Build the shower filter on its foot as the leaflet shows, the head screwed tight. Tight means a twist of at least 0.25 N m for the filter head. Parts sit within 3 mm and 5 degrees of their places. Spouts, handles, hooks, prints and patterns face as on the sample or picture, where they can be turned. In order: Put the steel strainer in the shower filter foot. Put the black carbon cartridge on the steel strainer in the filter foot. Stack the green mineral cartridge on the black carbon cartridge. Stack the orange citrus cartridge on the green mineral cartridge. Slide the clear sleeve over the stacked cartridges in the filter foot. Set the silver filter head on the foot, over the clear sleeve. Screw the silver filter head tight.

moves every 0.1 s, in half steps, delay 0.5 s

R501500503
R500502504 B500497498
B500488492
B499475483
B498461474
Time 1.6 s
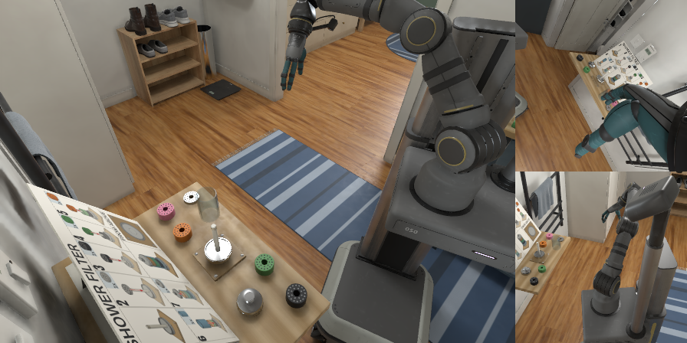C543 R525602450500600500454500411080t513490603i518589604m503590605e593563426

B498450467
B497442461
B496436457
B496432454
B496430454
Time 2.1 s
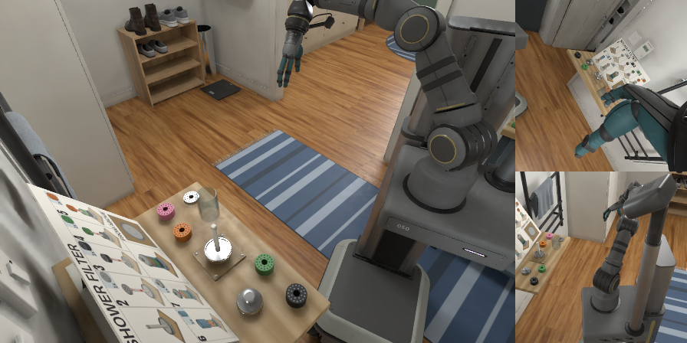C543 R520602458500600500450500413080t513490603i518589604m503590605e587563432

B496432455
B496437458
R503500503 B497444462
B498453468
B499464476
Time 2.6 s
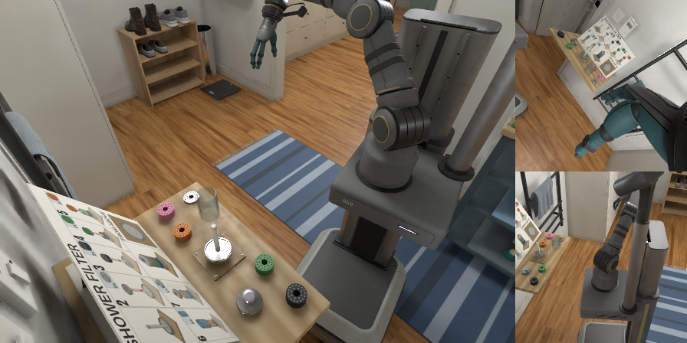C543 R503602491500600500438500421080t513490603i518589604m503590605e565563454

B499477484
B499489493
hold
hold
hold
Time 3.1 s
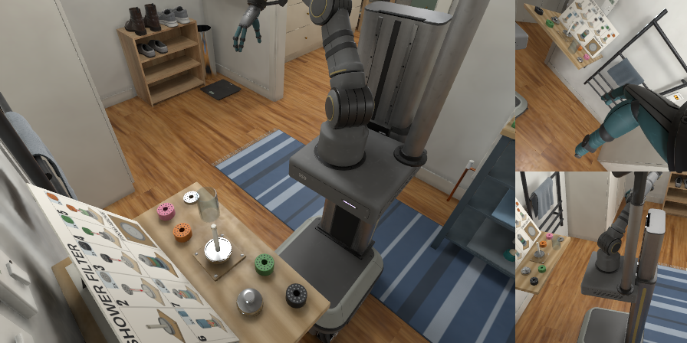C543 R492602518500600500429500429080t513490603i518589604m503590605e552563472

hold
hold
hold
R497508487498504500500
R490516469496508499500
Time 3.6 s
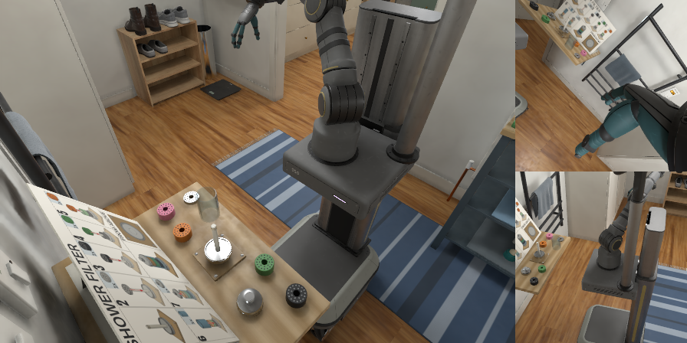C543 R492602522500600500428500431080t513490603i518589604m503590605e548563477

R478526442492516498500
R469536417488524497500
R461544397486528497500
R459550387484532497500
R458552382482532496500
R458554380482534496500
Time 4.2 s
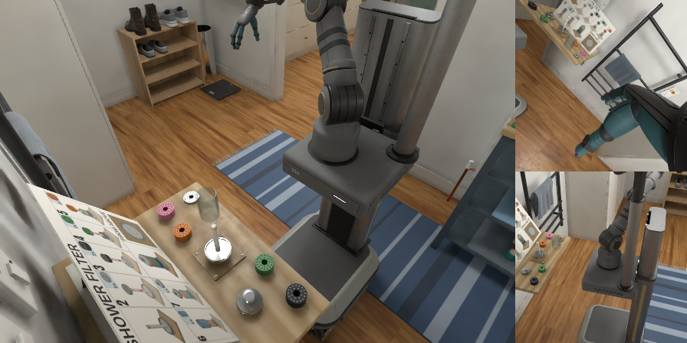C543 R491603519500600499427500432080t513490603i518589604m503590605e549560474

R458554380482534496500
R458554380482534496500
R458554380482532496500
R458554380482532496500
R458554380483532494500
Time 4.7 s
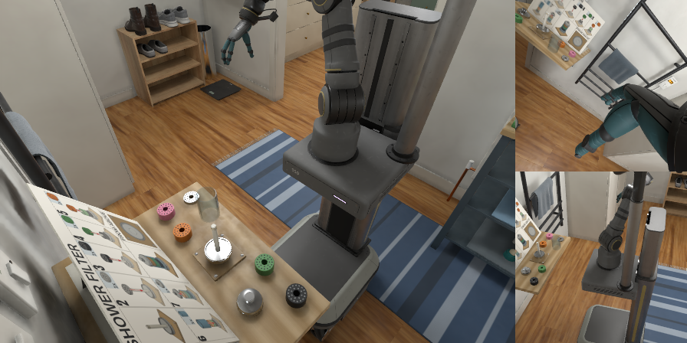C543 R484610502501600491416496445080t513490603i518589604m503590605e551552463

R458554380483534494500
R458554380483534494500
R458554380484534497500
R460554381484532497500
R460554381484532497500
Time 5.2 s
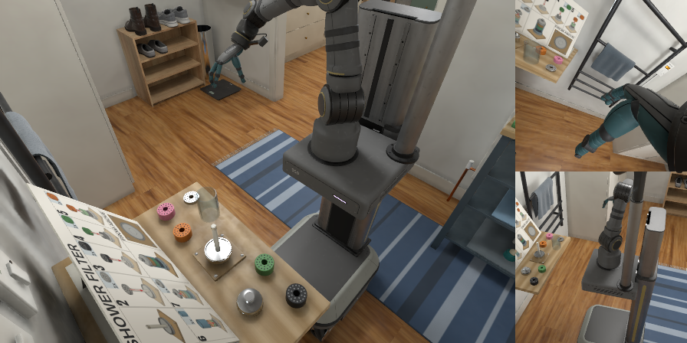C543 R475620479501598480407494465080t513490603i518589604m503590605e550546450

R462554381482532496500
R460554381482534496500e476506515
R460554381482534496500
R460552383484534497500
R467544390484530497500e448516534
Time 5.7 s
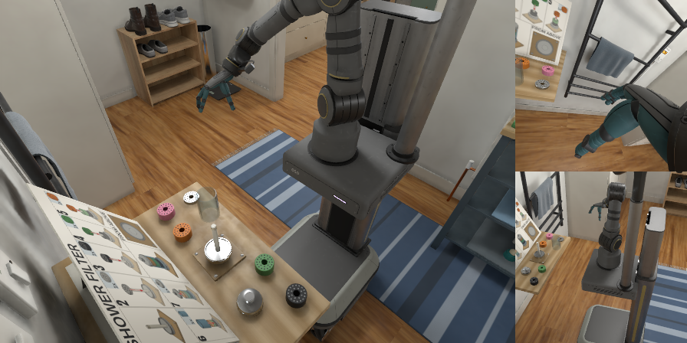C543 R466630453498595469401494489080t513490603i518589604m503590605e549544440

R471540399486528497500e439516509
R477534415489524495500
R481530435491520496500
R489518459495516497500
hold
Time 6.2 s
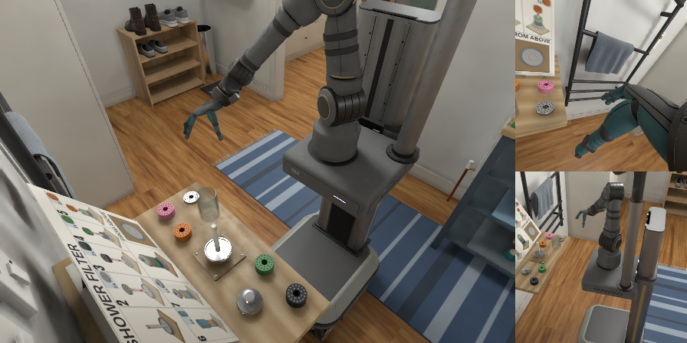C543 R456640430491591460401496511080t513490603i518589604m503590605e545545443

R497496497
R499492506500502502500
hold
hold
hold
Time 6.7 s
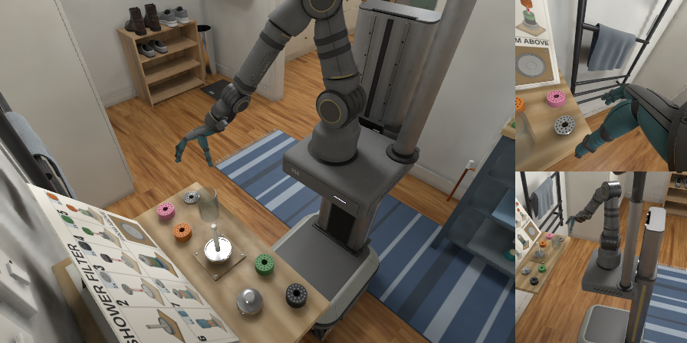C543 R452647415488589455403500525080t513490603i518589604m503590605e537547440

Rm500498500
Ri498500500m500484499
Ri496500500m500463488
Ri496500500m501453468
Ri497500500m502463463
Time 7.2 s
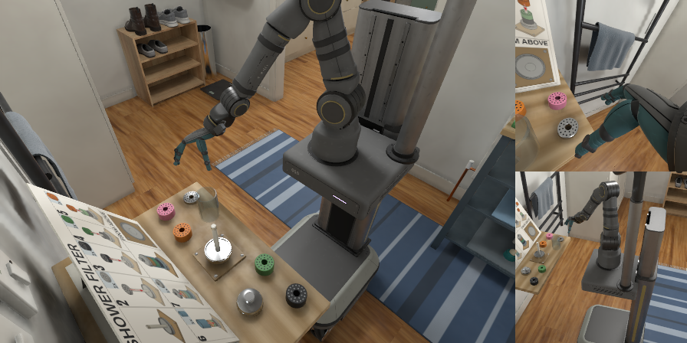C543 R452647414487589455404499526080t513490603i518589604m503590605e537547439

Rm502482472
Rm501495487
Rm500498494
Rm500500495
R502504502t500506501i500495501
R500520492t500511501i500489501
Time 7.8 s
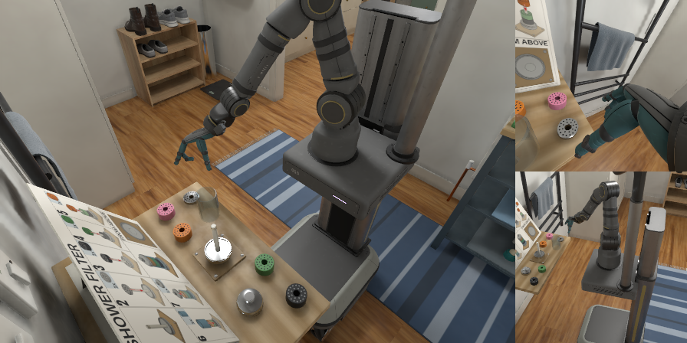C543 R451647414487589455404499526061t513490603i514589604m505539573e537547439

R495548474498500500500t500510502i500491502e431524471
R491574457t500523502i500478502m500500498e407538449
R490588451t500503500i500498500m500500501e398548431
R492588453t500512500i500488500m500500499e403552418
R494574464502498500500t502523496i502477495m500500498e421550419
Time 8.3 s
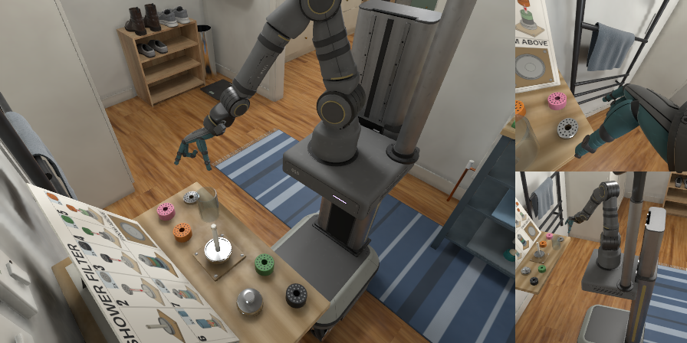C543 R451648414487589455404499526056t513492604i513586605m505537562e536547439

R495554474t500500499i500499500m500500501e442542430
R497534485t499488499i499513499m500500501e460532446
R499520494t499480500m500500502e474524460
Rt496483499i499512499
R500506500t499494499
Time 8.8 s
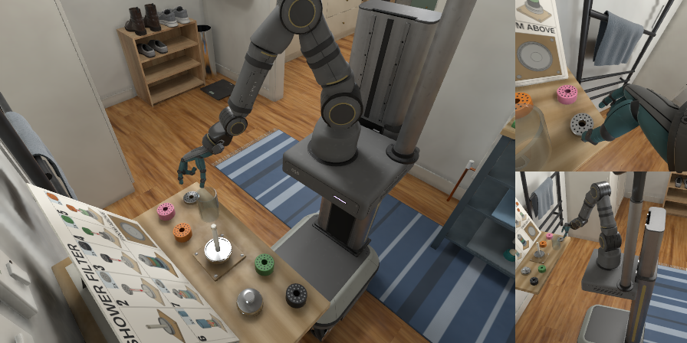C543 R450661405488588454404500526031t513509606i513569606m505537562e522553430

hold
Rt500501500
hold
hold
hold
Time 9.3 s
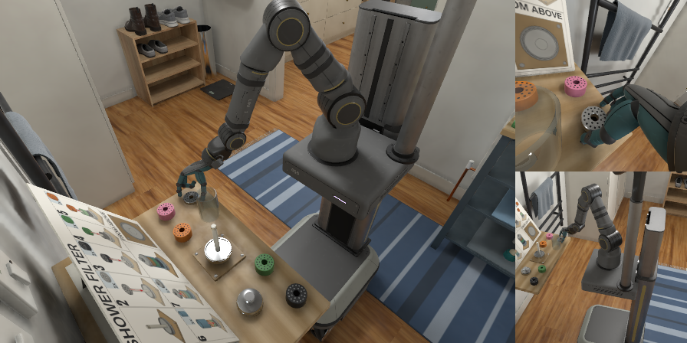C543 R449667402488588455403500525043t513501604i513577605m505537562e518556424

hold
R503500507
R502502509
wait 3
Rt500501500i500499500
Rt500507500i500493500
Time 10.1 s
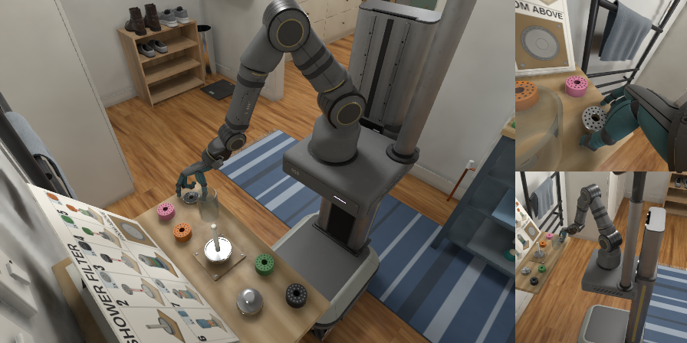C543 R449667402488588455403500526043t513501604i513578605m505537562e518556424

R501502504t500512500i500488500
Rt500512500i500488500
Rt500511500i500488500
Rt500509500i500493500
R502500502t500502500i501495500e489512477
R502486502t501512498i502486497m500500498e501502476
R502466502t501523495i503476493m500500497e518492475
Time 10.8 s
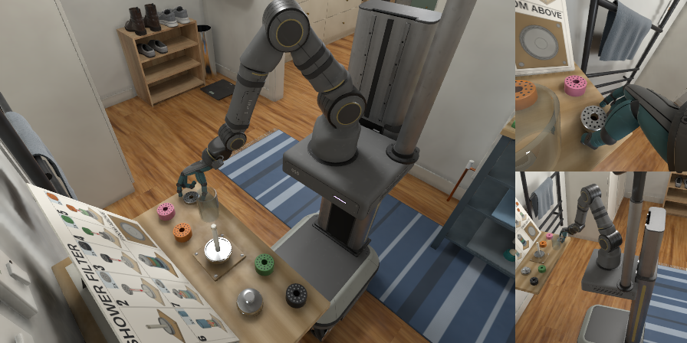C543 R449667402488588455403500526032t513508604i513569605m505537562e518556424

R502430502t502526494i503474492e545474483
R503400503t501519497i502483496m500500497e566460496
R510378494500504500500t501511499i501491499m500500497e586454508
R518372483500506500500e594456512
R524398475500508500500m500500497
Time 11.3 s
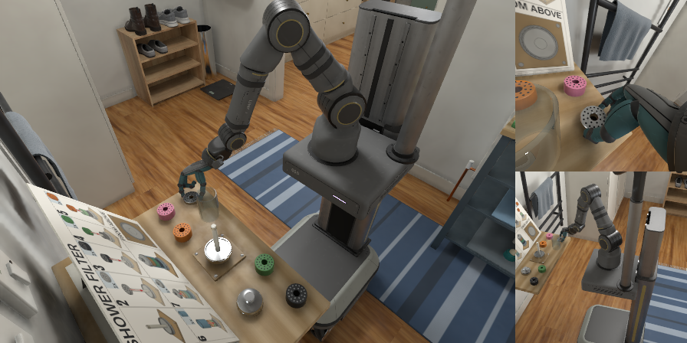C543 R449666402488588455403500526026t513512604i513564605m505537562e520555423

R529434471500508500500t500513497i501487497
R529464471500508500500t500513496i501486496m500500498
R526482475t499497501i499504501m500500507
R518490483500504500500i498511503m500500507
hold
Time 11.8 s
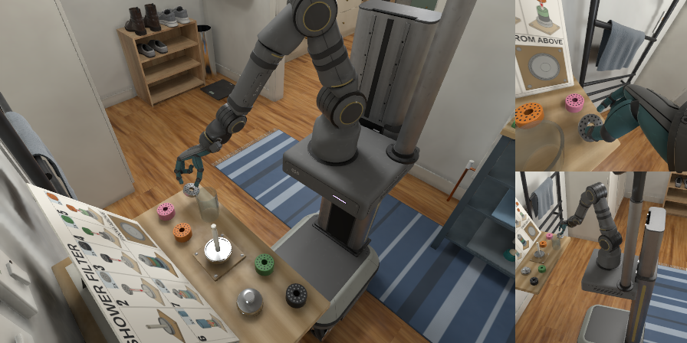C543 R450647401487588455404500527013t514520604i514555604m505537557e538546426

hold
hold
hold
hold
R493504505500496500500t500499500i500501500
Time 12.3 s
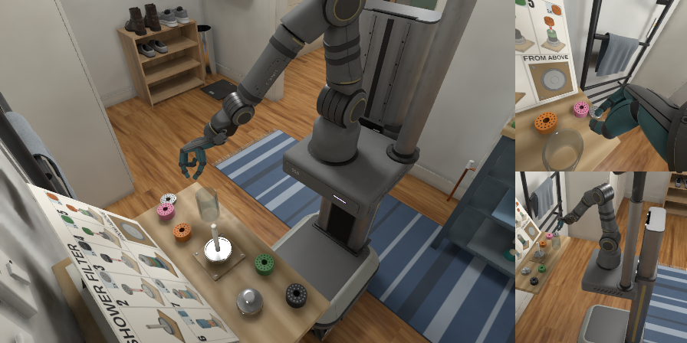C543 R455641396485588455405500531009t513523604i513555605m505536561e545545425

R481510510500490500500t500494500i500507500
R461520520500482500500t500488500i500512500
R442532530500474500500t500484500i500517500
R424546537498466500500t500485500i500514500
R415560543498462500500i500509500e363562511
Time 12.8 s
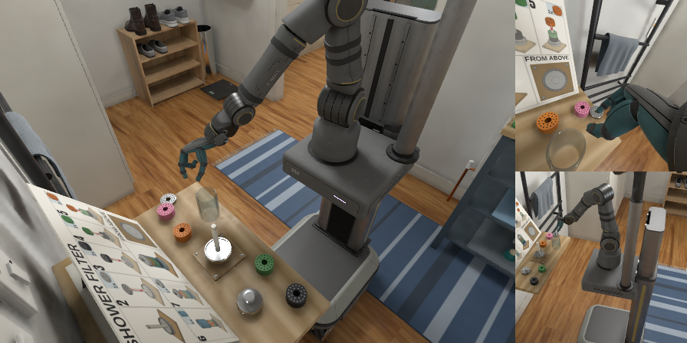C543 R454641395485588455405500531014t513521604i513558605m505537562e545545424

R417568543498462500500
R426570541498464500500
R444558533500472500500
R462544524500480500500
R478528516
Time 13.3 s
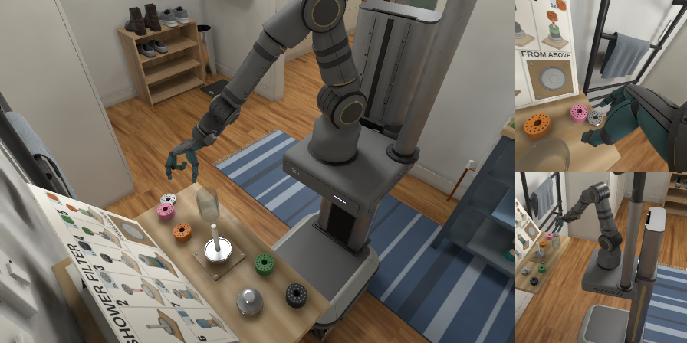C543 R444646399493588454401500515041t513503604i513576605m505537562e530549426

R490516510
hold
R502506502500498500500
hold
hold
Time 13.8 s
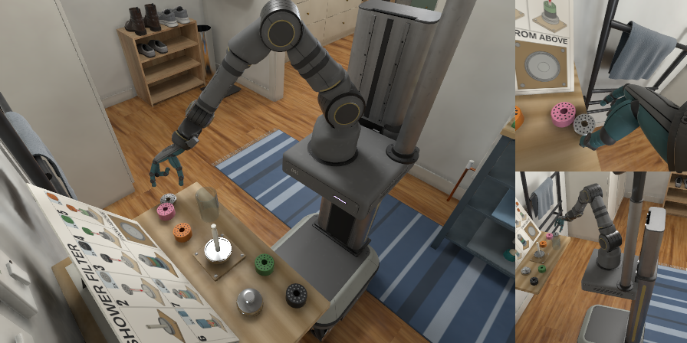C543 R433656405501588453400500498043t513501604i513577605m505537562e516558429

hold
hold
hold
hold
R506502501
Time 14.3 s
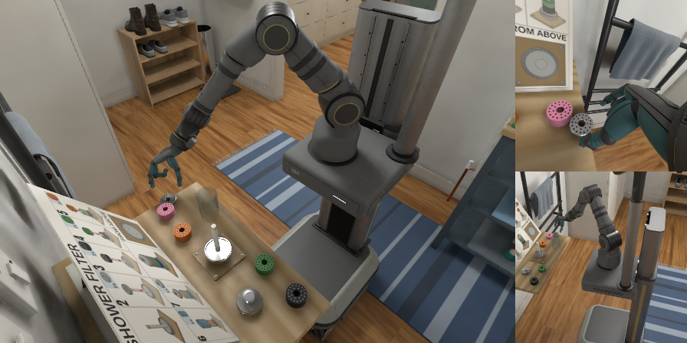C543 R432657405502588453400500496043t513501604i513577605m505537562e514560429

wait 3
R506516493
R507530487
R509546477
R507552475
R507548477
R505538485
R506524491
R505514495
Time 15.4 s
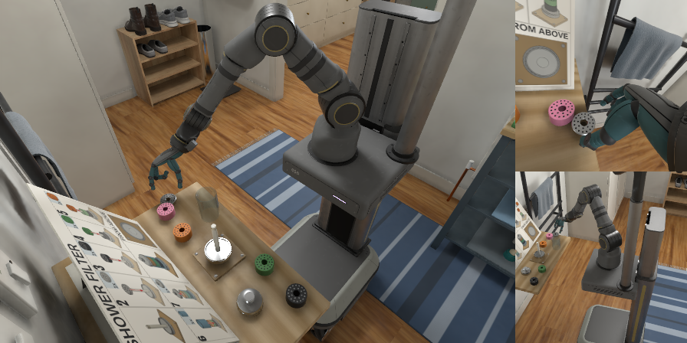C543 R432660404502588453400500496043t513501604i513577605m505537562e512561428

R504508499
hold
hold
hold
R504504501t500504500i500498500
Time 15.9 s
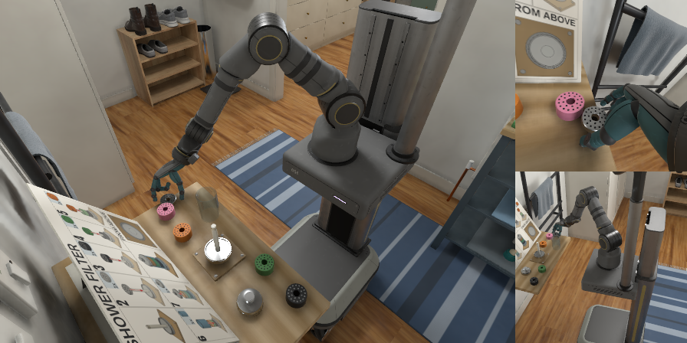C543 R433667400502588453400500496043t513501604i513577605m505537562e509564427

R502504498t500509500i500492500
Rt500513500i500489500
Rt499512500i500489500
Rt499511500i500489500
Rt499509500i500495500
Rt499502500
Rt500510499i502489498m500500498
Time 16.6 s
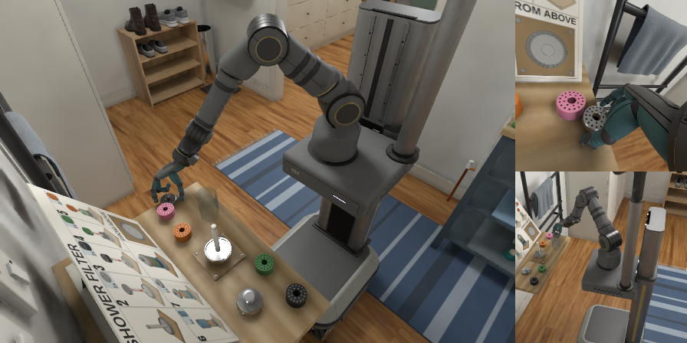C543 R433667400502588453400500496034t513506604i513571605m505537562e509565426

Rt500518497i502481496m500500497
R503502503t500520496i502481495
R503486505t500523495i502479494m500500497
R504466509m500500497
R503432523t501516497i502485497
R506404536500502502500t500510499i501490499m500500497
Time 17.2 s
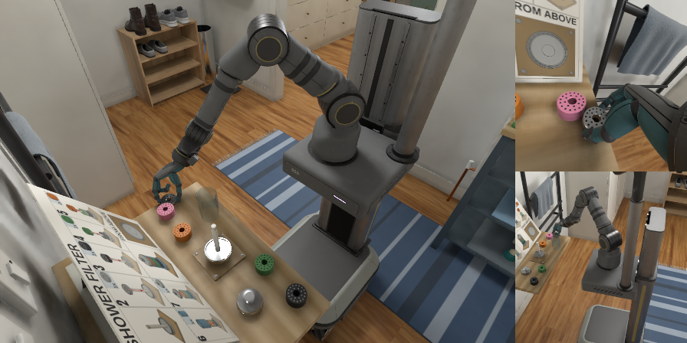C543 R432667400502588453400500496027t514511605i513564605m505537561e509565426

R519384537500506500500t501510499
R538380523500514500500m500500498
R565400483500524500500t501512499i501488498m500500498
R588430445500532500500t501514498i502486497m500500498
R591460430500532500500t501516498i502484497m500501498
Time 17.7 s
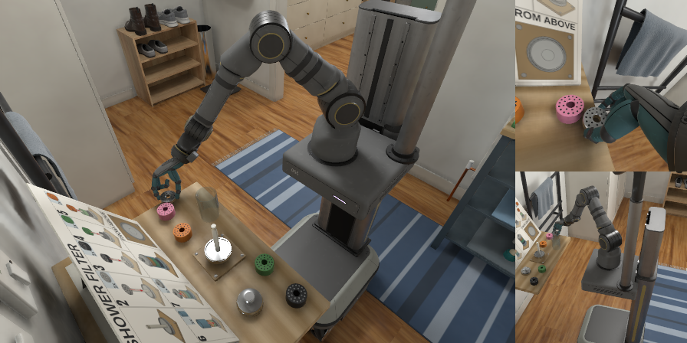C543 R432663401502588453400500496025t513512604i513563605m505537557e511562427

R582480432500528500500t501514498i502486497
R572490444500524498500t501512498i501489498
R564494449500520498500t501511499i501490499
R561492454500518498500
R556492457500514498500i501490498
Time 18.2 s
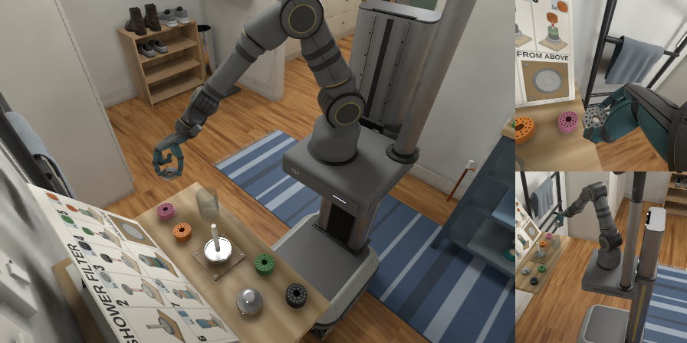C543 R440642400495588453400499509026t513512605i513564605m505537554e532548427

R554488460498514498500t501510499i501489498
R551486464500512498500
R548484466500514500500
R546480465501514504500
R556478457501518504500
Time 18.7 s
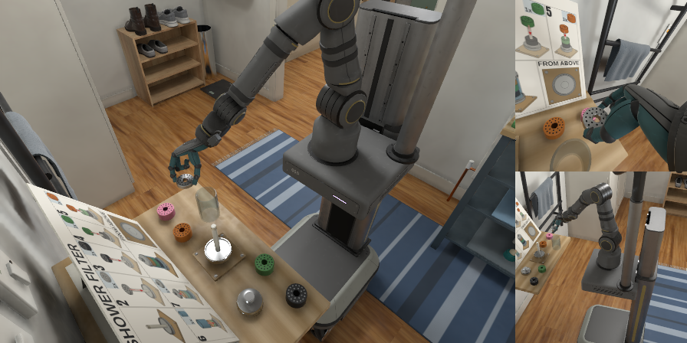C543 R453639390488588454403500524026t513512605i513564606m505538553e544545423

R572474440501524504500
R590472423502532502500
R601470411502536502500
R601472411500534502500
R585478428500528502500t501513498i501487498
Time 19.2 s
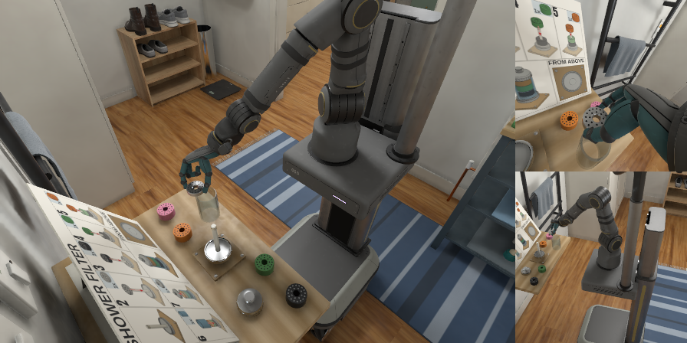C543 R460639383486588455405501532027t514512605i513564606m505538553e554546413

R562484450500520502500t501516498i501485497e523516478
R539490472500514502500t501512498i501488498e495506485
R523492487t501510499i501490499
hold
Ri501489498
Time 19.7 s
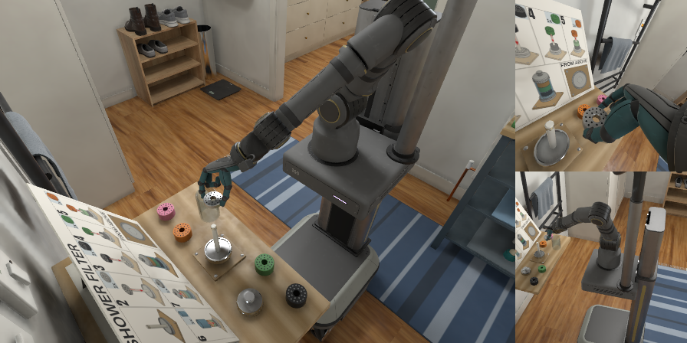C543 R475634368476589460414500551027t514512605i513564606m505538553e576553403

hold
hold
R505498507
hold
hold
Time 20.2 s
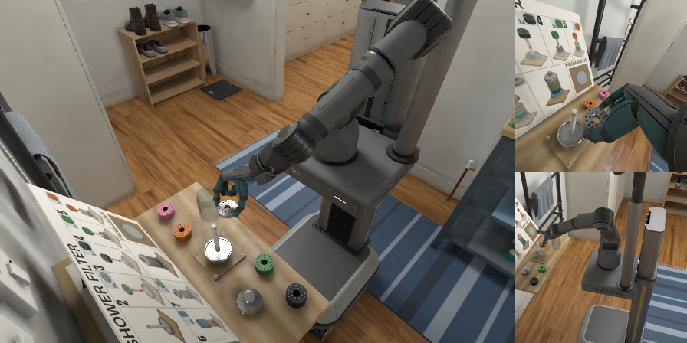C543 R480633362472588462418499557027t514512605i512564606m505538553e578553404

hold
hold
R504496509
R502496509
Rt500511499
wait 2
R492498492e455498472
R478500479e438500464
R466500466e423500457
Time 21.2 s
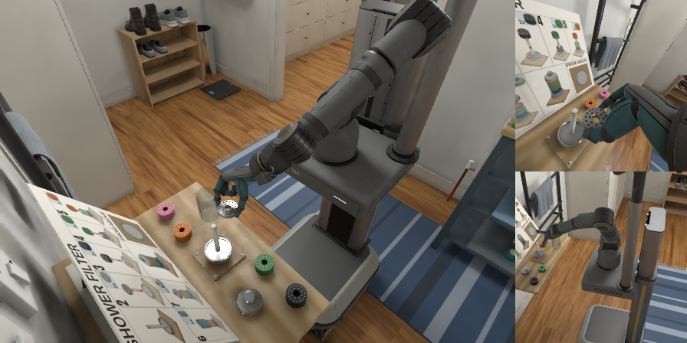C543 R480633362473588462418499557027t514511605i512564605m505538553e578553404

R463500463e424506455
R469500471498500500500e434508457
R478504481t499511499e445512461
R488512491e459514462
R497522497e465518462
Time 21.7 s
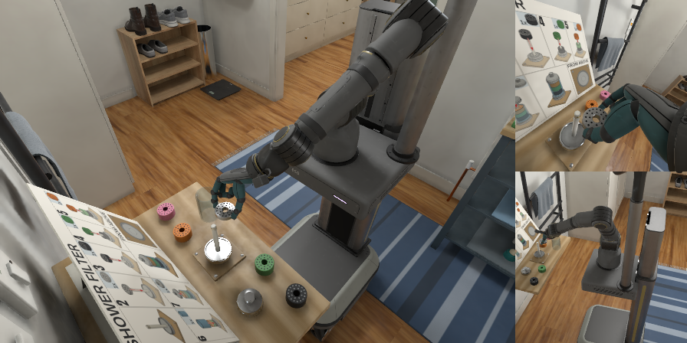C543 R477633359473588462418499557027t514511605i512563605m505538553e574552402

R502534502e471524457
R503550503e470530449
R503570505e467540437
R501588504e465550427
R503596505e464556423
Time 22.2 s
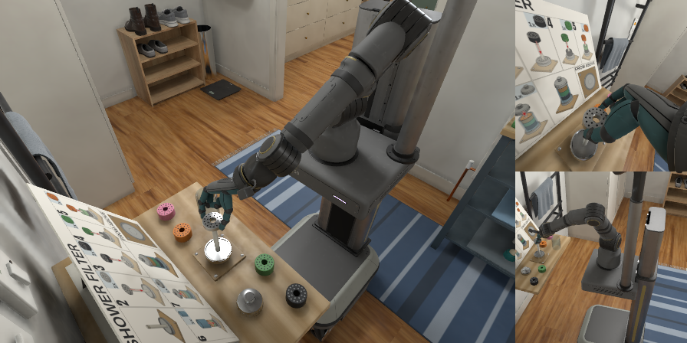C543 R472635354473588462418500557027t513511605i512563605m505538553e567552399

R503596507e463560424
R503580507i502491499
R503560507t501513498i502490498
hold
Rt501512499i501491499
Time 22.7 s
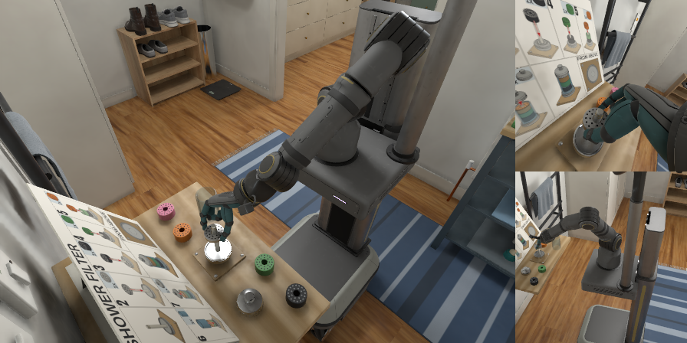C543 R472648354473588462418500557027t512511605i512563605m505538553e565558390

hold
R503504505t502513499i501490499
Rt502515498i501488498
Rt502518497i501486497
Rt501514498i501489498
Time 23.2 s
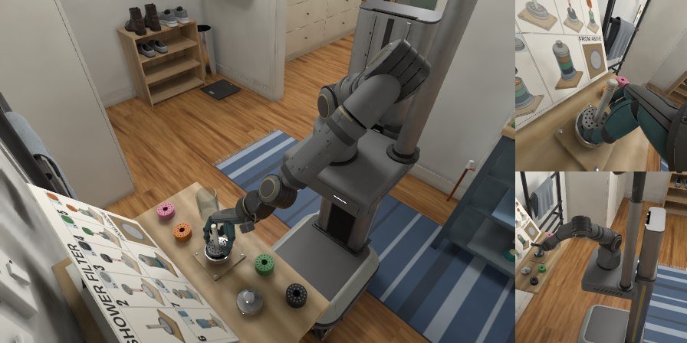C543 R472659354473588461418500557027t512511605i513563605m505538553e564564383

R501504504t500505500i500496500
R501506504t500499500i500501500
Rt500498500i500502500
R503504505t500497500i500503500
R508494508t500497500i500505500
R518480512500498500500t499493500i499510500m500500501
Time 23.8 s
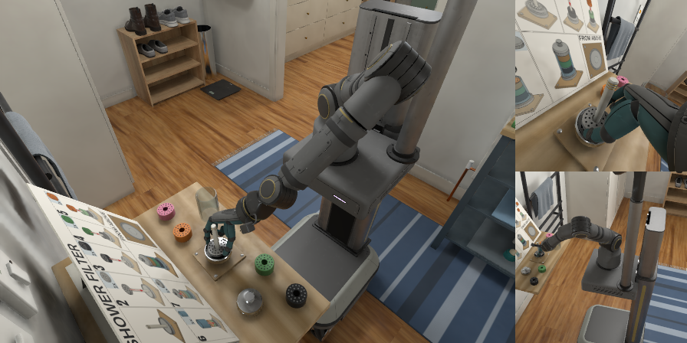C543 R472659354473588461418500557026t513511605i513563605m505538553e564565383

R544470514502492500500t499487500i499518500m500499505
R571466511502486500500m500498506
R599474497502476500500t500496500i500506500m500499506
R615488478502470500500t500502500m500500505
R618500456502464500500i500498500
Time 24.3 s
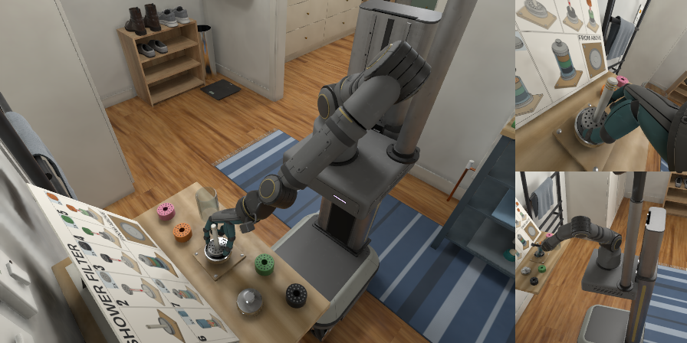C543 R472659354473588461418500557028t514510605i514563605m505538553e564564383

R616506439502460498500e534504512
R610508428502458498500i500499500m500500501
R605508421502458498500
R601508422502460498500
R591506428502462498500
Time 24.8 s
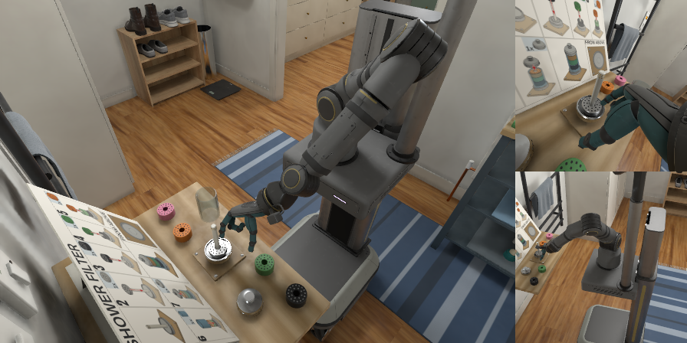C543 R489654352479589459411499545043t513501605i513578605m505536561e576559393

R574506442502470498500
R554504460502478498500
R533502479500486500500
R518502492
hold
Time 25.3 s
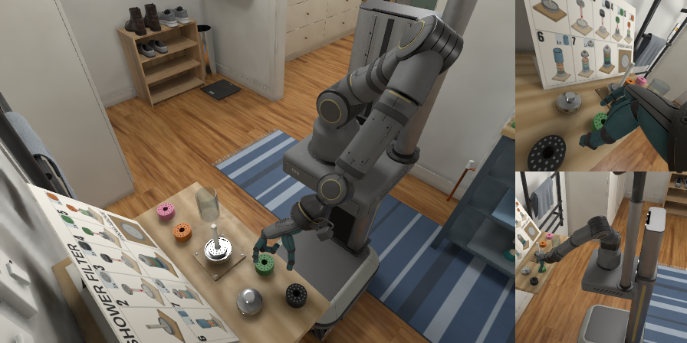C543 R509655337490590456402500521042t513502605i513577605m505536562e582559396

hold
R503500505
hold
hold
hold
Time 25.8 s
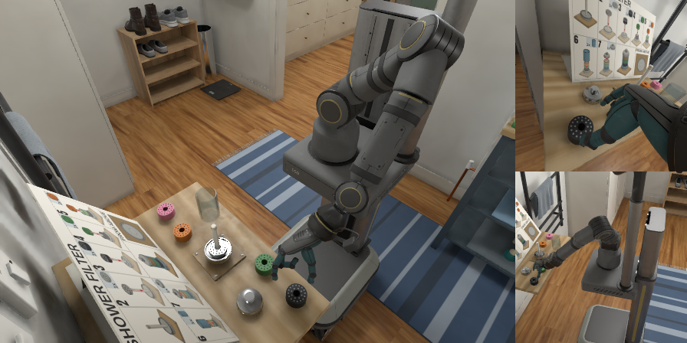C543 R516656331495590456401500510042t513502605i513577605m505536562e583559397

R510512502
R516526499
R516542491
R512552484
R505548485
R502540490
R501526496
R500516500
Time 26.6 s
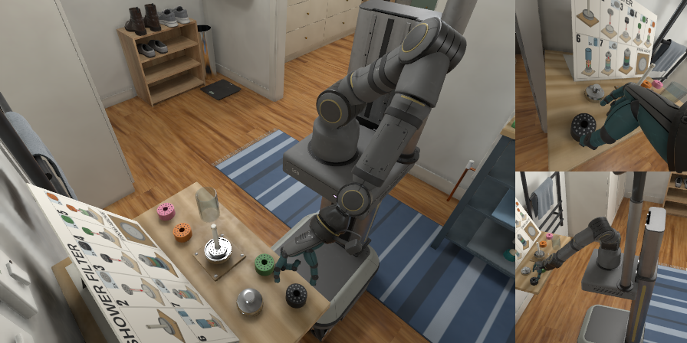C543 R517658329495590456401500510042t513502605i513577605m505536562e585561395

hold
R501504504
hold
hold
R501502504t500504500i500494500
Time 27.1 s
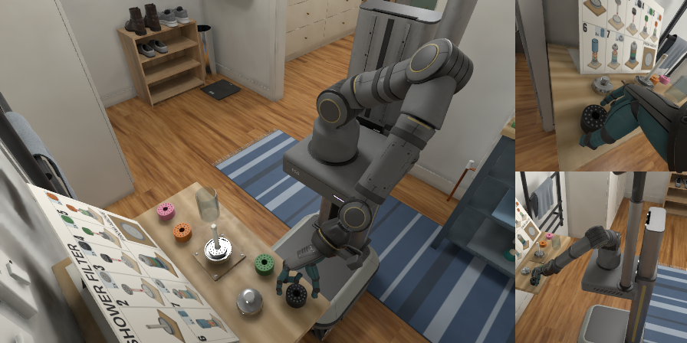C543 R518665327495590456401500510042t513502605i513577605m505536562e587567390

R499504504t500510500i500489500
Rt500510500i500488500
Rt500509500i500488500
Rt500508500
Rt500501500i500496500
Rt501512498i502487497m500500498
R501500504t501522495i503477493m500500497
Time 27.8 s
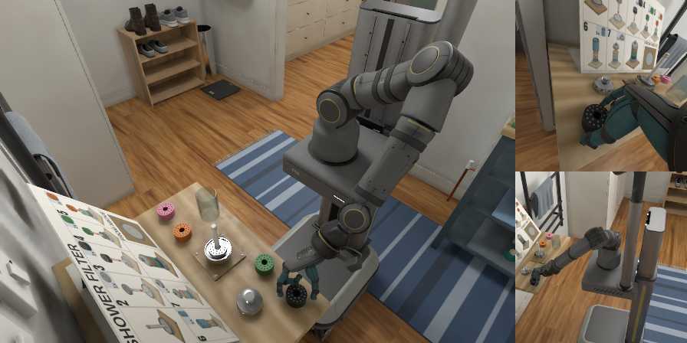C543 R517665326495590456401500510033t513507605i513570605m505536562e587568389

R499488506t501526494i503475492e472494488
R494470509500502500500t502529493i503473492m500500497e462478496
R479446522500508500500t502529493m500500497e445458508
R460428534500514500500t502526495i503477494e428442519
R439416546500520500500t501517498i502484497m500500497e416436529
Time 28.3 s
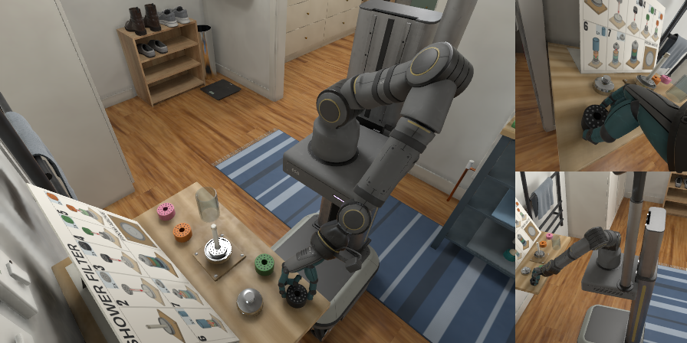C543 R517666326495590456401500510027t513510605i513563605m505537561e587568389

R427408554500526500500t501513499i502487498e410438536
R417406560500530500500t501513498m500500498
R417404564500530500500m500500498
R414404565500532500500m500501498
R412404567500532502500t501515498i502485497
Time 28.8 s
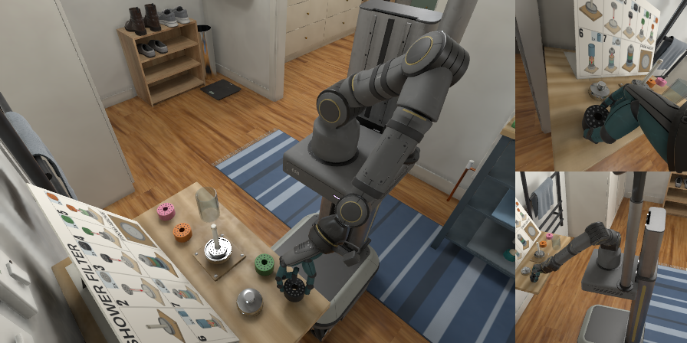C543 R514658328494590457401500514026t513511605i512563605m505537557e581560394

R407412568500534502500t501518497i502482496
R405426571500534502500t501520497i502480495
R402452573500534500500t502523495i502477493
R407476570500534500500t502526494i503475492
R424494559500528502500t501518497i502482496e492524433
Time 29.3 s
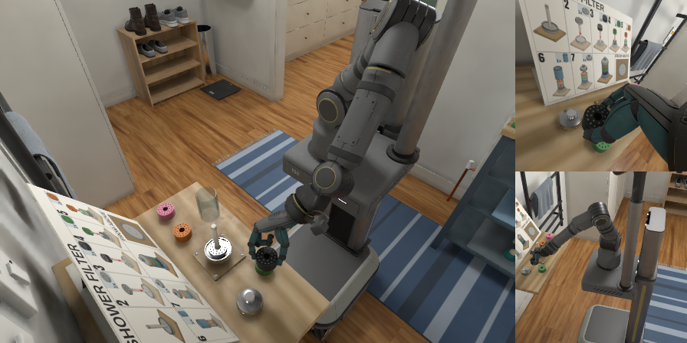C543 R498640338486590459405500532027t513511605i513563606m505537553e566548407

R443504545500522502500t501513499i501487498m500500499
R469506530t501513498
hold
hold
hold
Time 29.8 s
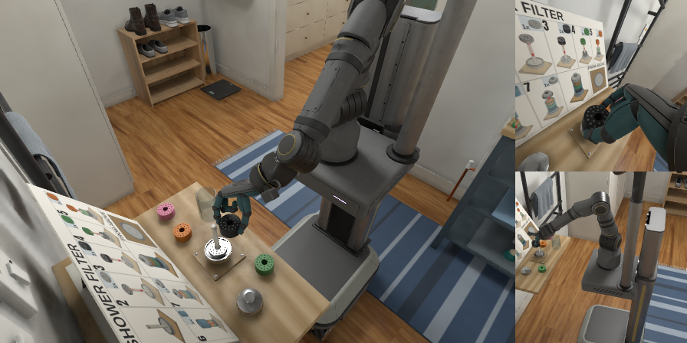C543 R479630350478590463415501552026t513511604i513563605m505538553e559547410

R505496507
hold
hold
R503500505501500504500
R502506502
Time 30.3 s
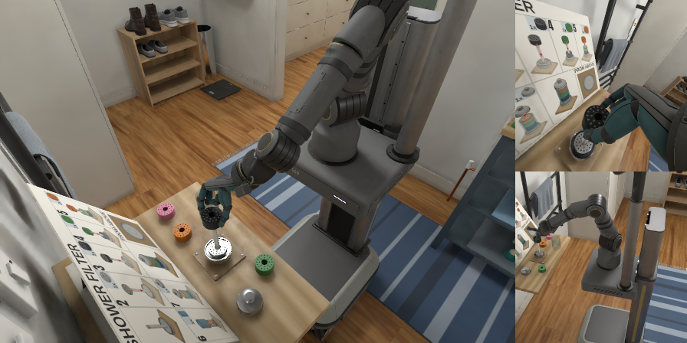C543 R472631354475590464419500558027t513511604i512563606m505538552e559548406

R502516502
R503524505
R503534505
R503546505
R503566505
R501582506
R503592505t500518498i502485497
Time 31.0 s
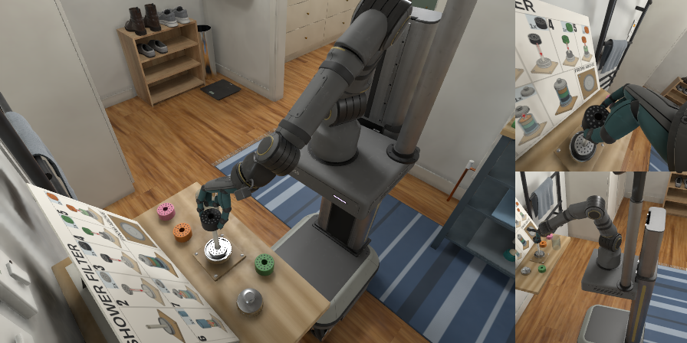C543 R472633354474590465419499558027t513511604i512563606m505538552e560549404

R503590507t500515498i502488497
R503574507t501518498i502485497
R503554507t501515498i502488497
Rt502518498i502485497
Rt502515498i502488497
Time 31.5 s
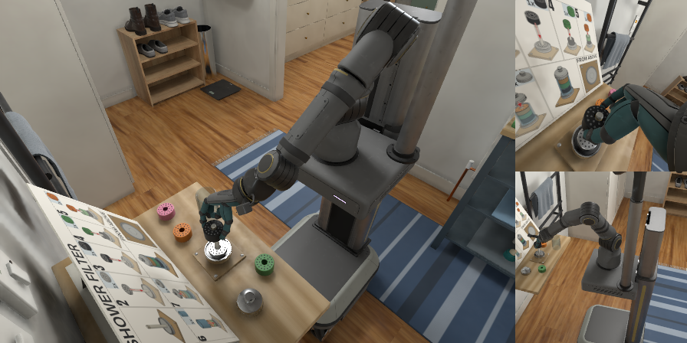C543 R472645353473590465419499558027t513510604i512562606m505538552e562555393

hold
R501502504t501516498i501487497
Rt501519497i502484496
Rt501522496i502481495
R501502504t501518498i502485497
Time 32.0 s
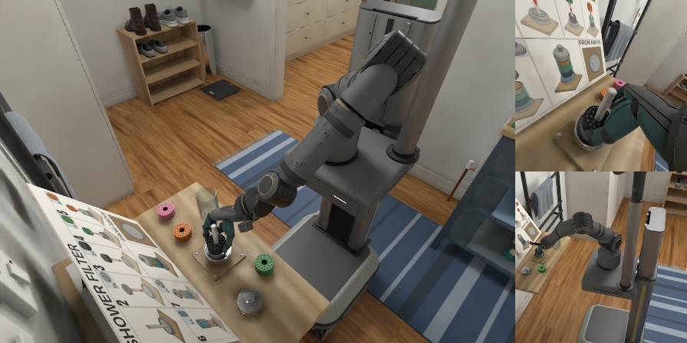C543 R472655354473590465419499558027t513510604i513562605m505538552e563562386

Rt500506500i500495500
R501504504t500499500i500501500
Rt500499500i500502500
R503502505t500498500i500502500
R508488510t500498500i500503500
R519472516t500495500i500507500m500500502
R544456524500496502500t500491500i500512500m500499505
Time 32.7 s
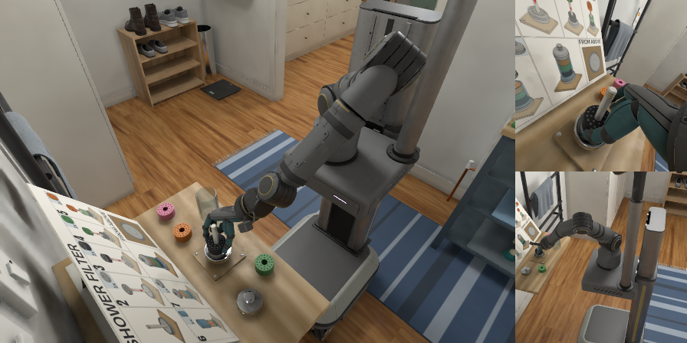C543 R472656354473590465419499558028t513509605i513562605m505538552e562562385

R574452528502492500500t500494500m500498506
R602468518502486500500t500498500m500499506
R622494504502482498500m500500505
R625518482500480498500m500501504e542502513
R615534470501480496500t499501500e539516492
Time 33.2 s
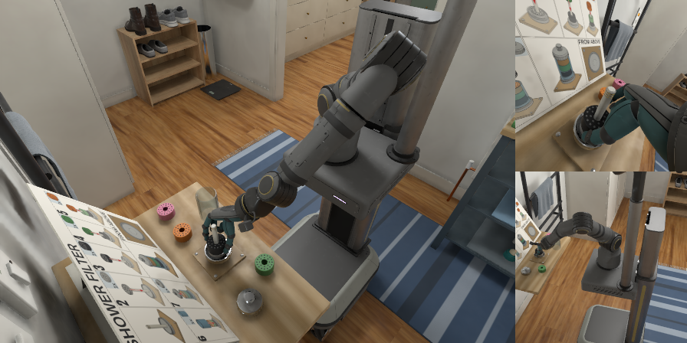C543 R473654355473590465419499558035t513505605i513568605m505537553e564559388

R591534469501482496500
R567528476500486498500
R542518487500490498500
R526510495
hold
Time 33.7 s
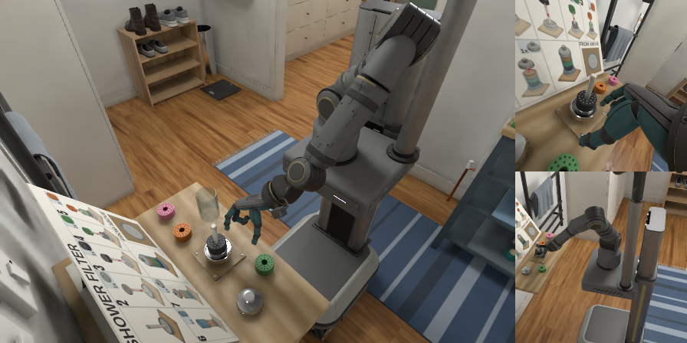C543 R492651355477590463414499550042t513501605i513576605m505536561e574554398

hold
hold
hold
R502514498
R500528492
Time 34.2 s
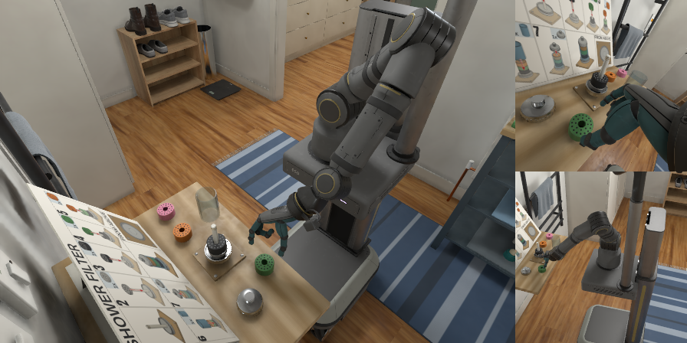C543 R502655350482591462410500543042t512502605i513576605m505537562e578556398

R497544485
R494550482
R493546486
R496536491
R499524496
hold
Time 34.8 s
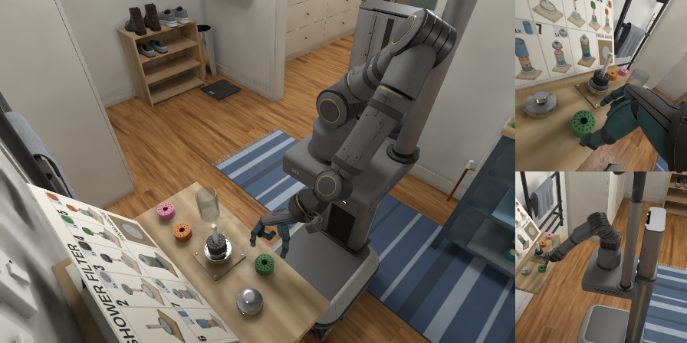C543 R503658349482591462410500543042t512502605i513576605m505537562e579559395

hold
R501502504
hold
hold
hold
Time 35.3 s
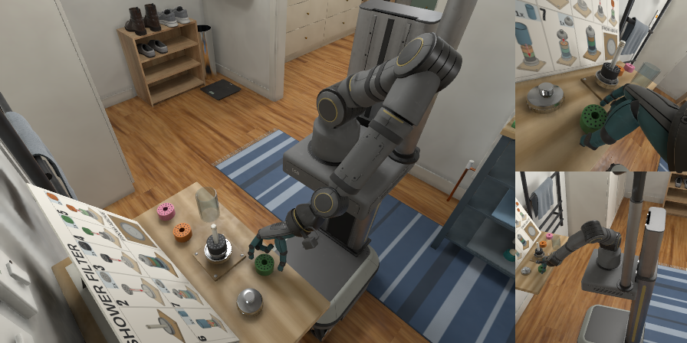C543 R501665346482591462410500543042t512502605i513576605m505537562e580565388

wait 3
R499502506t500505500i500494500
R497502503t500510500i500489500
Rt500511500i500488500
R499502504t500510500i500488500
Rt500509500i500495500
Rt500502500i500495500
Rt501513498i501485497m500500498
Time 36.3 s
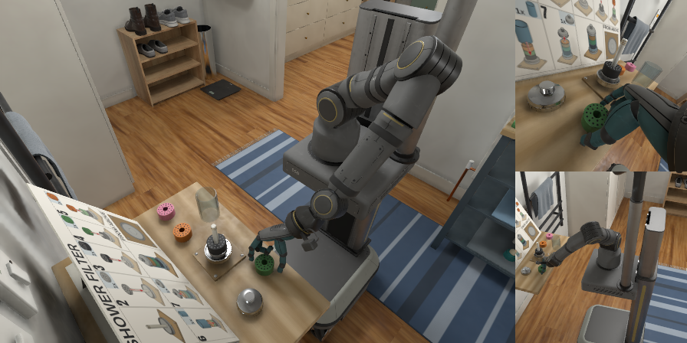C543 R501665346482591462410500543036t512506605i513571605m505537562e580565388

R501498504t502522495i503475493m500500497
R501484506t502526494i503474492
R496462509t502529493i504472491m500500497
R484432517500502500500e452454531
R470404526500504500500m500500497e440438550
R457380538500508502500
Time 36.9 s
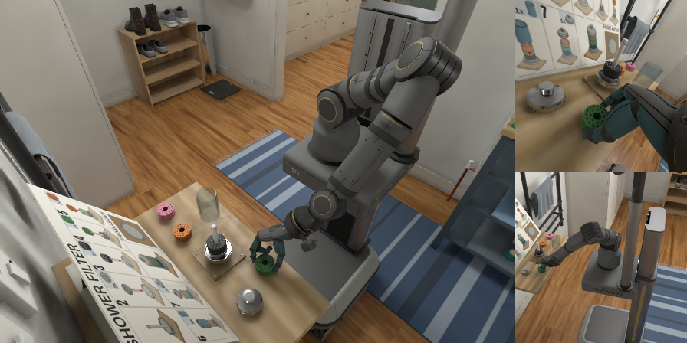C543 R501665345482591462410500543026t512512605i512563605m505537560e580565388

R447368544500508502500
R440364550500510500500m500500498
R432370551502510500500
R415396541500512500500
R404428528500510502500t504528493m500501498
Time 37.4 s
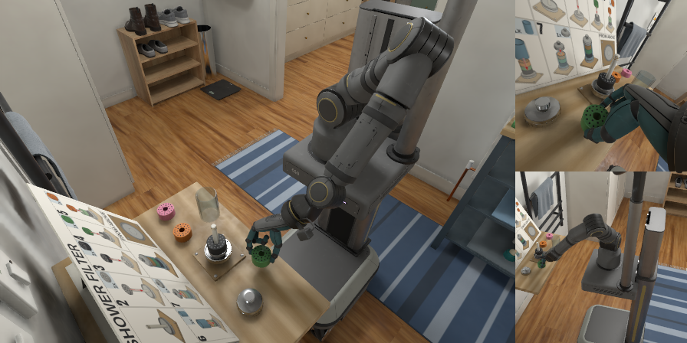C543 R497653348481591462410500544025t512512605i514563605m505537556e574555397

R411462515500510502500
R429488507
R458500505
hold
hold
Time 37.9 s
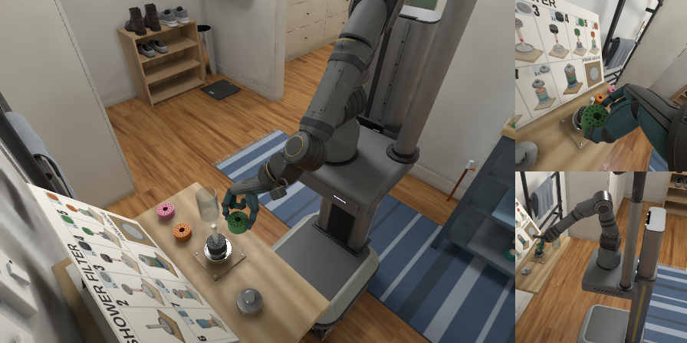C543 R482632354479591464413501550025t512512605i514563605m505537554e559545415

hold
hold
hold
hold
hold
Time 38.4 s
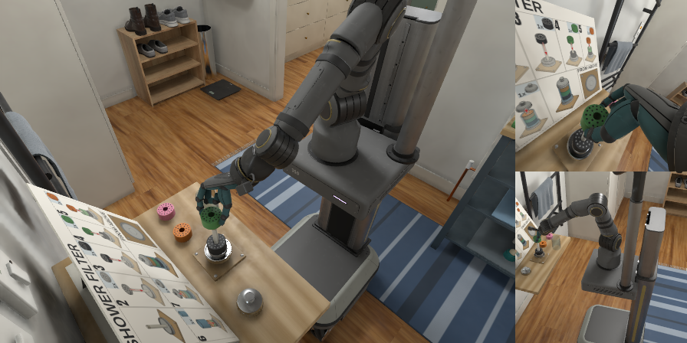C543 R472631354478591465415500552025t513512605i514563605m505538553e559547408

R505494505
hold
hold
R507496506
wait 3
R507500508498500500500
R505504507497500497500
R505514507
R505522507t504528493
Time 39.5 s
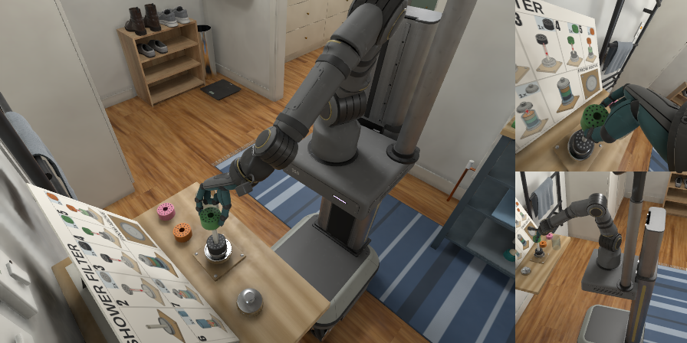C543 R472631354478591465415500552025t513512605i514563605m505538553e559547408

R505538507
R505552507
R505568505
R503578507
R503572507e479546426
R503556507e474538441
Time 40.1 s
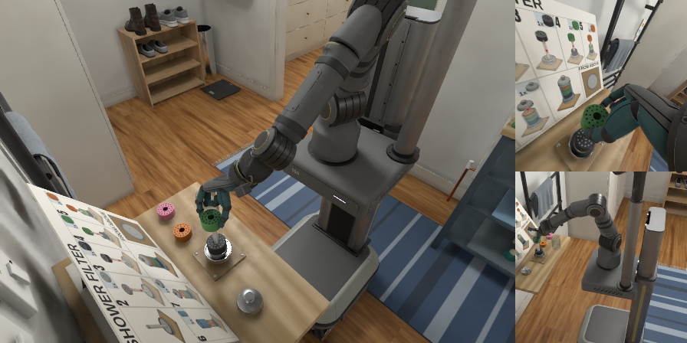C543 R472634354480591463415502552026t513512605i514563605m505538553e559548406

R503534507
hold
hold
hold
hold
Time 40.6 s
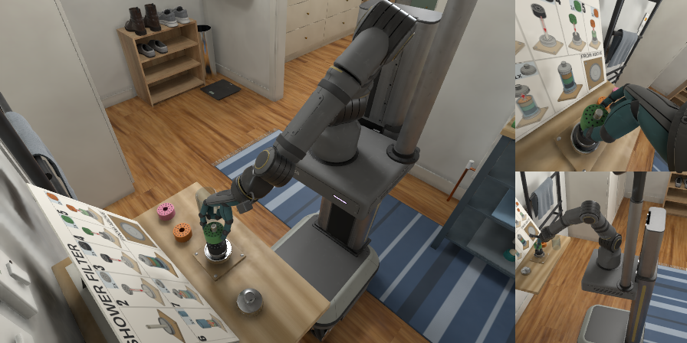C543 R472646354479591463415502552026t514512605i514563605m505538553e560554395

R503502505t502522495i502479494
Rt500508499i500493499
Rt500499500i500501500
R503500505t500499500
R504486511500498500500t500499500i500502500
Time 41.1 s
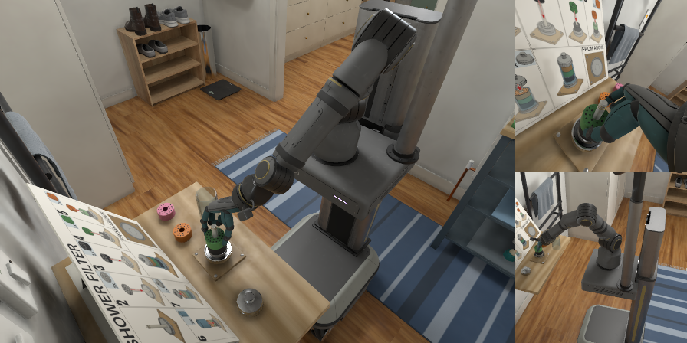C543 R472649354479591463415502552026t514512605i514562605m505538553e559555394

R504472519500494502500t500498500i500502500
R498460530499484506500t500496500i500506500m500500501
R488460538498472510500t500491499i500511500m500499504
R477470538495462511500t499492499m500498506
R470482536494456511500m500499506
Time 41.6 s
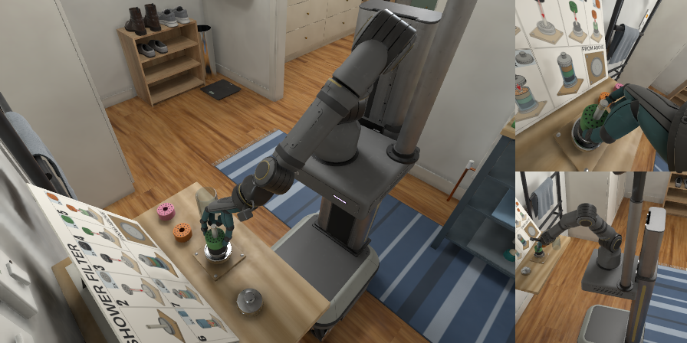C543 R472649354480591463415502552030t514509605i513565605m505538553e559555394

R466490534494454511500t499500500i499503500m500500505e502544435
R462494533494452509500m500500504e488554424
R460494532494452509500e462554428
R458494532492450507500e437546441
R459496530493450505500e416538455
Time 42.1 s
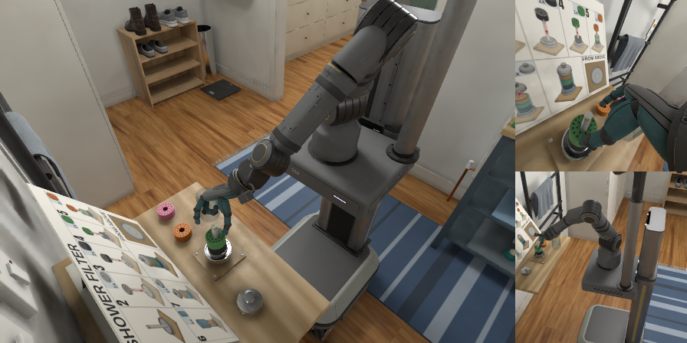C543 R470643358481589459408499540043t513500604i513575606m505536557e561552399

R459500530495448505500
R457504529497448503500
R457510529498448502500
R457516529500448500500
R457524529502446498500
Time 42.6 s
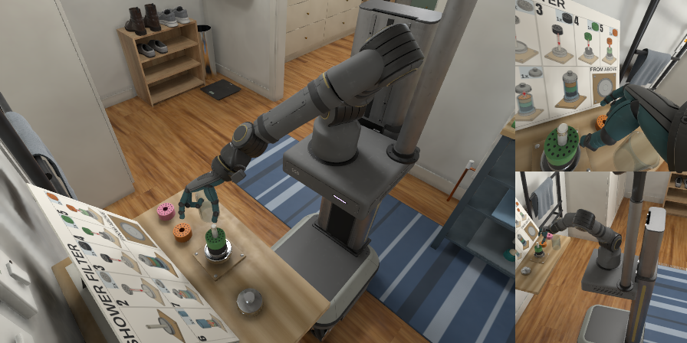C543 R461642364492587451400495507043t513501604i512577606m505536562e559560387

R457532529504446499500
R457540528507446497500
R459548528509448498500
R462552526511450498500
R471550522511458498500
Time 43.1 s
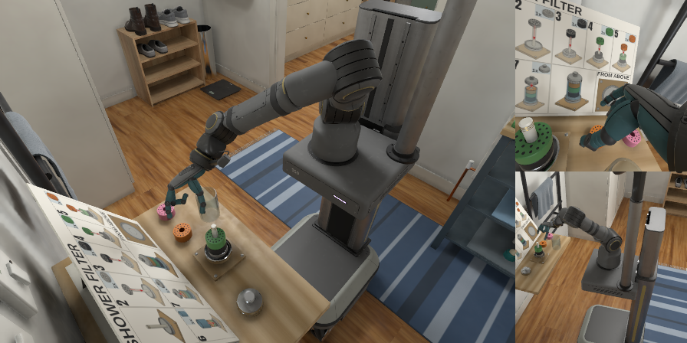C543 R453644368508586450404494473043t513501604i512577606m505536562e541565385

R478542516511468498500
R490528510508480500500
hold
hold
hold
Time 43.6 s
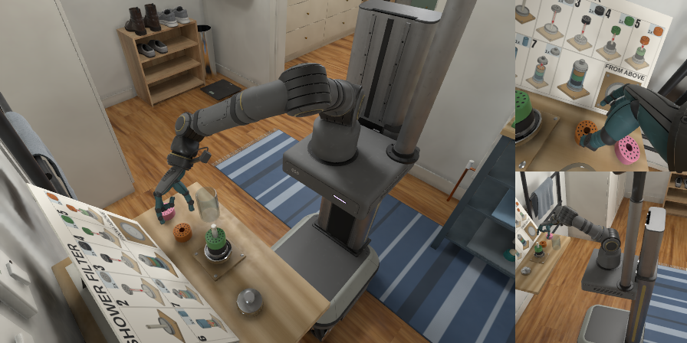C543 R446652373525589461418497442043t513501604i512577606m505536562e522576387

hold
R506512499e490530492
R511528494
R517542489
R519550486
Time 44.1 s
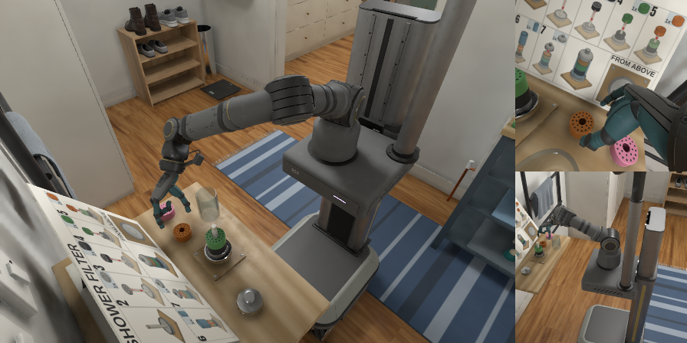C543 R444656374528590466424500435043t513501604i512577606m505536562e518579387

R517546487
R512536490
R510524494
hold
hold
hold
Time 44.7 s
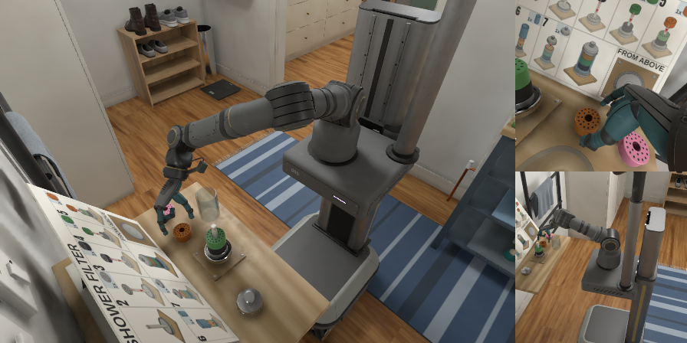C543 R446662372528590466424500435043t513501604i512577606m505536562e518582385

hold
R504502501t500504501i500498500
R505504497t500509501i500493500
Rt500512500i500489500
Ri500489500
Rt500507500i500489500
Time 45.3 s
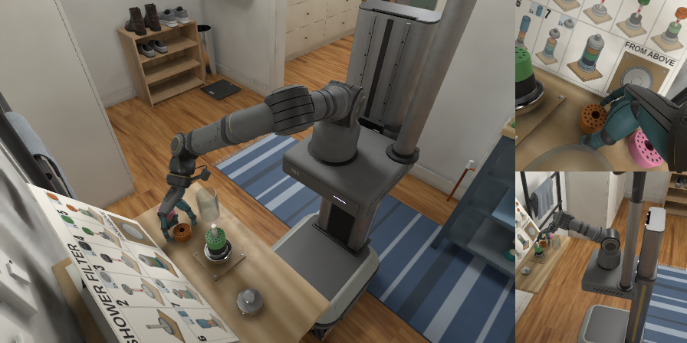C543 R447665370528590466424500436043t513501604i512577606m505536562e518583385

R503500503t500499500i500495500
Rt500507499i501491498m500500499
R503498503t501519496i502482496m500500497
R503484503500502500500t502528493i503476493
R506468501500506500500m500500497
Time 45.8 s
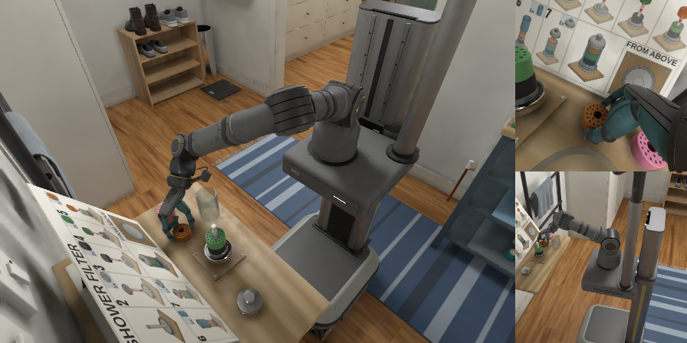C543 R447666370528590466424500436027t513512605i512567606m505536562e518583384

R515448497500516500500t502529492i504473492m500500497e529480488
R524436491500528500500
R532428486500538500500m500500497
R534430483500544500500
R534440487496542501500
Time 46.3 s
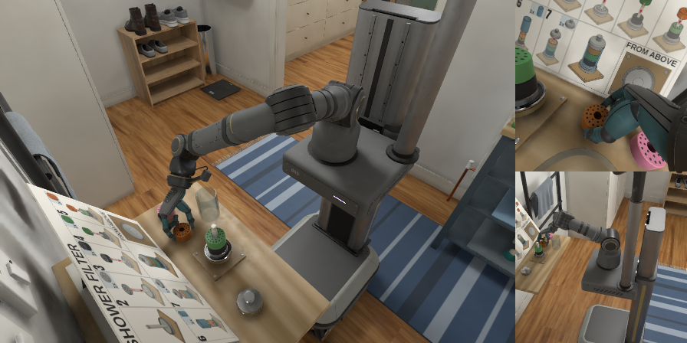C543 R448664370528590466423500436025t513513604i512564605m505536559e519582384

R531452490493538503500t502528493m500500498
R526462493491534504500
R524466493489530504500
R522466493489530504500t502528492m500501499e542490495
R522466493491528504500
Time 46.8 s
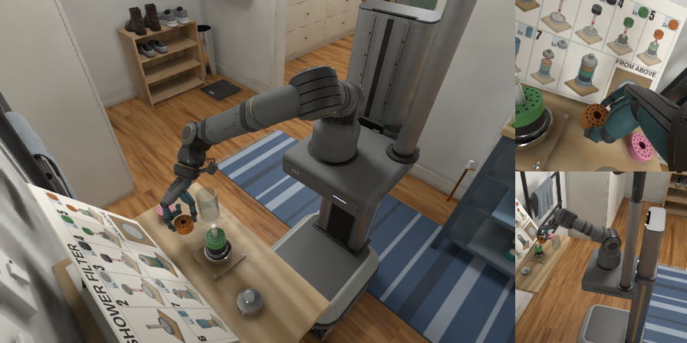C543 R452652367520590461411500455024t513513604i513564605m506536556e533571383

R522468493491528504500
R524468493491528504500
R524466493493528505500
R524466493493528505500
R524466493495528505500
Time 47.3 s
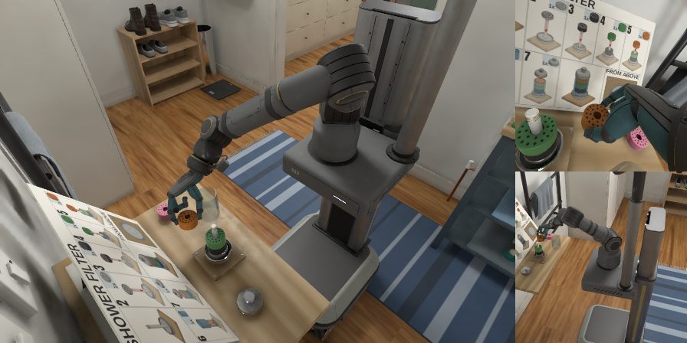C543 R456645364509587452403495475025t513513604i513564605m506537554e545564385

R524464493495530505500
R529460488495534505500
R536456485497542505500
R542458485500546502500
R547466484502548500500
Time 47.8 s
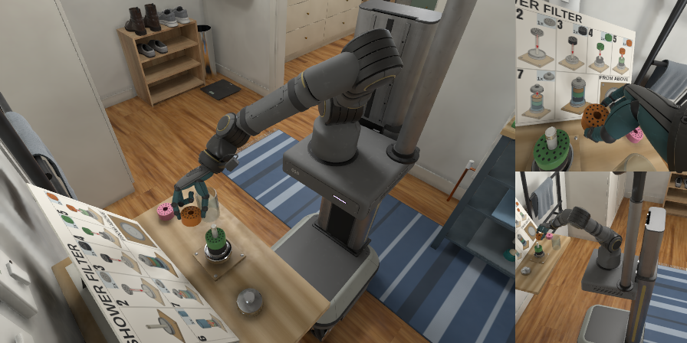C543 R459638362497585447401492493025t513513604i513564605m505537553e556559388

R547476484505548497500
R545484483506548493500t503528493m500501499
R543492483506544489500
R540498484507540485500
R535504491510530484500
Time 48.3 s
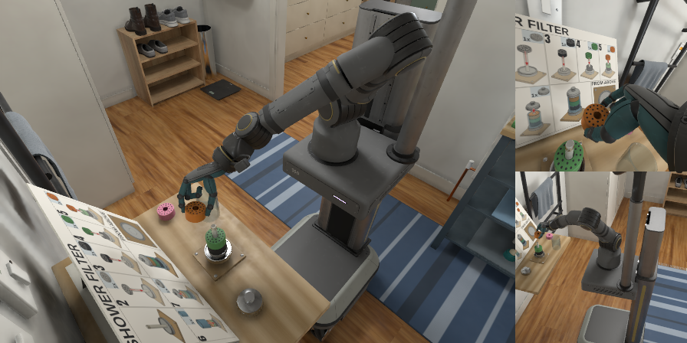C543 R464632360483584448402490516025t513513604i513564605m505537553e567556393

R528504496508520481500
R520504502507512485500
hold
hold
R508496508500500498500
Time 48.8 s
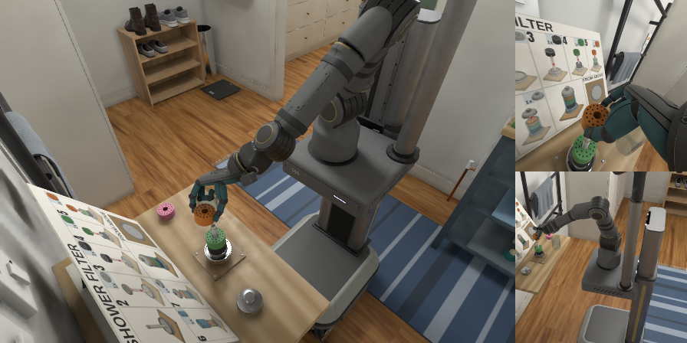C543 R470630355474587458411495545025t513513605i513564605m505538553e562547408

R507496508
hold
hold
R507502508
R508508508498500498500
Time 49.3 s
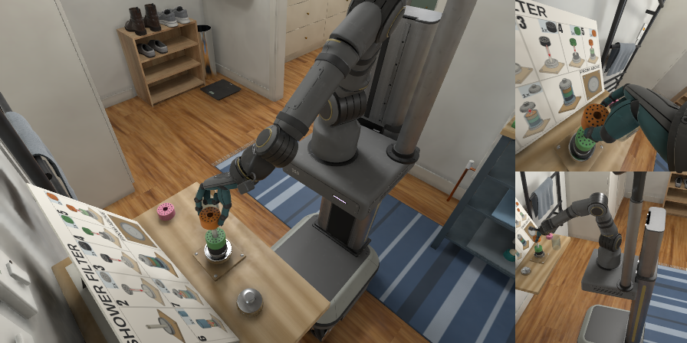C543 R472631354478590462413500550025t513513605i513564605m505538553e559547409

R508514508
R507520508
R507526508
R505532507t504528492
R505540505
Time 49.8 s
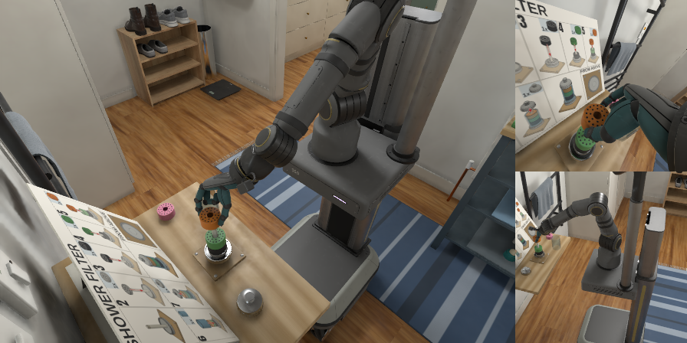C543 R472632354479590462413501549025t513513605i513564605m505538553e558547409

R503548507
R505544507
R503536507
R503522507
hold
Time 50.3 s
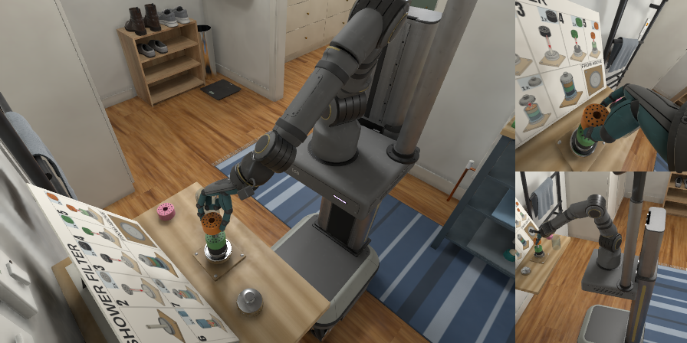C543 R473637354480590462413502549026t515513605i513564605m505538553e559549404

Rt501529492
hold
hold
R503500507t500515498i501486498
R503502507t501500500i500499500
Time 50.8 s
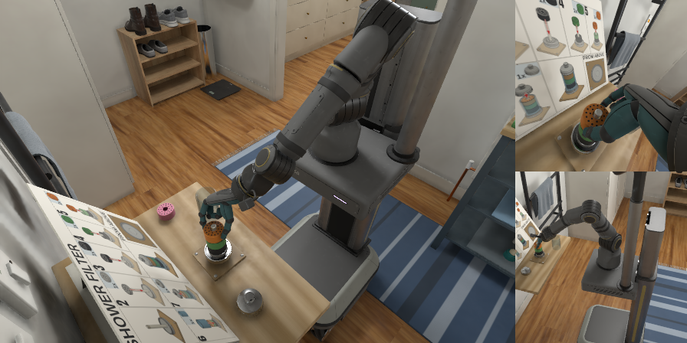C543 R473644354480590462413502549026t515512605i513563605m505538553e560552398

Rt500499500i500501500
R505500507t500499500i500502500
R508488512t500499500i500502500
R509474523500504502500t500499500i500503500
R509462545502510502500t499493499i500508500m500499504e492488519
R505456571502520502500t499489500i500513500m500498506e492484529
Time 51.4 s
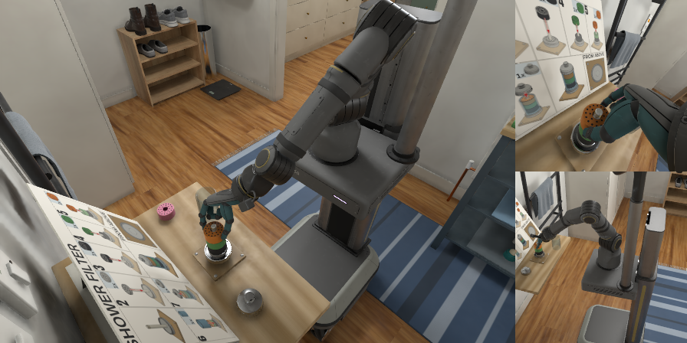C543 R472644354480590462413502549028t515510605i513564605m505538553e560552398

R500464594502530500500t498486499i500514500m500498506e490486527
R493474609502538500500t498491500m500500506e488492516
R489486618504544499500t499497500e488500499
R486496620504546499500
R487506616504544501500
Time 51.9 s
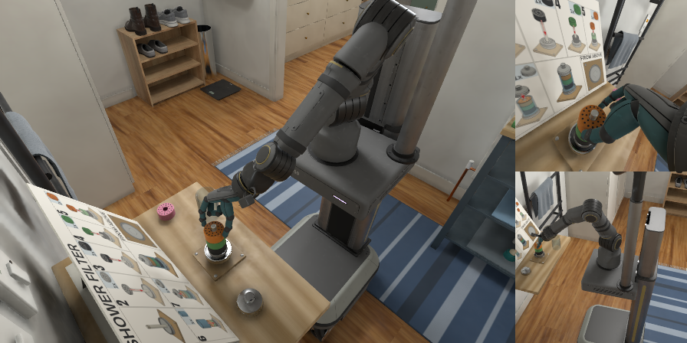C543 R473641357479590462414502552036t515506604i513570606m505537554e561549403

R489516606504540501500m500500501
R492518586504534501500
R496516565504524501500
R499510543502516500500
hold
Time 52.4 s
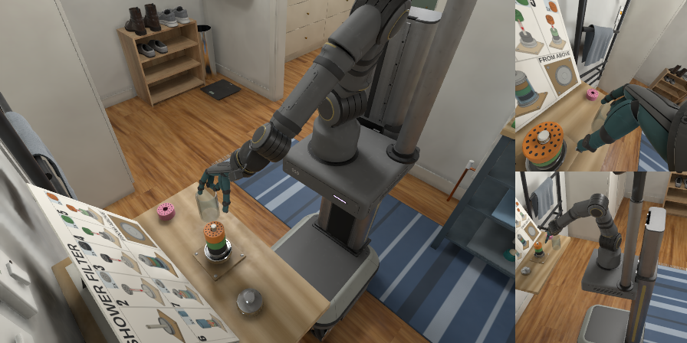C543 R470638374472591469428501569051t513495604i513582605m505537561e560547409

hold
hold
hold
hold
Rt500499500i501502500m500500504
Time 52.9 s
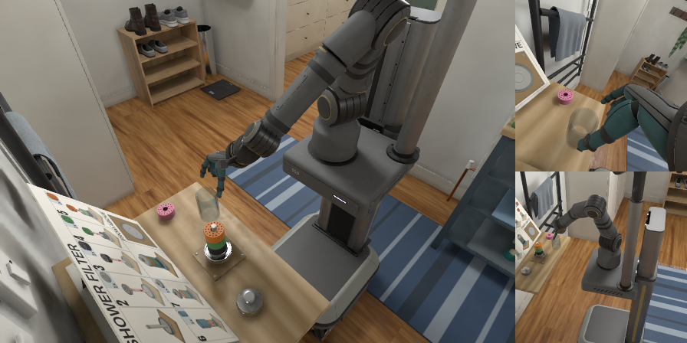C543 R468642390467592478444500583051t513496604i513582605m505537562e559548405

Rt500497500i503504500m499503519
Rt500495499i505505499m499522536
Rt500495499i506505499m499544538
Rm500548524
Rm502533507
Rm501517500
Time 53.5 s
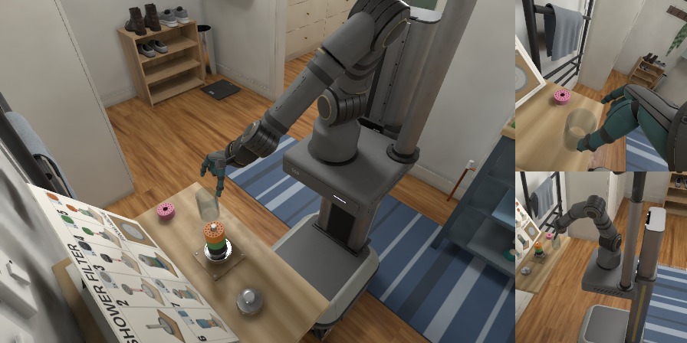C543 R467642390467592478445500583052t513495604i514583605m505537564e559549405

Rm501507500
R505496505t500502501i500497501m500497501
R502508498t500504501i500495501
R498524491m500495500
R490540488t500502501m500501500e468538432
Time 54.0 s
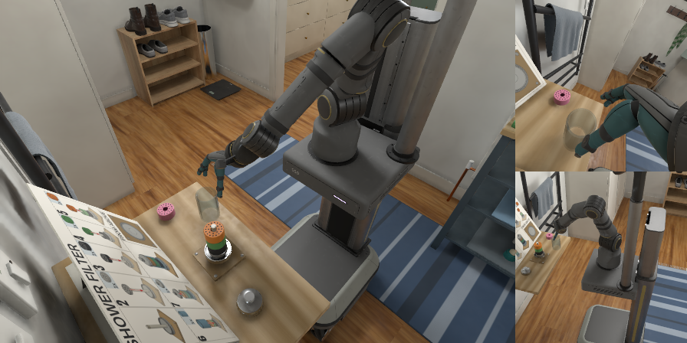C543 R467642390467592478445500583080t513490603i520589604m505585605e559549405

R486550487t500512502i500495501m500496500e461544426
R488546491t500501500i500498500m500499500e458540438
R491538494t500506501i500496501m500497500e462534451
R496524499t500520501i499489501m500490500e466524468
Rt500498499i500501499m500501499e470516479
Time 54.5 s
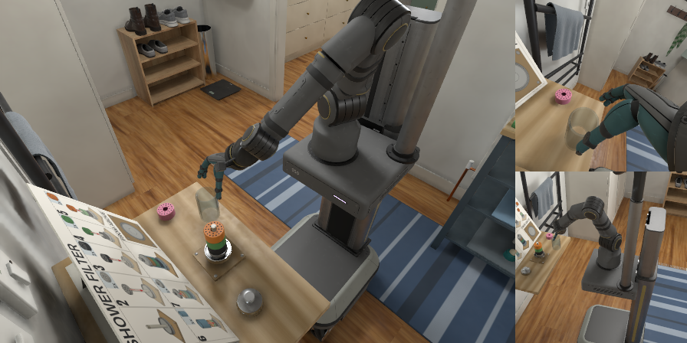C543 R467644389467592478445500583078t513493604i520584605m505584606e559549403

Ri500504499
Rt500487498m500506500
hold
hold
hold
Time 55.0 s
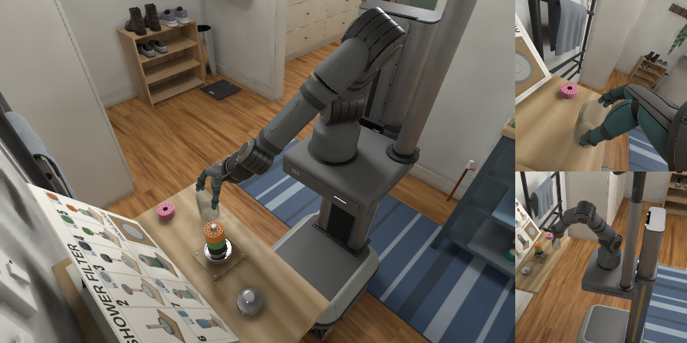C543 R464652387467592478445500583055t513508607i519576606m505577606e554555394

hold
R499500506t500505500i500494500m500495500
R496502507t500511500i500489500m500489500
R496502509t500511500i500488500m500489500
Rt500510500i500489500m500488500
Rt500510500i500489500m500489500
Rt500499500i501500500m500500499
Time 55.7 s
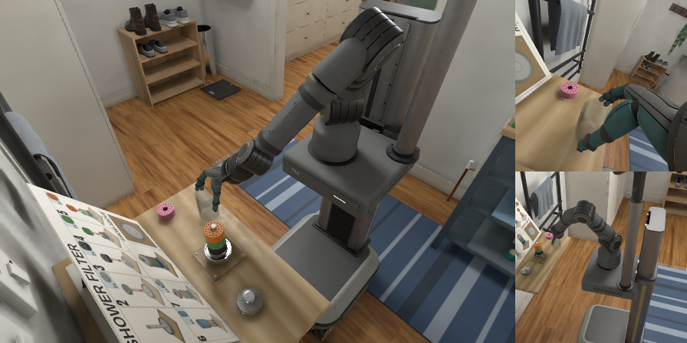C543 R464652387467592478445500583073t513496605i520582605m505582606e554554394

Rt500509500i500498500m500498499
R503496503t501519498i499495499m500494498
R503486505t501526496i499490499m500489498
R503474505t501523497i499489499
R503464505t501524496i499486498m500486497
R505462505
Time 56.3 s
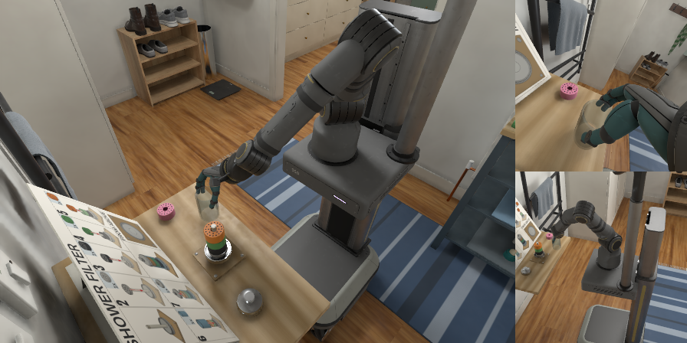C543 R463652387467592478445500583052t513505605i520569606m505570605e553555394

R505470505
Rt502524496i498488499
hold
hold
hold
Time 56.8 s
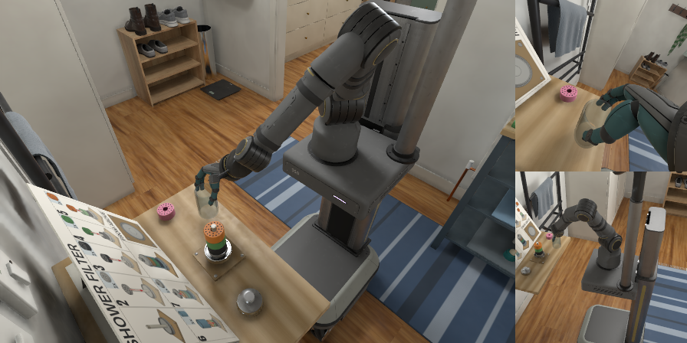C543 R463648387467592478445500583048t513508605i520569605m505570605e553552398

R507482495500496502500
R510466484500492502500
R516440465500486502500
R519416449500482500500
R525398434500478500500
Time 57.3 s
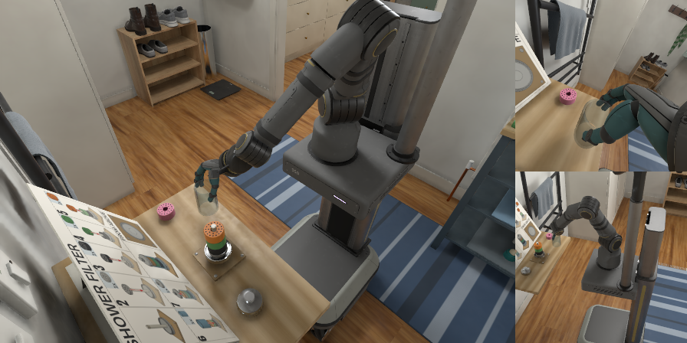C543 R463646388467592478445500583048t513508605i520569605m505570605e553551400

R526388426500474500500
R530384420500472500500
R532388419500470500500
R534410411500468500500
R533440407500468500500
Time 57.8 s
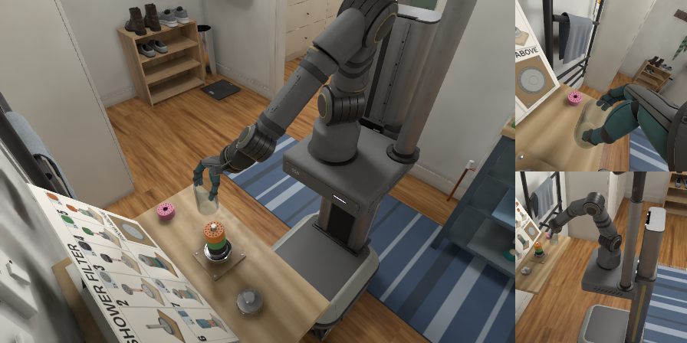C543 R465636380469592475438500578048t513508605i520569605m505570605e554546411

R530474419500472500500
R524498436498478500500
R518506463498486500500
R511506486
hold
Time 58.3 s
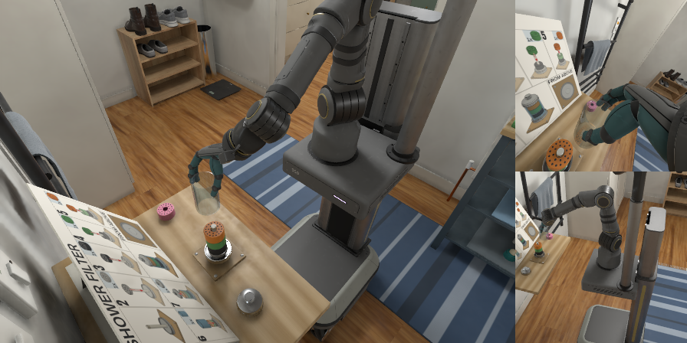C543 R470618363474592470424500565048t513508605i520569605m505570605e552544422

hold
hold
hold
hold
hold
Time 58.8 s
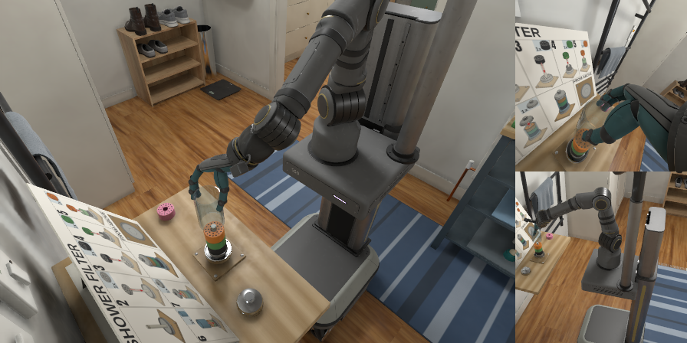C543 R472618353478592467418500557048t513508605i520569605m505570605e554545417

R505500507
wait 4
R506506510502500500500
R506514510502500498500
R506524510
R505530507
R505534507
R505536507
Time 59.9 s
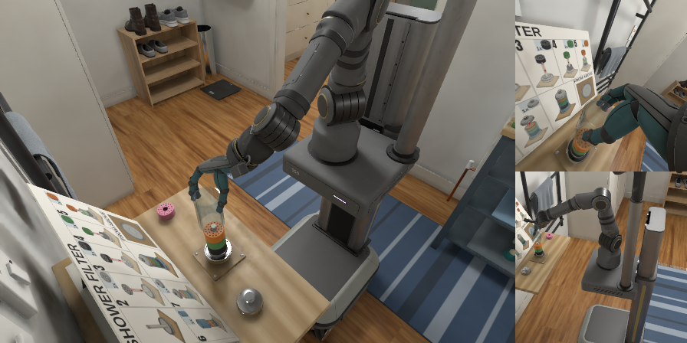C543 R472618353478592467418500557048t513508605i520569605m505570605e554545417

R505544507e507526428
R505556507e509530420
R503568507e507536413
R503574507498500500500e503540413
R501570506498500498500
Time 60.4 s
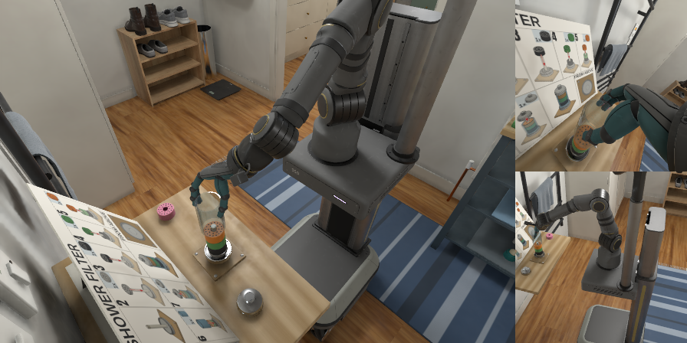C543 R472623354479592468417500556048t513508605i520569605m505570605e554545414

R502560509497500497500
R502544509497500497500e479526448
R502532509497500497500e474522462
R501522506t502524496m500488498
R501516506
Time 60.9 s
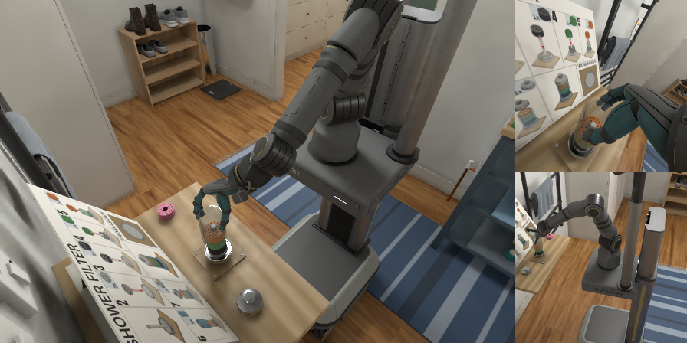C543 R472636354479592468418501557048t513508605i520569605m505570605e557549403

R499510506
R499504504502500502500
R501500506
R504500511
R504500509501500504500
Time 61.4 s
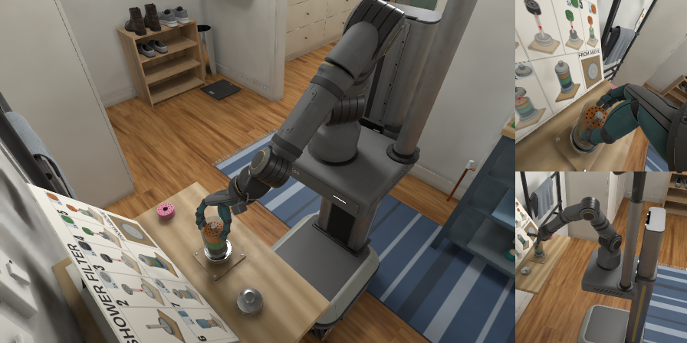C543 R472643354481592466418504556048t514507605i520568606m505569605e555551399

R503500507503500505500
R503500505
R503502503503500505500
R505502503
R505502503
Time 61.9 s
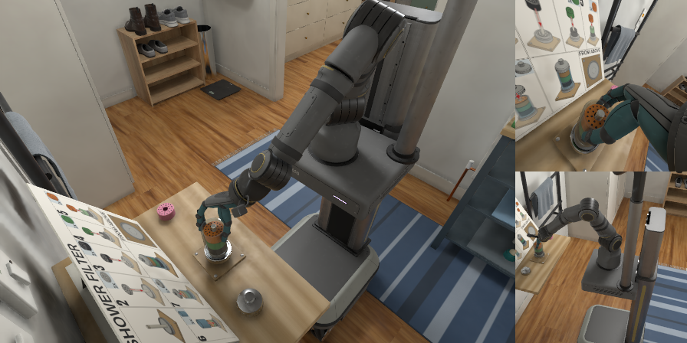C543 R472644354481592467417503556048t514507605i520568606m505568605e556552399

hold
hold
Rt500526495m500490498
hold
hold
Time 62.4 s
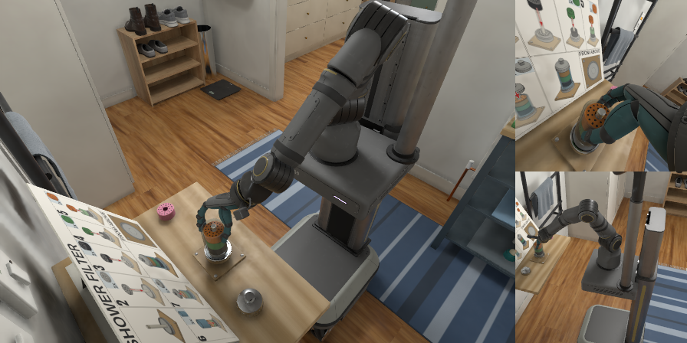C543 R472645354479592468417501556048t514507605i520568606m505569605e556552397

R503502505t500513499i500494499m500494499
R503504505t501500500i500499500m500499500
Rt500499500i500501500m500501500
R503500505t500499500i499502500
R506484510t500499500i500502500m500502500
R509460514t500498500i500503500m500503500
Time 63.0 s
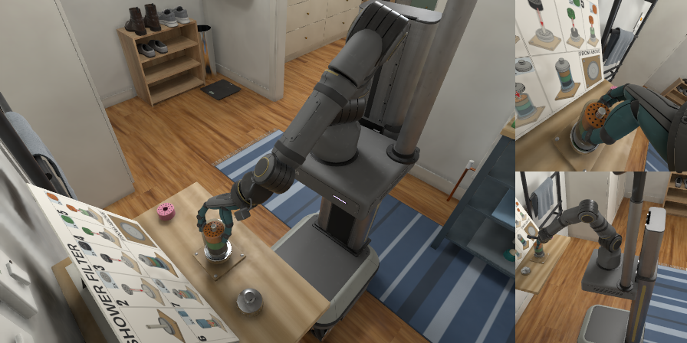C543 R472645354479592468417500556048t514508604i520568606m505569605e557553397

R513426517t500492500i500509500m500510500
R515400516500494500500t499489500i500513500m500513500
R517412506502482500500t499492500m500510500
R517440496506466501500t499497500
R518476485510456502500
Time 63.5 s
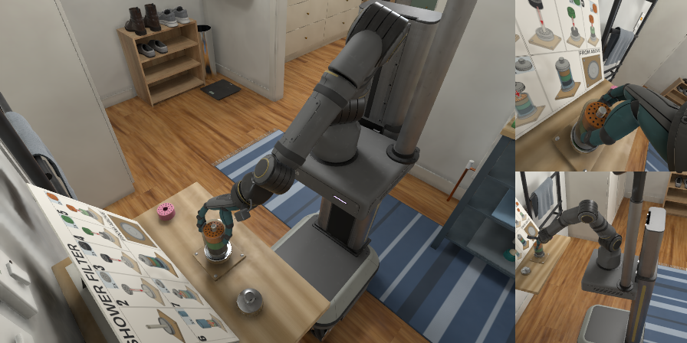C543 R472645354479592468417500556054t514504604i520570605m505571605e557552398

R519502480511450505500
R521516478511448505500
R522524476509446504500
R522524476509446504500
R522526476511446505500
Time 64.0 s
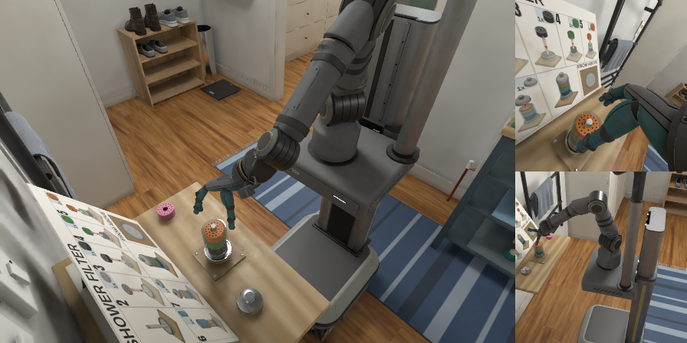C543 R474631354481593467414500550076t513494605i520584605m505583605e555546412

R523526478511446505500
R523528478511446505500
R524528476511446505500
R524530476511446505500
R525530477511446505500
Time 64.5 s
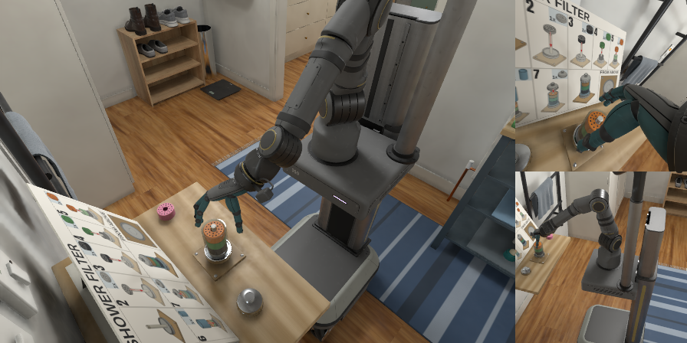C543 R478634348491595469401495515076t513495605i520584605m505584605e554546413

R525532477509446506500
R525532477509446506500
R524534476508446508500
R524534476508446508500
R523536478508446508500e443522469
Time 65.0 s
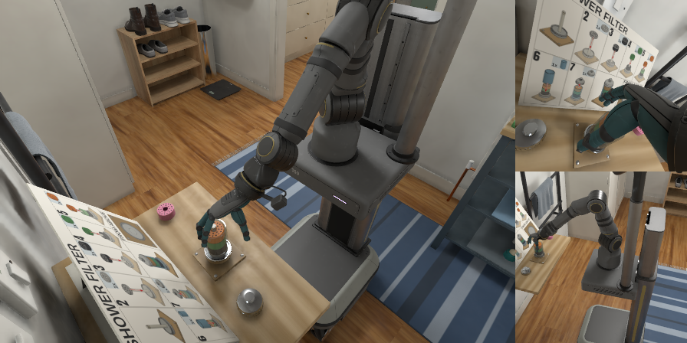C543 R481639343498597475402493480076t513495605i520584605m505584605e553547410

R523536478508446508500e436522474
R524534476508448508500
R522532476509448506500
R522532476509448506500
R522532476509448506500
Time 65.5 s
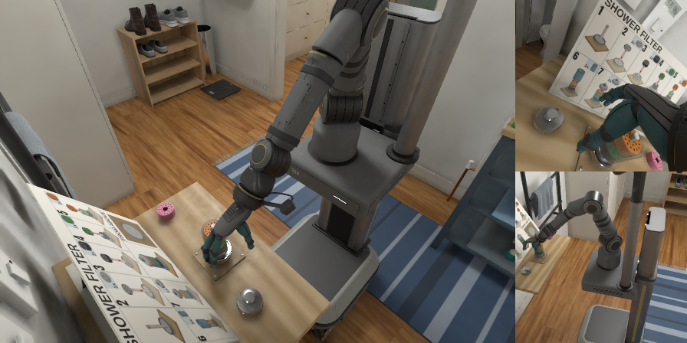C543 R484643337502598482416492447076t513495605i520584605m505584605e549548407

R520532476509446506500
R520530474509446504500
R520528474509446504500
R520526476509448504500
R517524477509452506500
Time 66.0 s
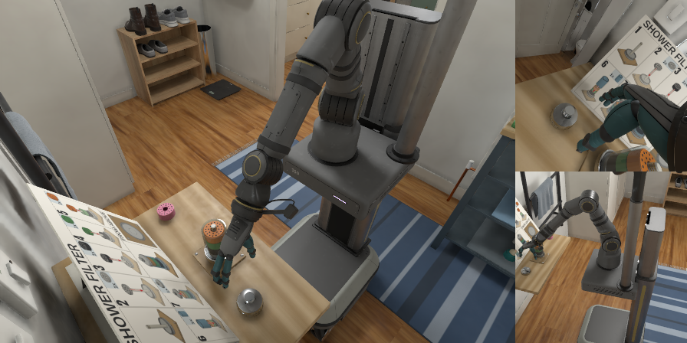C543 R487647332503599488436493423076t513495605i520584605m505584605e542550406

R514520481507460504500
R511516486505470503500
hold
R504506499
hold
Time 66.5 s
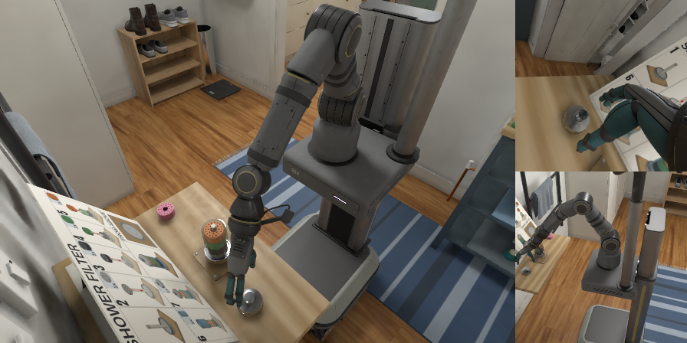C543 R490653326502600496470497405076t513495605i520584605m505584605e537555400

hold
hold
R503516505
R503532503
R503548505
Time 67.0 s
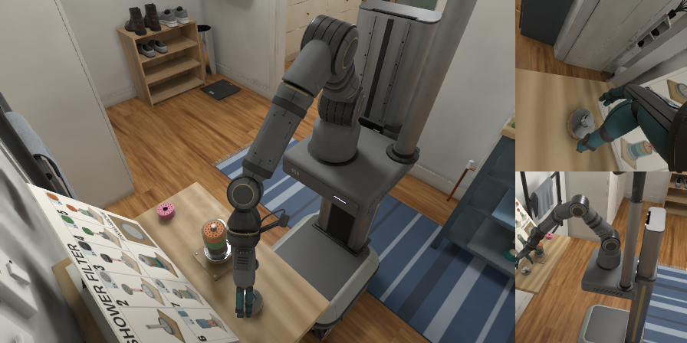C543 R492655323501600500486500401076t513495605i520584605m505584605e536557397

R503556503
R503552505
R505542505
R503528505
hold
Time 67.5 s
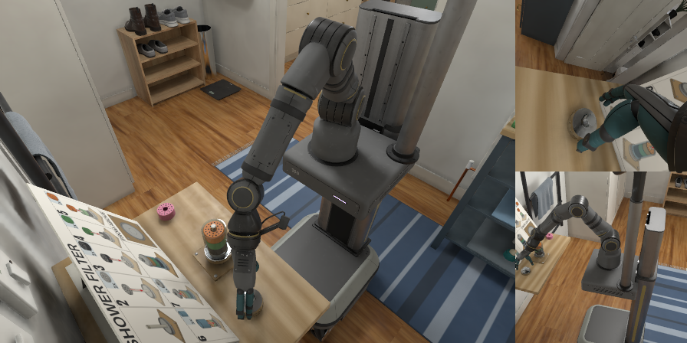C543 R492659323501600500486500401076t513495605i520584605m505584605e535558396

R503508507
hold
hold
hold
R503504507t500503500i500498500m500498500
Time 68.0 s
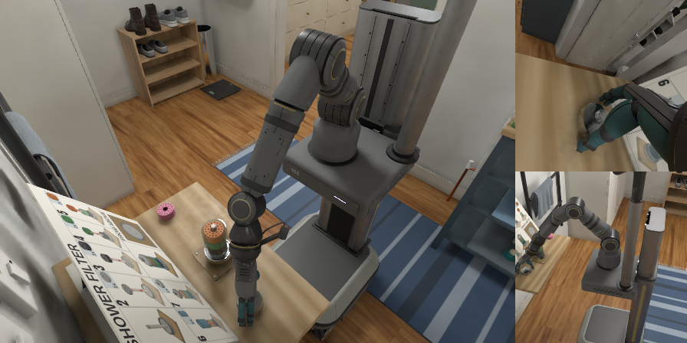C543 R492666323501600500486500401076t513495605i520584605m505584605e531561394

R503506507t500508500i500492500m500492500
R502506509t500511500i500489500m500488500
Rt500511500i500489500m500488500
Rt500510500i500489500m500488500
Rt500511500i500489500m500490500
Rt500508500i500498500m500497499
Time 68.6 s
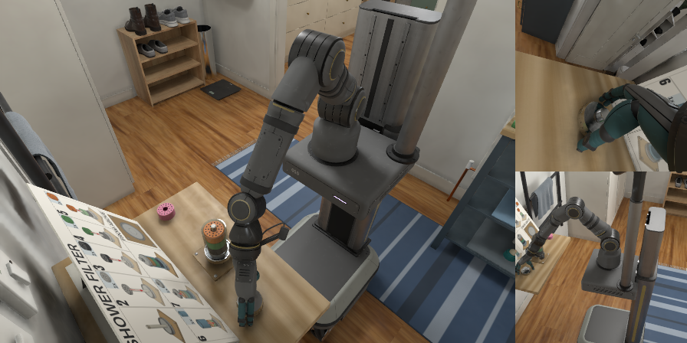C543 R492666323501600500486500401070t513498605i520581606m505581605e530561394

R503500505t501526496i499492499m500491497
R501488504500498500500t503542488i498484497m499483494
R498468508500496500500t504544486i498479496m499479494
R488440518498488500500t504544485i498475495m499476493
R477416530498480500500m500475493
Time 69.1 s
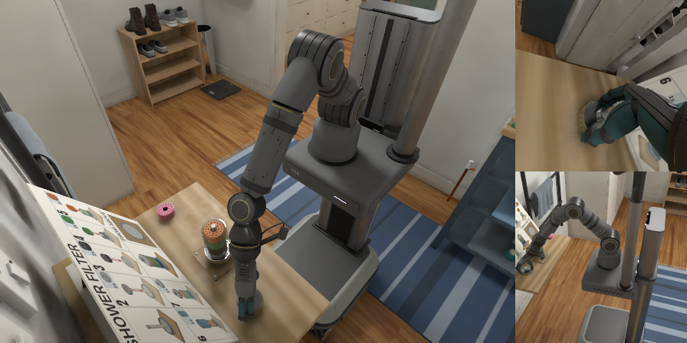C543 R492666324501600500486500401051t513505605i520569606m505569606e530561394

R464396543498468500500
R456386552500460500500t504543484
R448380558500456500500
R446382560502454500500
R446390562500454500500
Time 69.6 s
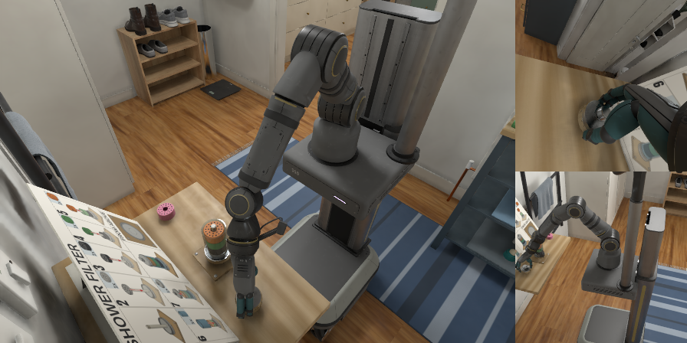C543 R490659325501600500490500400048t513509605i520571605m504570605e532558397

R445406564500452500500
R448438562500454500500
R453468557500458500500
R461494547500466500500
R474506535500474500500e449548471
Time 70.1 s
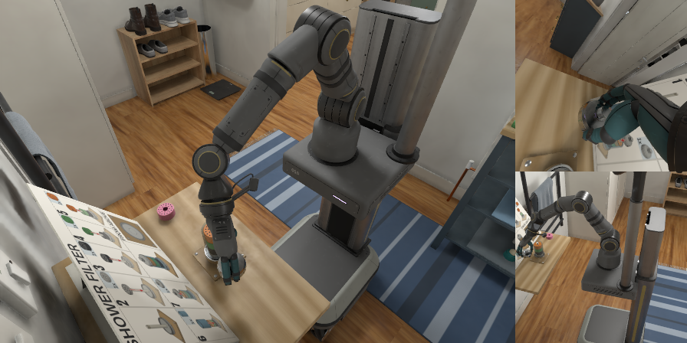C543 R481638334501600500518500402048t513509604i520571605m505570605e533554404

R485508521
R493506513
R498504508500496500500
hold
hold
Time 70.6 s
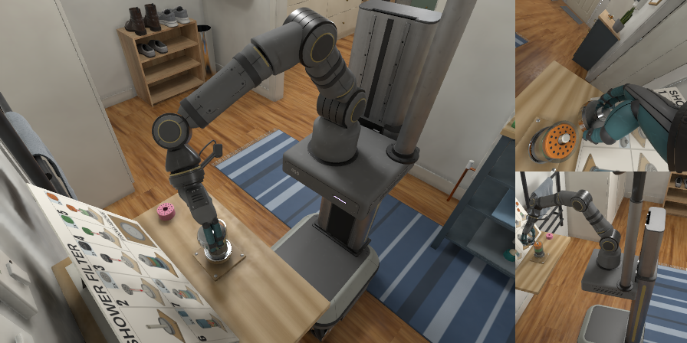C543 R472631344501600500543500410048t513509604i520571605m505570605e526557405

hold
R503500503
hold
hold
hold
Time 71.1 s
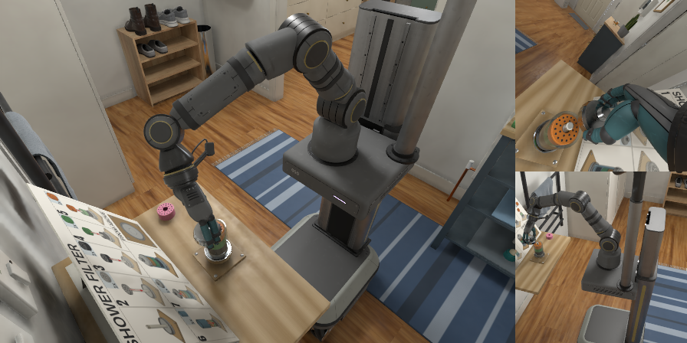C543 R471631345501600500546500411048t513509604i520571605m505570605e525558404

hold
R505500503
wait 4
R506500520
R507502534
R508502547
R510504549
R507506542
R507508532
R506510522
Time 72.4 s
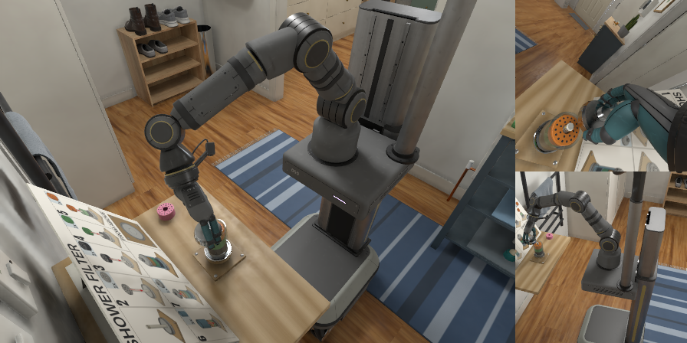C543 R471631346501600500546500411048t513509604i520571605m505570605e526557405

R506514511
R503516507
R503516505
R503514505
R503512505
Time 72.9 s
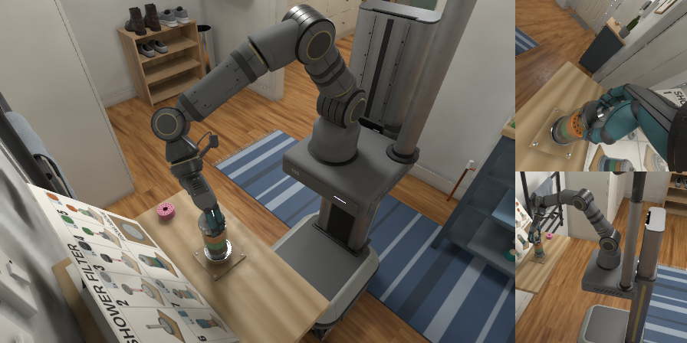C543 R472633353501600500546500411048t513509604i520571605m505570605e527555408

hold
hold
hold
R503502503500530502500
R503502503502562502500
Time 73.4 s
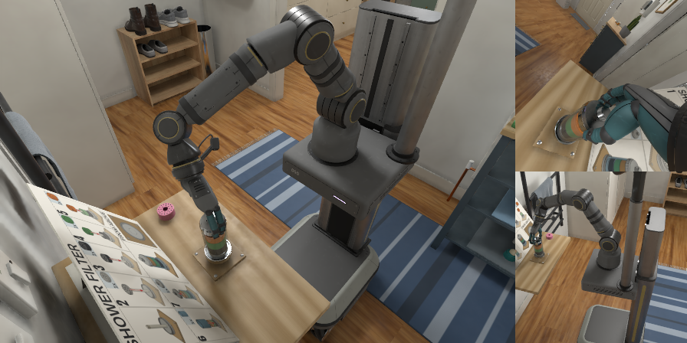C543 R473635353501600500546500411048t513509604i520571605m505570605e526556407

R503502503502600502500
R503502503502626500500
R503502505500642500500
R503502505500648500500
R503502505500638500500
R505500505500624502500
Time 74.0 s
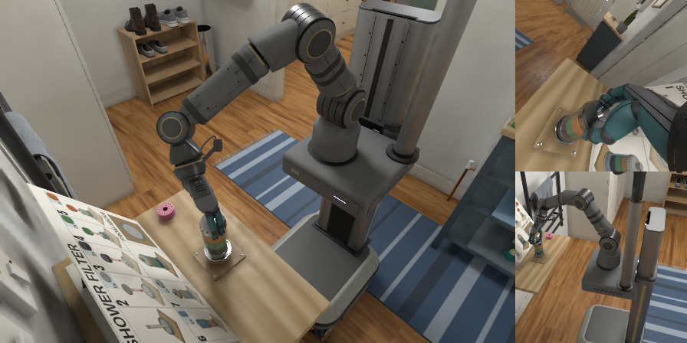C543 R473636353500600500531500405048t513509604i521571605m505570605e531553410

R507498506500610502500e560510433
R507498506500606502500e581528391
R507498504502606502500
R505498503503612503500
R504498501503624505500
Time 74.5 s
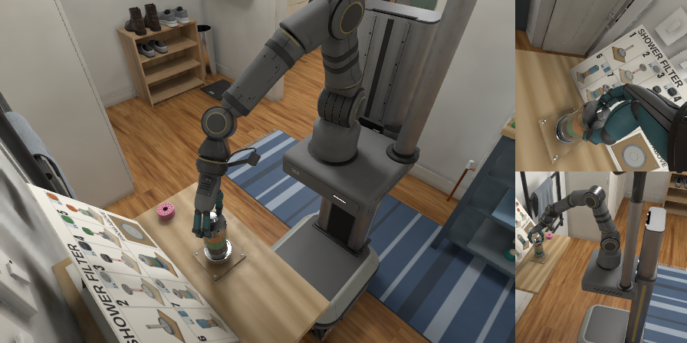C543 R473636353501600501453501412048t512509604i521570605m505570605e542547415

R504498501503636505500
R504498501503646503500
R502500500502650502500
R502500500502652500500
R503500503502652500500
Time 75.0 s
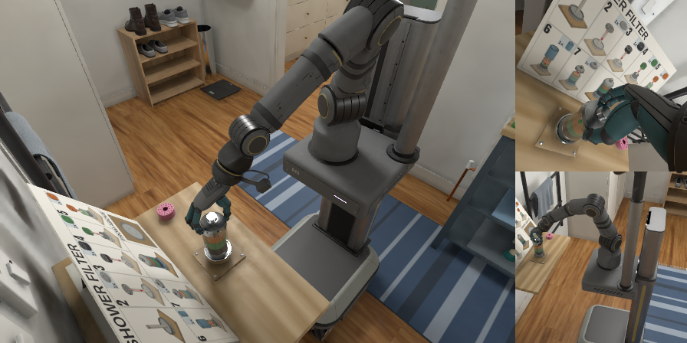C543 R473636354502600499404502471048t513509604i521570605m505570605e564553396

R503500503502654500500i498478496m500477493
R505500505502654500500
R505502505502654498500
R507502508502642498500t509544485
R507502508503610497500
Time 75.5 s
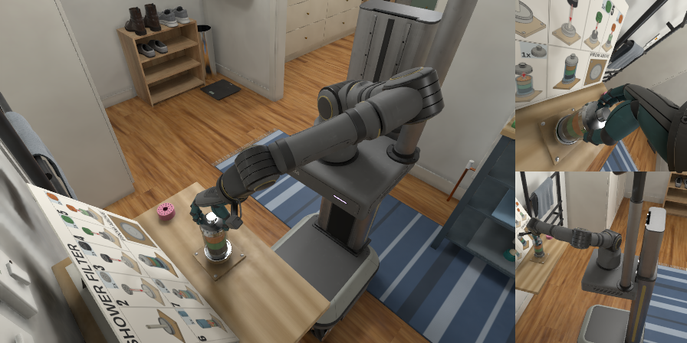C543 R473636353500600499420501559048t510508604i520569605m505570605e569580373

R507502508500574498500e378524525
R506502510500548498500e401506530
R506502510500534498500t508544484i497477495e412492536
R506502510500528498500e412490538
R506502510500526500500e411488544
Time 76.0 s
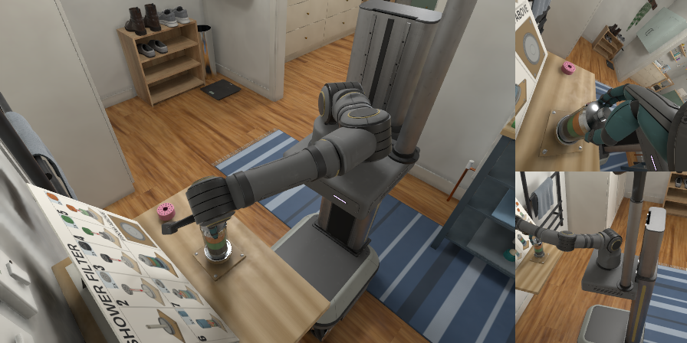C543 R473636353499600500504500600048t510509604i521570605m505570605e544589370

R506508511500526498500e403494552
R506502510498526502500e399494558
R505498507e414510547
Re436524529
hold
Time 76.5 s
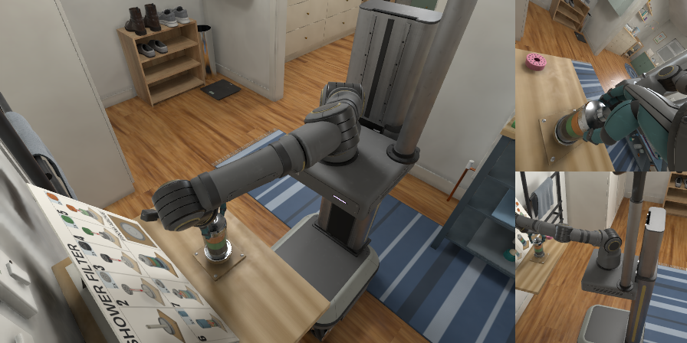C543 R473636353501600501534499594048t512508604i520570605m505569605e534584375

hold
hold
hold
hold
R506502511t504534491i498481497m500481495
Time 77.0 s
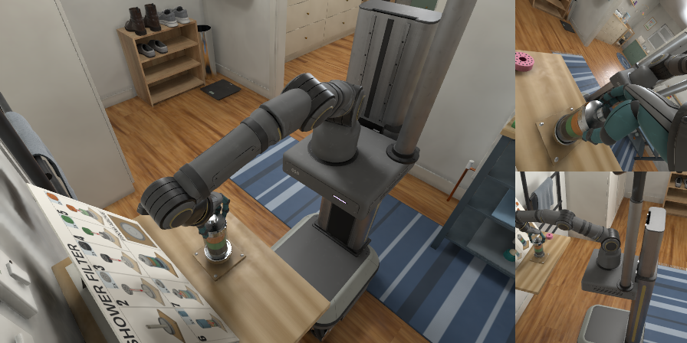C543 R473636353500600500545500589048t513509604i520571605m505570605e524577384

Rt501512499i499494500m500493499
Rt500499500i500501500m500501500
R506502511500496500500t500499500
R506502510500470500500t500499500i500502500m500502500
R504500509500436500500t501499500i500502500m500502500
R505498507500400500500t501495499i500506500m500505500
R505498507500372502500t500489499i500510500m501512500
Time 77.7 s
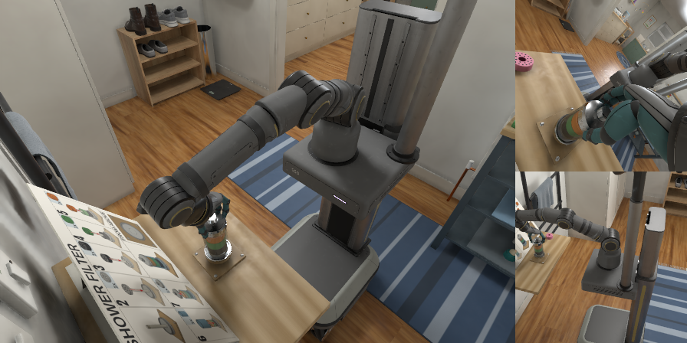C543 R473636353500600500546499589050t513508604i520571605m504571605e524577384

R503496505500356502500t499491500m501510500
R503498505500348500500t499495501i500504500m501505500
R502498502500346500500t500500501i500499500m500498500
R503500503502344500500i500497500m500497500
R503500503500346502500t500502500
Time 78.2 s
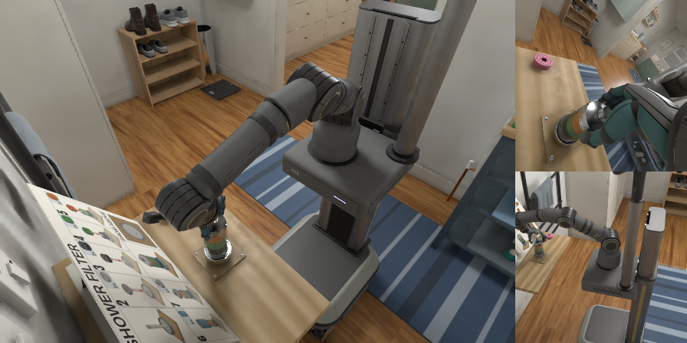C543 R473636353500600500516500599059t514504604i520576605m504575605e528573384

R505500503500344500500
R505500503500346500500
R507500504500348500500
R507500504498364502500
R505498503498382502500
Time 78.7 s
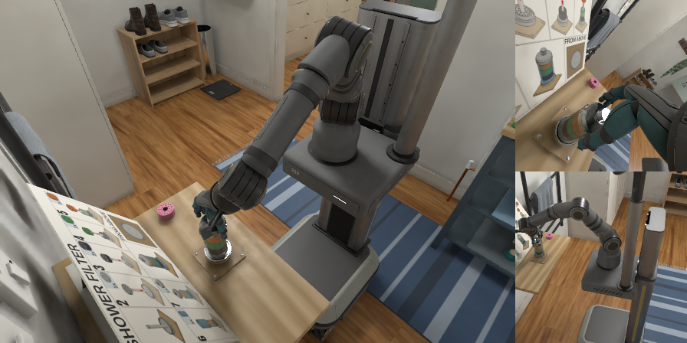C543 R472636353500600500420500561070t513498605i520580605m505581605e543554398

R503498503498398502500
R499498504498406502500
R499498506498410502500
R500496508498412502500
R500494508498408502500
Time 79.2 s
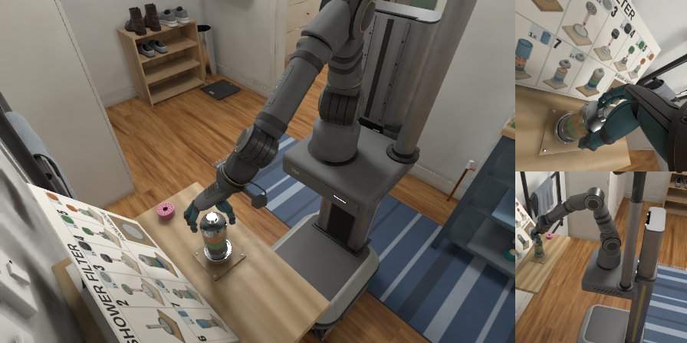C543 R473636353501600501404502471069t513499604i520580605m505581605e546546415

R501492504496390499500e381540558
R500492502494370499500e355560565
R500490502492354498500e340582557
R499490504492348498500e341602535
R501492506494344499500
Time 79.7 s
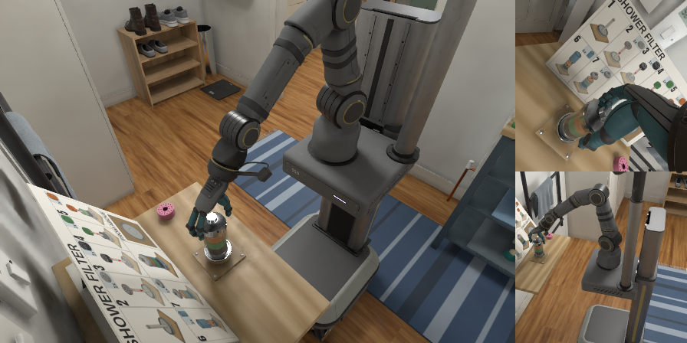C543 R473637354501600502432502427069t513499604i520580605m505581605e541546421

R500498508496344499500
R502500509498346500500
R502502509498346500500
R504502509500346500500
R506504510500350498500
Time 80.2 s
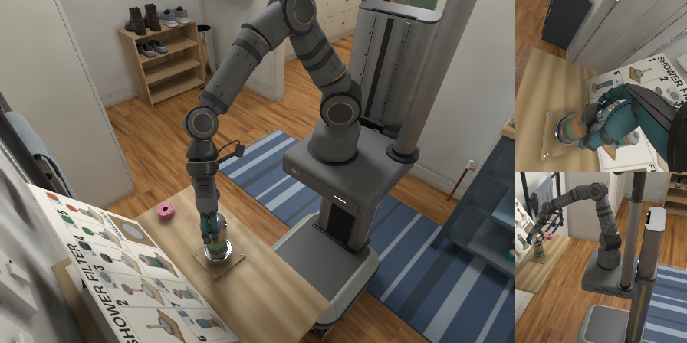C543 R473636353500600501520501402069t513499604i520580605m505581605e517557434

R508504510502362498500
R510502508502382498500
R512500509502420498500
R512500509500454500500
hold
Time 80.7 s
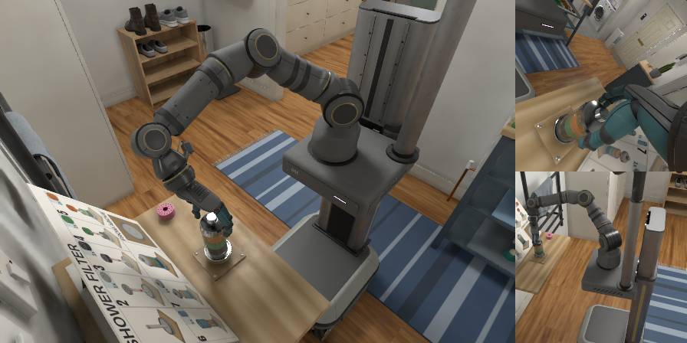C543 R472635353500600499594500465069t513499604i520580605m505581605e501575421

hold
hold
R509500506500500500500
hold
hold
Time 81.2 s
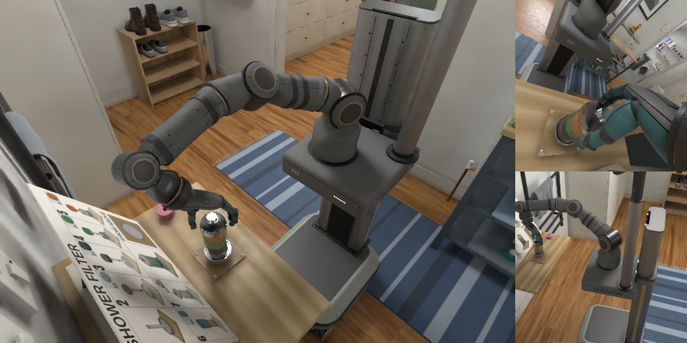C543 R473636353501600500598499518069t513499604i520580605m505581605e501583409

hold
R508504510t500504500i500496500m500497500
R508504510498504500500t500509500i500490500m500491500
R508504508498530500500t500512500i500487500m500488500
R507502506498562502500t500512500i500488500m500488500
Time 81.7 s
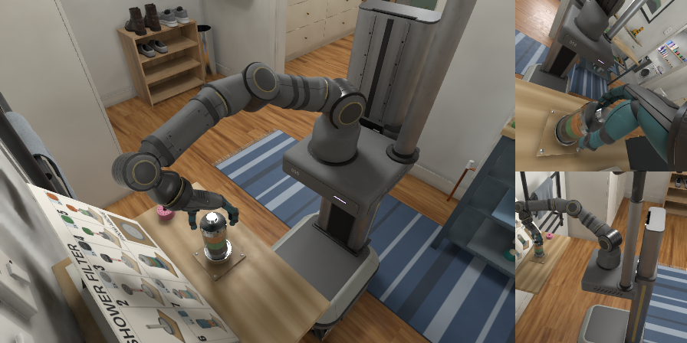C543 R473635353501600501598499518069t513499604i520580605m505581605e501583408

R505500505500600502500t500502500i500499500m500495500
R503500505500626502500t501516499i499493500m500494499
R501500504498642500500t503533493i498484498m500486496
R502500502498650500500t505545486i498477496m500480494
R503500503498654500500
R503498503498654500500t505544485i497475495m499477494
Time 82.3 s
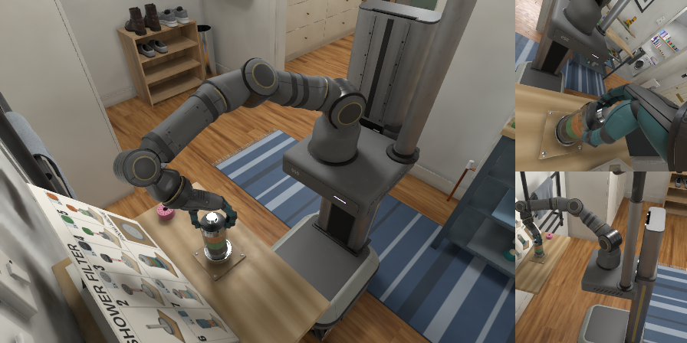C543 R473636353500600501600500502052t512506605i521571605m505571606e501582411

R505498505498654500500t505544484
R505498505498654500500
R505498507500654500500
R504500509500650500500
R504500509500632502500
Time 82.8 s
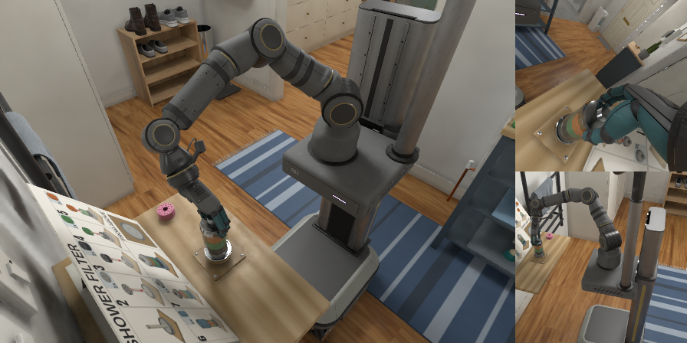C543 R473636353500600501555501416049t513509605i521570605m505571605e509564432

R503500507500612502500
R503500505498594502500
R503502503498586502500
R503502503498584502500
R505502503500584500500
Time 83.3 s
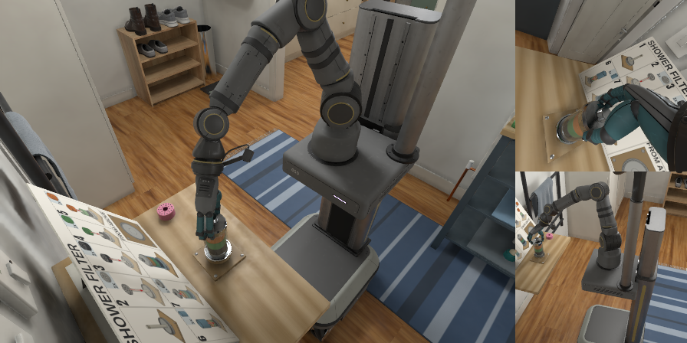C543 R473637353501600502461502408049t513509604i520570605m504570605e531548428

R503500503502586500500
R503500503503602503500
R502500502505622503500
R502500502505638503500
R502500502505648503500
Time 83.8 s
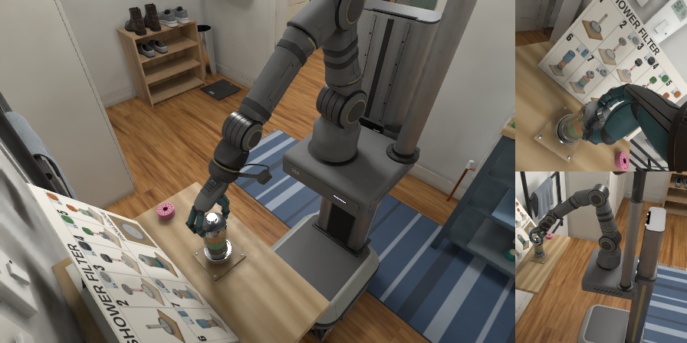C543 R473636353501600499416501445049t513509604i520570605m504570605e544546419

R502500502503652503500
R503500505503654503500
R503500505504654501500
R505500505502652500500
R505500505502652498500
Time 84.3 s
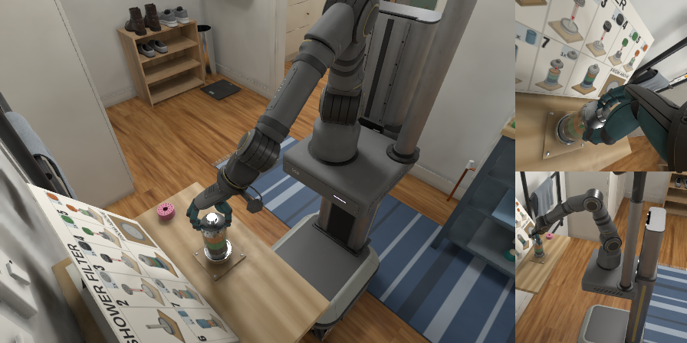C543 R473637353501600499402501518049t513508604i520570605m504570605e547549406

R505500507502650498500
R507500508502640498500
R508500508502626498500
R508500508502592498500
hold
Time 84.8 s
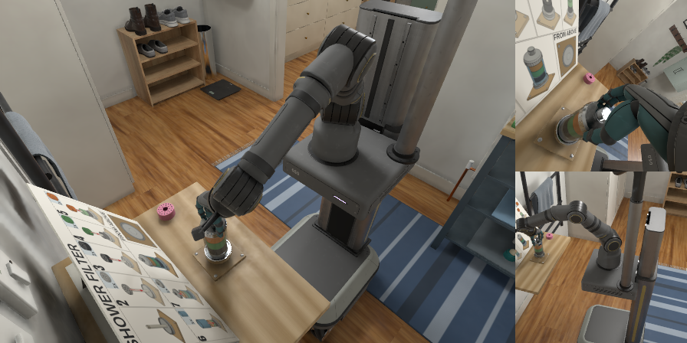C543 R473637353499600499462500593049t512508604i520570605m504570605e540563388

hold
R508500508500508500500
hold
hold
R506502510t504539488i498478496m501481495
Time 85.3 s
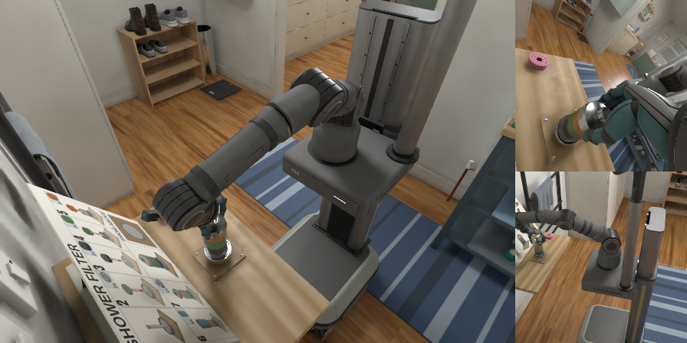C543 R473637353500600501536499593049t512509604i520570605m504570605e527576382

Rt501517498i499491499m501492499
Rt500499500i500501500m499500500
R506502510500496500500t500499500m499501500
R507502508500470500500t500499500i500502500m499502500
R505500507500436502500t500499500i500502500m500502500
R505498505500400502500t500497500i500504500m500504500
R503496505500374502500t500490499i500510500m501509500
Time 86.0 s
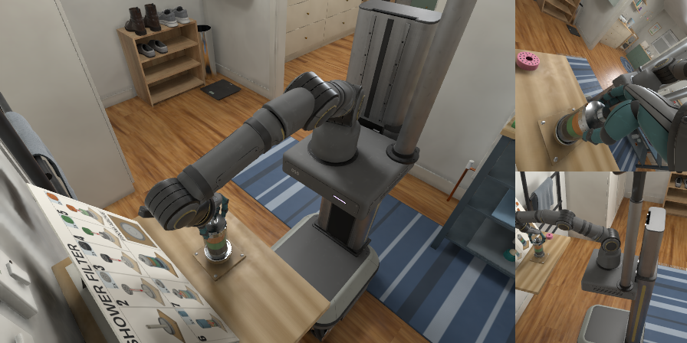C543 R473637353500600501539499592050t513508604i520570605m505571606e527577382

R503496505500358500500t500491500i500510500m501510500e556438526
R501498504500350500500t500495500i500505500m501506500
R503498503500346500500i499499500m501500499
R503500503500346500500t500502500
R505500503500346502500
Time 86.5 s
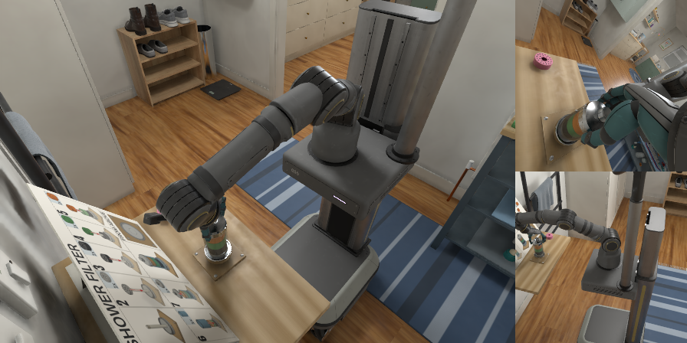C543 R473637353500600500509500600058t513504604i521575605m504575606e534570383

R505500503500346502500
R507500504500346500500
R507500504500350500500
R507500504498366500500
R505498503498384502500
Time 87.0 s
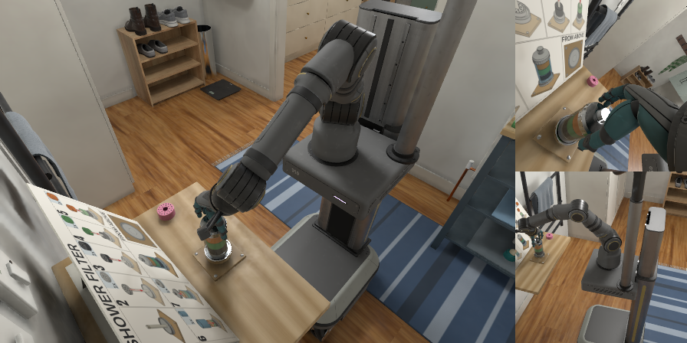C543 R472637353500600500430501571070t512497604i520581605m505580605e544556394

R502498502497400503500
R499498504497410503500
R498496508498416502500
R500496508498416502500
R501494506498416500500
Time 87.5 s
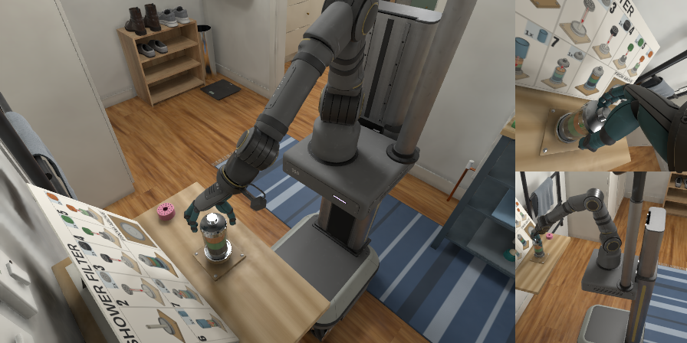C543 R473637353502600501404502473069t512498604i520580605m505580605e546546415

R501492504496398499500
R500492502494378499500e365556555
R500492502494360499500e348576549
R497492503492350498500
R499494506494348499500
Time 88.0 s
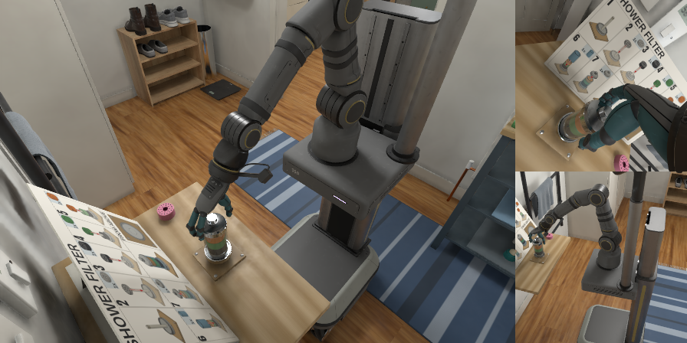C543 R474637354501600502430502428069t512498604i520580605m505580605e541546421

R500498508496346499500
R502500509498348500500
R502502511498348500500
R504502509500348500500
R506502510500348500500
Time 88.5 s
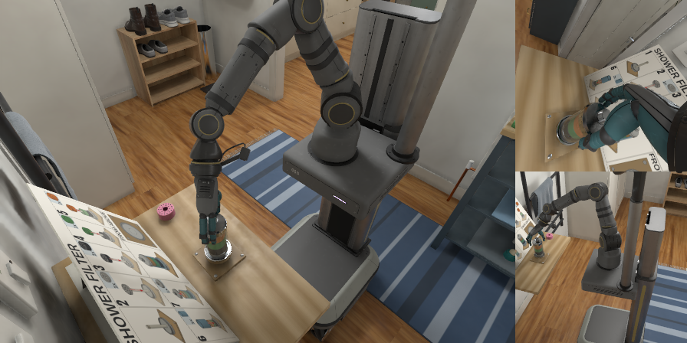C543 R473636353500600501510501400069t512498604i520580605m505580605e518556433

R508502510500358500500
R510502510500374498500
R512500509502408498500
hold
hold
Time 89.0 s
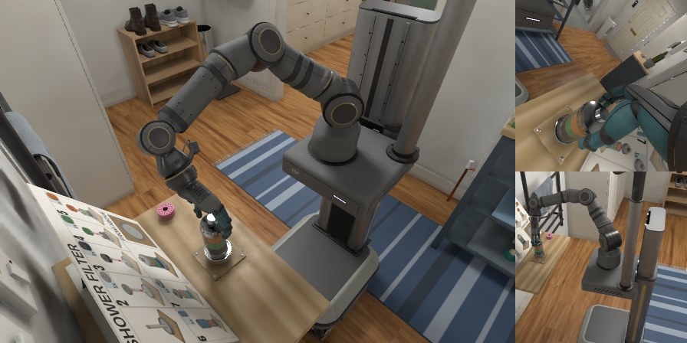C543 R473636353500600500584500445069t512498604i520580605m505580605e504571425

hold
R510502508
hold
Rt500503500i500499500m500498500
R508502508t500509500i500493500m500492500
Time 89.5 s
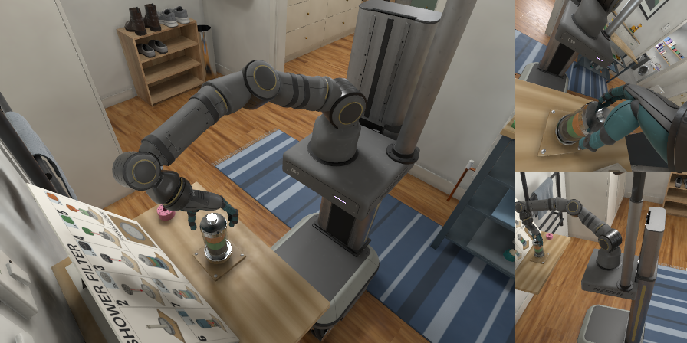C543 R473636353501600500598499520069t512498604i520580605m505580605e501583407

R508504508t500513500i500488500m500488500
R508504508498524500500t500513500i500489500m500488500
R507504508498554500500t500506500i500489500m500489500
R505502505498592502500t501513499i500496500m500495499
R503502505498622502500t503531494i499488499m500488497
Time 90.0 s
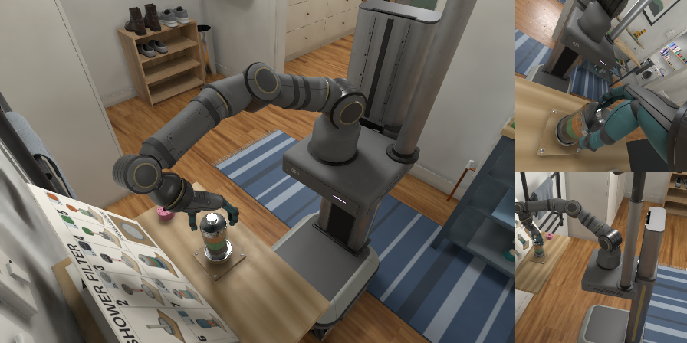C543 R473636353500600501598499521064t513501604i520578605m505578605e502583407

R501502504498640500500t505546486i498481497m499481494
R503500505498650500500i498479497m499480495
R503500503498654500500t505545484i498477495m500477493
R503500503500654500500
R503500503498654500500t504545484
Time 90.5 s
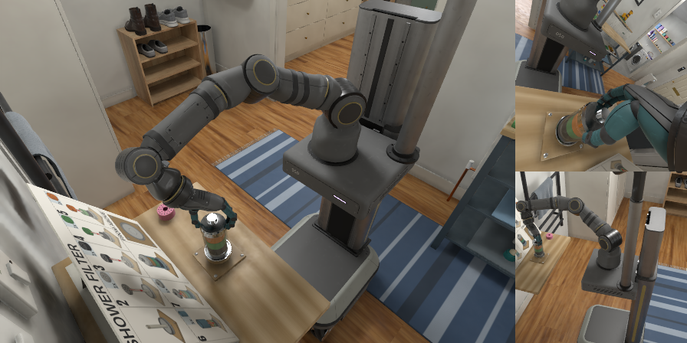C543 R473636353500600501600500494051t512507604i520571606m505571605e501580412

R503500505498652500500
R505500507498652500500
R505500507500652500500
R504500509500636500500
R502502509500616502500
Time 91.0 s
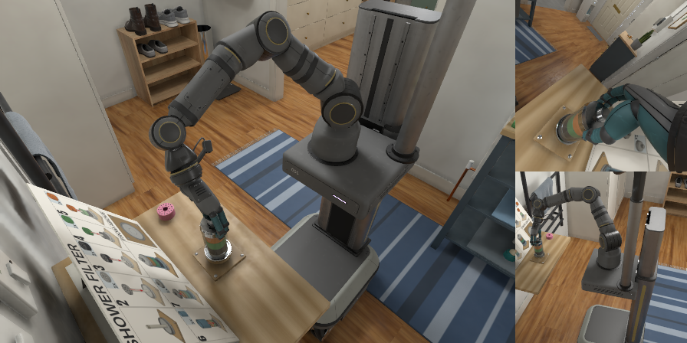C543 R473637353500600501544501410049t513508605i521570605m506570605e512561432

R501502506498598502500
R501502504498586502500
R503502503498582502500
R503502503500580502500
R503502503502580502500e517514430
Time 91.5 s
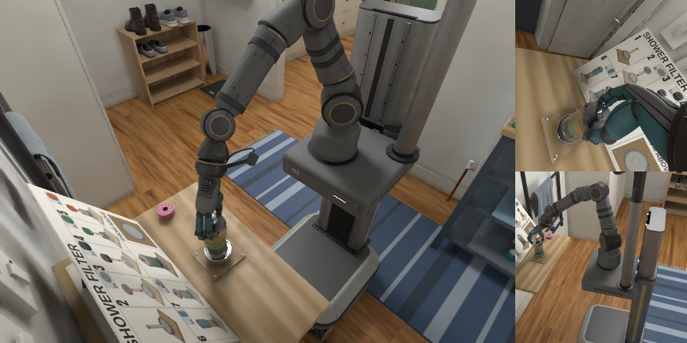C543 R473637353501600501454502411049t512509605i521570605m506571604e534547426

R503502505503588503500
R501502504503608503500
R501502504503628503500t506544484i496476496
R501502504503642505500e495552374
R501502504505650505500
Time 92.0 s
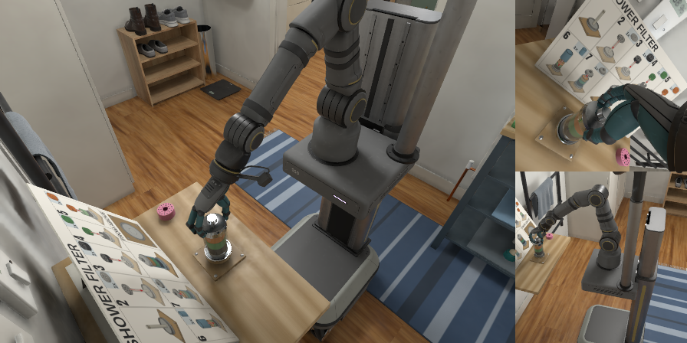C543 R473637353502600499414501449049t512509605i521571605m506571604e545546417

R501500504505652503500
R501500504504652501500
R503502505504652501500
R505502507502652500500
R505502507502652500500
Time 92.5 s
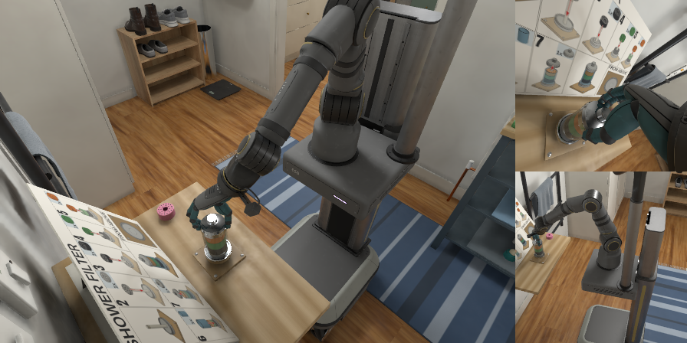C543 R473637353501600498401502516049t514509605i520571605m506571604e547548408

R507502508502646498500
R507502508502634498500
R508502508502610498500
R508502510502572498500
R508502510502538498500
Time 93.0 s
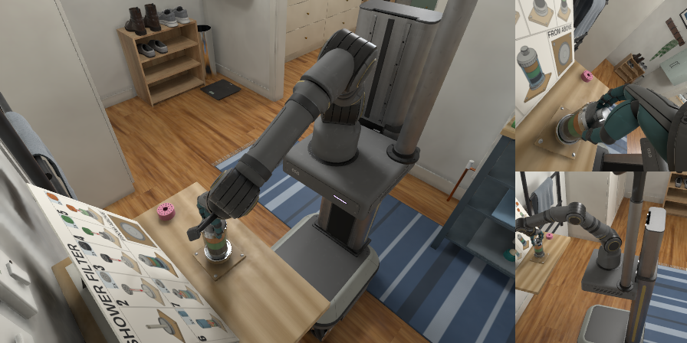C543 R473637353500600499459501591049t514508605i520570605m505570604e543561389

hold
hold
hold
Ri498477496m499478495
Rt502529494i499486499m500486498
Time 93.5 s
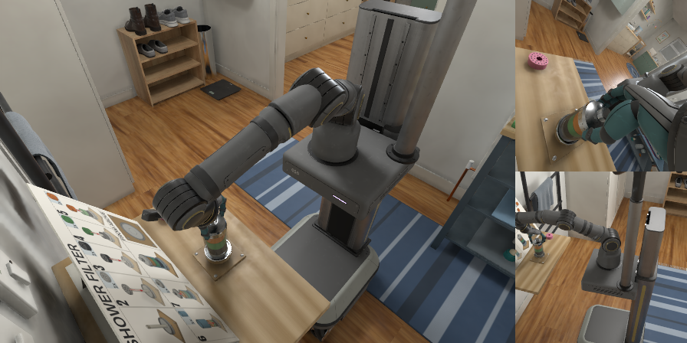C543 R473637353500600500534500594049t514509605i520570605m505570604e529576382

Rt500505500i500498500m500498500
R507504508t500499500i500501500m501501500
Rt500499500i500502500m500501500
R507504508502488500500t500499500i500502500m500502500
R505500507502460500500t500499500i500502500m500502500
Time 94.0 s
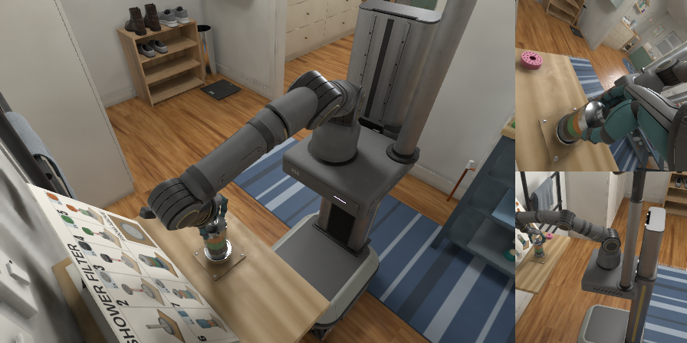C543 R473637353500600500537500593049t514508605i520570605m505570605e528576382

R505498505500426500500t500493499i500507500m500508500
R505496505500392500500t499488499i500511500m500512500
R503496505500368502500t499492500i500508500m500509500
R503498505500354502500t499498500i500502500m500503500
R503498505500348502500i500498500m500498500
R503498503502346500500
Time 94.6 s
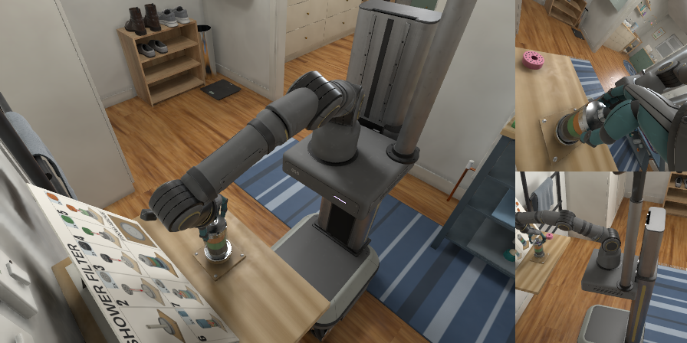C543 R473638353500600500528500596056t514504605i520573605m505573605e531574382

R503498503502346500500t499501500
R503500503500348500500
R505500503500348500500
R507500504498348500500
R507500504498354500500
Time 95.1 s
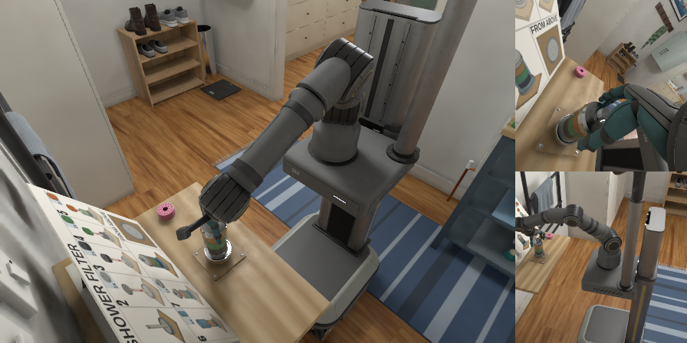C543 R473637353500600499446500584071t513497604i520581606m505581605e545558391

R507498504498374502500
R503498503497394503500
R500498502497410503500
R499498504497416503500
R500496508500418502500
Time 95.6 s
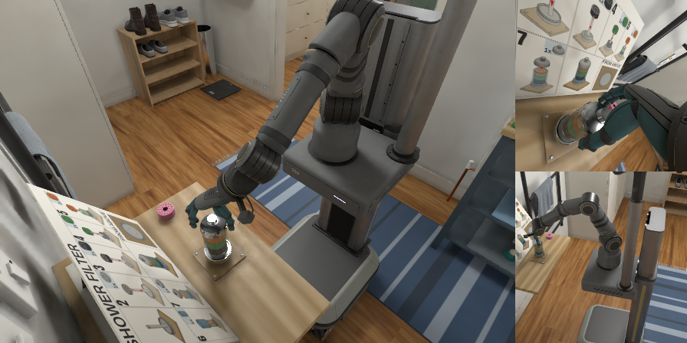C543 R473637353501600500401501511070t513498604i520580605m505580605e548549406

R500494508498420502500
R500492508498418500500
R501494504496402499500
R502492502494380499500e367558555
R500492502494362499500e350578549
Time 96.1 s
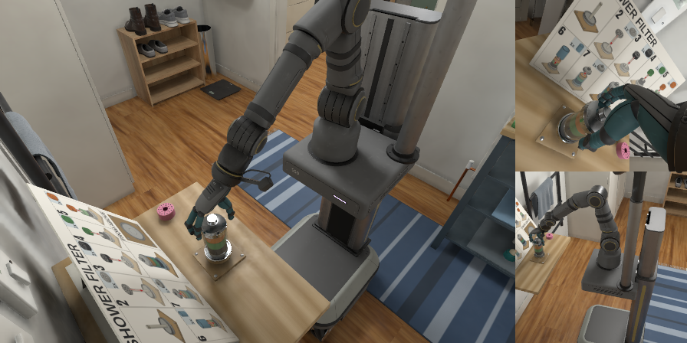C543 R473638353501600501422501438070t513498604i520580605m505580605e542546420

R499492504494352499500
R498494508494348499500
R500498508496348499500
R502500509498348500500
R502502509498348500500
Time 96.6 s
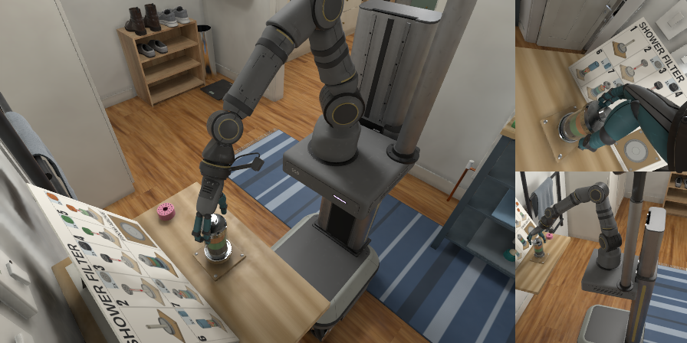C543 R474638353500600502472502404070t513498604i520580605m505580605e527550430

R504502509500348500500
R506504510500350500500
R508504510500360498500
R510502510502374498500
R512500509502408498500
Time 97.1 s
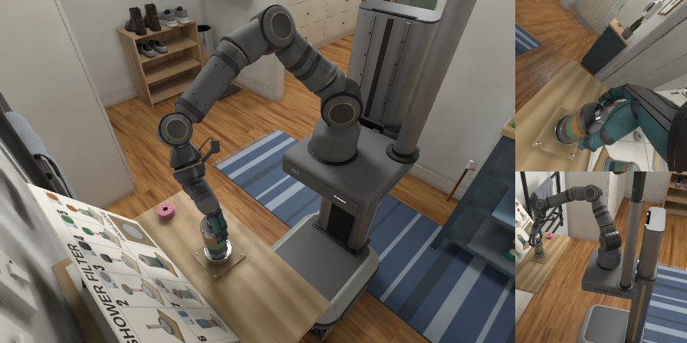C543 R473636353500600500565500424070t513498604i520580605m505580605e506567428

hold
hold
hold
hold
hold
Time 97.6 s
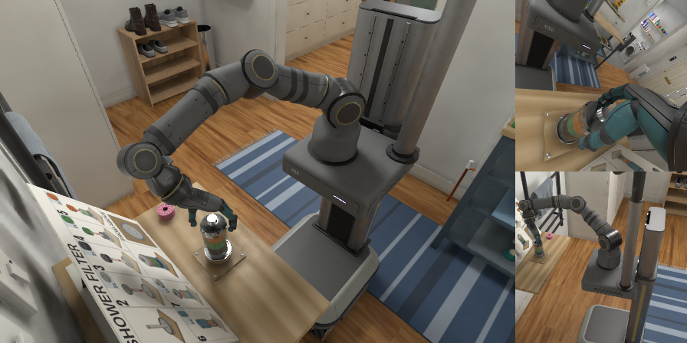C543 R472637353500600499600500498070t513498604i520580605m505580605e501580413

R508504508t500503500i500499500m500498500
R508504508498504500500t500509500i500493500m500492500
R508504508498530500500t500513500i500489500m500488500
R507504508498562502500t500513500i500489500m500488500
R505500507498598502500t500506500i500489500m500489500
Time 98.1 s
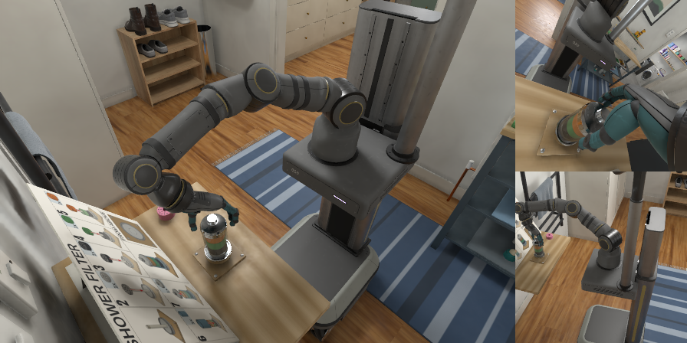C543 R473637353501600501598499522070t513498604i520580605m505580605e501583407

R505500505500624502500t501509500i499498500m500497500
R503498505498640500500t503526496i498491499m500490497
R501500504498648500500t505542489i498483498m500482495
R501498504498652498500t506545486i498479497m499479494
R503498503498654500500t505545484i498477495m499477493
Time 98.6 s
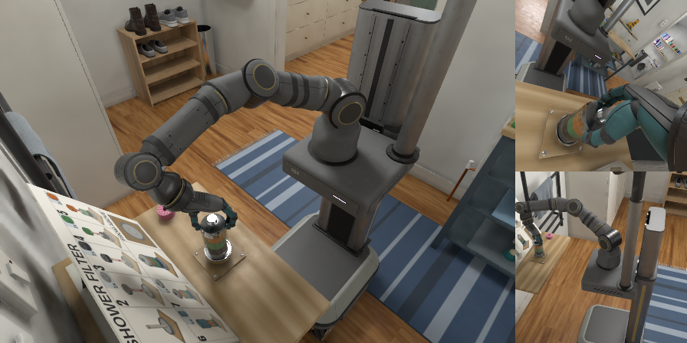C543 R473637353500600500600500499052t511506604i521571606m505571605e501580413

R503498503498654500500t505545484m499476493
R505498505498652500500
R505498507498652500500i498478496
R504500509500648500500
R504500509500632500500
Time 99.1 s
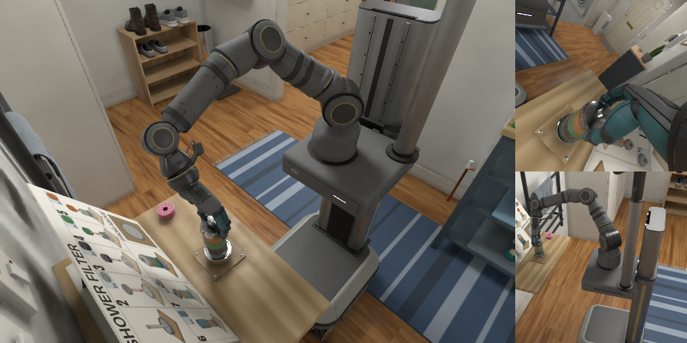C543 R473638353500600501559501419049t513509605i520570605m505570605e509564430

R502500509500614502500
R503500507498596502500
R503500505498586502500e540498429
R503502503498582502500
R503502503500580502500
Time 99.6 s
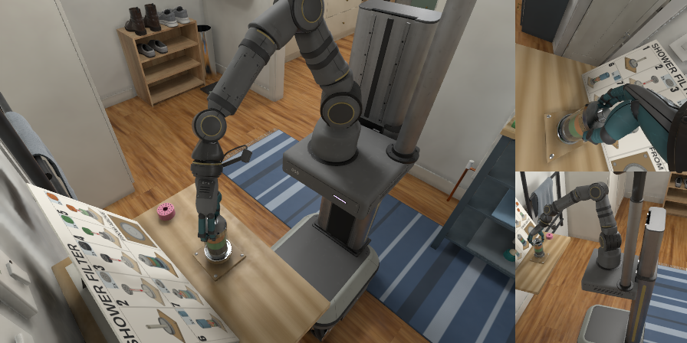C543 R473638353501600502466502406049t512509605i520570605m504570605e530549429

R503500503502582502500
R503500505503596503500
R501500504503616503500
R501500504503634505500
R501500504503646505500
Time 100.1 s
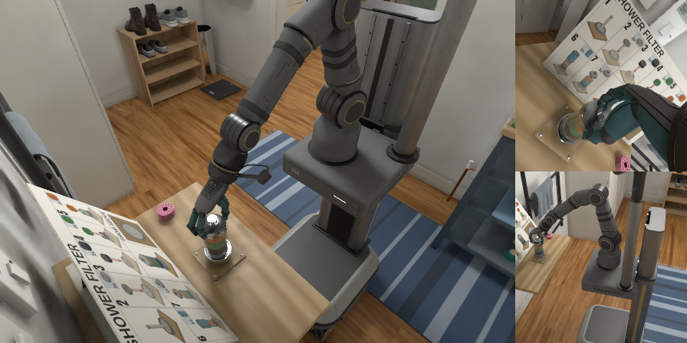C543 R473638353501600499419501441048t513509605i521571605m504571605e543546419

R501500504503650505500
R501500504503652503500
R503500505504652501500
R503500507504650501500
R505500507504634499500
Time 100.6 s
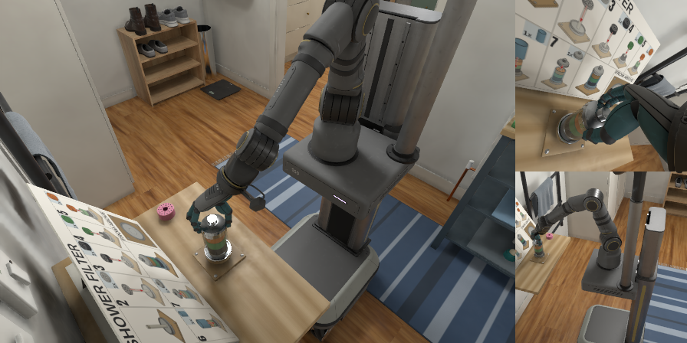C543 R473638353502600499400502500049t513509605i521570605m504570605e547547410

R505500507502610498500
R507500508502582498500
R508500508502562498500
R510500508502548498500t513543485m499476493
R510498508502536498500t515542486i495480496
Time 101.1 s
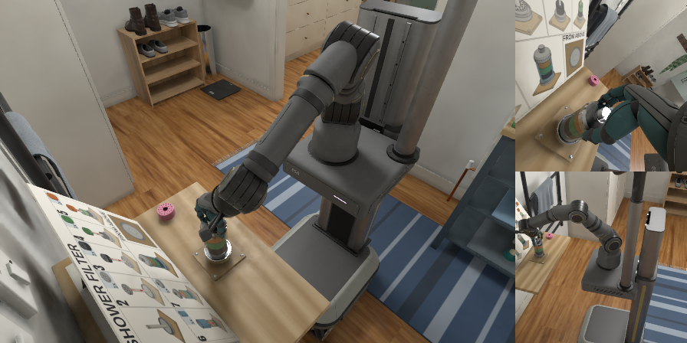C543 R473638353499600499452500588049t510509604i521570605m504570605e542561388

R510498508500526500500t517540488m497476494
R510498508t519539488i494481496m496477494
Rt520539489i494481497
Rt521539488
Rt521539488m497478494
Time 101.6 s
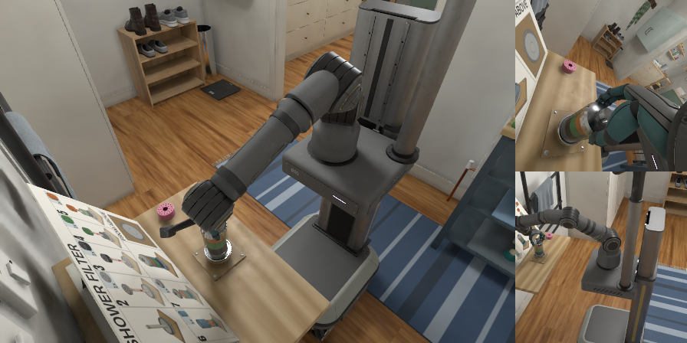C543 R472638353500600500491500600048t502510603i524569605m509572605e536569383

hold
Rt520542486i495479496m498478494
Rt520543484i495478495m498477493
hold
R502498509500506500500
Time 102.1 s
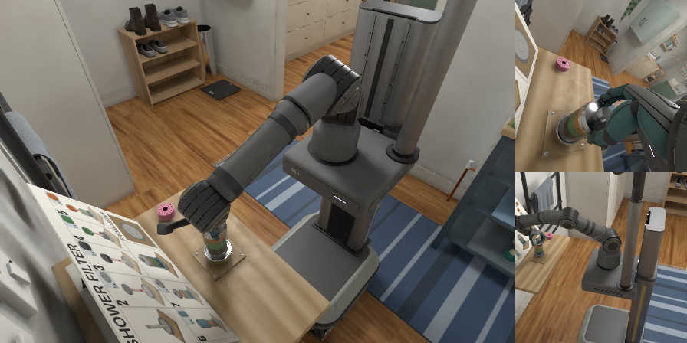C543 R473638353500600500496500600048t506510604i522570605m506570605e535570383

Rt521543484
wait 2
Rt515540487i497480496m499481494
R498500508t507519497i498491499m500492498
Rt498500500i501500500m501501500
R498498508t498499500i500501500m501501500
R500484508t499499500i500501500m501502500
R502466509t501499500i500502500m500502500
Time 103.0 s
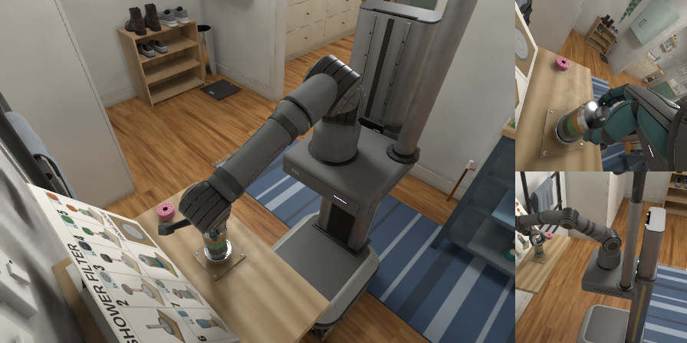C543 R474638353500600500496500600048t512509604i520570605m505569605e536570383

R502440509t501498499i500504500m500504500
R508420512t503491499i500509500m500509500
R525416526t503488500i500513500m500513500
R546424543m500511500
R565442561t502496501i499505500m500505500
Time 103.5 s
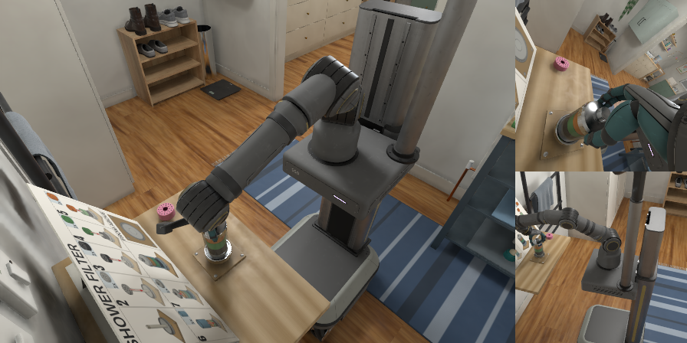C543 R473637353500600500498500600054t508505604i520572605m505572605e535570383

R571460569i499499500m500499500
R564474563i499497500m500498500
R551484550t500501500i500498500
R534492534
hold
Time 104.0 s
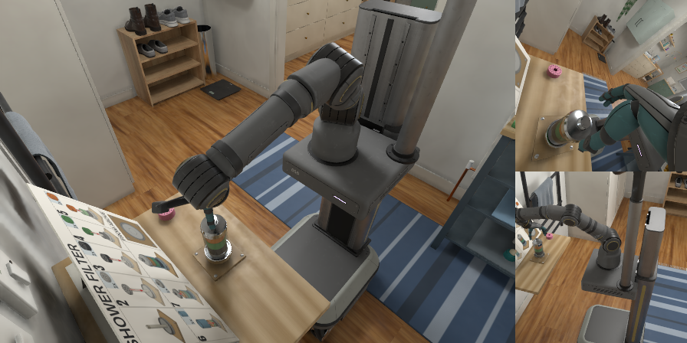C543 R476623357500600500498500600079t512494604i521586605m505585605e540561389

hold
hold
hold
hold
hold
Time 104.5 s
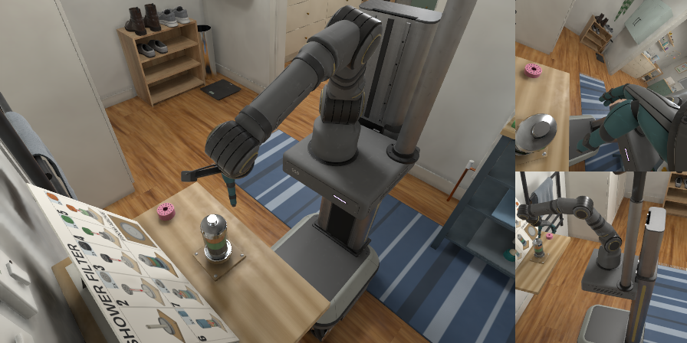C543 R486619365500600500498500600076t513495605i520584605m505584605e546553398

hold
hold
hold
hold
hold
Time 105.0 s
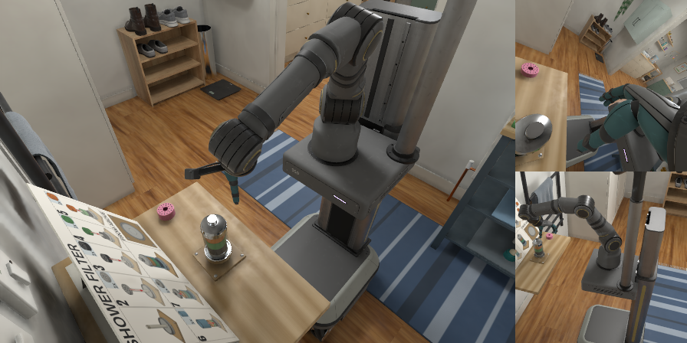C543 R486619366500600500498500600076t513495604i520584605m505584605e546553398

hold
R505500505
hold
hold
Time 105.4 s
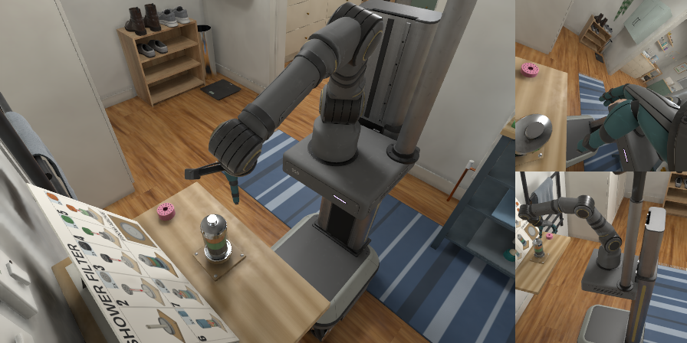C543 R486619366500600500498500600076t513495604i520584605m505584605e546553398

R503500505
done
